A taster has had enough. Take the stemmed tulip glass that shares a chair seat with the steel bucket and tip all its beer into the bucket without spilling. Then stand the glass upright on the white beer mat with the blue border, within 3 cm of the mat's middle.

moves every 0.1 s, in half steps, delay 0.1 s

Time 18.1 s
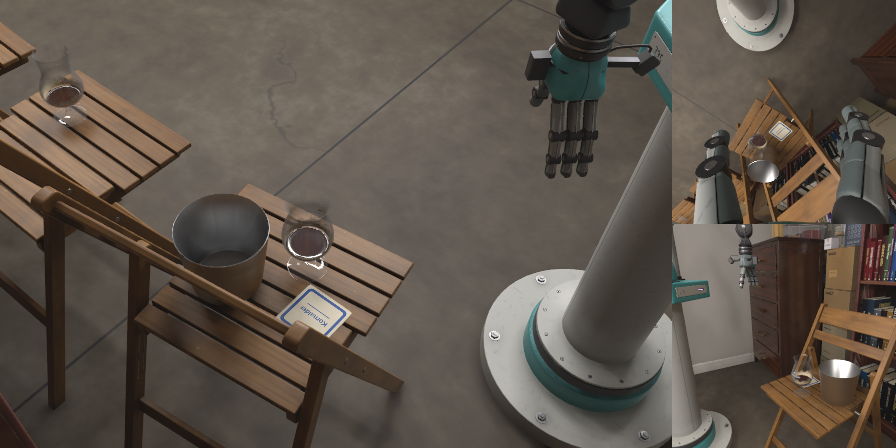C550 R575648414500600500510500400106t500436622i519562623m500562623r481562623

hold
R498502500500502500500
R494504499500506502500
R486510500497514504500
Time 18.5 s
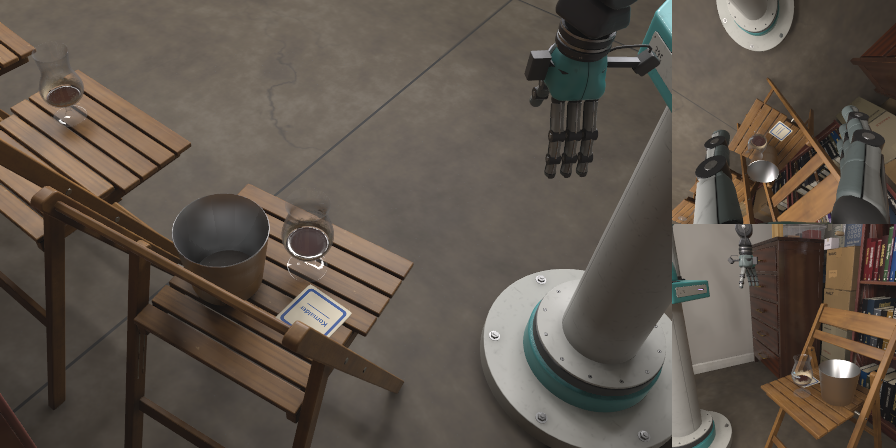C550 R574648414499600500509500400106t500436622i519562623m500562623r481562623

R478516500497522506500
R470522499495530505500
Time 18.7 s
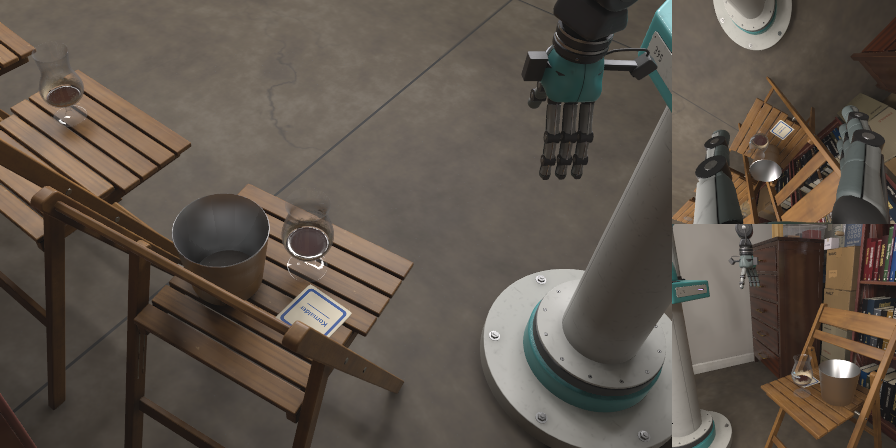C550 R573649414498600499502499400106t500436622i519562623m500562623r481562623

R466526498495536507500
R464526500492538509500
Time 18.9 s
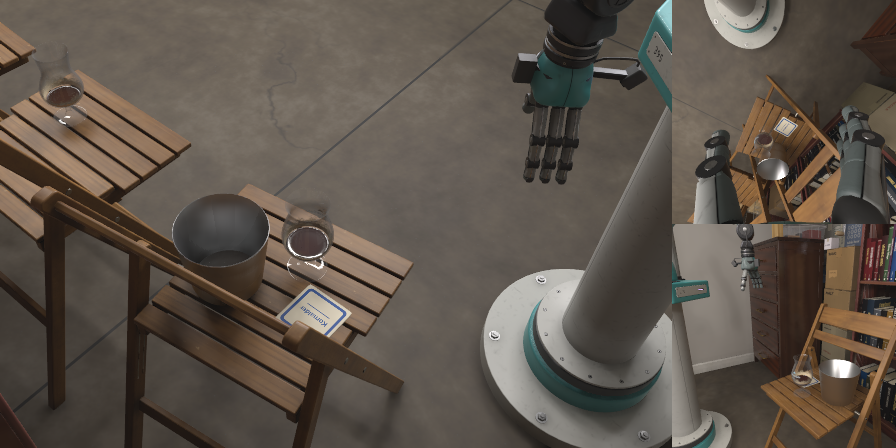C550 R569652414495600498490497400106t500436622i519562623m500562623r481562623

R464526500492538509500
R463526502493538507500
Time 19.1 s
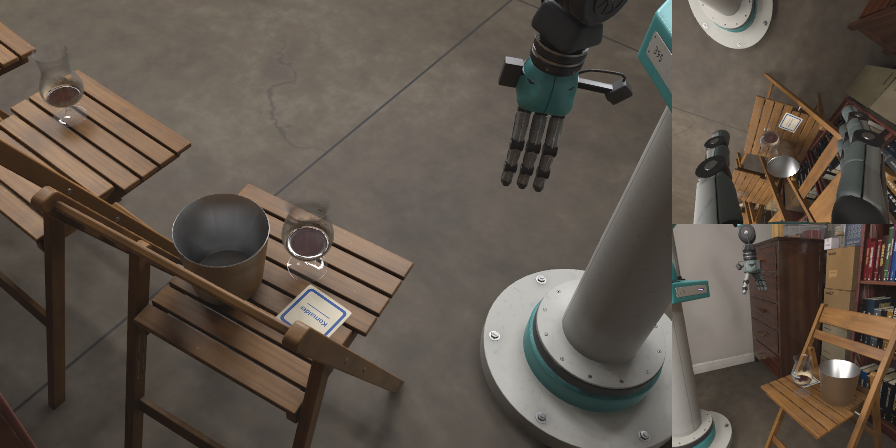C550 R565654414492600496476494403106t500436622i519562623m500562623r481562623

R465528502491538507500
R465528502491538507500
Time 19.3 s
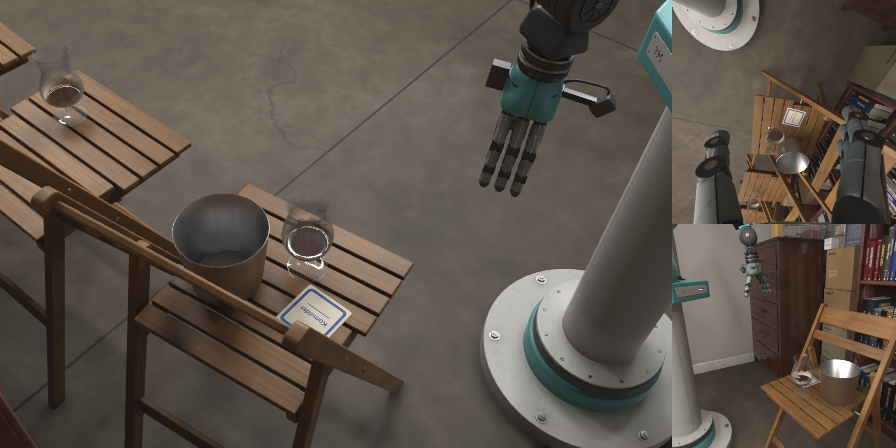C550 R562657414489599495466492406106t500436622i519562623m500562623r481562623

R465526502491538507500
R467526505491536507500
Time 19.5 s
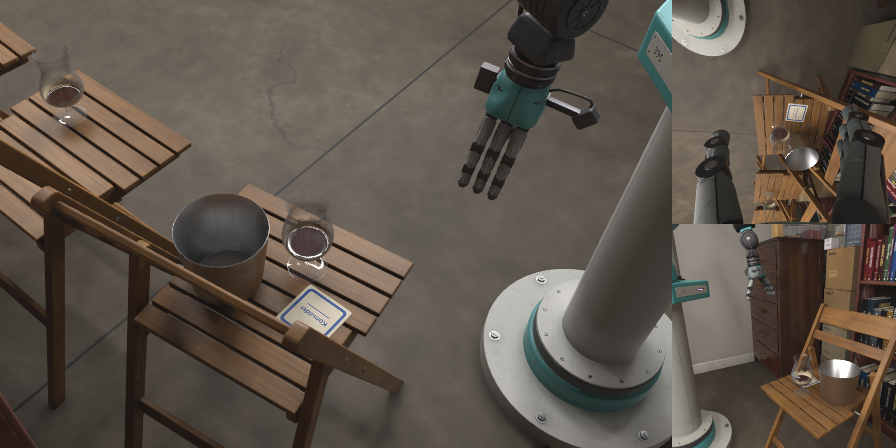C550 R557660414485599493450487414106t500436622i519562623m500562623r481562623

R466528507490536509500
R466528507489538508500
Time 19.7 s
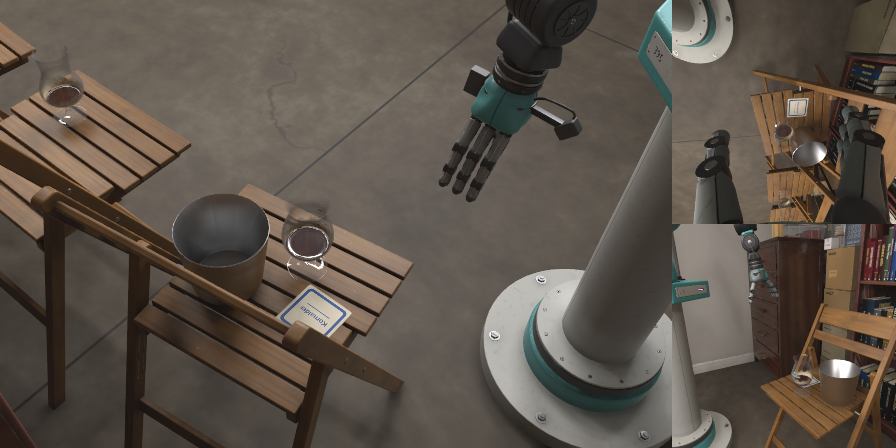C550 R554663415482598492440482422106t500436622i519562623m500562623r481562623

R466526507489538506500
R468526509489538506500
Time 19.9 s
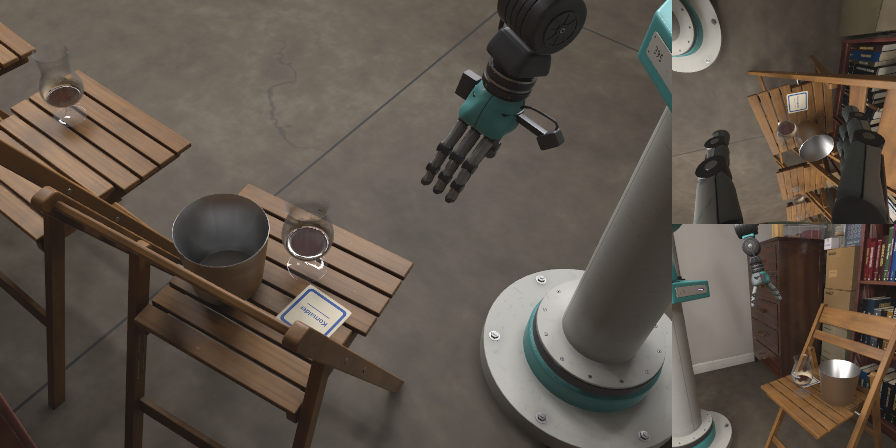C550 R550666415478597491430477433106t500436622i519562623m500562623r481562623

R468526509489536506500
R468526509487536506500
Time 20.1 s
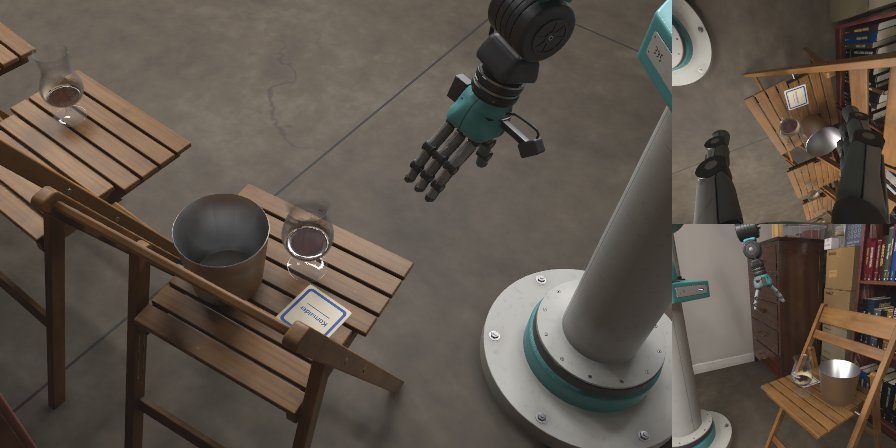C550 R546669416474596490421473444106t500436622i519562623m500562623r481562623

R470526511487536506500
R472528512487536506500
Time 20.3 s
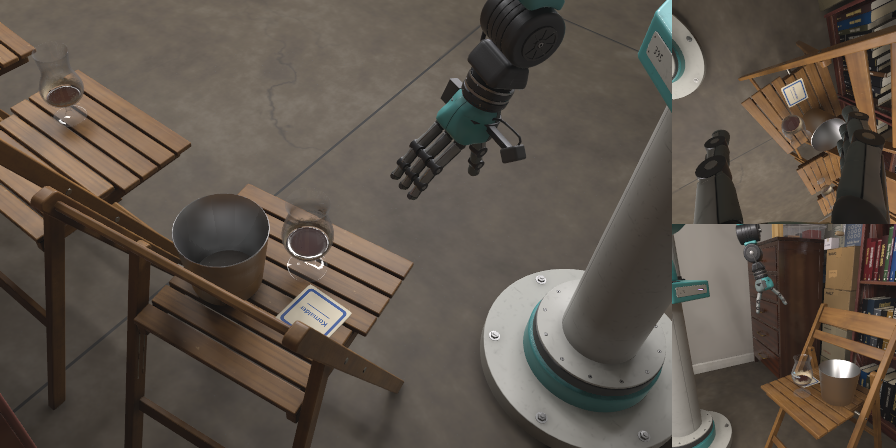C550 R543672417471595489415469457106t500436622i519562623m500562623r481562623

R472526512485536506500
R471526514485536506500
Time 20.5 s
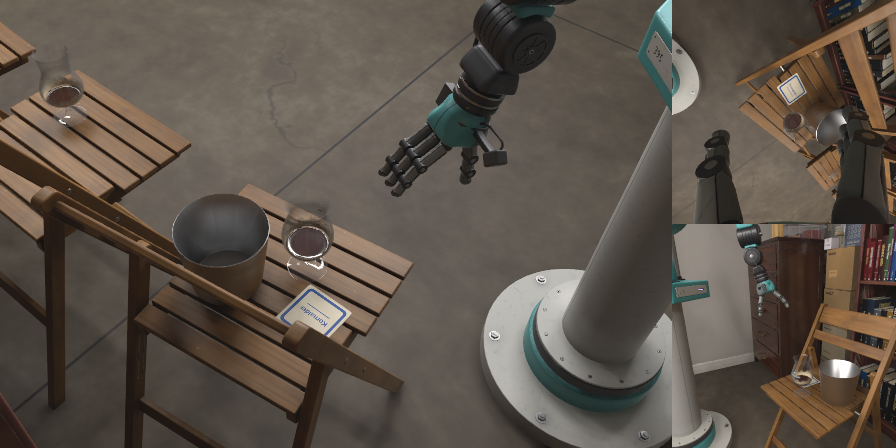C550 R540675418468594488411466470106t500436622i519562623m500562623r481562623

R471526514485536506500
R473526514485536506500
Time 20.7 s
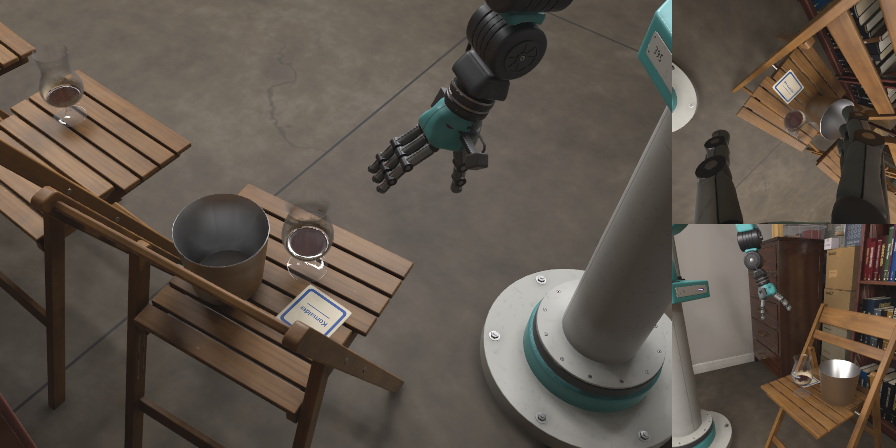C550 R536678420464592488409462484106t500436622i519562623m500562623r481562623

R475526514483536505500
R475524516483534505500
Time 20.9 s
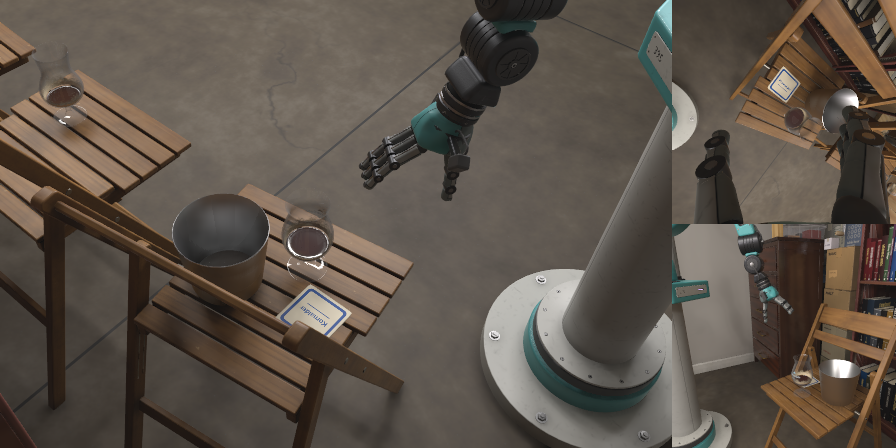C550 R533681421460591487408460499106t500436622i519562623m500562623r481562623

R475526516483534505500
R477526517483534507500
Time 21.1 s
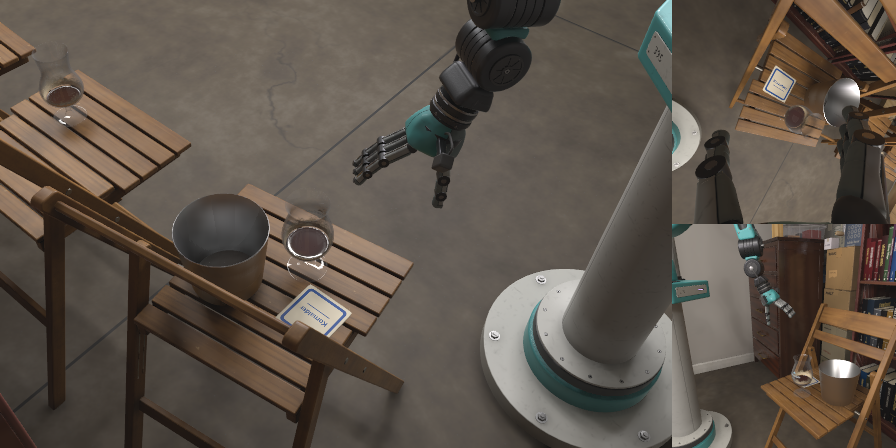C550 R531683423457589487410459514106t500436622i519562623m500562623r481562623

R477526517483534507500
R477524518481534505500
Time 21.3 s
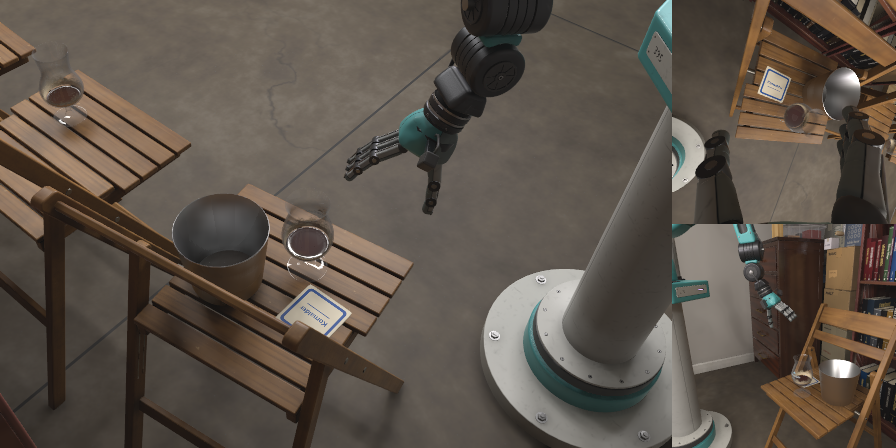C550 R528686425453587487414458528106t500436622i519562623m500562623r481562623

R478524521481534505500
R481524519481534505500
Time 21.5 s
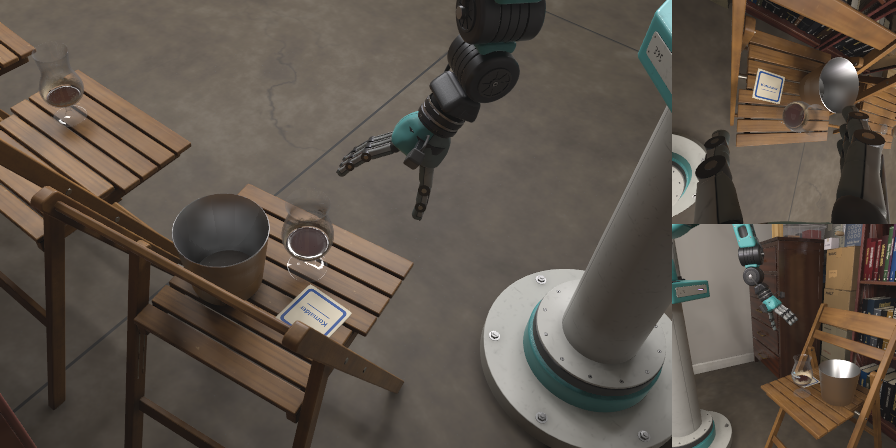C550 R526689427450585487419459542106t500436622i519562623m500562623r481562623

R481524519479534507500
R482524521479532507500
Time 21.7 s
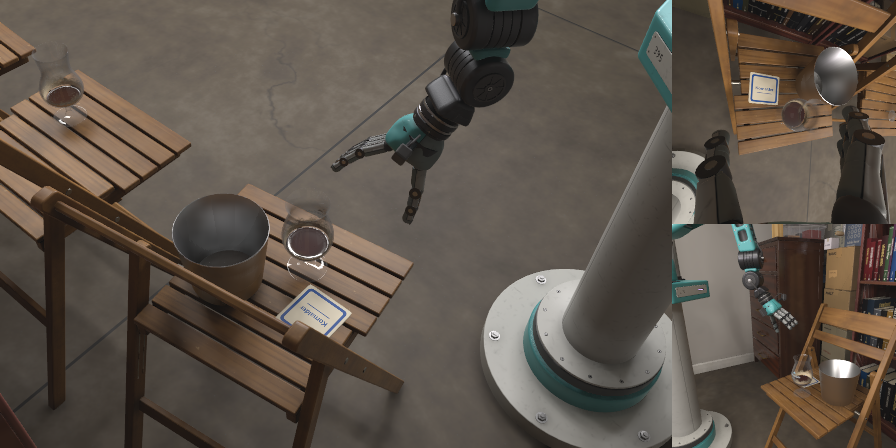C550 R523691429446583487426461555106t500436622i519562623m500562623r481562623

R484526522479532505500
R484524522479532507500
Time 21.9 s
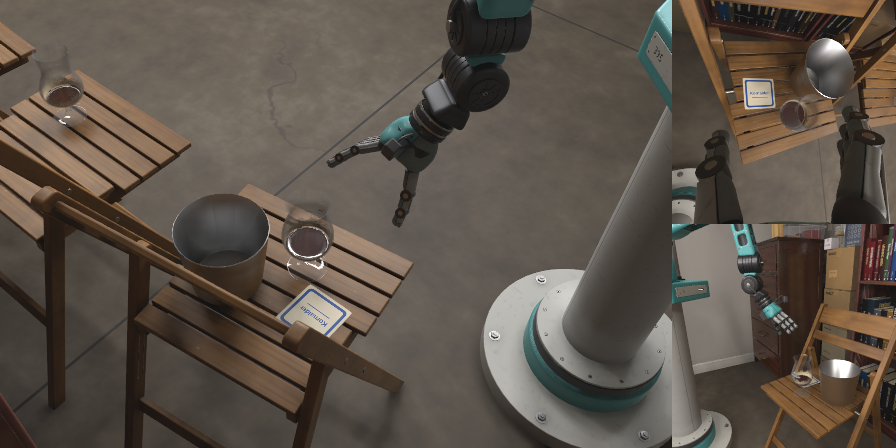C550 R521694432443581487434464566106t500436622i519562623m500562623r481562623

R484524522479532507500
R486524522477532506500
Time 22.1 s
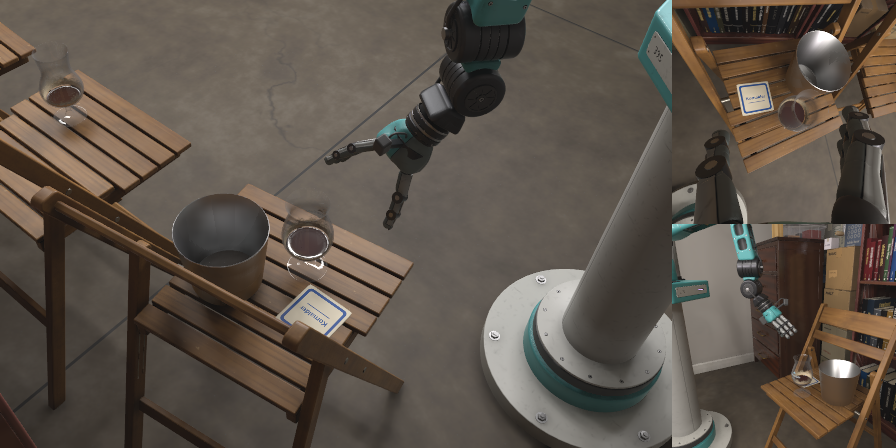C550 R520697434439579488444469577106t500436622i519562623m500562623r481562623

R488522522477532506500
R488522522477530506500
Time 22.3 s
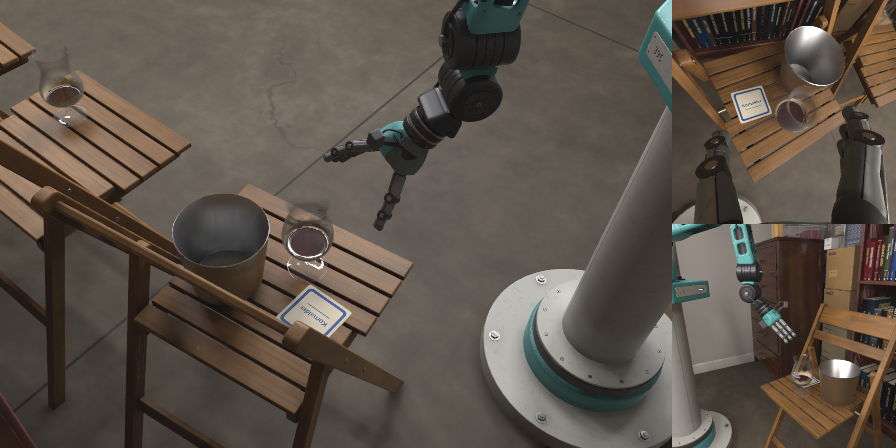C550 R518699436436576488454475585106t500436622i519562623m500562623r481562623

R490522523477530506500
R492522523477528506500
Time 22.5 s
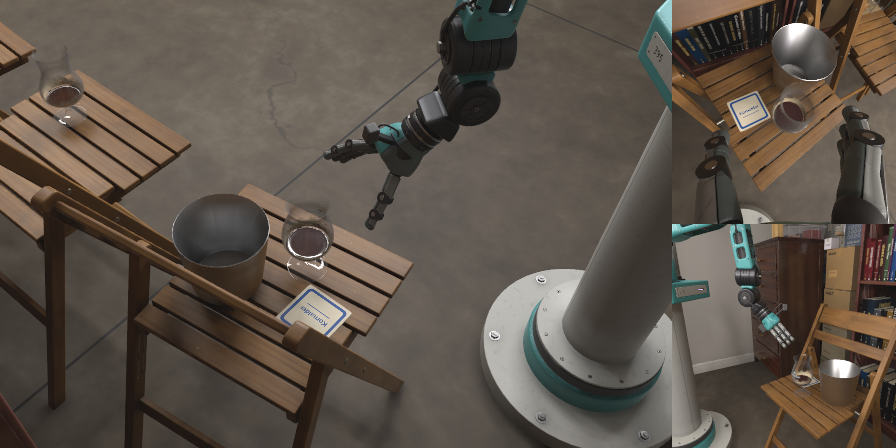C550 R517701439433574489465482592106t500436622i519562623m500562623r481562623

R492520521479526507500
R493516519481522505500
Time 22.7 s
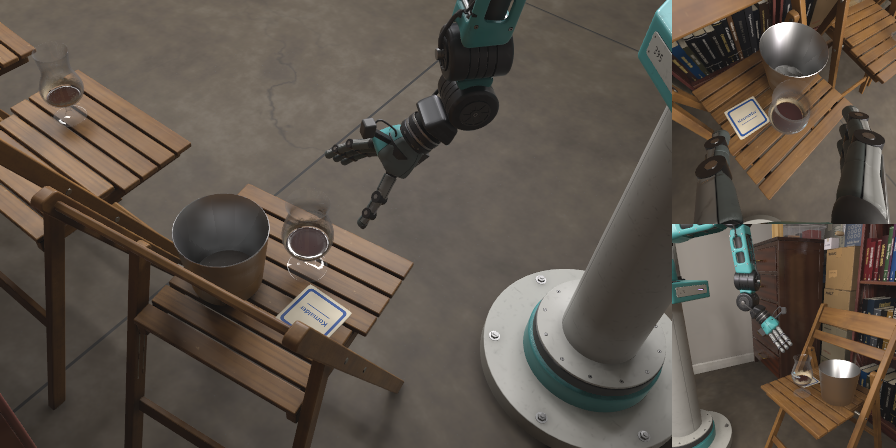C550 R516704441430571490475489596106t500436622i519562623m500562623r481562623

R496514513485518504500
R498510512489512502500
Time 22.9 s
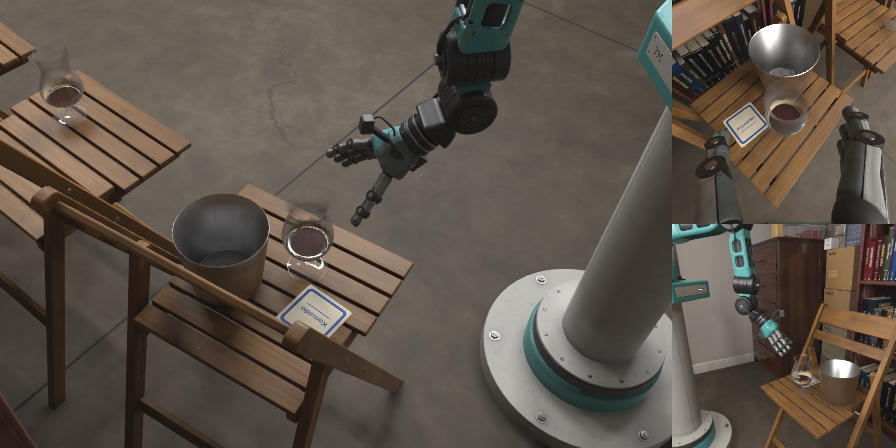C550 R515705443428569490483496598106t500436622i519562623m500562623r481562623

R499506506493508503500
R499502504496504501500
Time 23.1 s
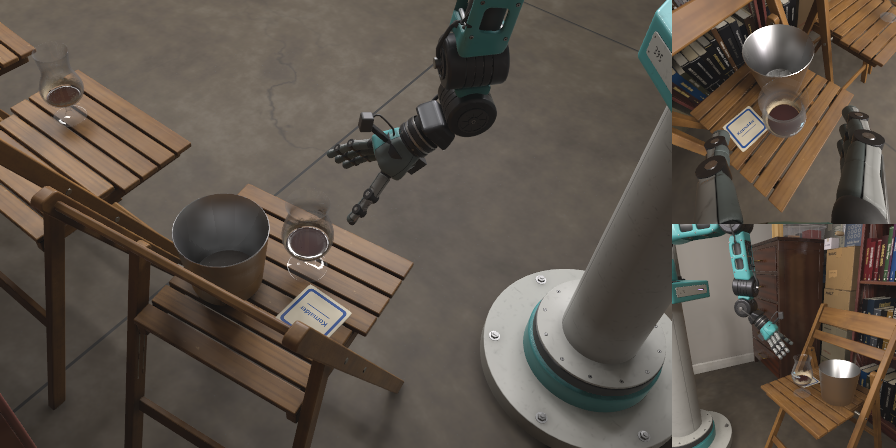C550 R515706444428568491487499599106t500436622i519562623m500562623r481562623

hold
hold
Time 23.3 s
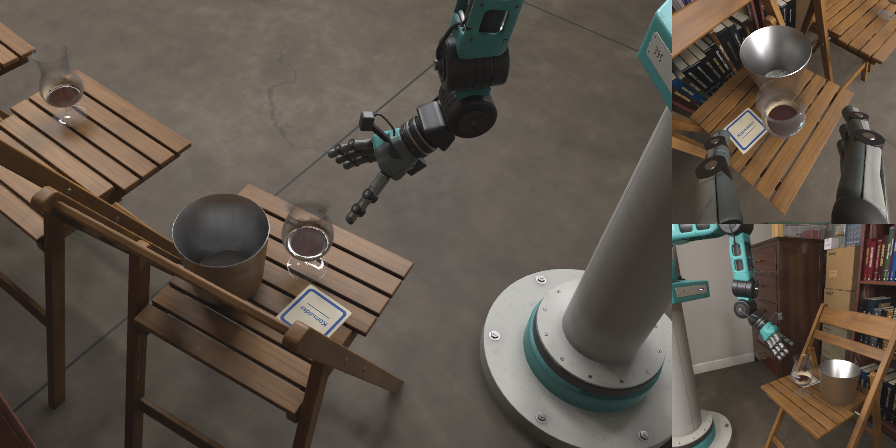C550 R515707445427568491488500599106t500436622i519562623m500562623r481562623

R498502500
R496514499500500502500
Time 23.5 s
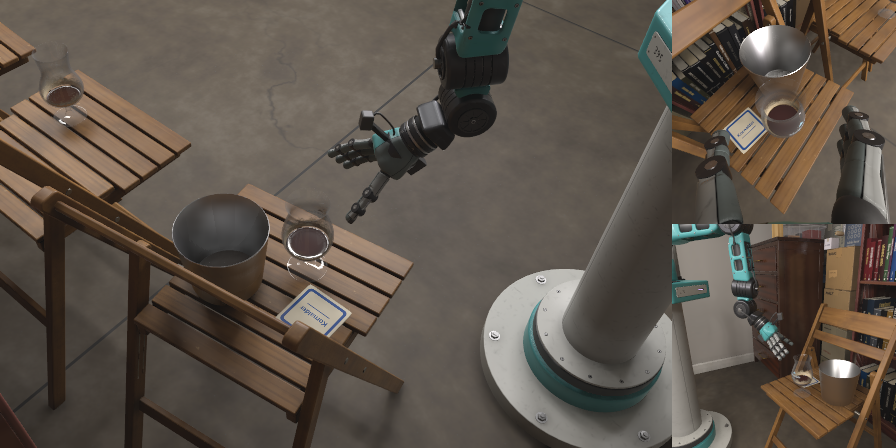C550 R515707445427568491488500599106t500436622i519562623m500562623r481562623

R494530497499500504500
R491548494499500506500
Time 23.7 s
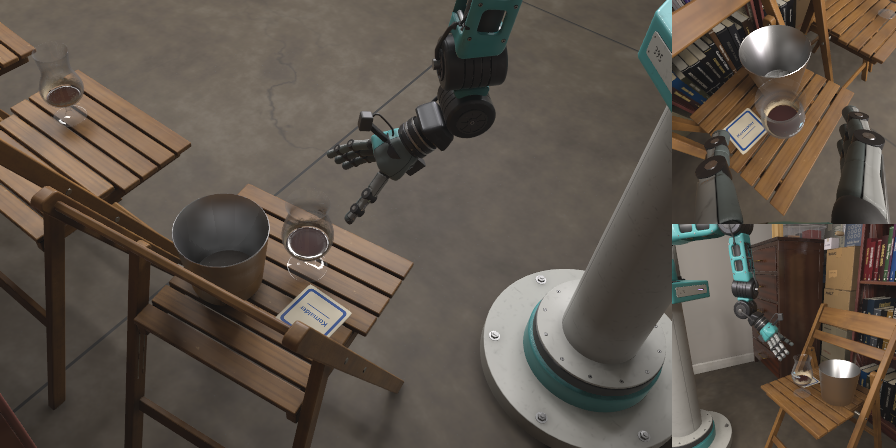C550 R514708444426567491488500599106t500436622i519562623m500562623r481562623

R483560493499500506500t500501500i500499500m500499500r500499500
R477564494499500508500t500505500i500495500m500495500r500495500
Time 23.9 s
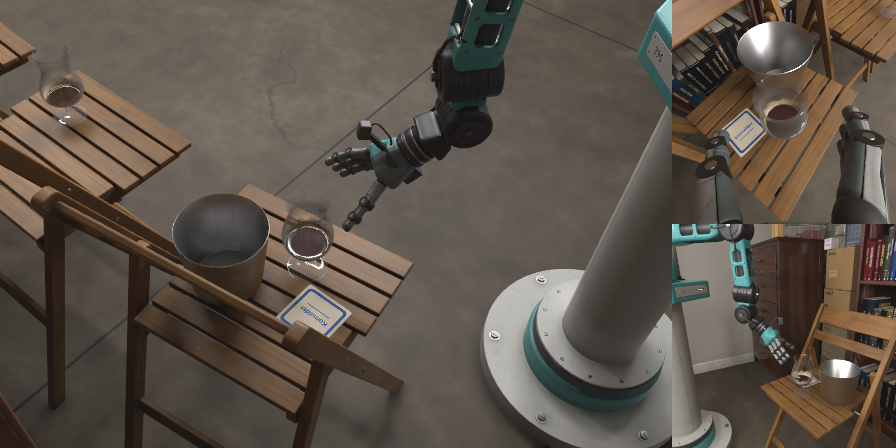C550 R513714444425566490488500599106t500436622i519562623m500562623r481562623

R472564495499500508500
R468562495501500508500t500504500i500496500m500496500r500496500
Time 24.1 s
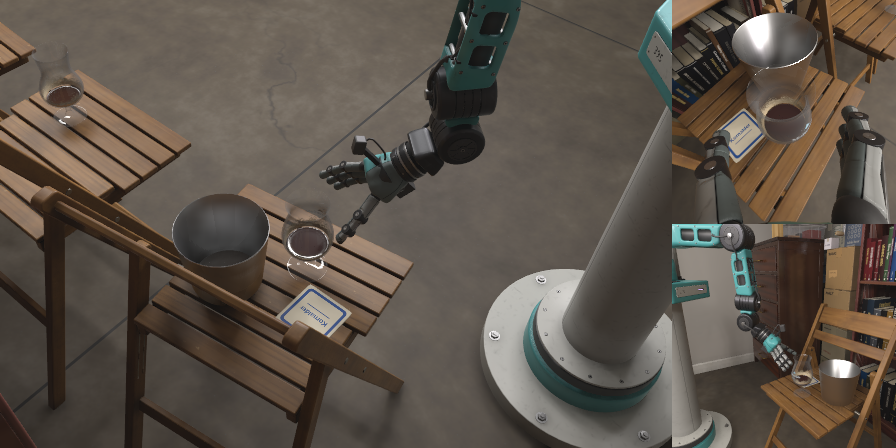C550 R510721443423563490488500599106t500439622i519559624m500559624r481559624

R464558494501500508500i500501500m500501500r500501500
R466548495499500508500t500509502i500496501m500496501r500496501
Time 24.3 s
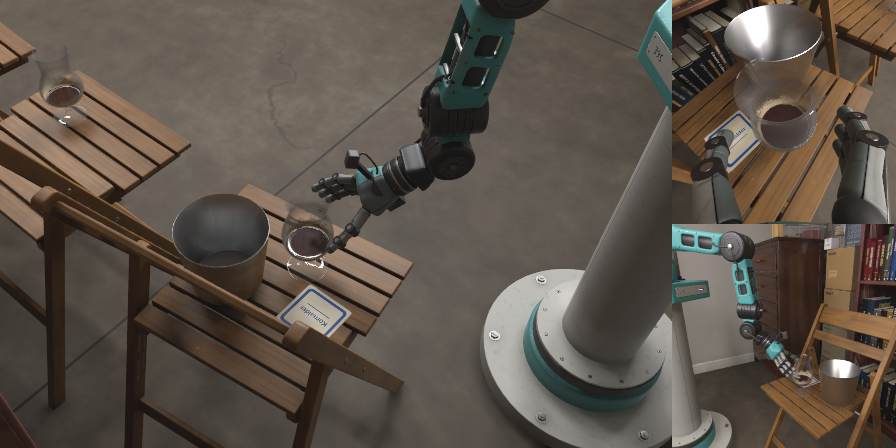C550 R507728442421561490488500599101t500441622i519557624m500557624r481557624

R470534497499500506500t500501500i500498500m500498500r500498500
R480520499499500504500t500505502i500497501m500497501r500497501
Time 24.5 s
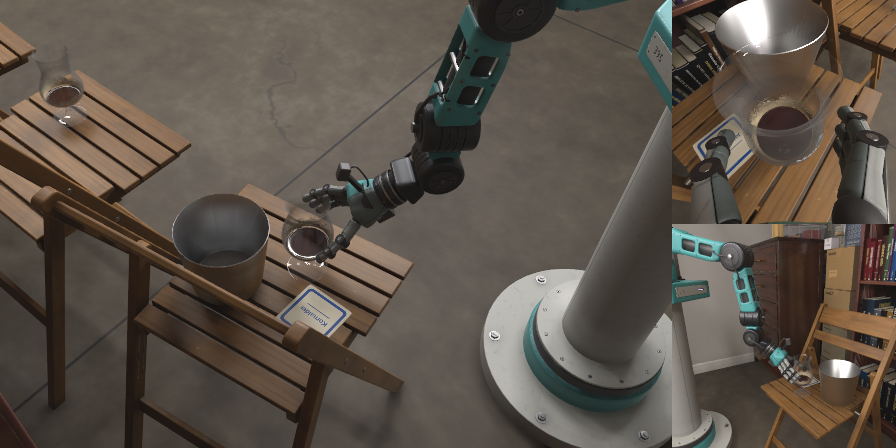C550 R503732442420559490488500599098t500444623i519557624m500557624r481557624

R488512498499500504500t500513502i500493501m500493501r500493501
R494506499t500498499i500501499m500501499r500501499
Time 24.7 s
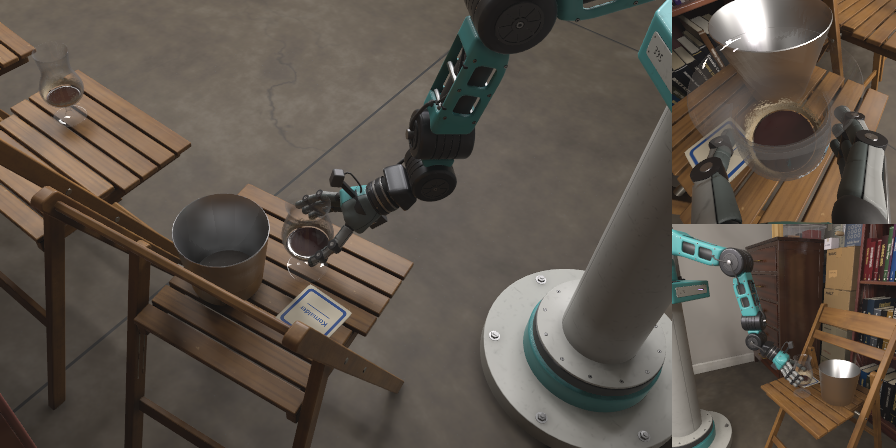C550 R501734442419558490488500599095t500445623i519555624m500555624r481555624

Rt500506500i500497500m500497500r500497500
Rt500493498i500504499m500504499r500504499
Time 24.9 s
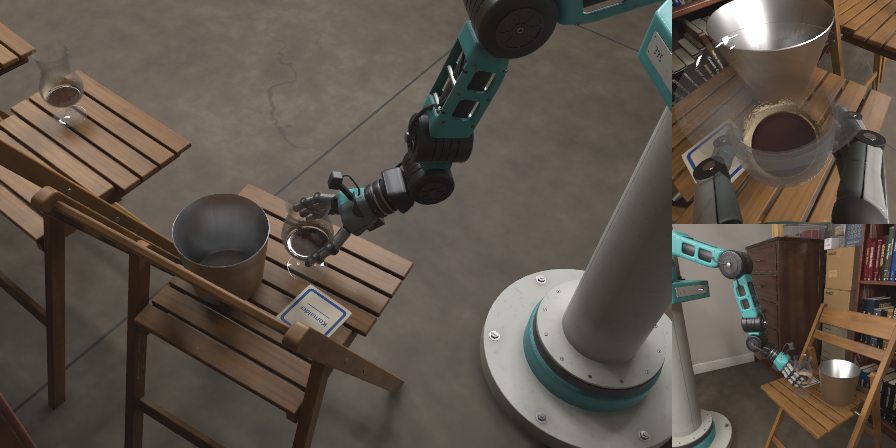C550 R501735442419557490488500599089t500449624i519553624m500553624r481553624

Rt500496498i500501499m500501499r500501499
Rt500499498i500497499m500497499r500497499
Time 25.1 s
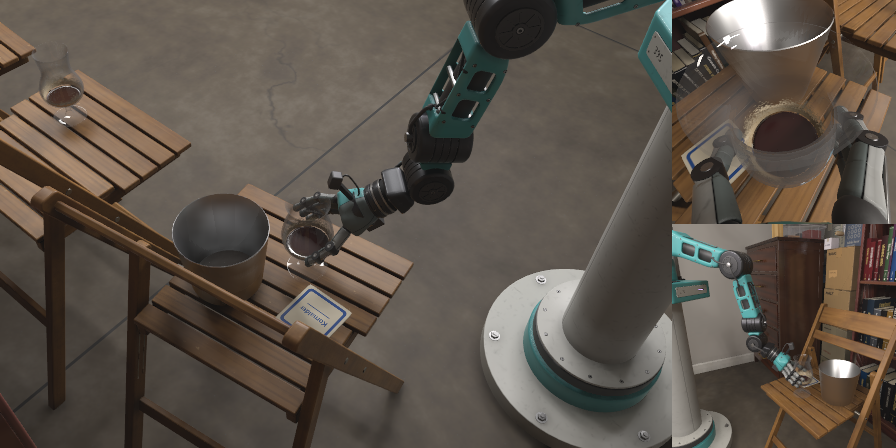C550 R501735442419557490488500599092t500447623i519554624m500554624r481554624

Rt500504498i500497499m500497499r500497499
Ri500496500m500496500r500496500
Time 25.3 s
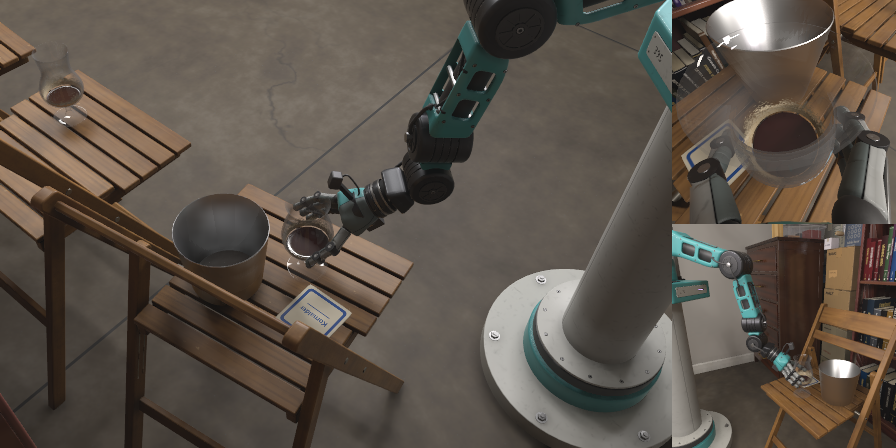C550 R501735442419557490488500599091t500446622i519552623m500552623r481552623

Rt500504500i500495500m500495500r500495500
Rt500499500i500495500m500495500r500495500
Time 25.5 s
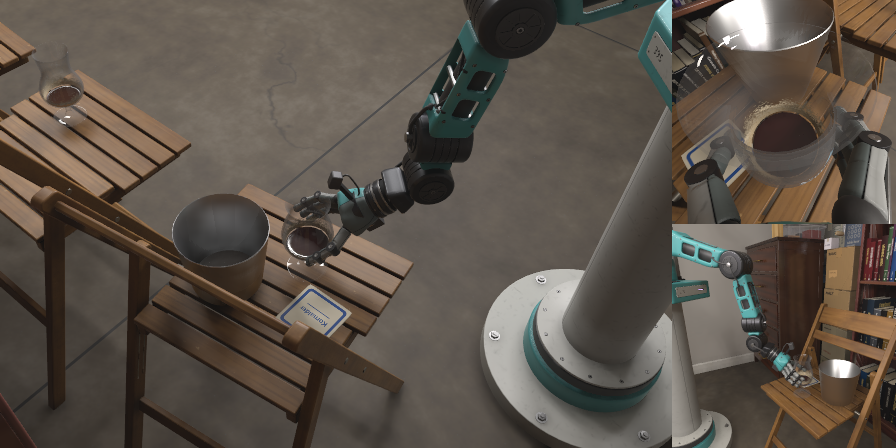C550 R501735442419557490488500599087t500449621i519550623m500550623r481550623

Rt500497500i500495500m500499500r500495500
Ri500495500m500501500r500495500
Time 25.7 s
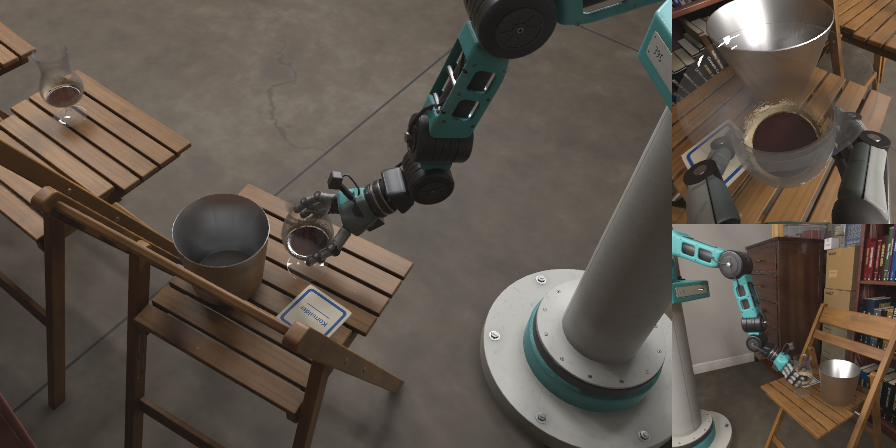C550 R501735442419557490488500599085t500449622i519547623m500549623r481547623

Ri500495500r500495500
Rt500499500i500499500r500495500
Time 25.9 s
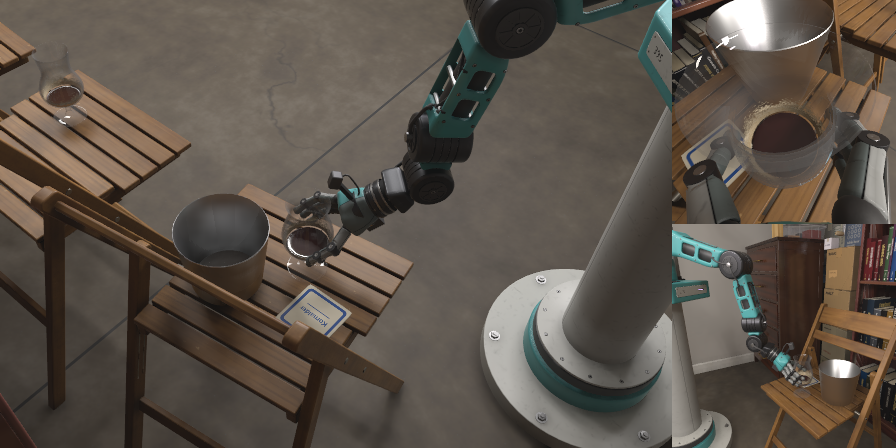C550 R501735442419557490488500599088t500447622i519545623m500550623r481545623

Rr500495500
Rr500495500
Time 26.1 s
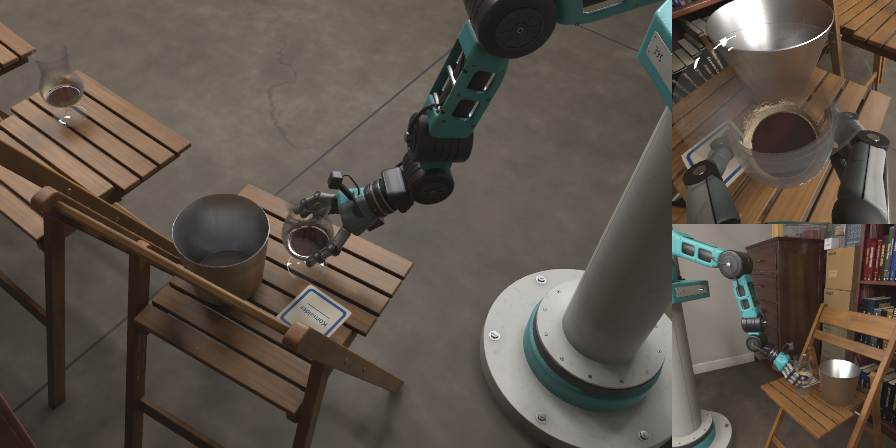C550 R501735442419557490488500599089t500446622i519545623m500550623r481542623

Rt500512501i500495500m500495500
Rt500522501i500490500m500490501r500492500
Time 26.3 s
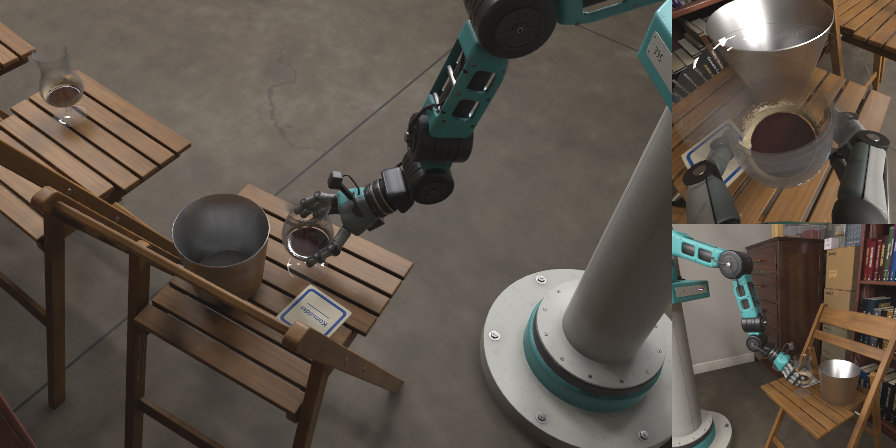C550 R501735442419557490488500599089t500446622i519545623m500550623r481541623

R500498500t500529499i500486500m500486501r500488500
R500492500i500486500r500486499
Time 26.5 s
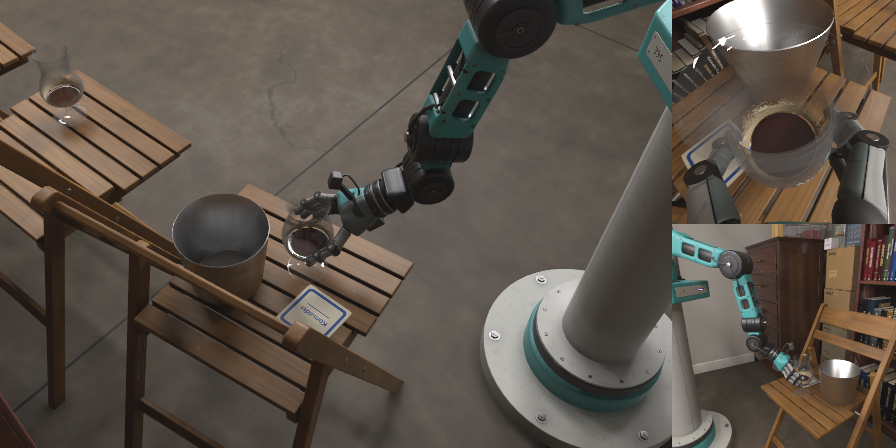C550 R501735442419557490488500599083t500449622i519544623m500547623r481541623

R500480500t500527499i500484500m500486501r500484499
R502466500
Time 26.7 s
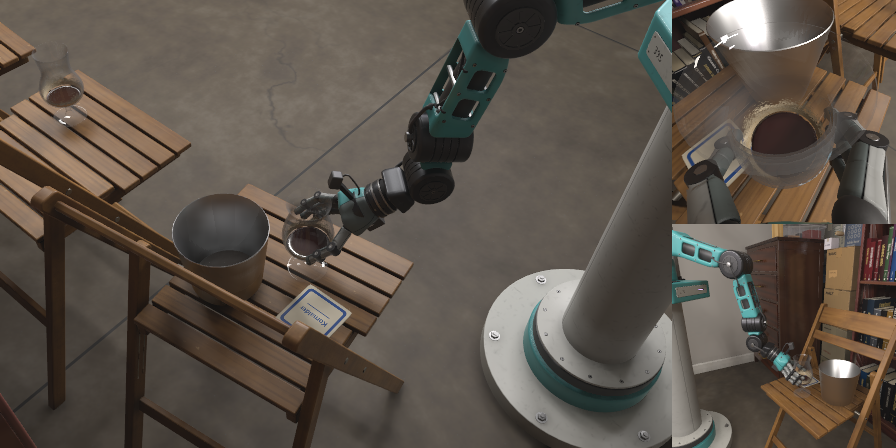C550 R501734442419557490488500599081t500451622i519544623m500547623r481541623

R504456501
R504448501
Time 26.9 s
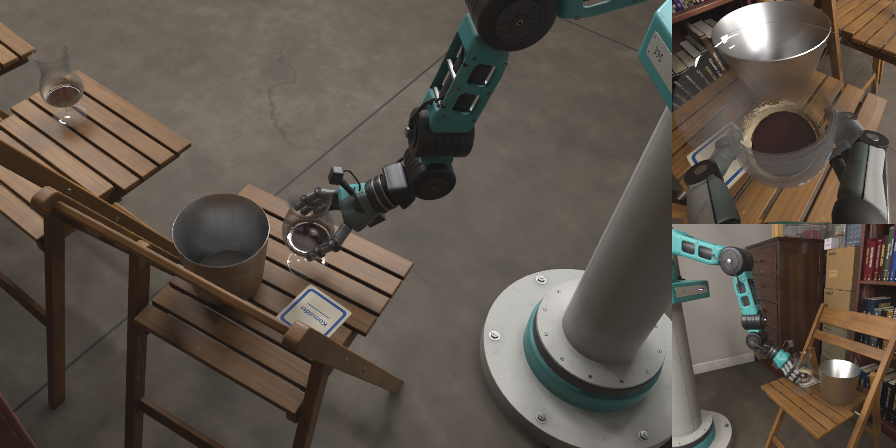C550 R501730442419557490488500599081t500451622i519543623m500546623r481540623

R504448501
R502458500
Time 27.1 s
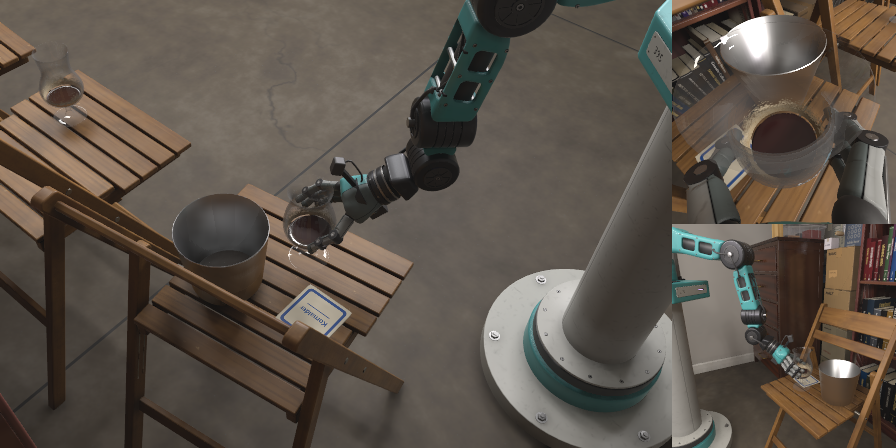C550 R501724442418557490488500599081t500451622i519543623m500546623r481540623

R502470500
R502484500
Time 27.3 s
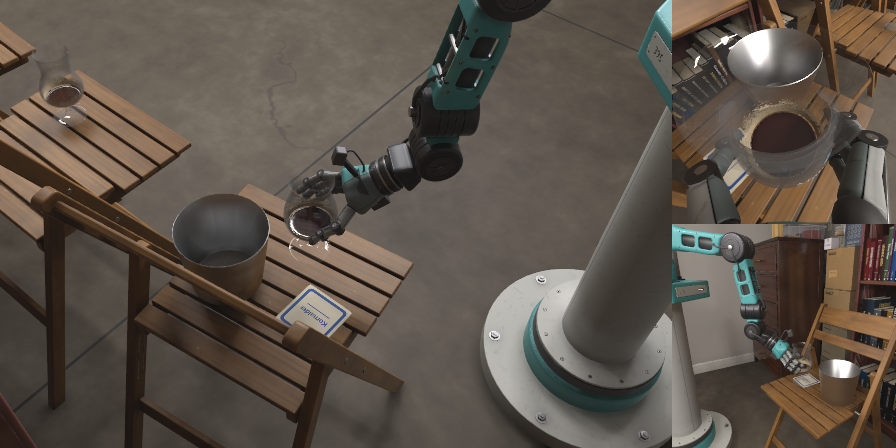C550 R502720442419557490488500599081t500451622i519543623m500546623r481540623

hold
hold
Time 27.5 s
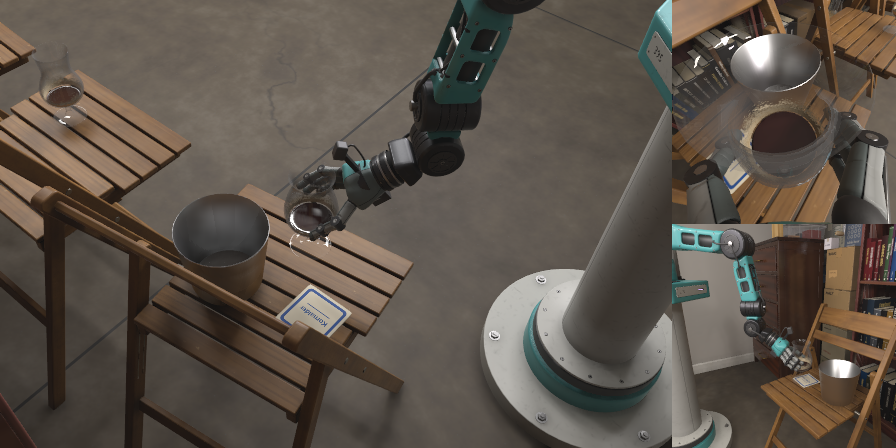C550 R502719442419557490488500599081t500451622i519543623m500546623r481540623

R495494507504500501500
R490486514508498501500
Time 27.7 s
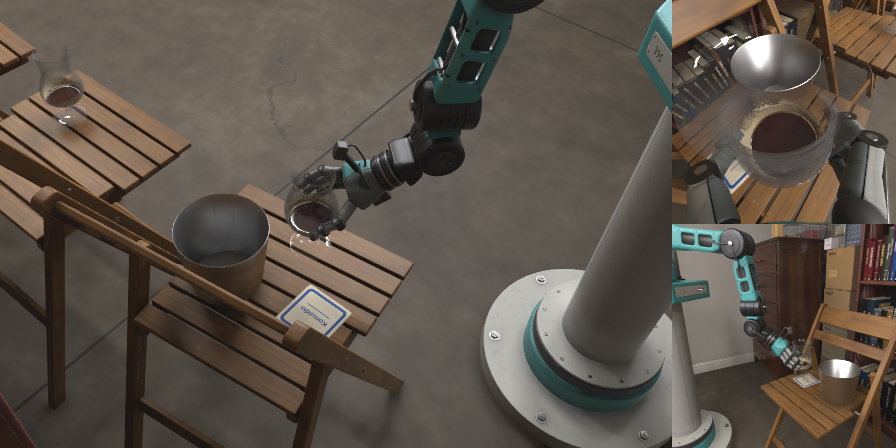C550 R502719442419557490488500599081t500451622i519543623m500546623r481540623

R485480520512496502500
R480478523518492503500
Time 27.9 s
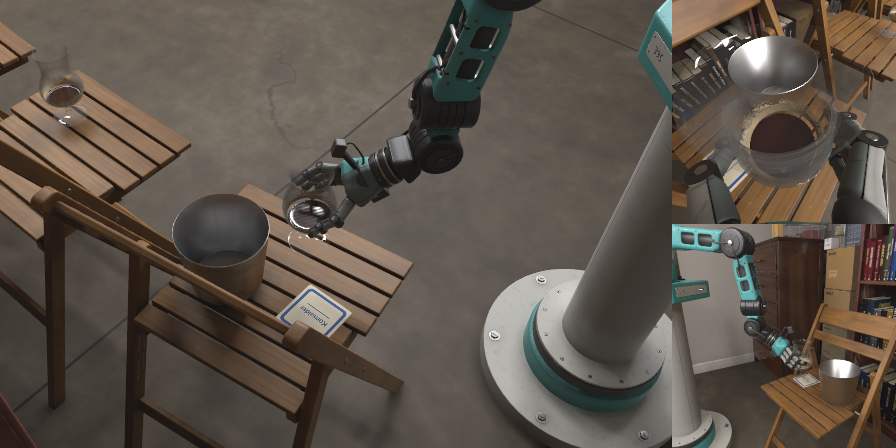C550 R500717444418557491487496599081t500451622i519543623m500546623r481540623

R473476528528488505500
R465474529534486505500
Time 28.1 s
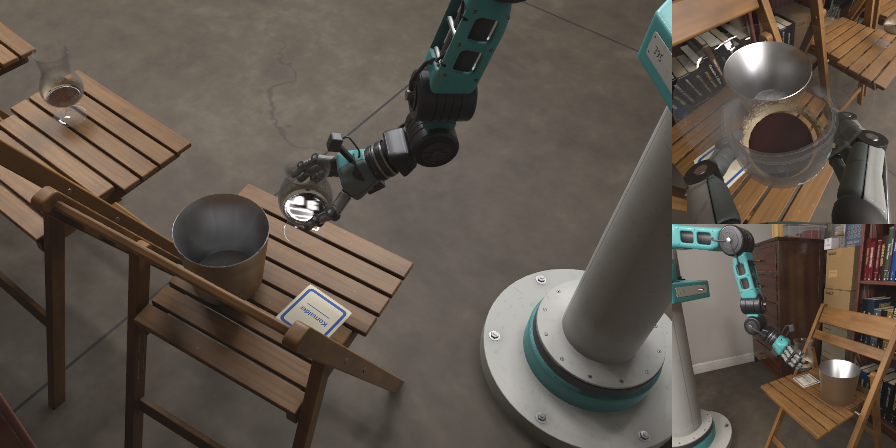C550 R498715447418557493483488598081t500450622i519543623m500546623r481540623

R459474528534484505500
R453476529534484505500
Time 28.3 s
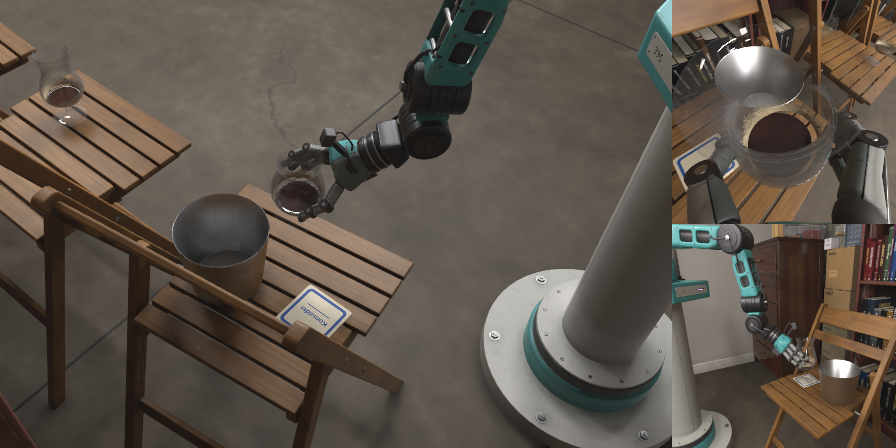C550 R494712450417556496478475594081t500450622i519543623m500546623r481540623

R447478528534484505500
R442480523536484506500
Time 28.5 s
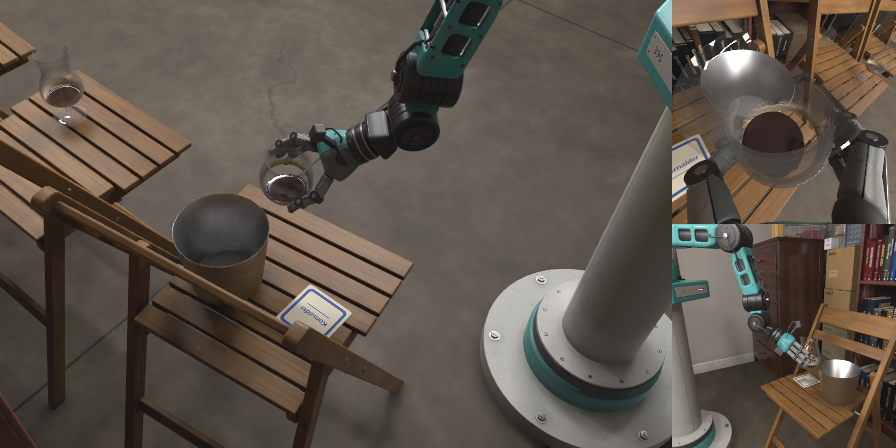C550 R489709453416554498473463589081t500450622i519543623m500546623r481540623

R438482520536484506500
R436484518534484505500
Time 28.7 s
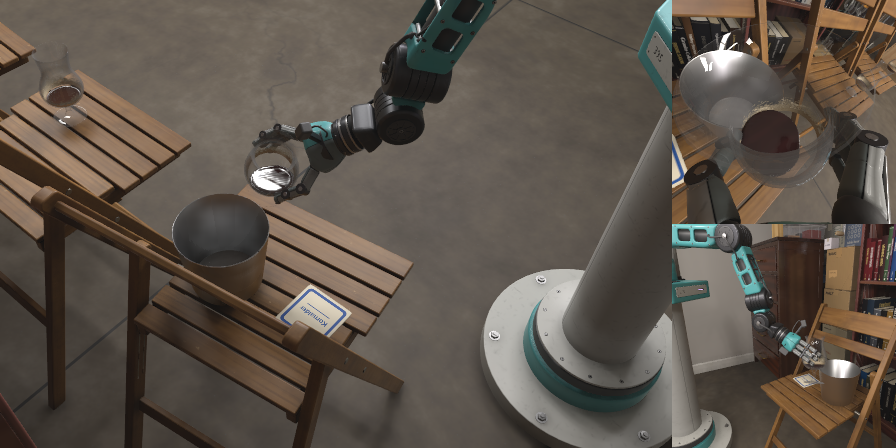C550 R482707455415553500469451582081t500450622i519543623m500546623r481540623

R437486516534484505500
R439490512534484504500
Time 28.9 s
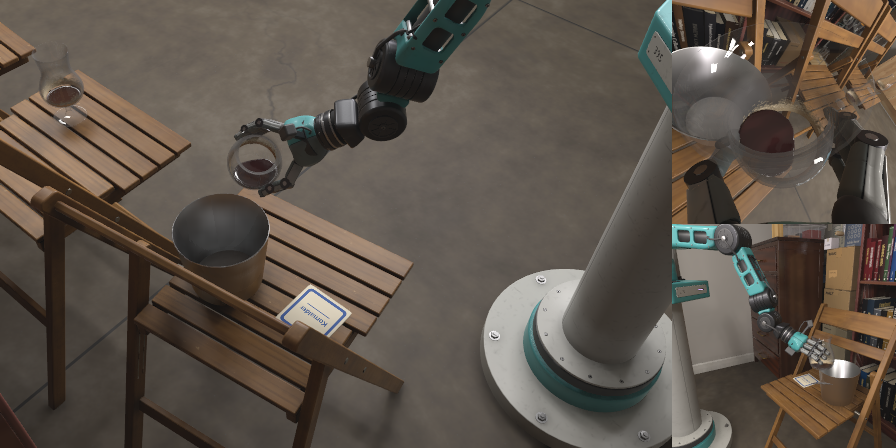C550 R475706458414551501466441573081t500450622i519543623m500546623r481540623

R442492509534484505500
R446496507534484505500
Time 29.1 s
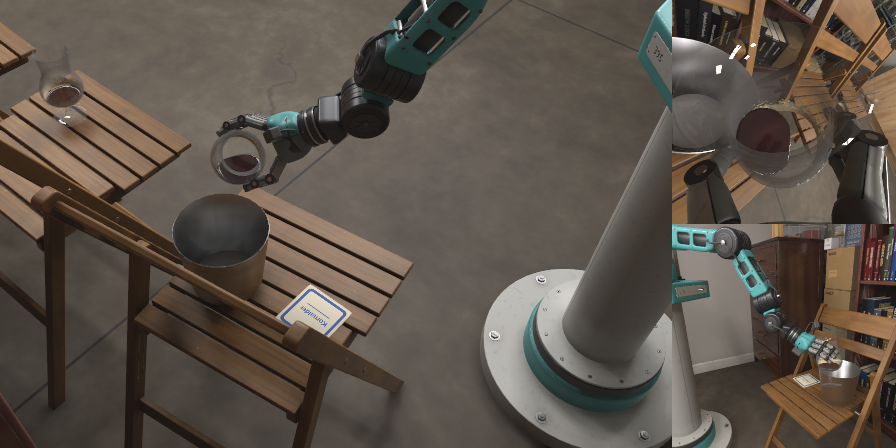C550 R468705459413550502462431562081t500450622i519543623m500546623r481540623

R455500505534482505500
R461500504534482505500
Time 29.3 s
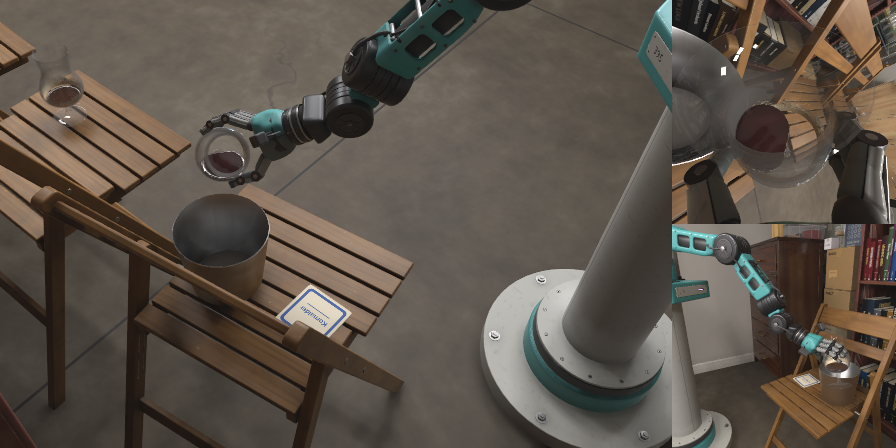C550 R463704459412548503460424551081t500450622i519543623m500546623r481540623

R469504501534484505500
R478508496534484505500
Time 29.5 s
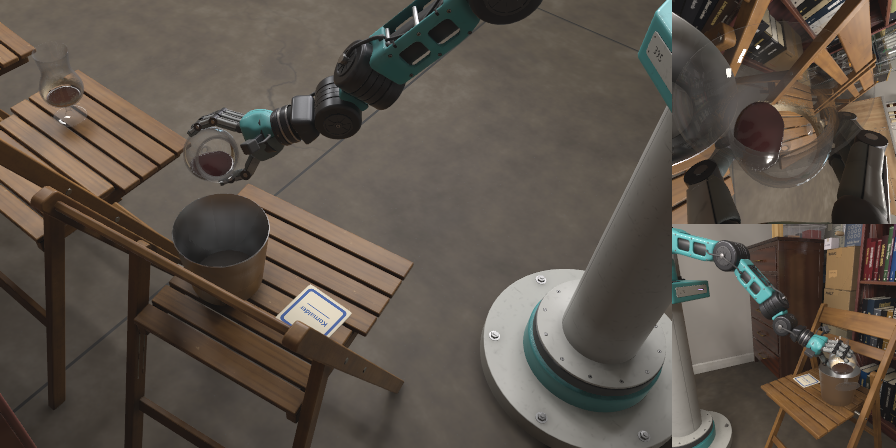C550 R459705460411546503459417538081t500450622i519543623m500546623r481540623

R487510494534484505500
R491510494532484505500
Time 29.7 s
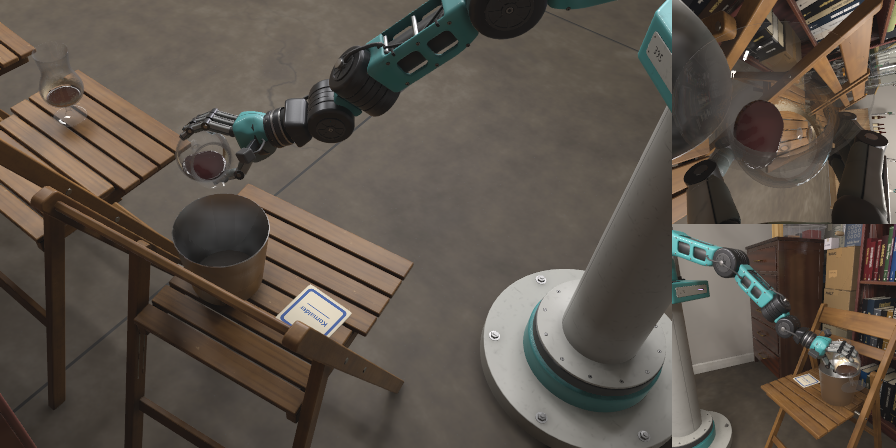C550 R457706459410544504458412524081t500450622i519543623m500546623r481540623

R493506493530486505500t500530498i500484499m500486500
R495504493527488506500
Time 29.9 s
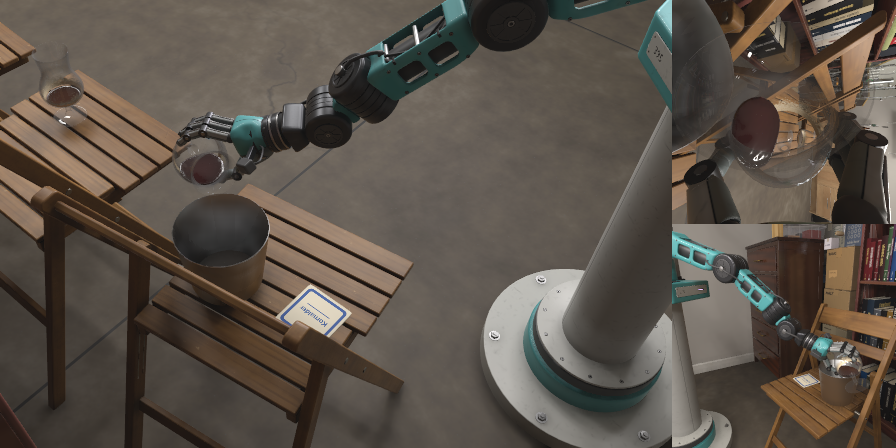C550 R456707459409542504459410511081t500450622i519543623m500546623r481540623

R495500491523490506500
R495498491522490504500
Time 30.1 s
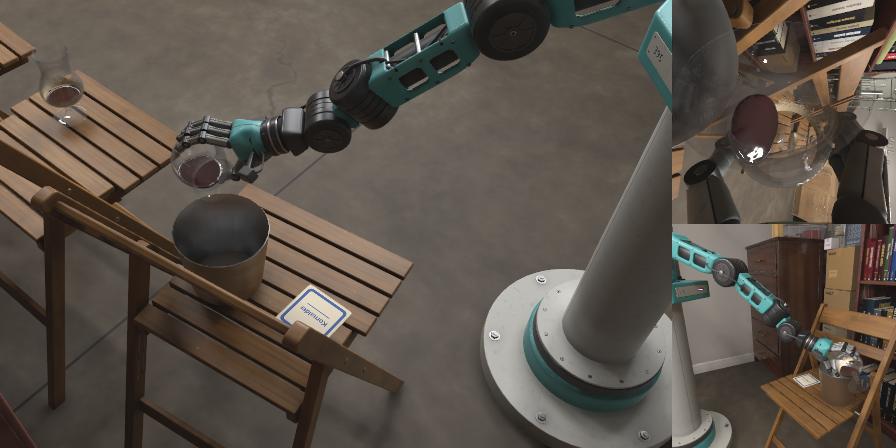C550 R455707458408539504461408500081t500450622i519543623m500546623r481540623

R497494491522492504500
R497494493522492504500
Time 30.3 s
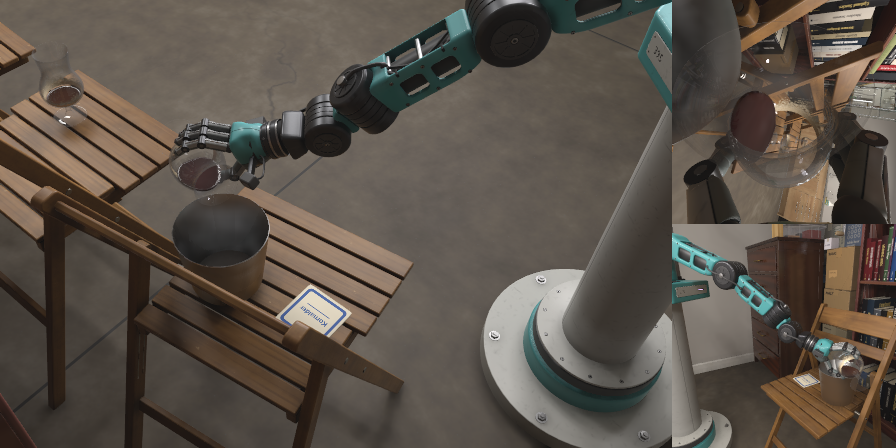C550 R455707457408538504462408491081t500450622i519543623m500546623r481540623

R497494491521492506500
R497494491521490506500
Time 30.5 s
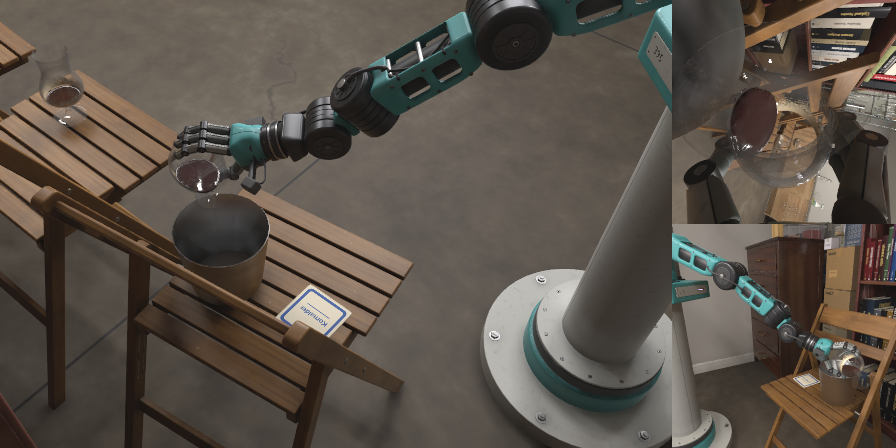C550 R454706456407536504464408483081t500450622i519543623m500546623r481540623

R498494489522490504500
R498494489522492504500
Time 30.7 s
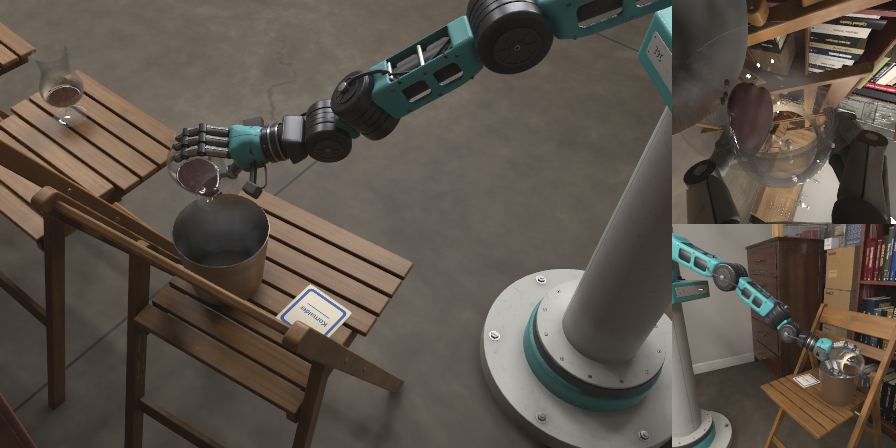C550 R454705455406534503466410474081t500450622i519543623m500546623r481540623

R500494488522492504500
R500492490522492504500
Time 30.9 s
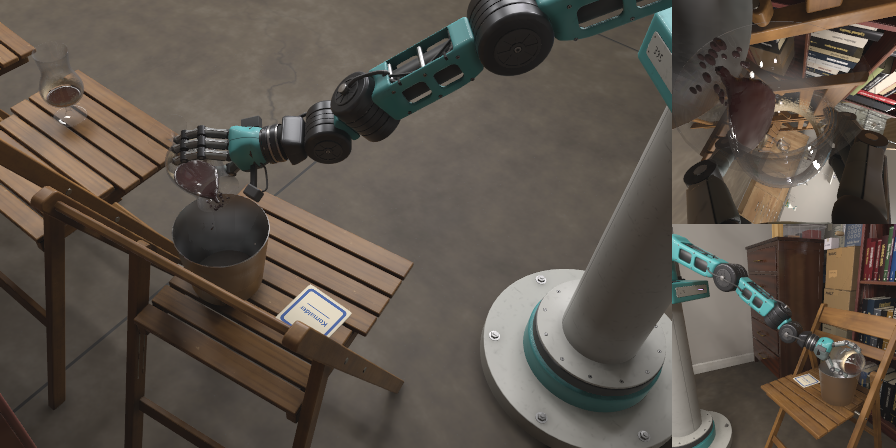C550 R454705454406533503468412466081t500450622i519543623m500546623r481540623

R500490490521492506500
R500494488523492506500
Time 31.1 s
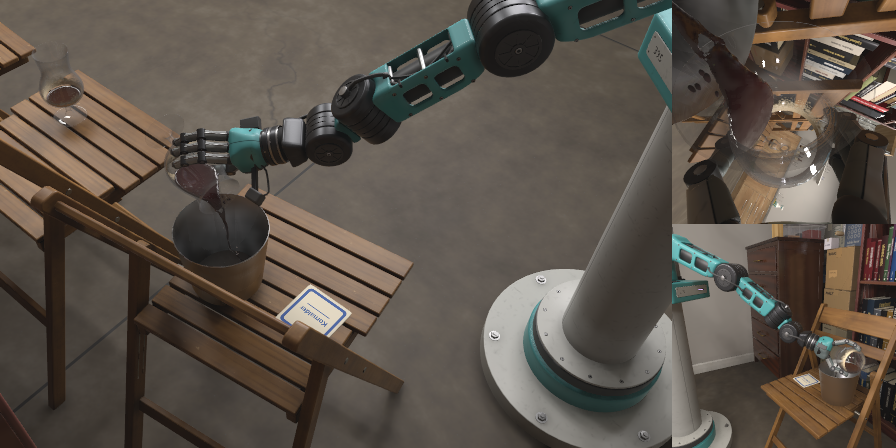C550 R454704453405531503471414457081t500450622i519543623m500546623r481540623

R500492488524494504500
R502492488524494504500
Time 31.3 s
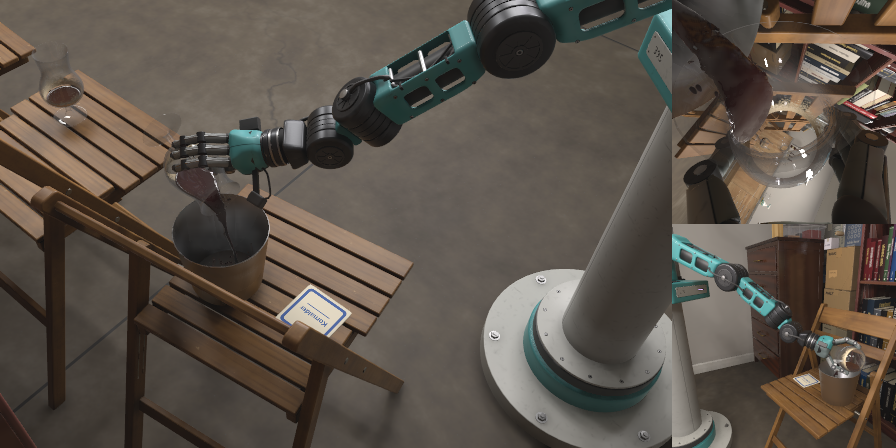C550 R454703451404529503474418449081t500450622i519543623m500546623r481540623

R501490484525492506500
R503494484527490506500
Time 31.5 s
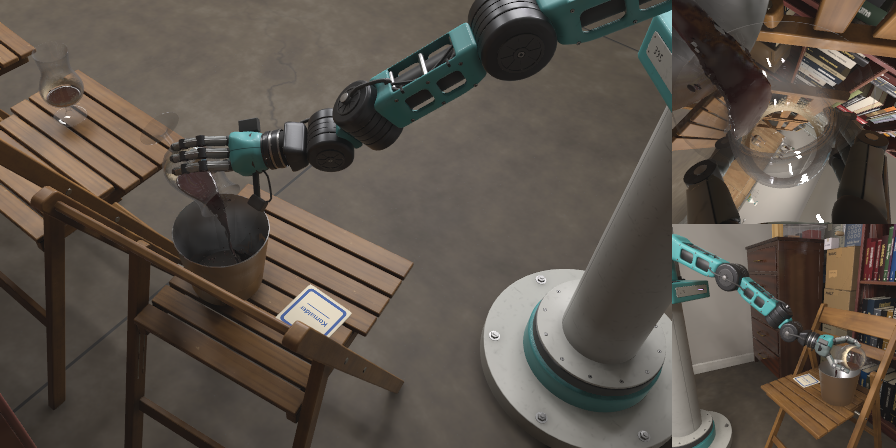C550 R454702450404527503476423441081t500450622i519543623m500546623r481540623

R503492482529490507500
R503490480531492507500
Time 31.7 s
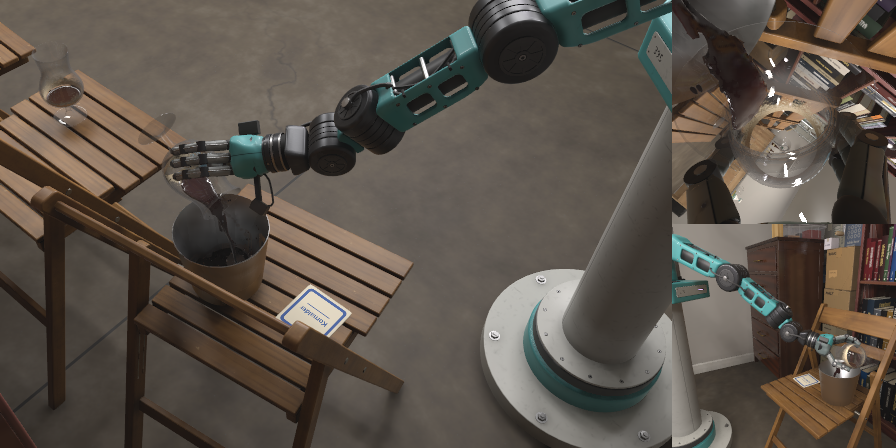C550 R454702448403525502480429433081t500450622i519543623m500546623r481540623

R506490479533492507500
R508492479535490508500
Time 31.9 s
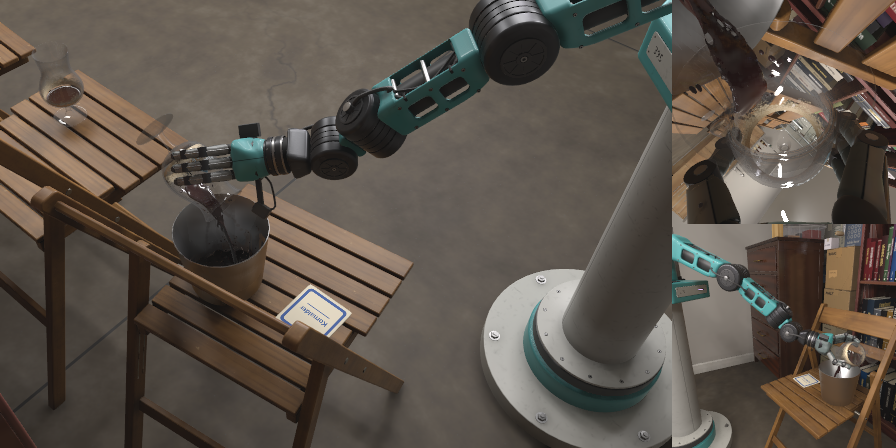C550 R455700446402522502484437424081t500451622i519543623m500546623r481540623

R508492479537492508500
R505494481535492510500
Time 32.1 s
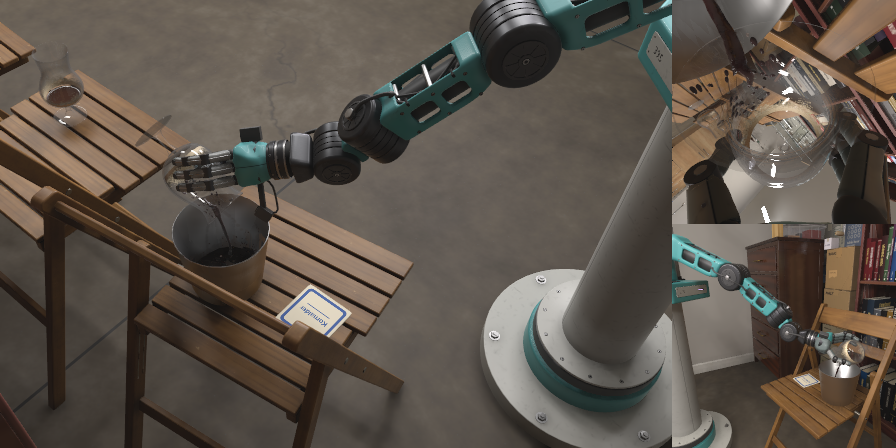C550 R456699444402519501489448416081t500451622i519543623m500546623r481540623

R505494485525494506500
R504496490515498505500
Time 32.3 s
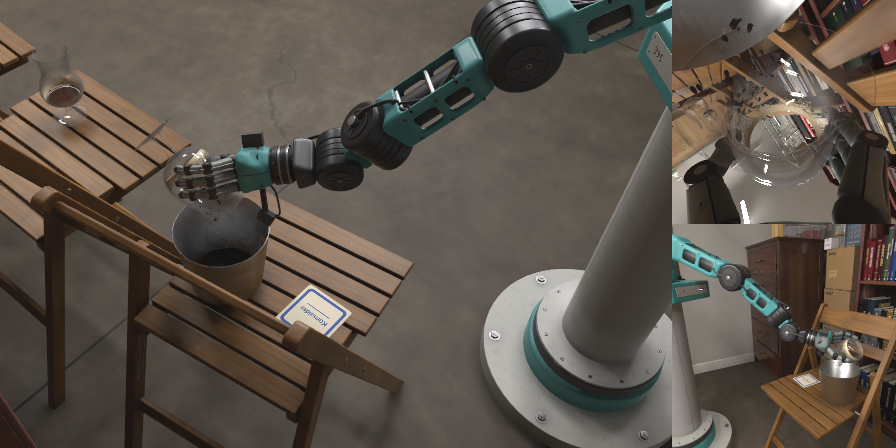C550 R456699442401516501492456410081t500451622i519543623m500546623r481540623

R501496492508498503500
hold
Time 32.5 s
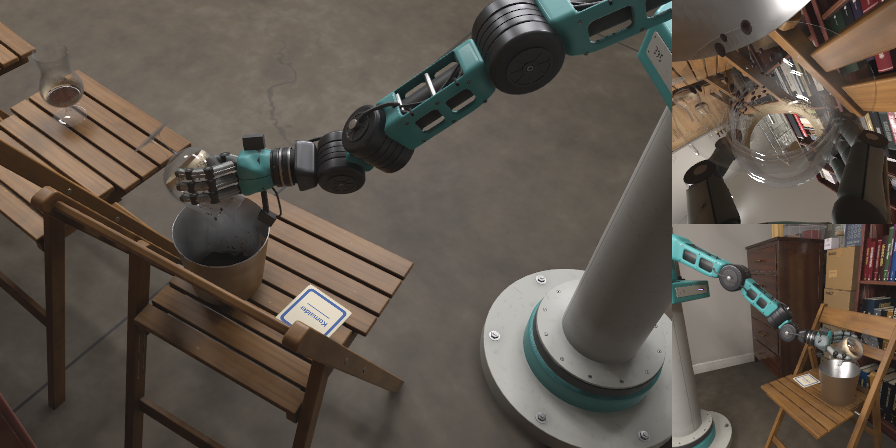C550 R456698441401514501494462408081t500451622i519543623m500546623r481540623

R500498502500500500500
hold
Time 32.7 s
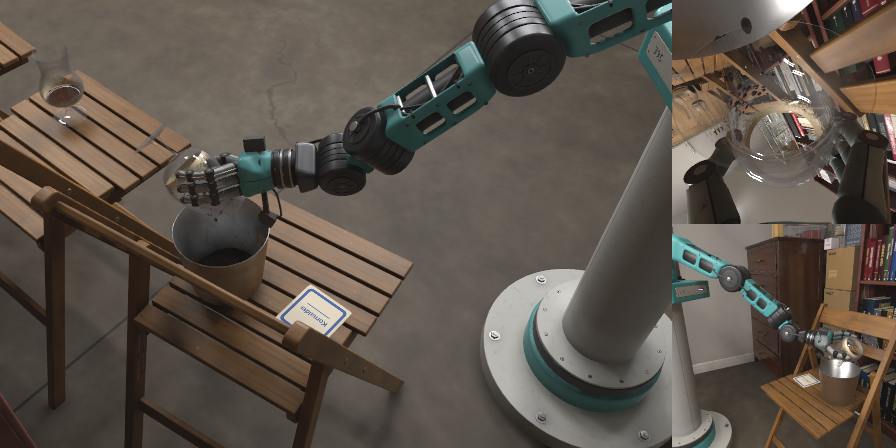C550 R457698440401514500495463407081t500451622i519543623m500546623r481540623

hold
hold
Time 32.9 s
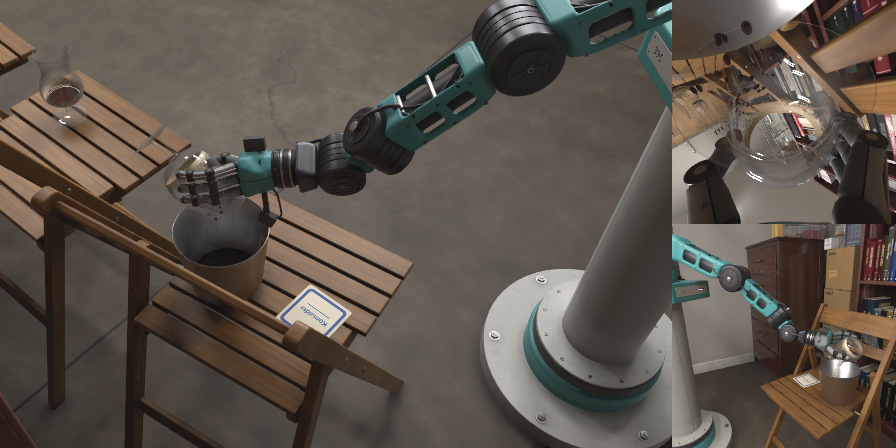C550 R457698441401514501494463407081t500451622i519543623m500546623r481540623

hold
hold
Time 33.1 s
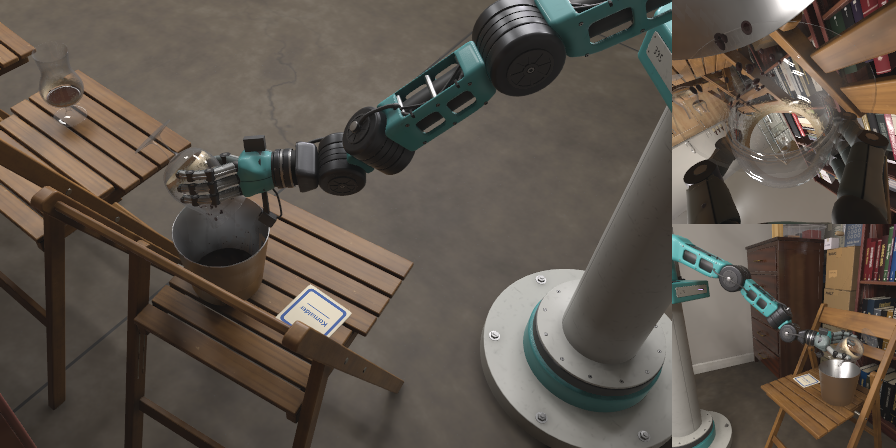C550 R457698441401514501494463407081t500451622i519543623m500546623r481540623

hold
hold
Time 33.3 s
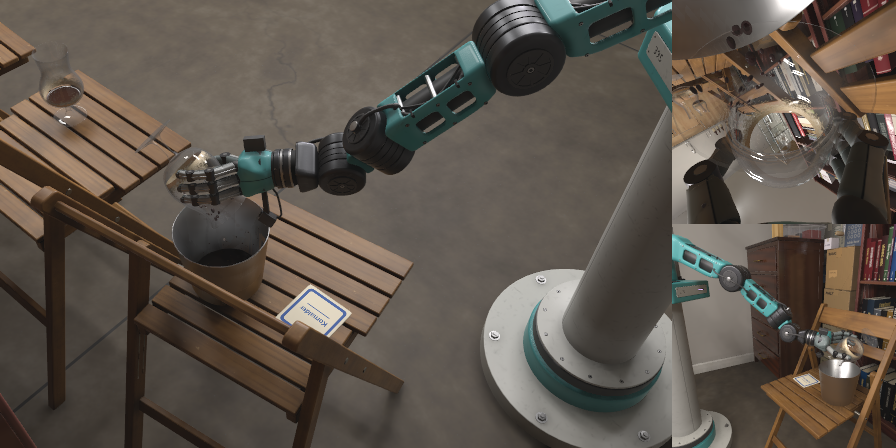C550 R457698441401514501494463407081t500451622i519543623m500546623r481540623

hold
hold
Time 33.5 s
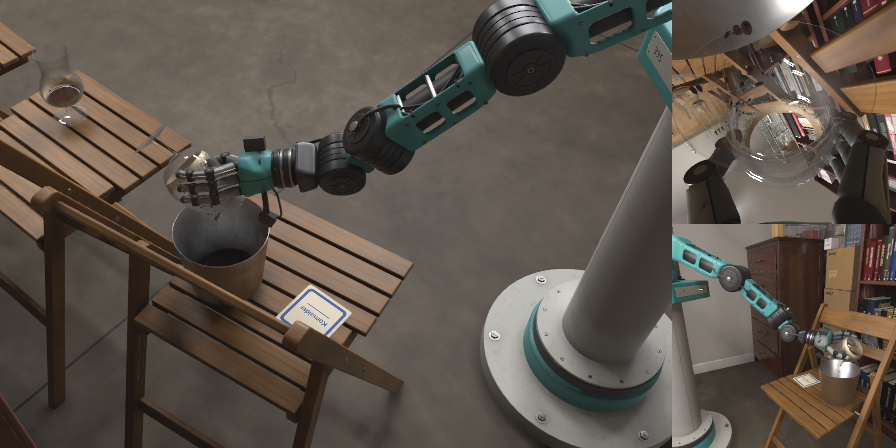C550 R457698441401514501494463407081t500451622i519543623m500546623r481540623

hold
hold
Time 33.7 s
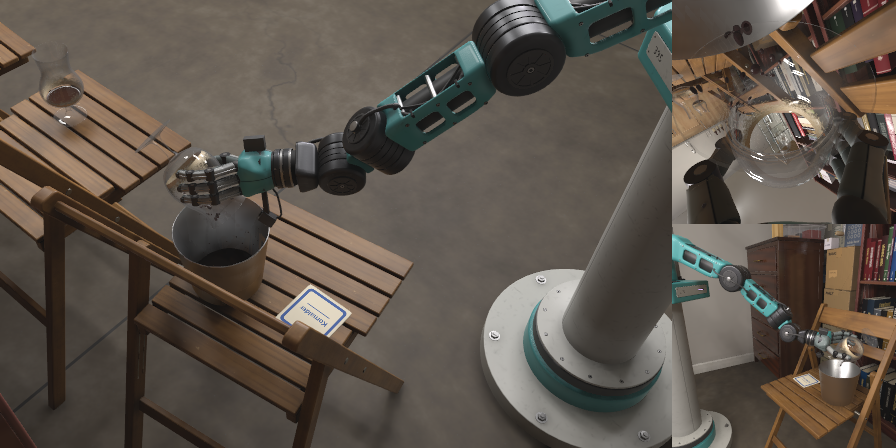C550 R457698441401514501494463407081t500451622i519543623m500546623r481540623

hold
hold
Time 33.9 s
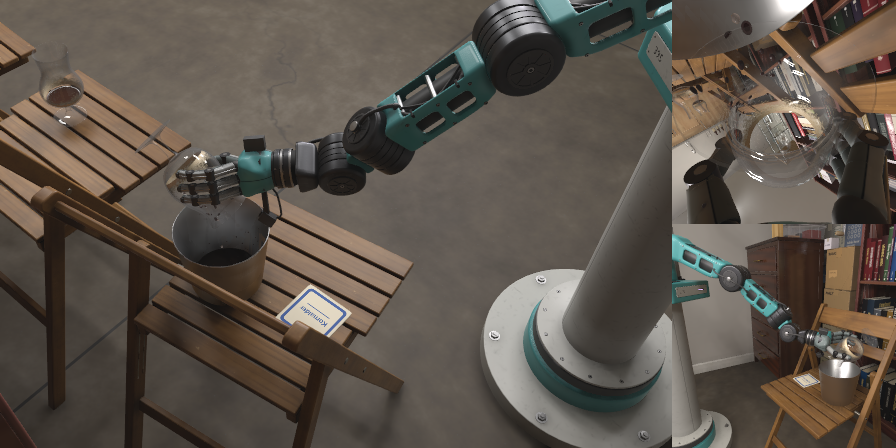C550 R457698441401514501494463407081t500451622i519543623m500546623r481540623

hold
hold
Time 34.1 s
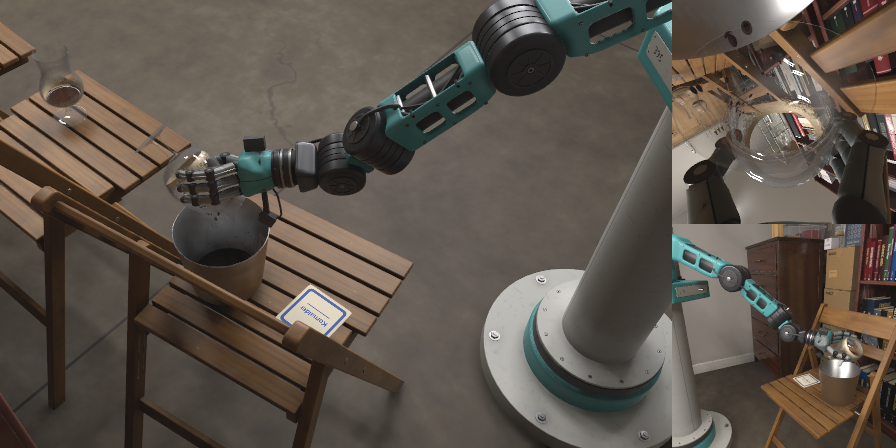C550 R457698441401514501494463407081t500451622i519543623m500546623r481540623

R500500502498500500500
R499500504494502499500
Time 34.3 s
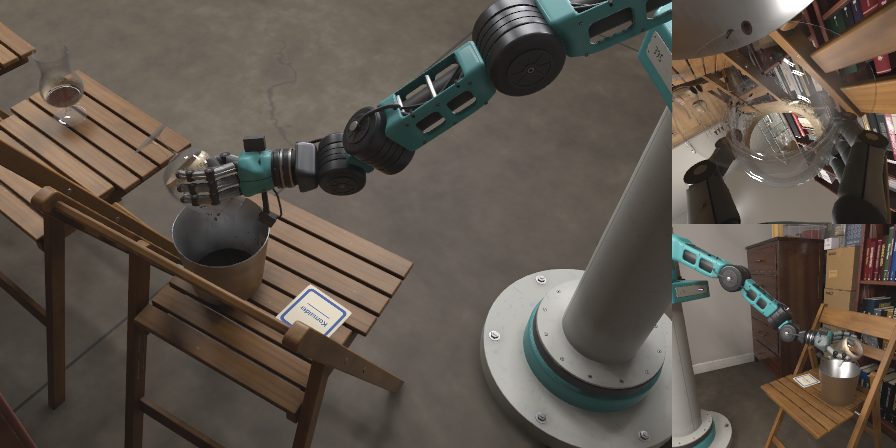C550 R457698441401514500494463407081t500451622i519543623m500546623r481540623

R497502506488504496500
R495502507485504495500
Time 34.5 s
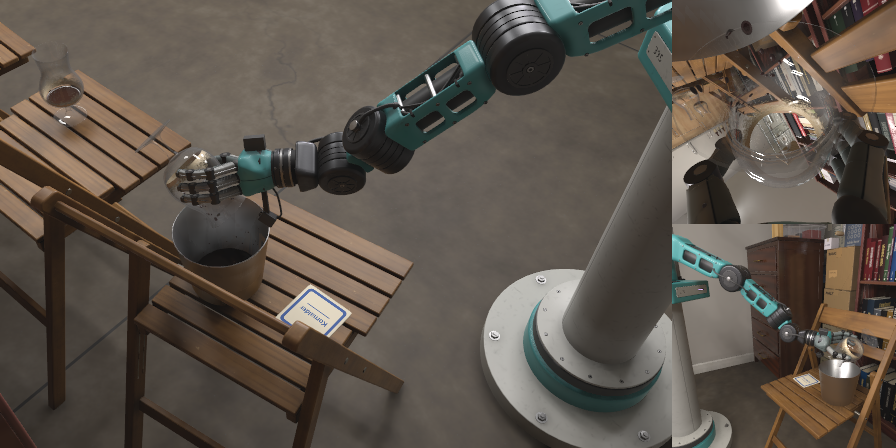C550 R457699441401514501493460409081t500451622i519543623m500546623r481540623

R496504513479504494500
R495506517473506494500
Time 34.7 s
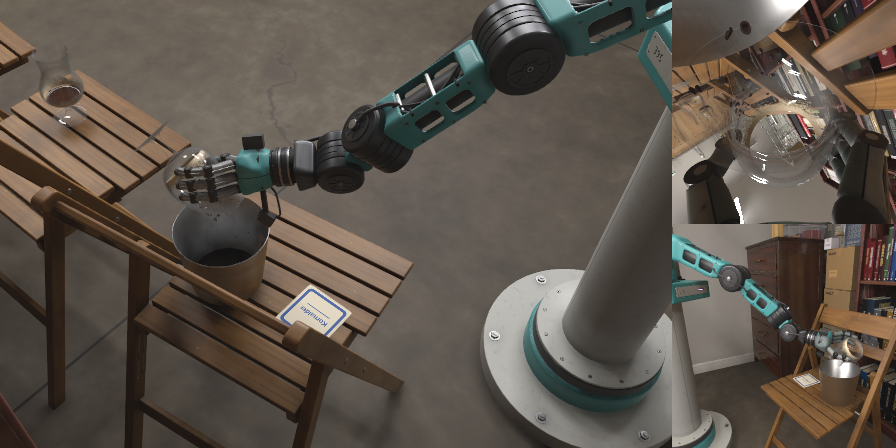C550 R456699442401516502492456411081t500451622i519543623m500546623r481540623

R495506519467508493500
R494508521465510492500
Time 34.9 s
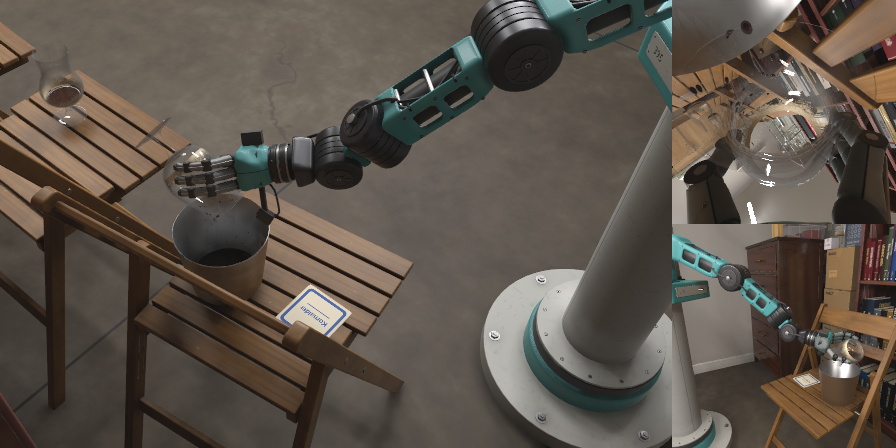C550 R455700444402519502488445417081t500451622i519543623m500546623r481540623

R494508523465510492500
R496510522465510492500
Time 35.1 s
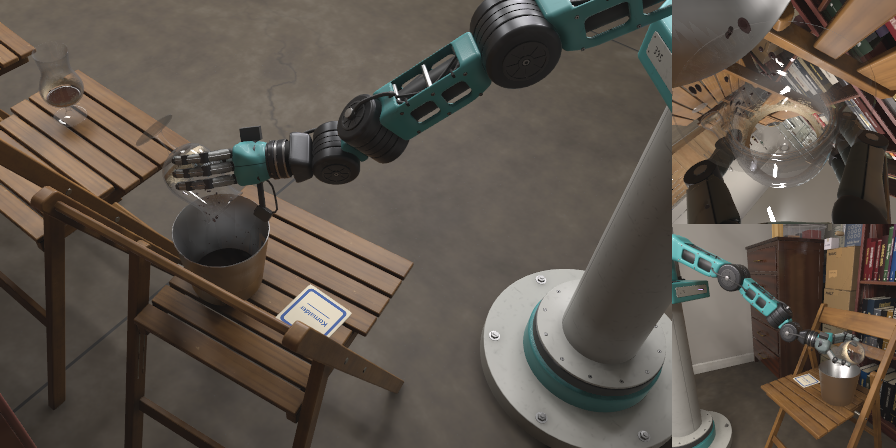C550 R455701447403522503483435426081t500451622i519543623m500546623r481540623

R496508522465512492500
R499508520465512492500
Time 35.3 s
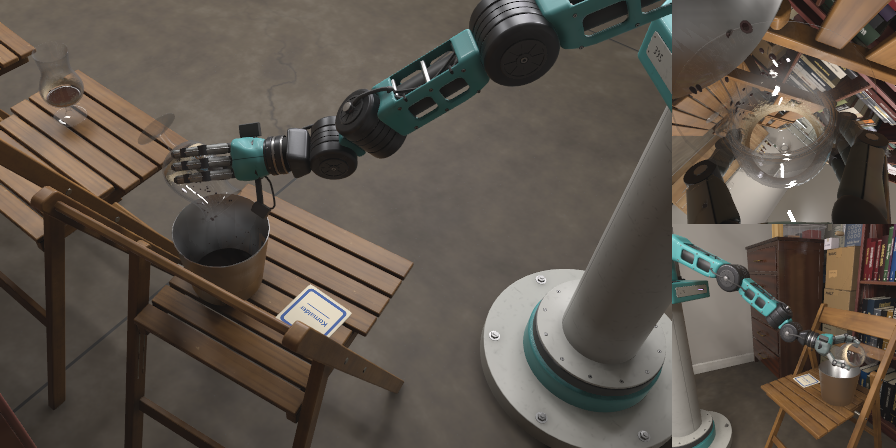C550 R454702449403526503478426436081t500451622i519543623m500546623r481540623

R499510520465512492500
R501510520466512495500
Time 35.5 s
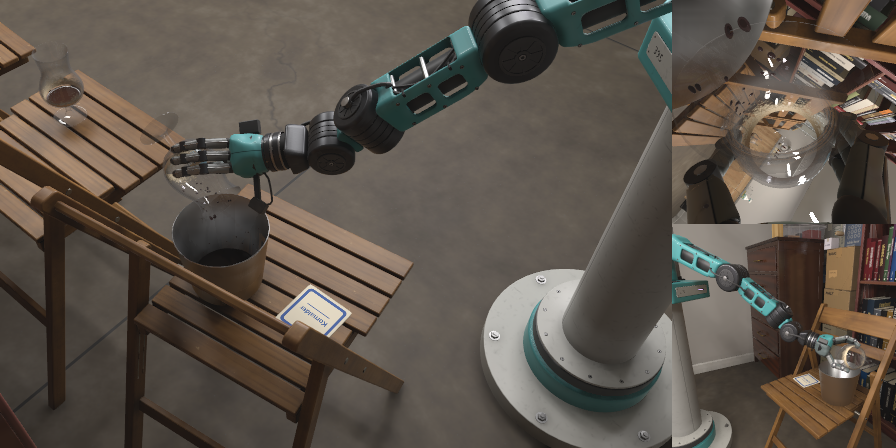C550 R454703451404529504473419448081t500451622i519543623m500546623r481540623

R501510518466514495500
R501508518464514494500
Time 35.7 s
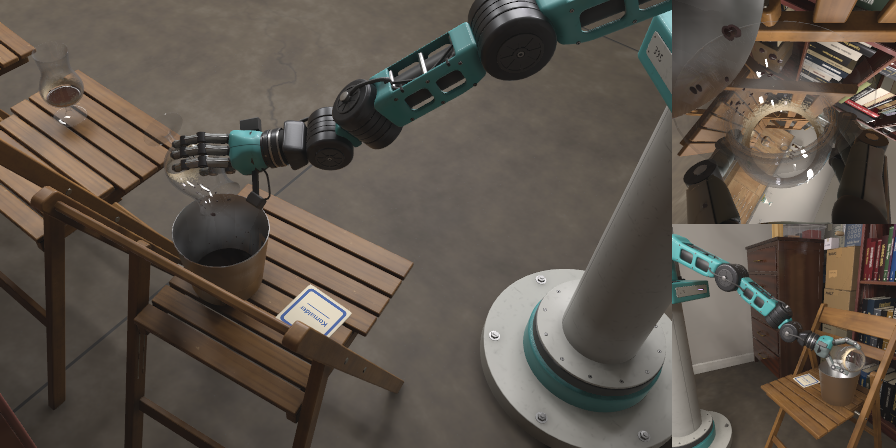C550 R454704453405531505469414460081t500451622i519543623m500546623r481540623

R503508517465514492500
R506506515464514494500
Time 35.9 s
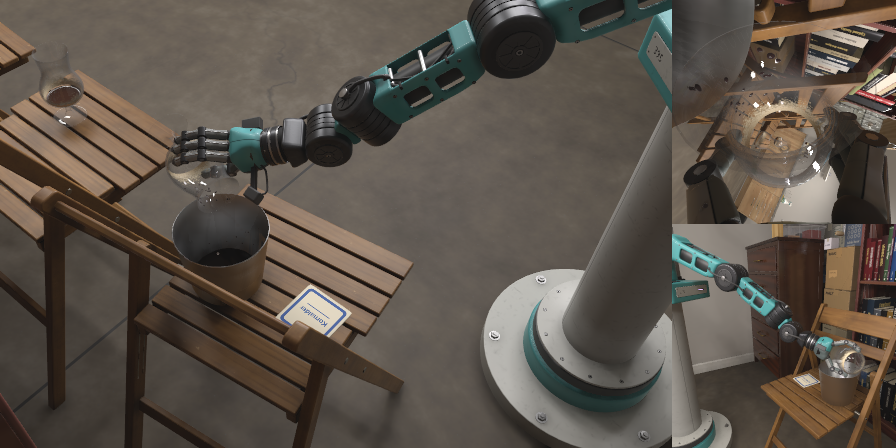C550 R455705455406534506466410474081t500451622i519543623m500546623r481540623

R510502512466514495500
R514498510466516495500
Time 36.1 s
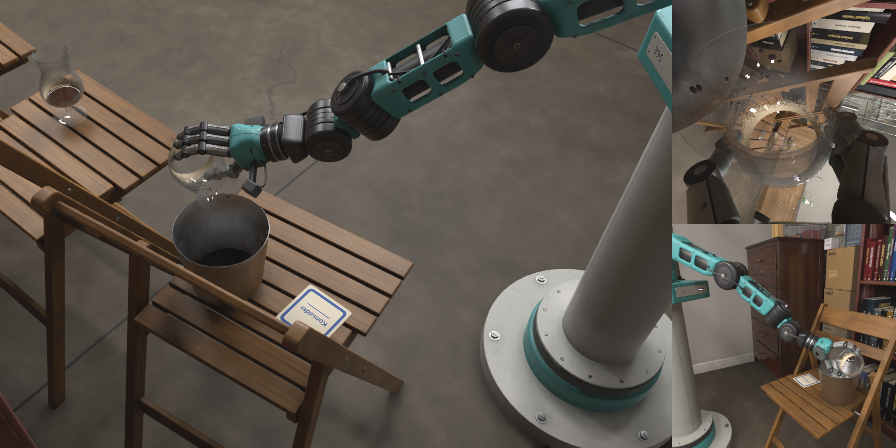C550 R455706456407536506463408484081t500451622i519543623m500546623r481540623

R521494508466516495500
R530494505466516495500
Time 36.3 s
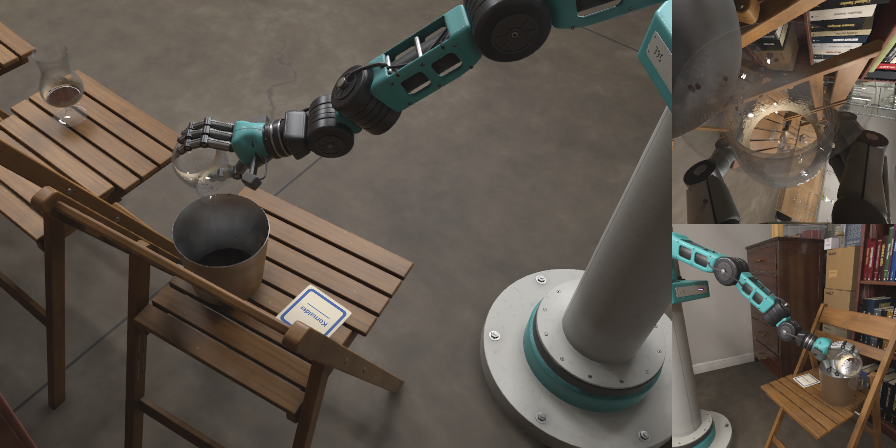C550 R457706458408540507460408502081t500451622i519543623m500546623r481540623

R540492503466516495500
R547492498466516496500
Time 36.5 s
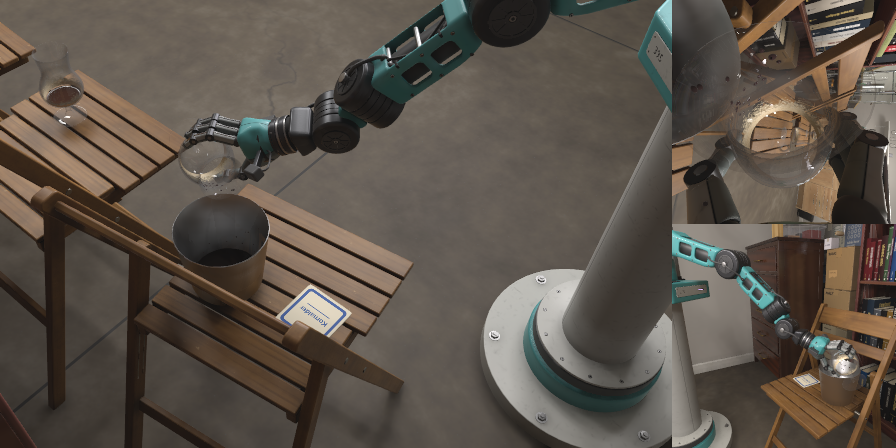C550 R461705458410542507459410516081t500451622i519543623m500546623r481540623

R552494494466516496500
R554496491466516495500
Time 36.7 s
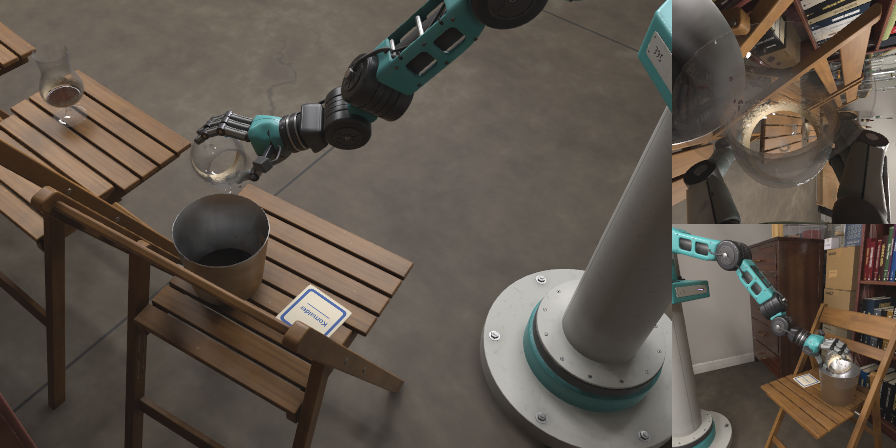C550 R465705458410544507459412526081t500451622i519543623m500546623r481540623

R559500485466516495500
R562504482466516496500
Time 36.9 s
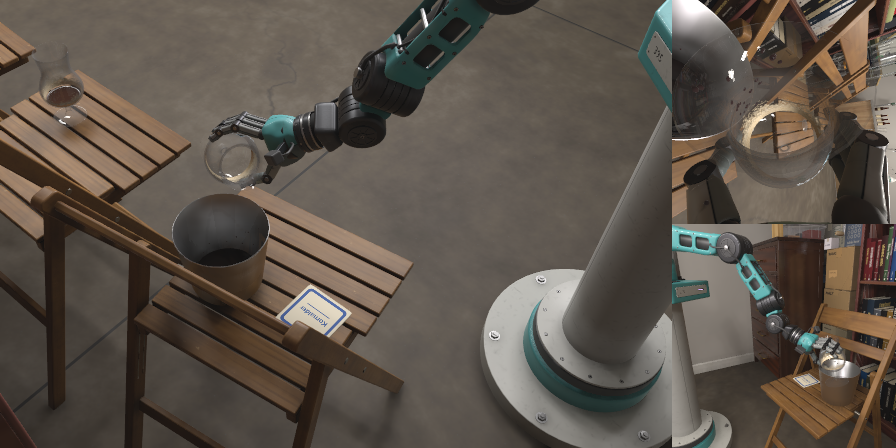C550 R472704457412547506460419543081t500451622i519543623m500546623r481540623

R560510479466516496500
R561510475466516495500
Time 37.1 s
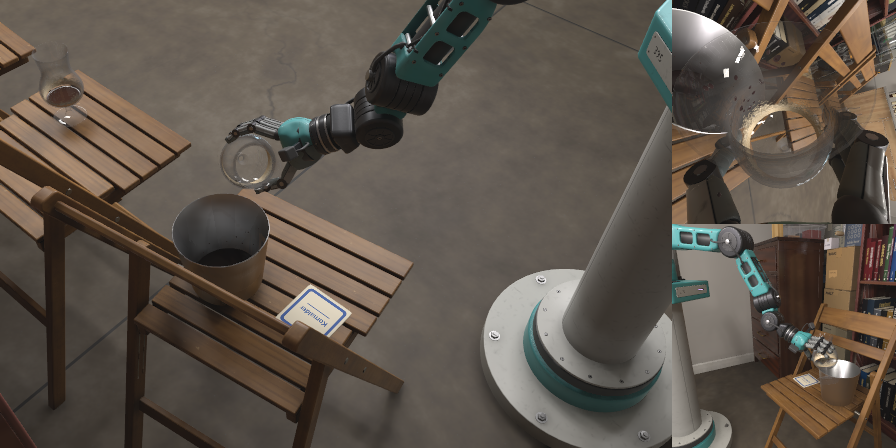C550 R479705455413548505462426555081t500451622i519543623m500546623r481540623

R559514471466514495500
R556516467466514495500
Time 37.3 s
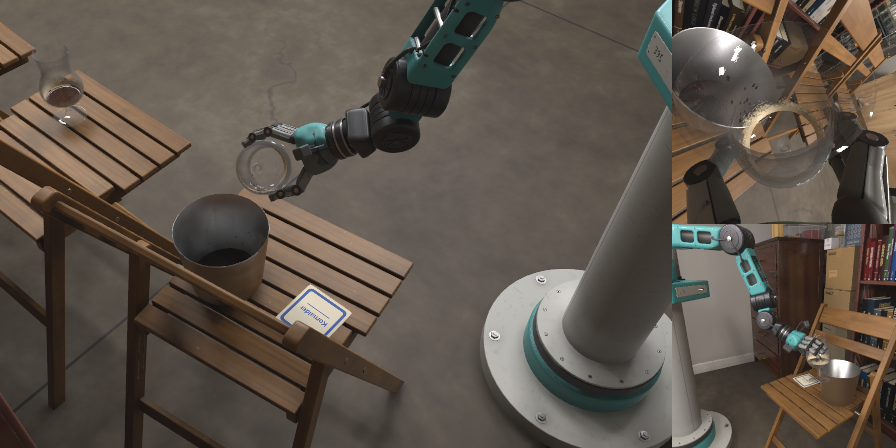C550 R486707452414551504464434566081t500451622i519543623m500546623r481540623

R553520462464514494500
R547522459464514494500
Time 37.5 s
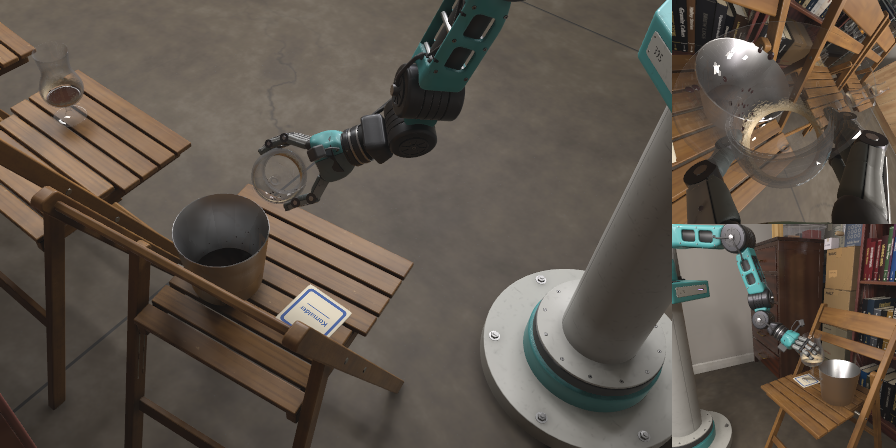C550 R491709448415553501467444576081t500451622i519543623m500546623r481540623

R540526456466514495500
R534526451466512495500
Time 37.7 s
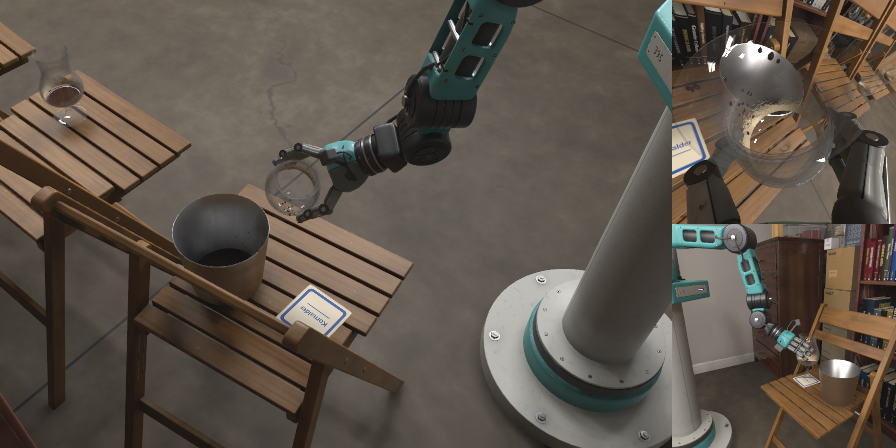C550 R496711443416554499470455584081t500451622i519543623m500546623r481540623

R527528448464512494500
R521528449464514494500
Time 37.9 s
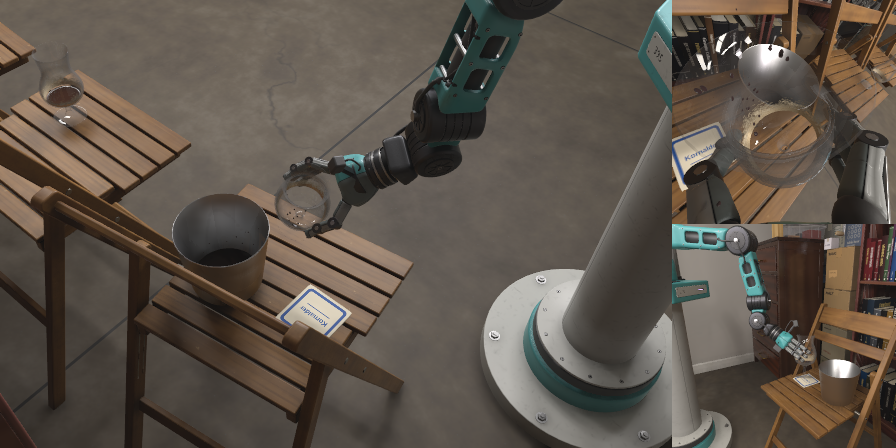C550 R499714439417555496472464589081t500451622i519543623m500546623r481540623

R517530446466512495500
R513530447471510493500
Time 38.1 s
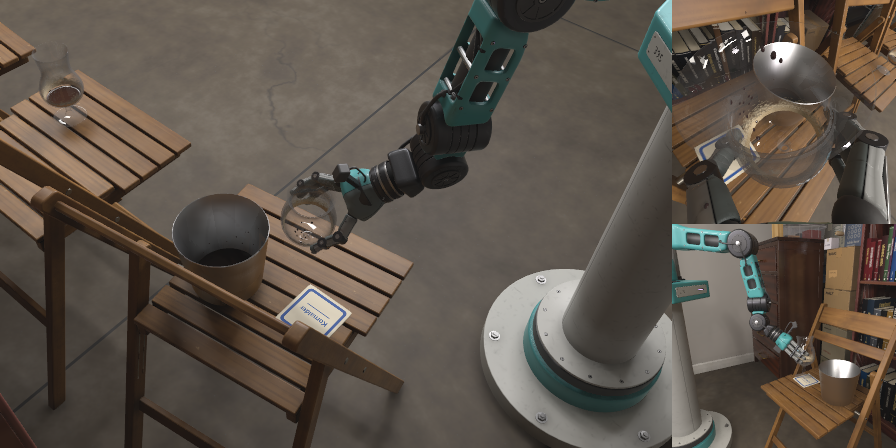C550 R502718432418557492477480595081t500451622i519543623m500546623r481540623

R510532451475508494500
R505532454480506497500
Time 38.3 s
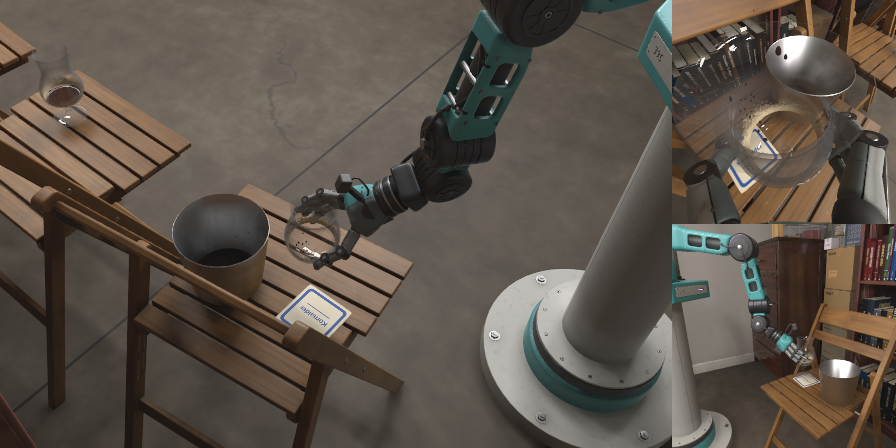C550 R503721426419558489480491598081t500451622i519543623m500546623r481540623

R503532458486502498500
R502528464492498499500
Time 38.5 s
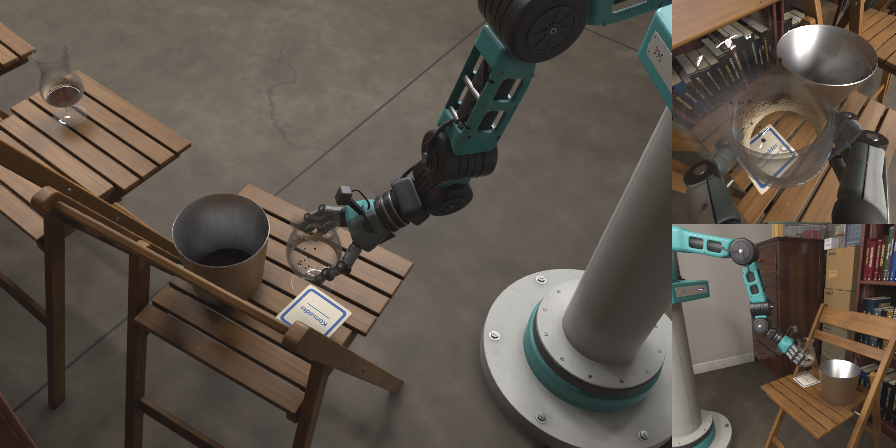C550 R504724423419558487482496598081t500451622i519543623m500546623r481540623

R501526470
R500524478500496500500
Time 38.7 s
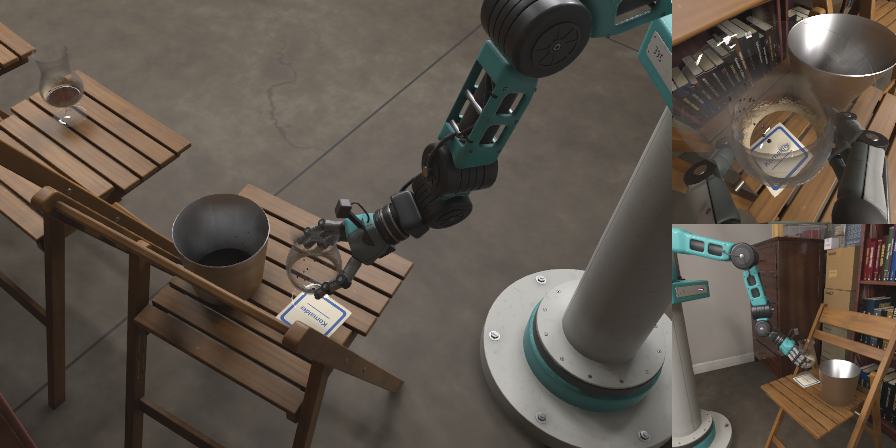C550 R504728418420558485481500598081t500451622i519543623m500546623r481540623

R500522488
R500518498
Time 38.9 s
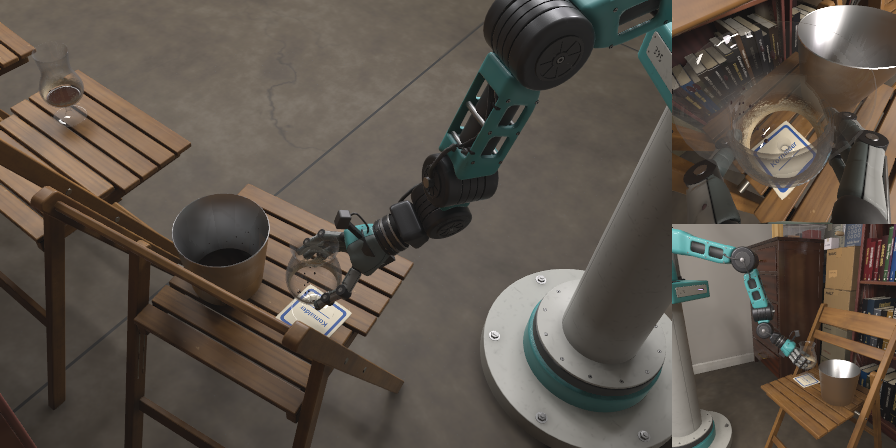C550 R504730415420558484480500598081t500451622i519543623m500546623r481540623

hold
R500502500
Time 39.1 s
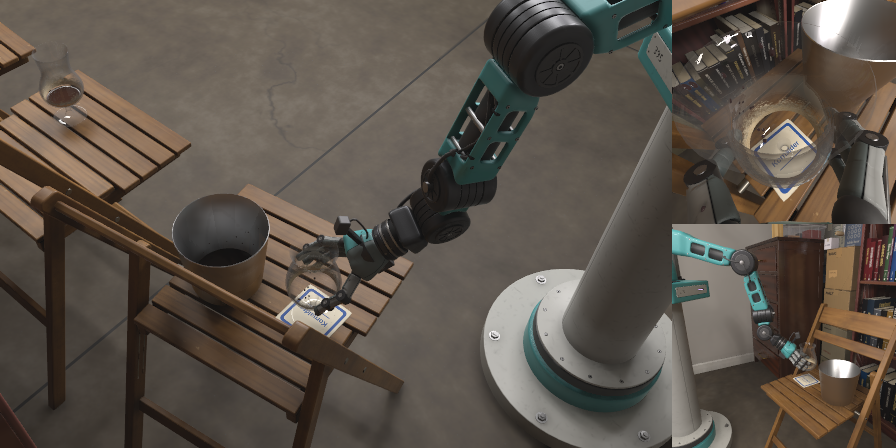C550 R504732415420558484480500598081t500451622i519543623m500546623r481540623

hold
hold
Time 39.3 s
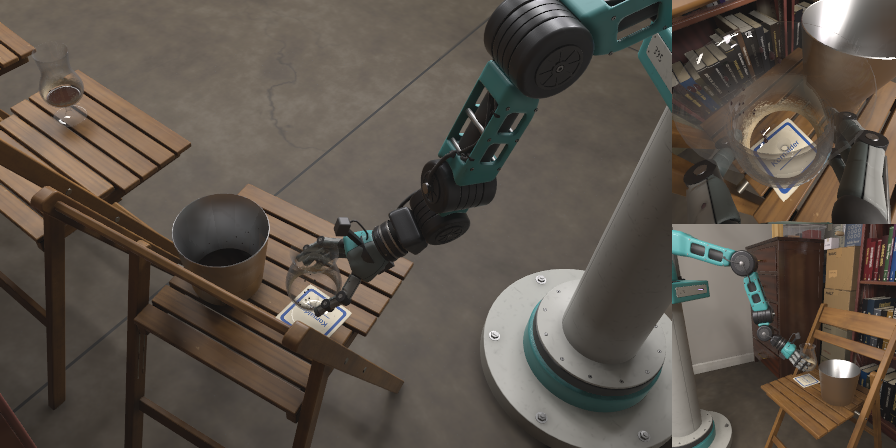C550 R504732415420558484480500598081t500451622i519543623m500546623r481540623

hold
R500504500
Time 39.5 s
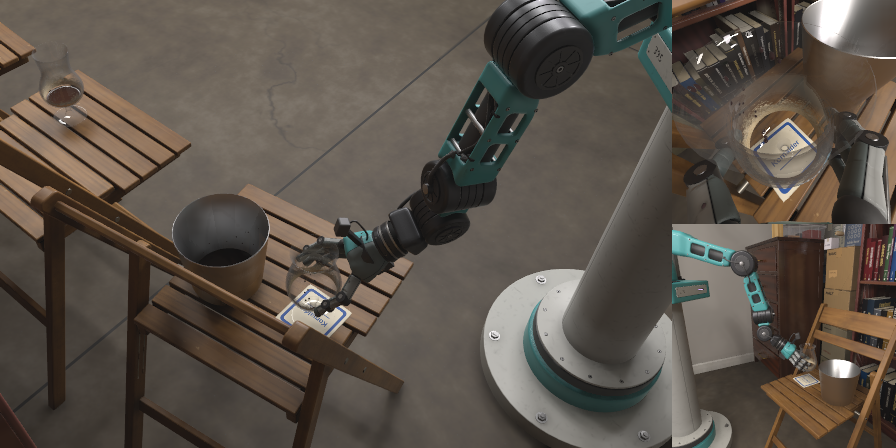C550 R504732415420558484480500598081t500451622i519543623m500546623r481540623

R500508500
R500508500
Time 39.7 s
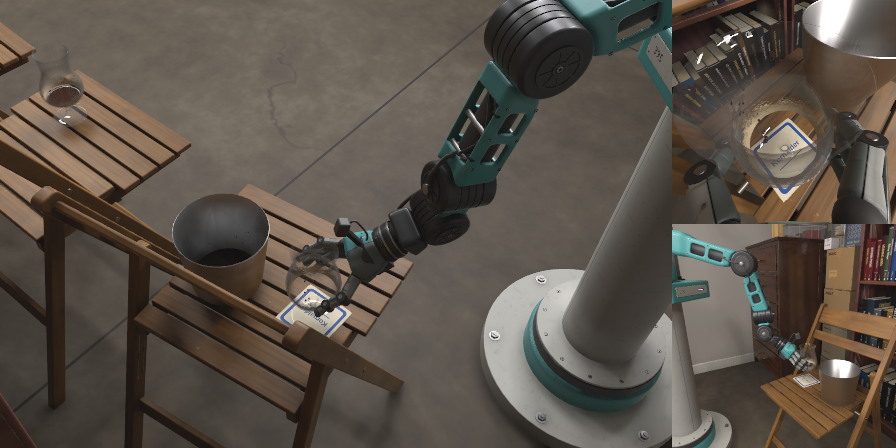C550 R504733415420558484480500598081t500451622i519543623m500546623r481540623

R500506500
R500506500
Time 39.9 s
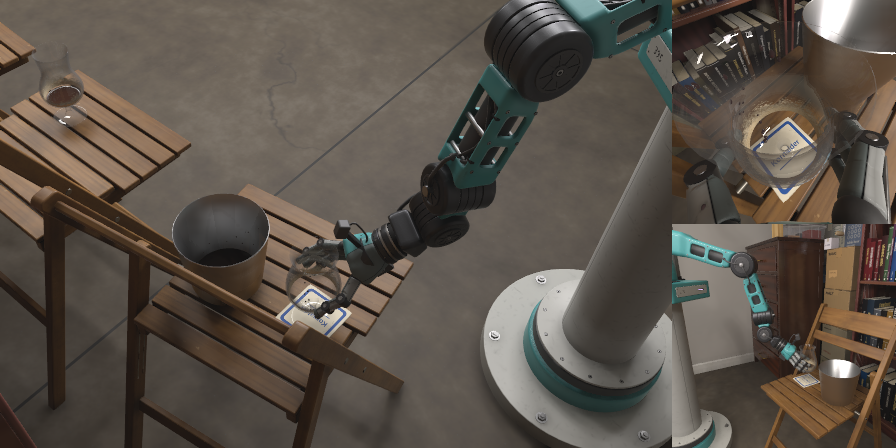C550 R504734415420558484480500598081t500451622i519543623m500546623r481540623

R500506500
R500498500
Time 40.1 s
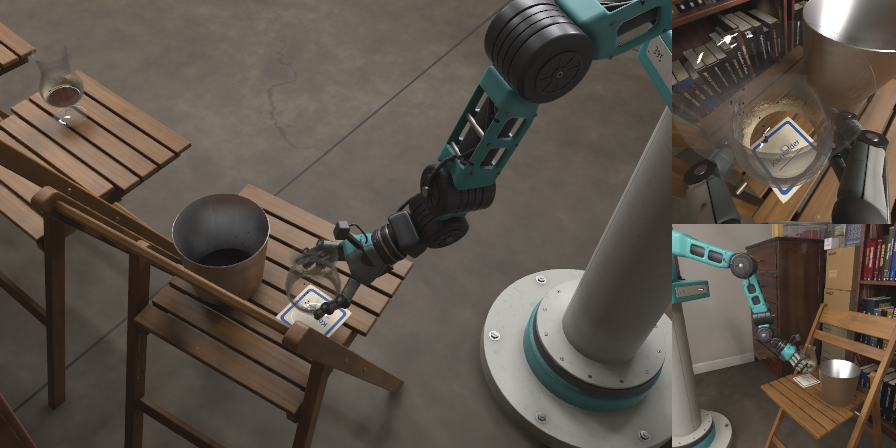C550 R503734415420557484480500598081t500451622i519543623m500546623r481540623

R502498500
hold
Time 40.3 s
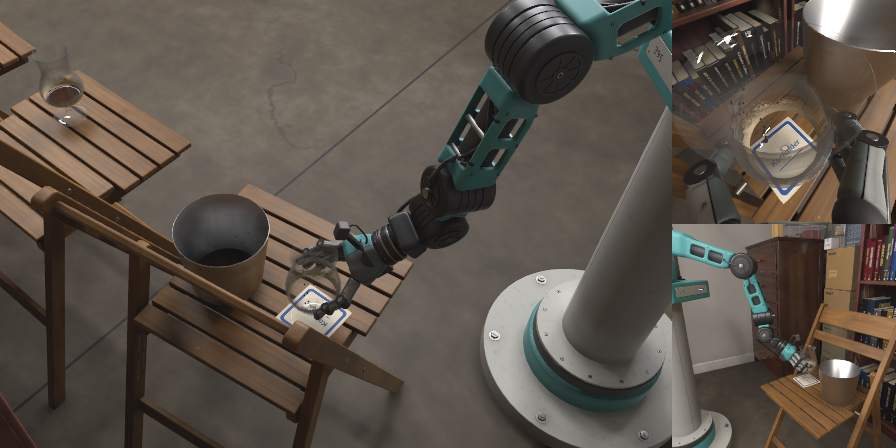C550 R504734415420558484480500598081t500451622i519543623m500546623r481540623

hold
hold
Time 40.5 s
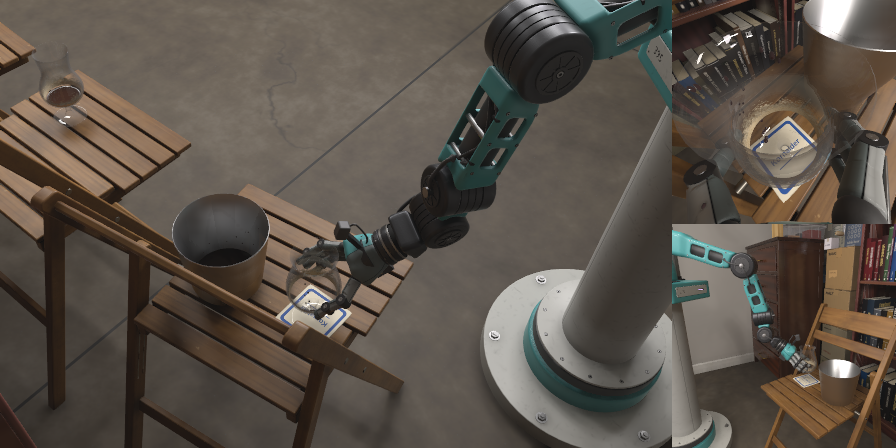C550 R504734415420558484480500598081t500451622i519543623m500546623r481540623

hold
R500500500t500519500i500489500m500490501r500490500
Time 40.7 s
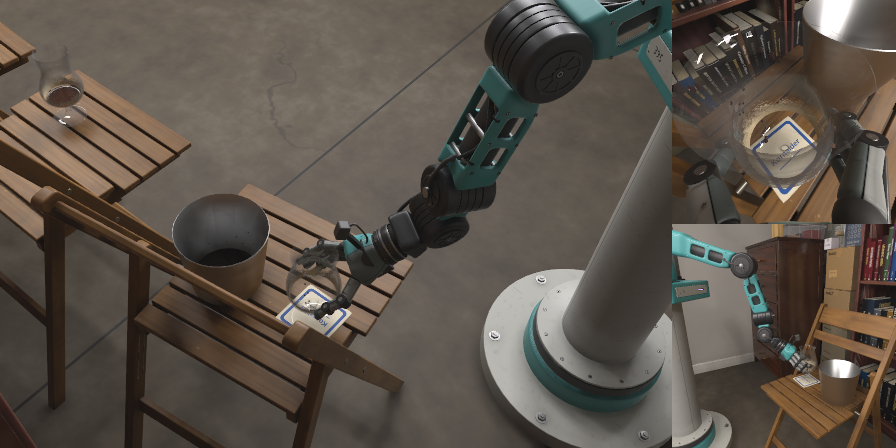C550 R504734415420558484480500598081t500451622i519543623m500546623r481540623

Rt500505500i500497500m500498500r500498500
Rt500499500i500501500m500501500r500501500
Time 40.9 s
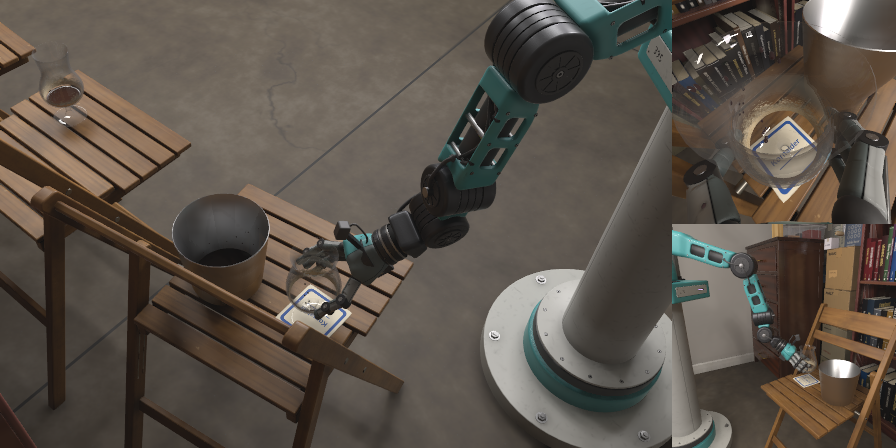C550 R504734415420558484480500598081t500450622i519543623m500546623r481540623

hold
Ri500501500m500501500r500501500
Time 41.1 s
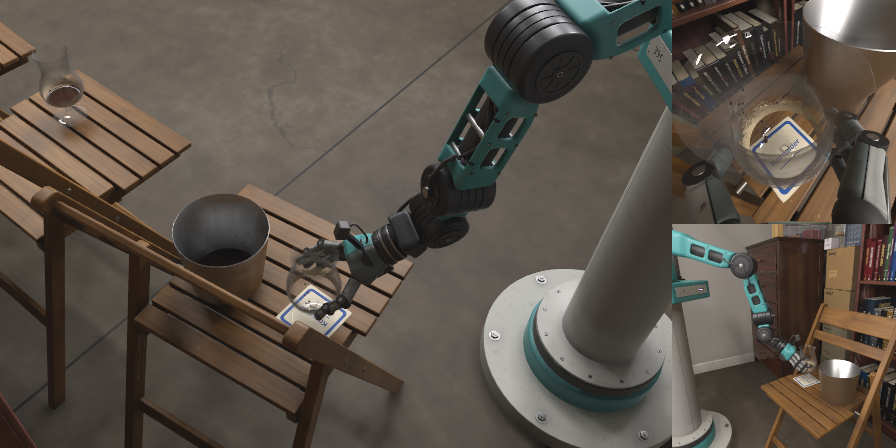C550 R504734415420558484480500598084t500448621i519544623m500547623r481541623

Rt500500501i500501500m500501500r500501500
Rt500497500i500504500m500504500r500504500
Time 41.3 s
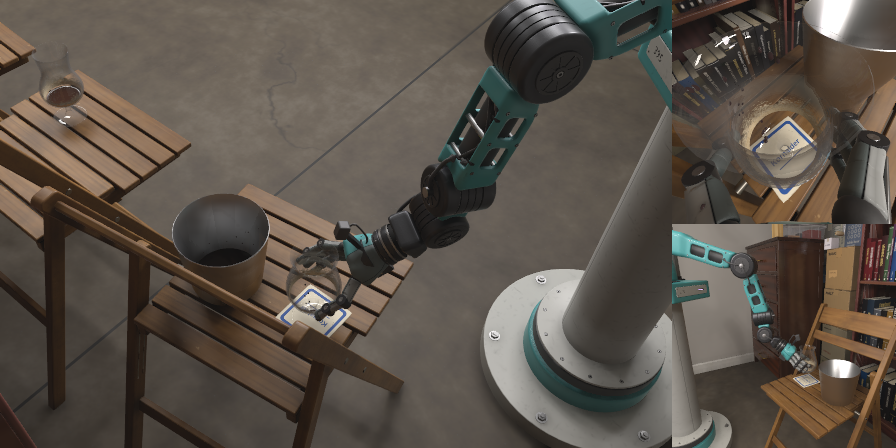C550 R504734415420558484480500598085t500448621i519545623m500548623r481542623

Rt500496500i500507500m500507500r500509500
Rt500497500m500506500r500509500
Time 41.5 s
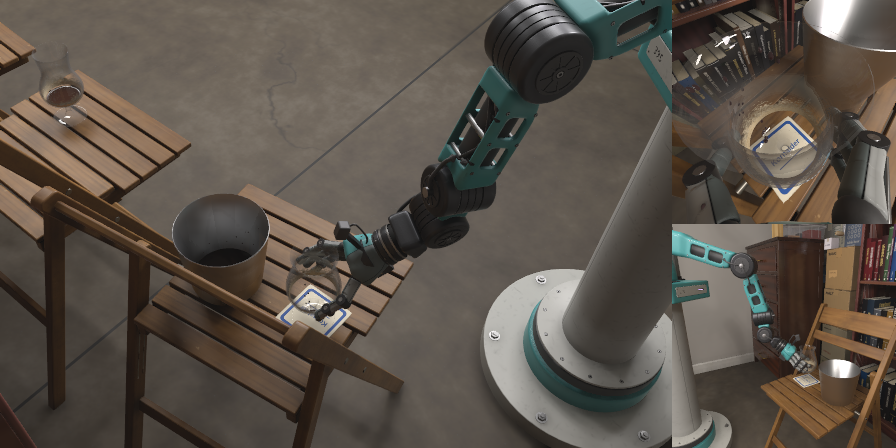C550 R504734415420558484480500598088t500447622i519546623m500550623r481543623

Rt500500501i500504500m500502500
Rt500502500i500501500m500499500
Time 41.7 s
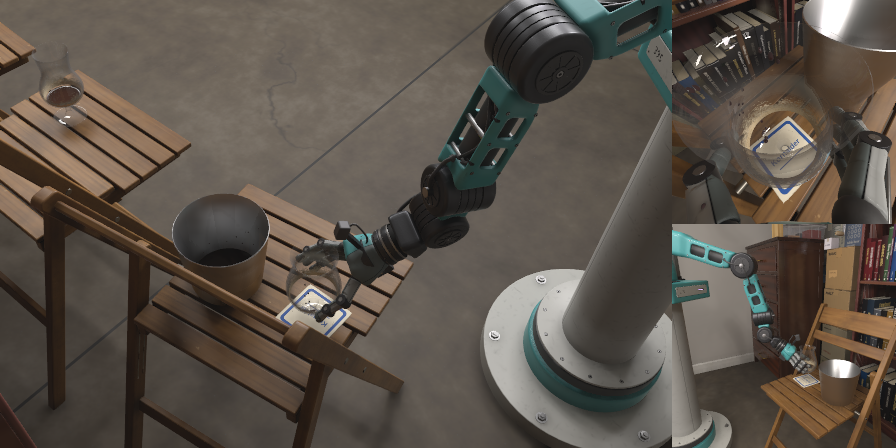C550 R504734415420558484480500598094t500445621i519551623m500554623r481550623

Rm500498500
R502498500t500500499i500502500m500500499r500502500
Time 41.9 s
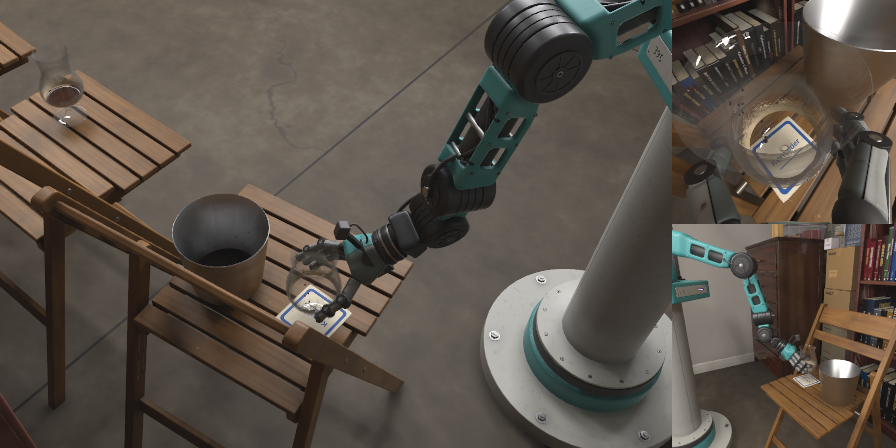C550 R504734415420558484480500598092t500446622i519551623m500553623r481551623

R506494503500500498500t500495500i500505500m500504500r500505500
R513486504t500492500i500508500m500508500r500509500
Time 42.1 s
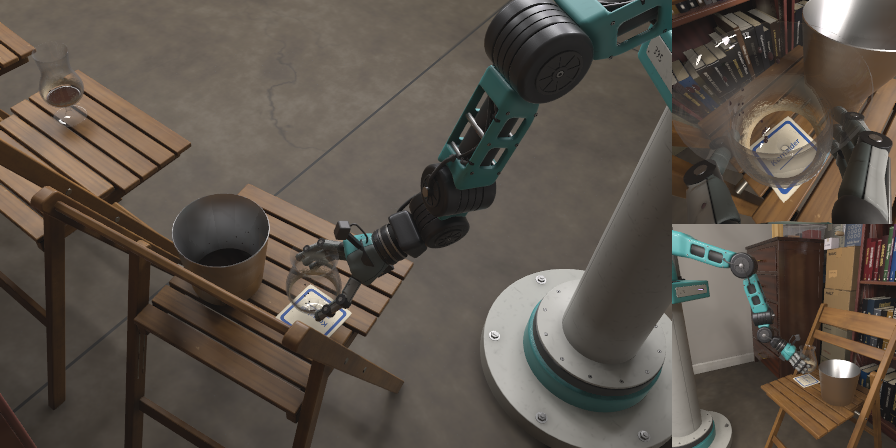C550 R504734415420558484480500598091t500447621i519552623m500552623r481552623

R525474506501500496500t500492501i500506501m500506501r500510500
R536460506501500492500i500506501m500506500r500506500
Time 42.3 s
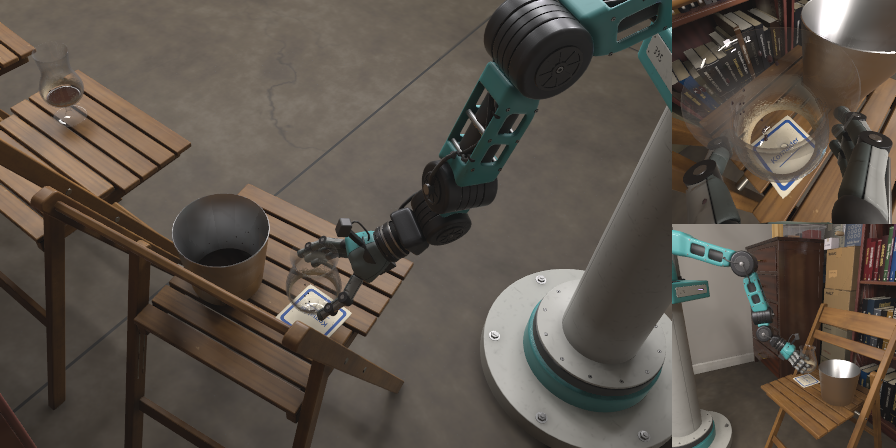C550 R506732416421559484480500598102t500442622i519557623m500558623r481558623

R543440509501500492500t500496500i500504500r500503500
R549428510501502492500
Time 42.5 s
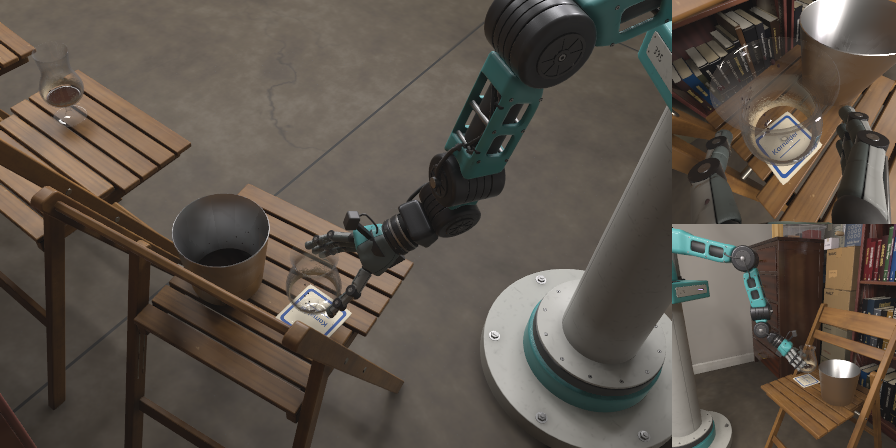C550 R510727417422561484480500598106t500438622i519561623m500561623r481562623

R547422510501500492500m500501500
R545420509501500492500t500499500
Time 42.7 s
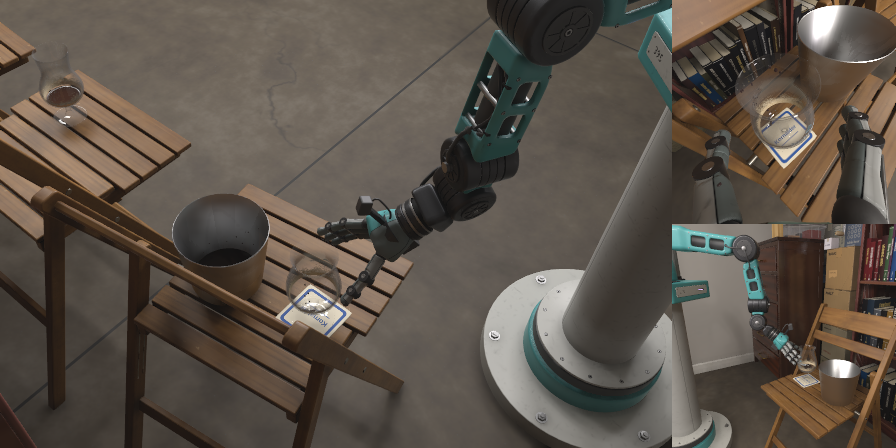C550 R515719418424563485480500598106t500437622i519562623m500562623r481563623

R543420509501500492500
R539426506501500492500
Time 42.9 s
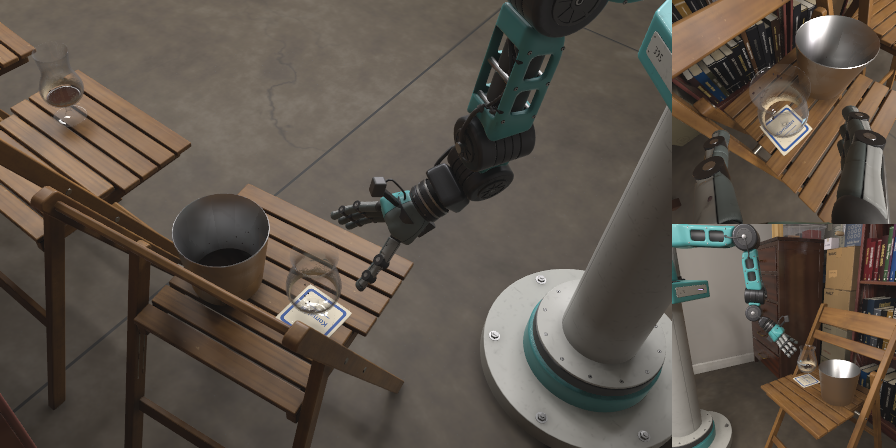C550 R520710419426565485480500598106t500436622i519562623m500563623r481563623

R528446505
R516468503
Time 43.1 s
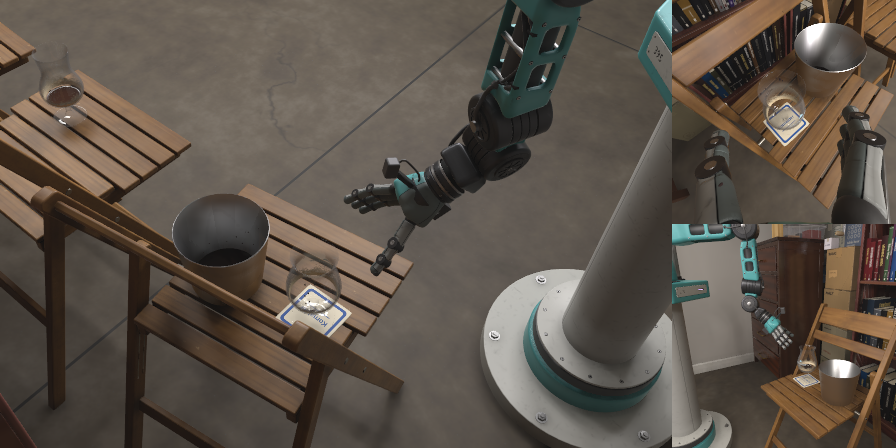C550 R524703420428567485480500598106t500436622i519562623m500563623r481563623

R506488503
hold
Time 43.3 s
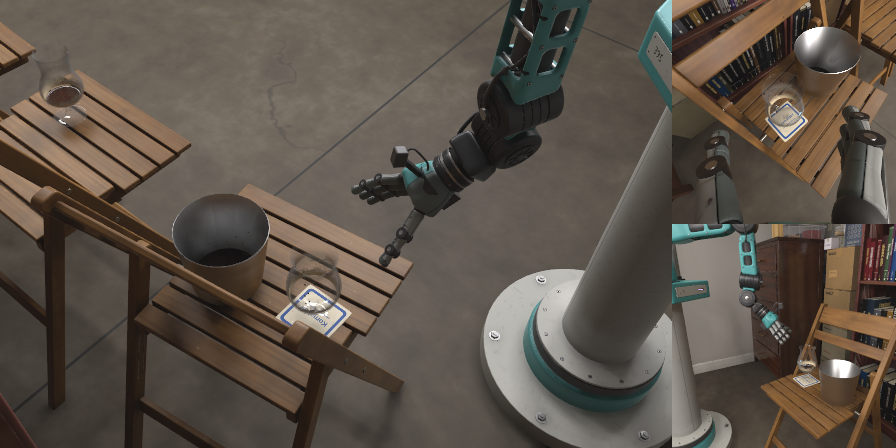C550 R526700420428567485480500598106t500436622i519562623m500563623r481563623

R500500500
hold
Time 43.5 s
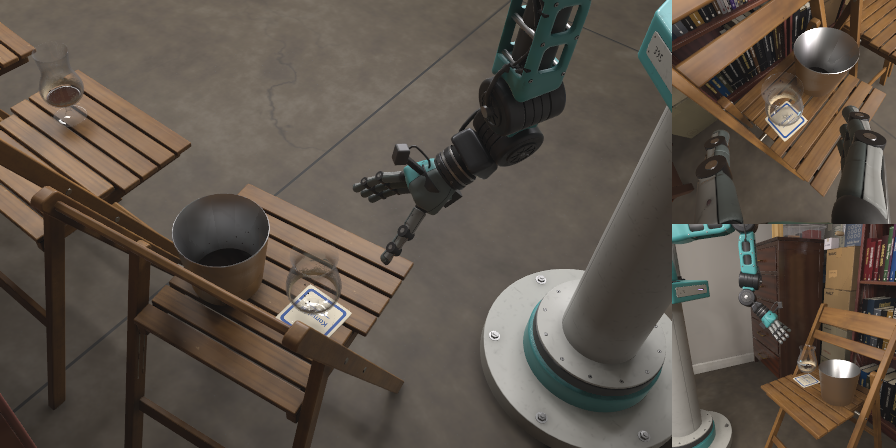C550 R526700420428567485480500598106t500436622i519562623m500563623r481563623

hold
hold
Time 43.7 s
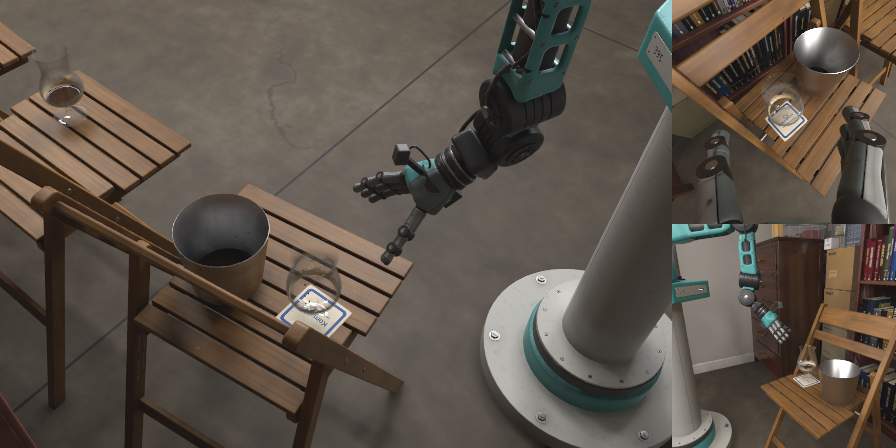C550 R526700420428567485480500598106t500436622i519562623m500563623r481563623

hold
hold
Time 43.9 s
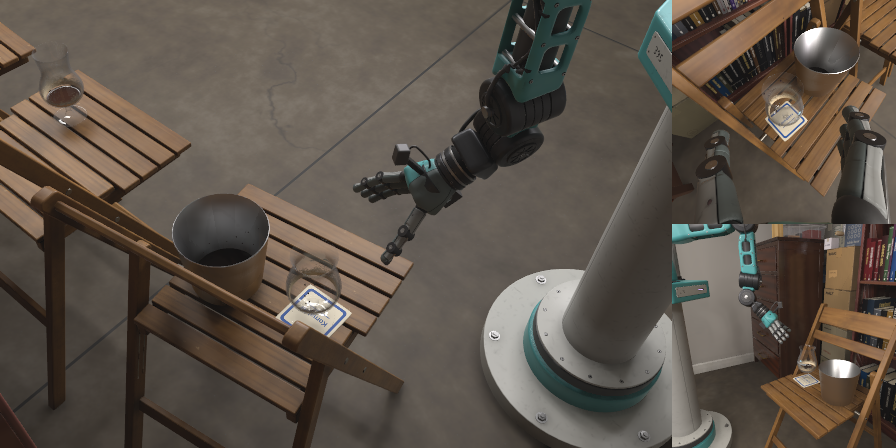C550 R526700420428567485480500598106t500436622i519562623m500563623r481563623

hold
hold
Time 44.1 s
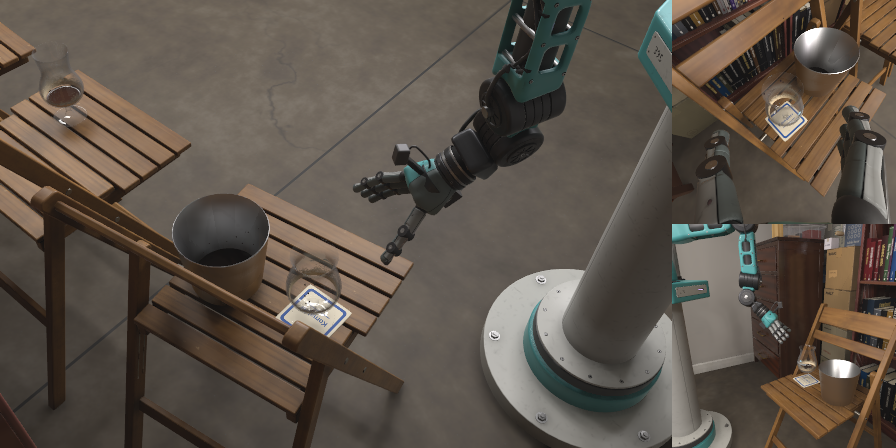C550 R526700420428567485480500598106t500436622i519562623m500563623r481563623

hold
hold
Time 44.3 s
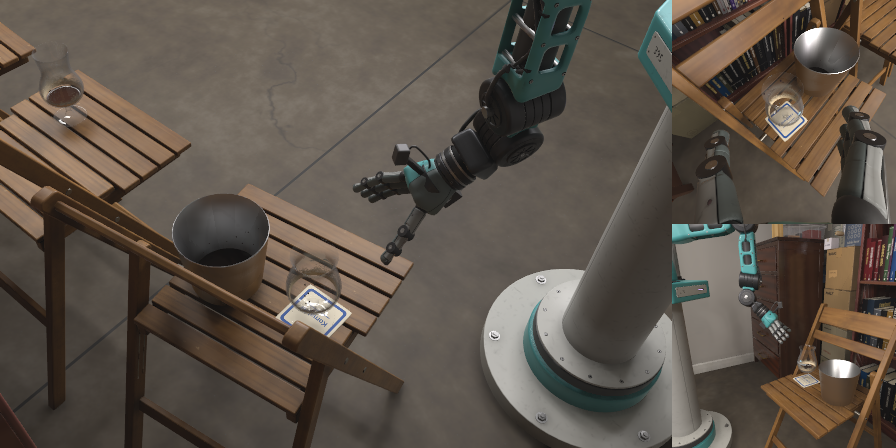C550 R526700420428567485480500598106t500436622i519562623m500563623r481563623

hold
hold
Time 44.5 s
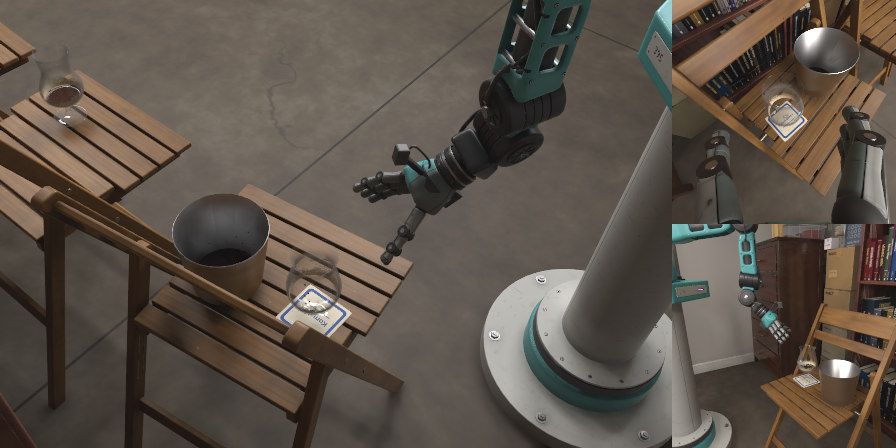C550 R526700420428567485480500598106t500436622i519562623m500563623r481563623

hold
hold
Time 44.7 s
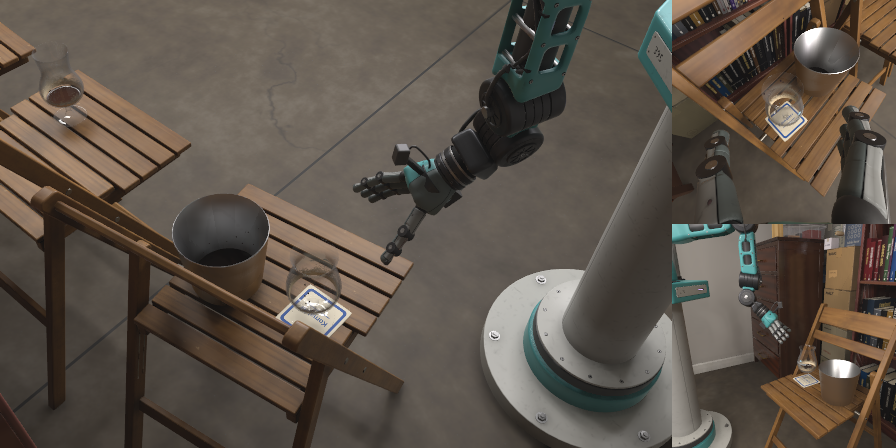C550 R526700420428567485480500598106t500436622i519562623m500563623r481563623

hold
hold
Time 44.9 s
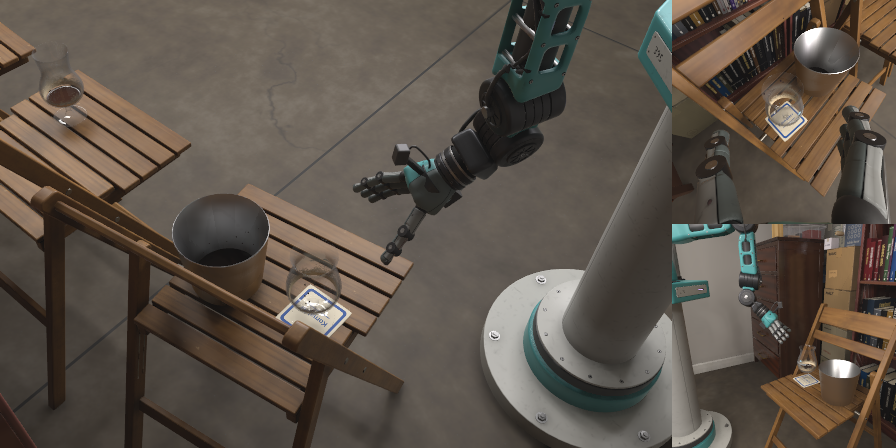C550 R526700420428567485480500598106t500436622i519562623m500563623r481563623

done
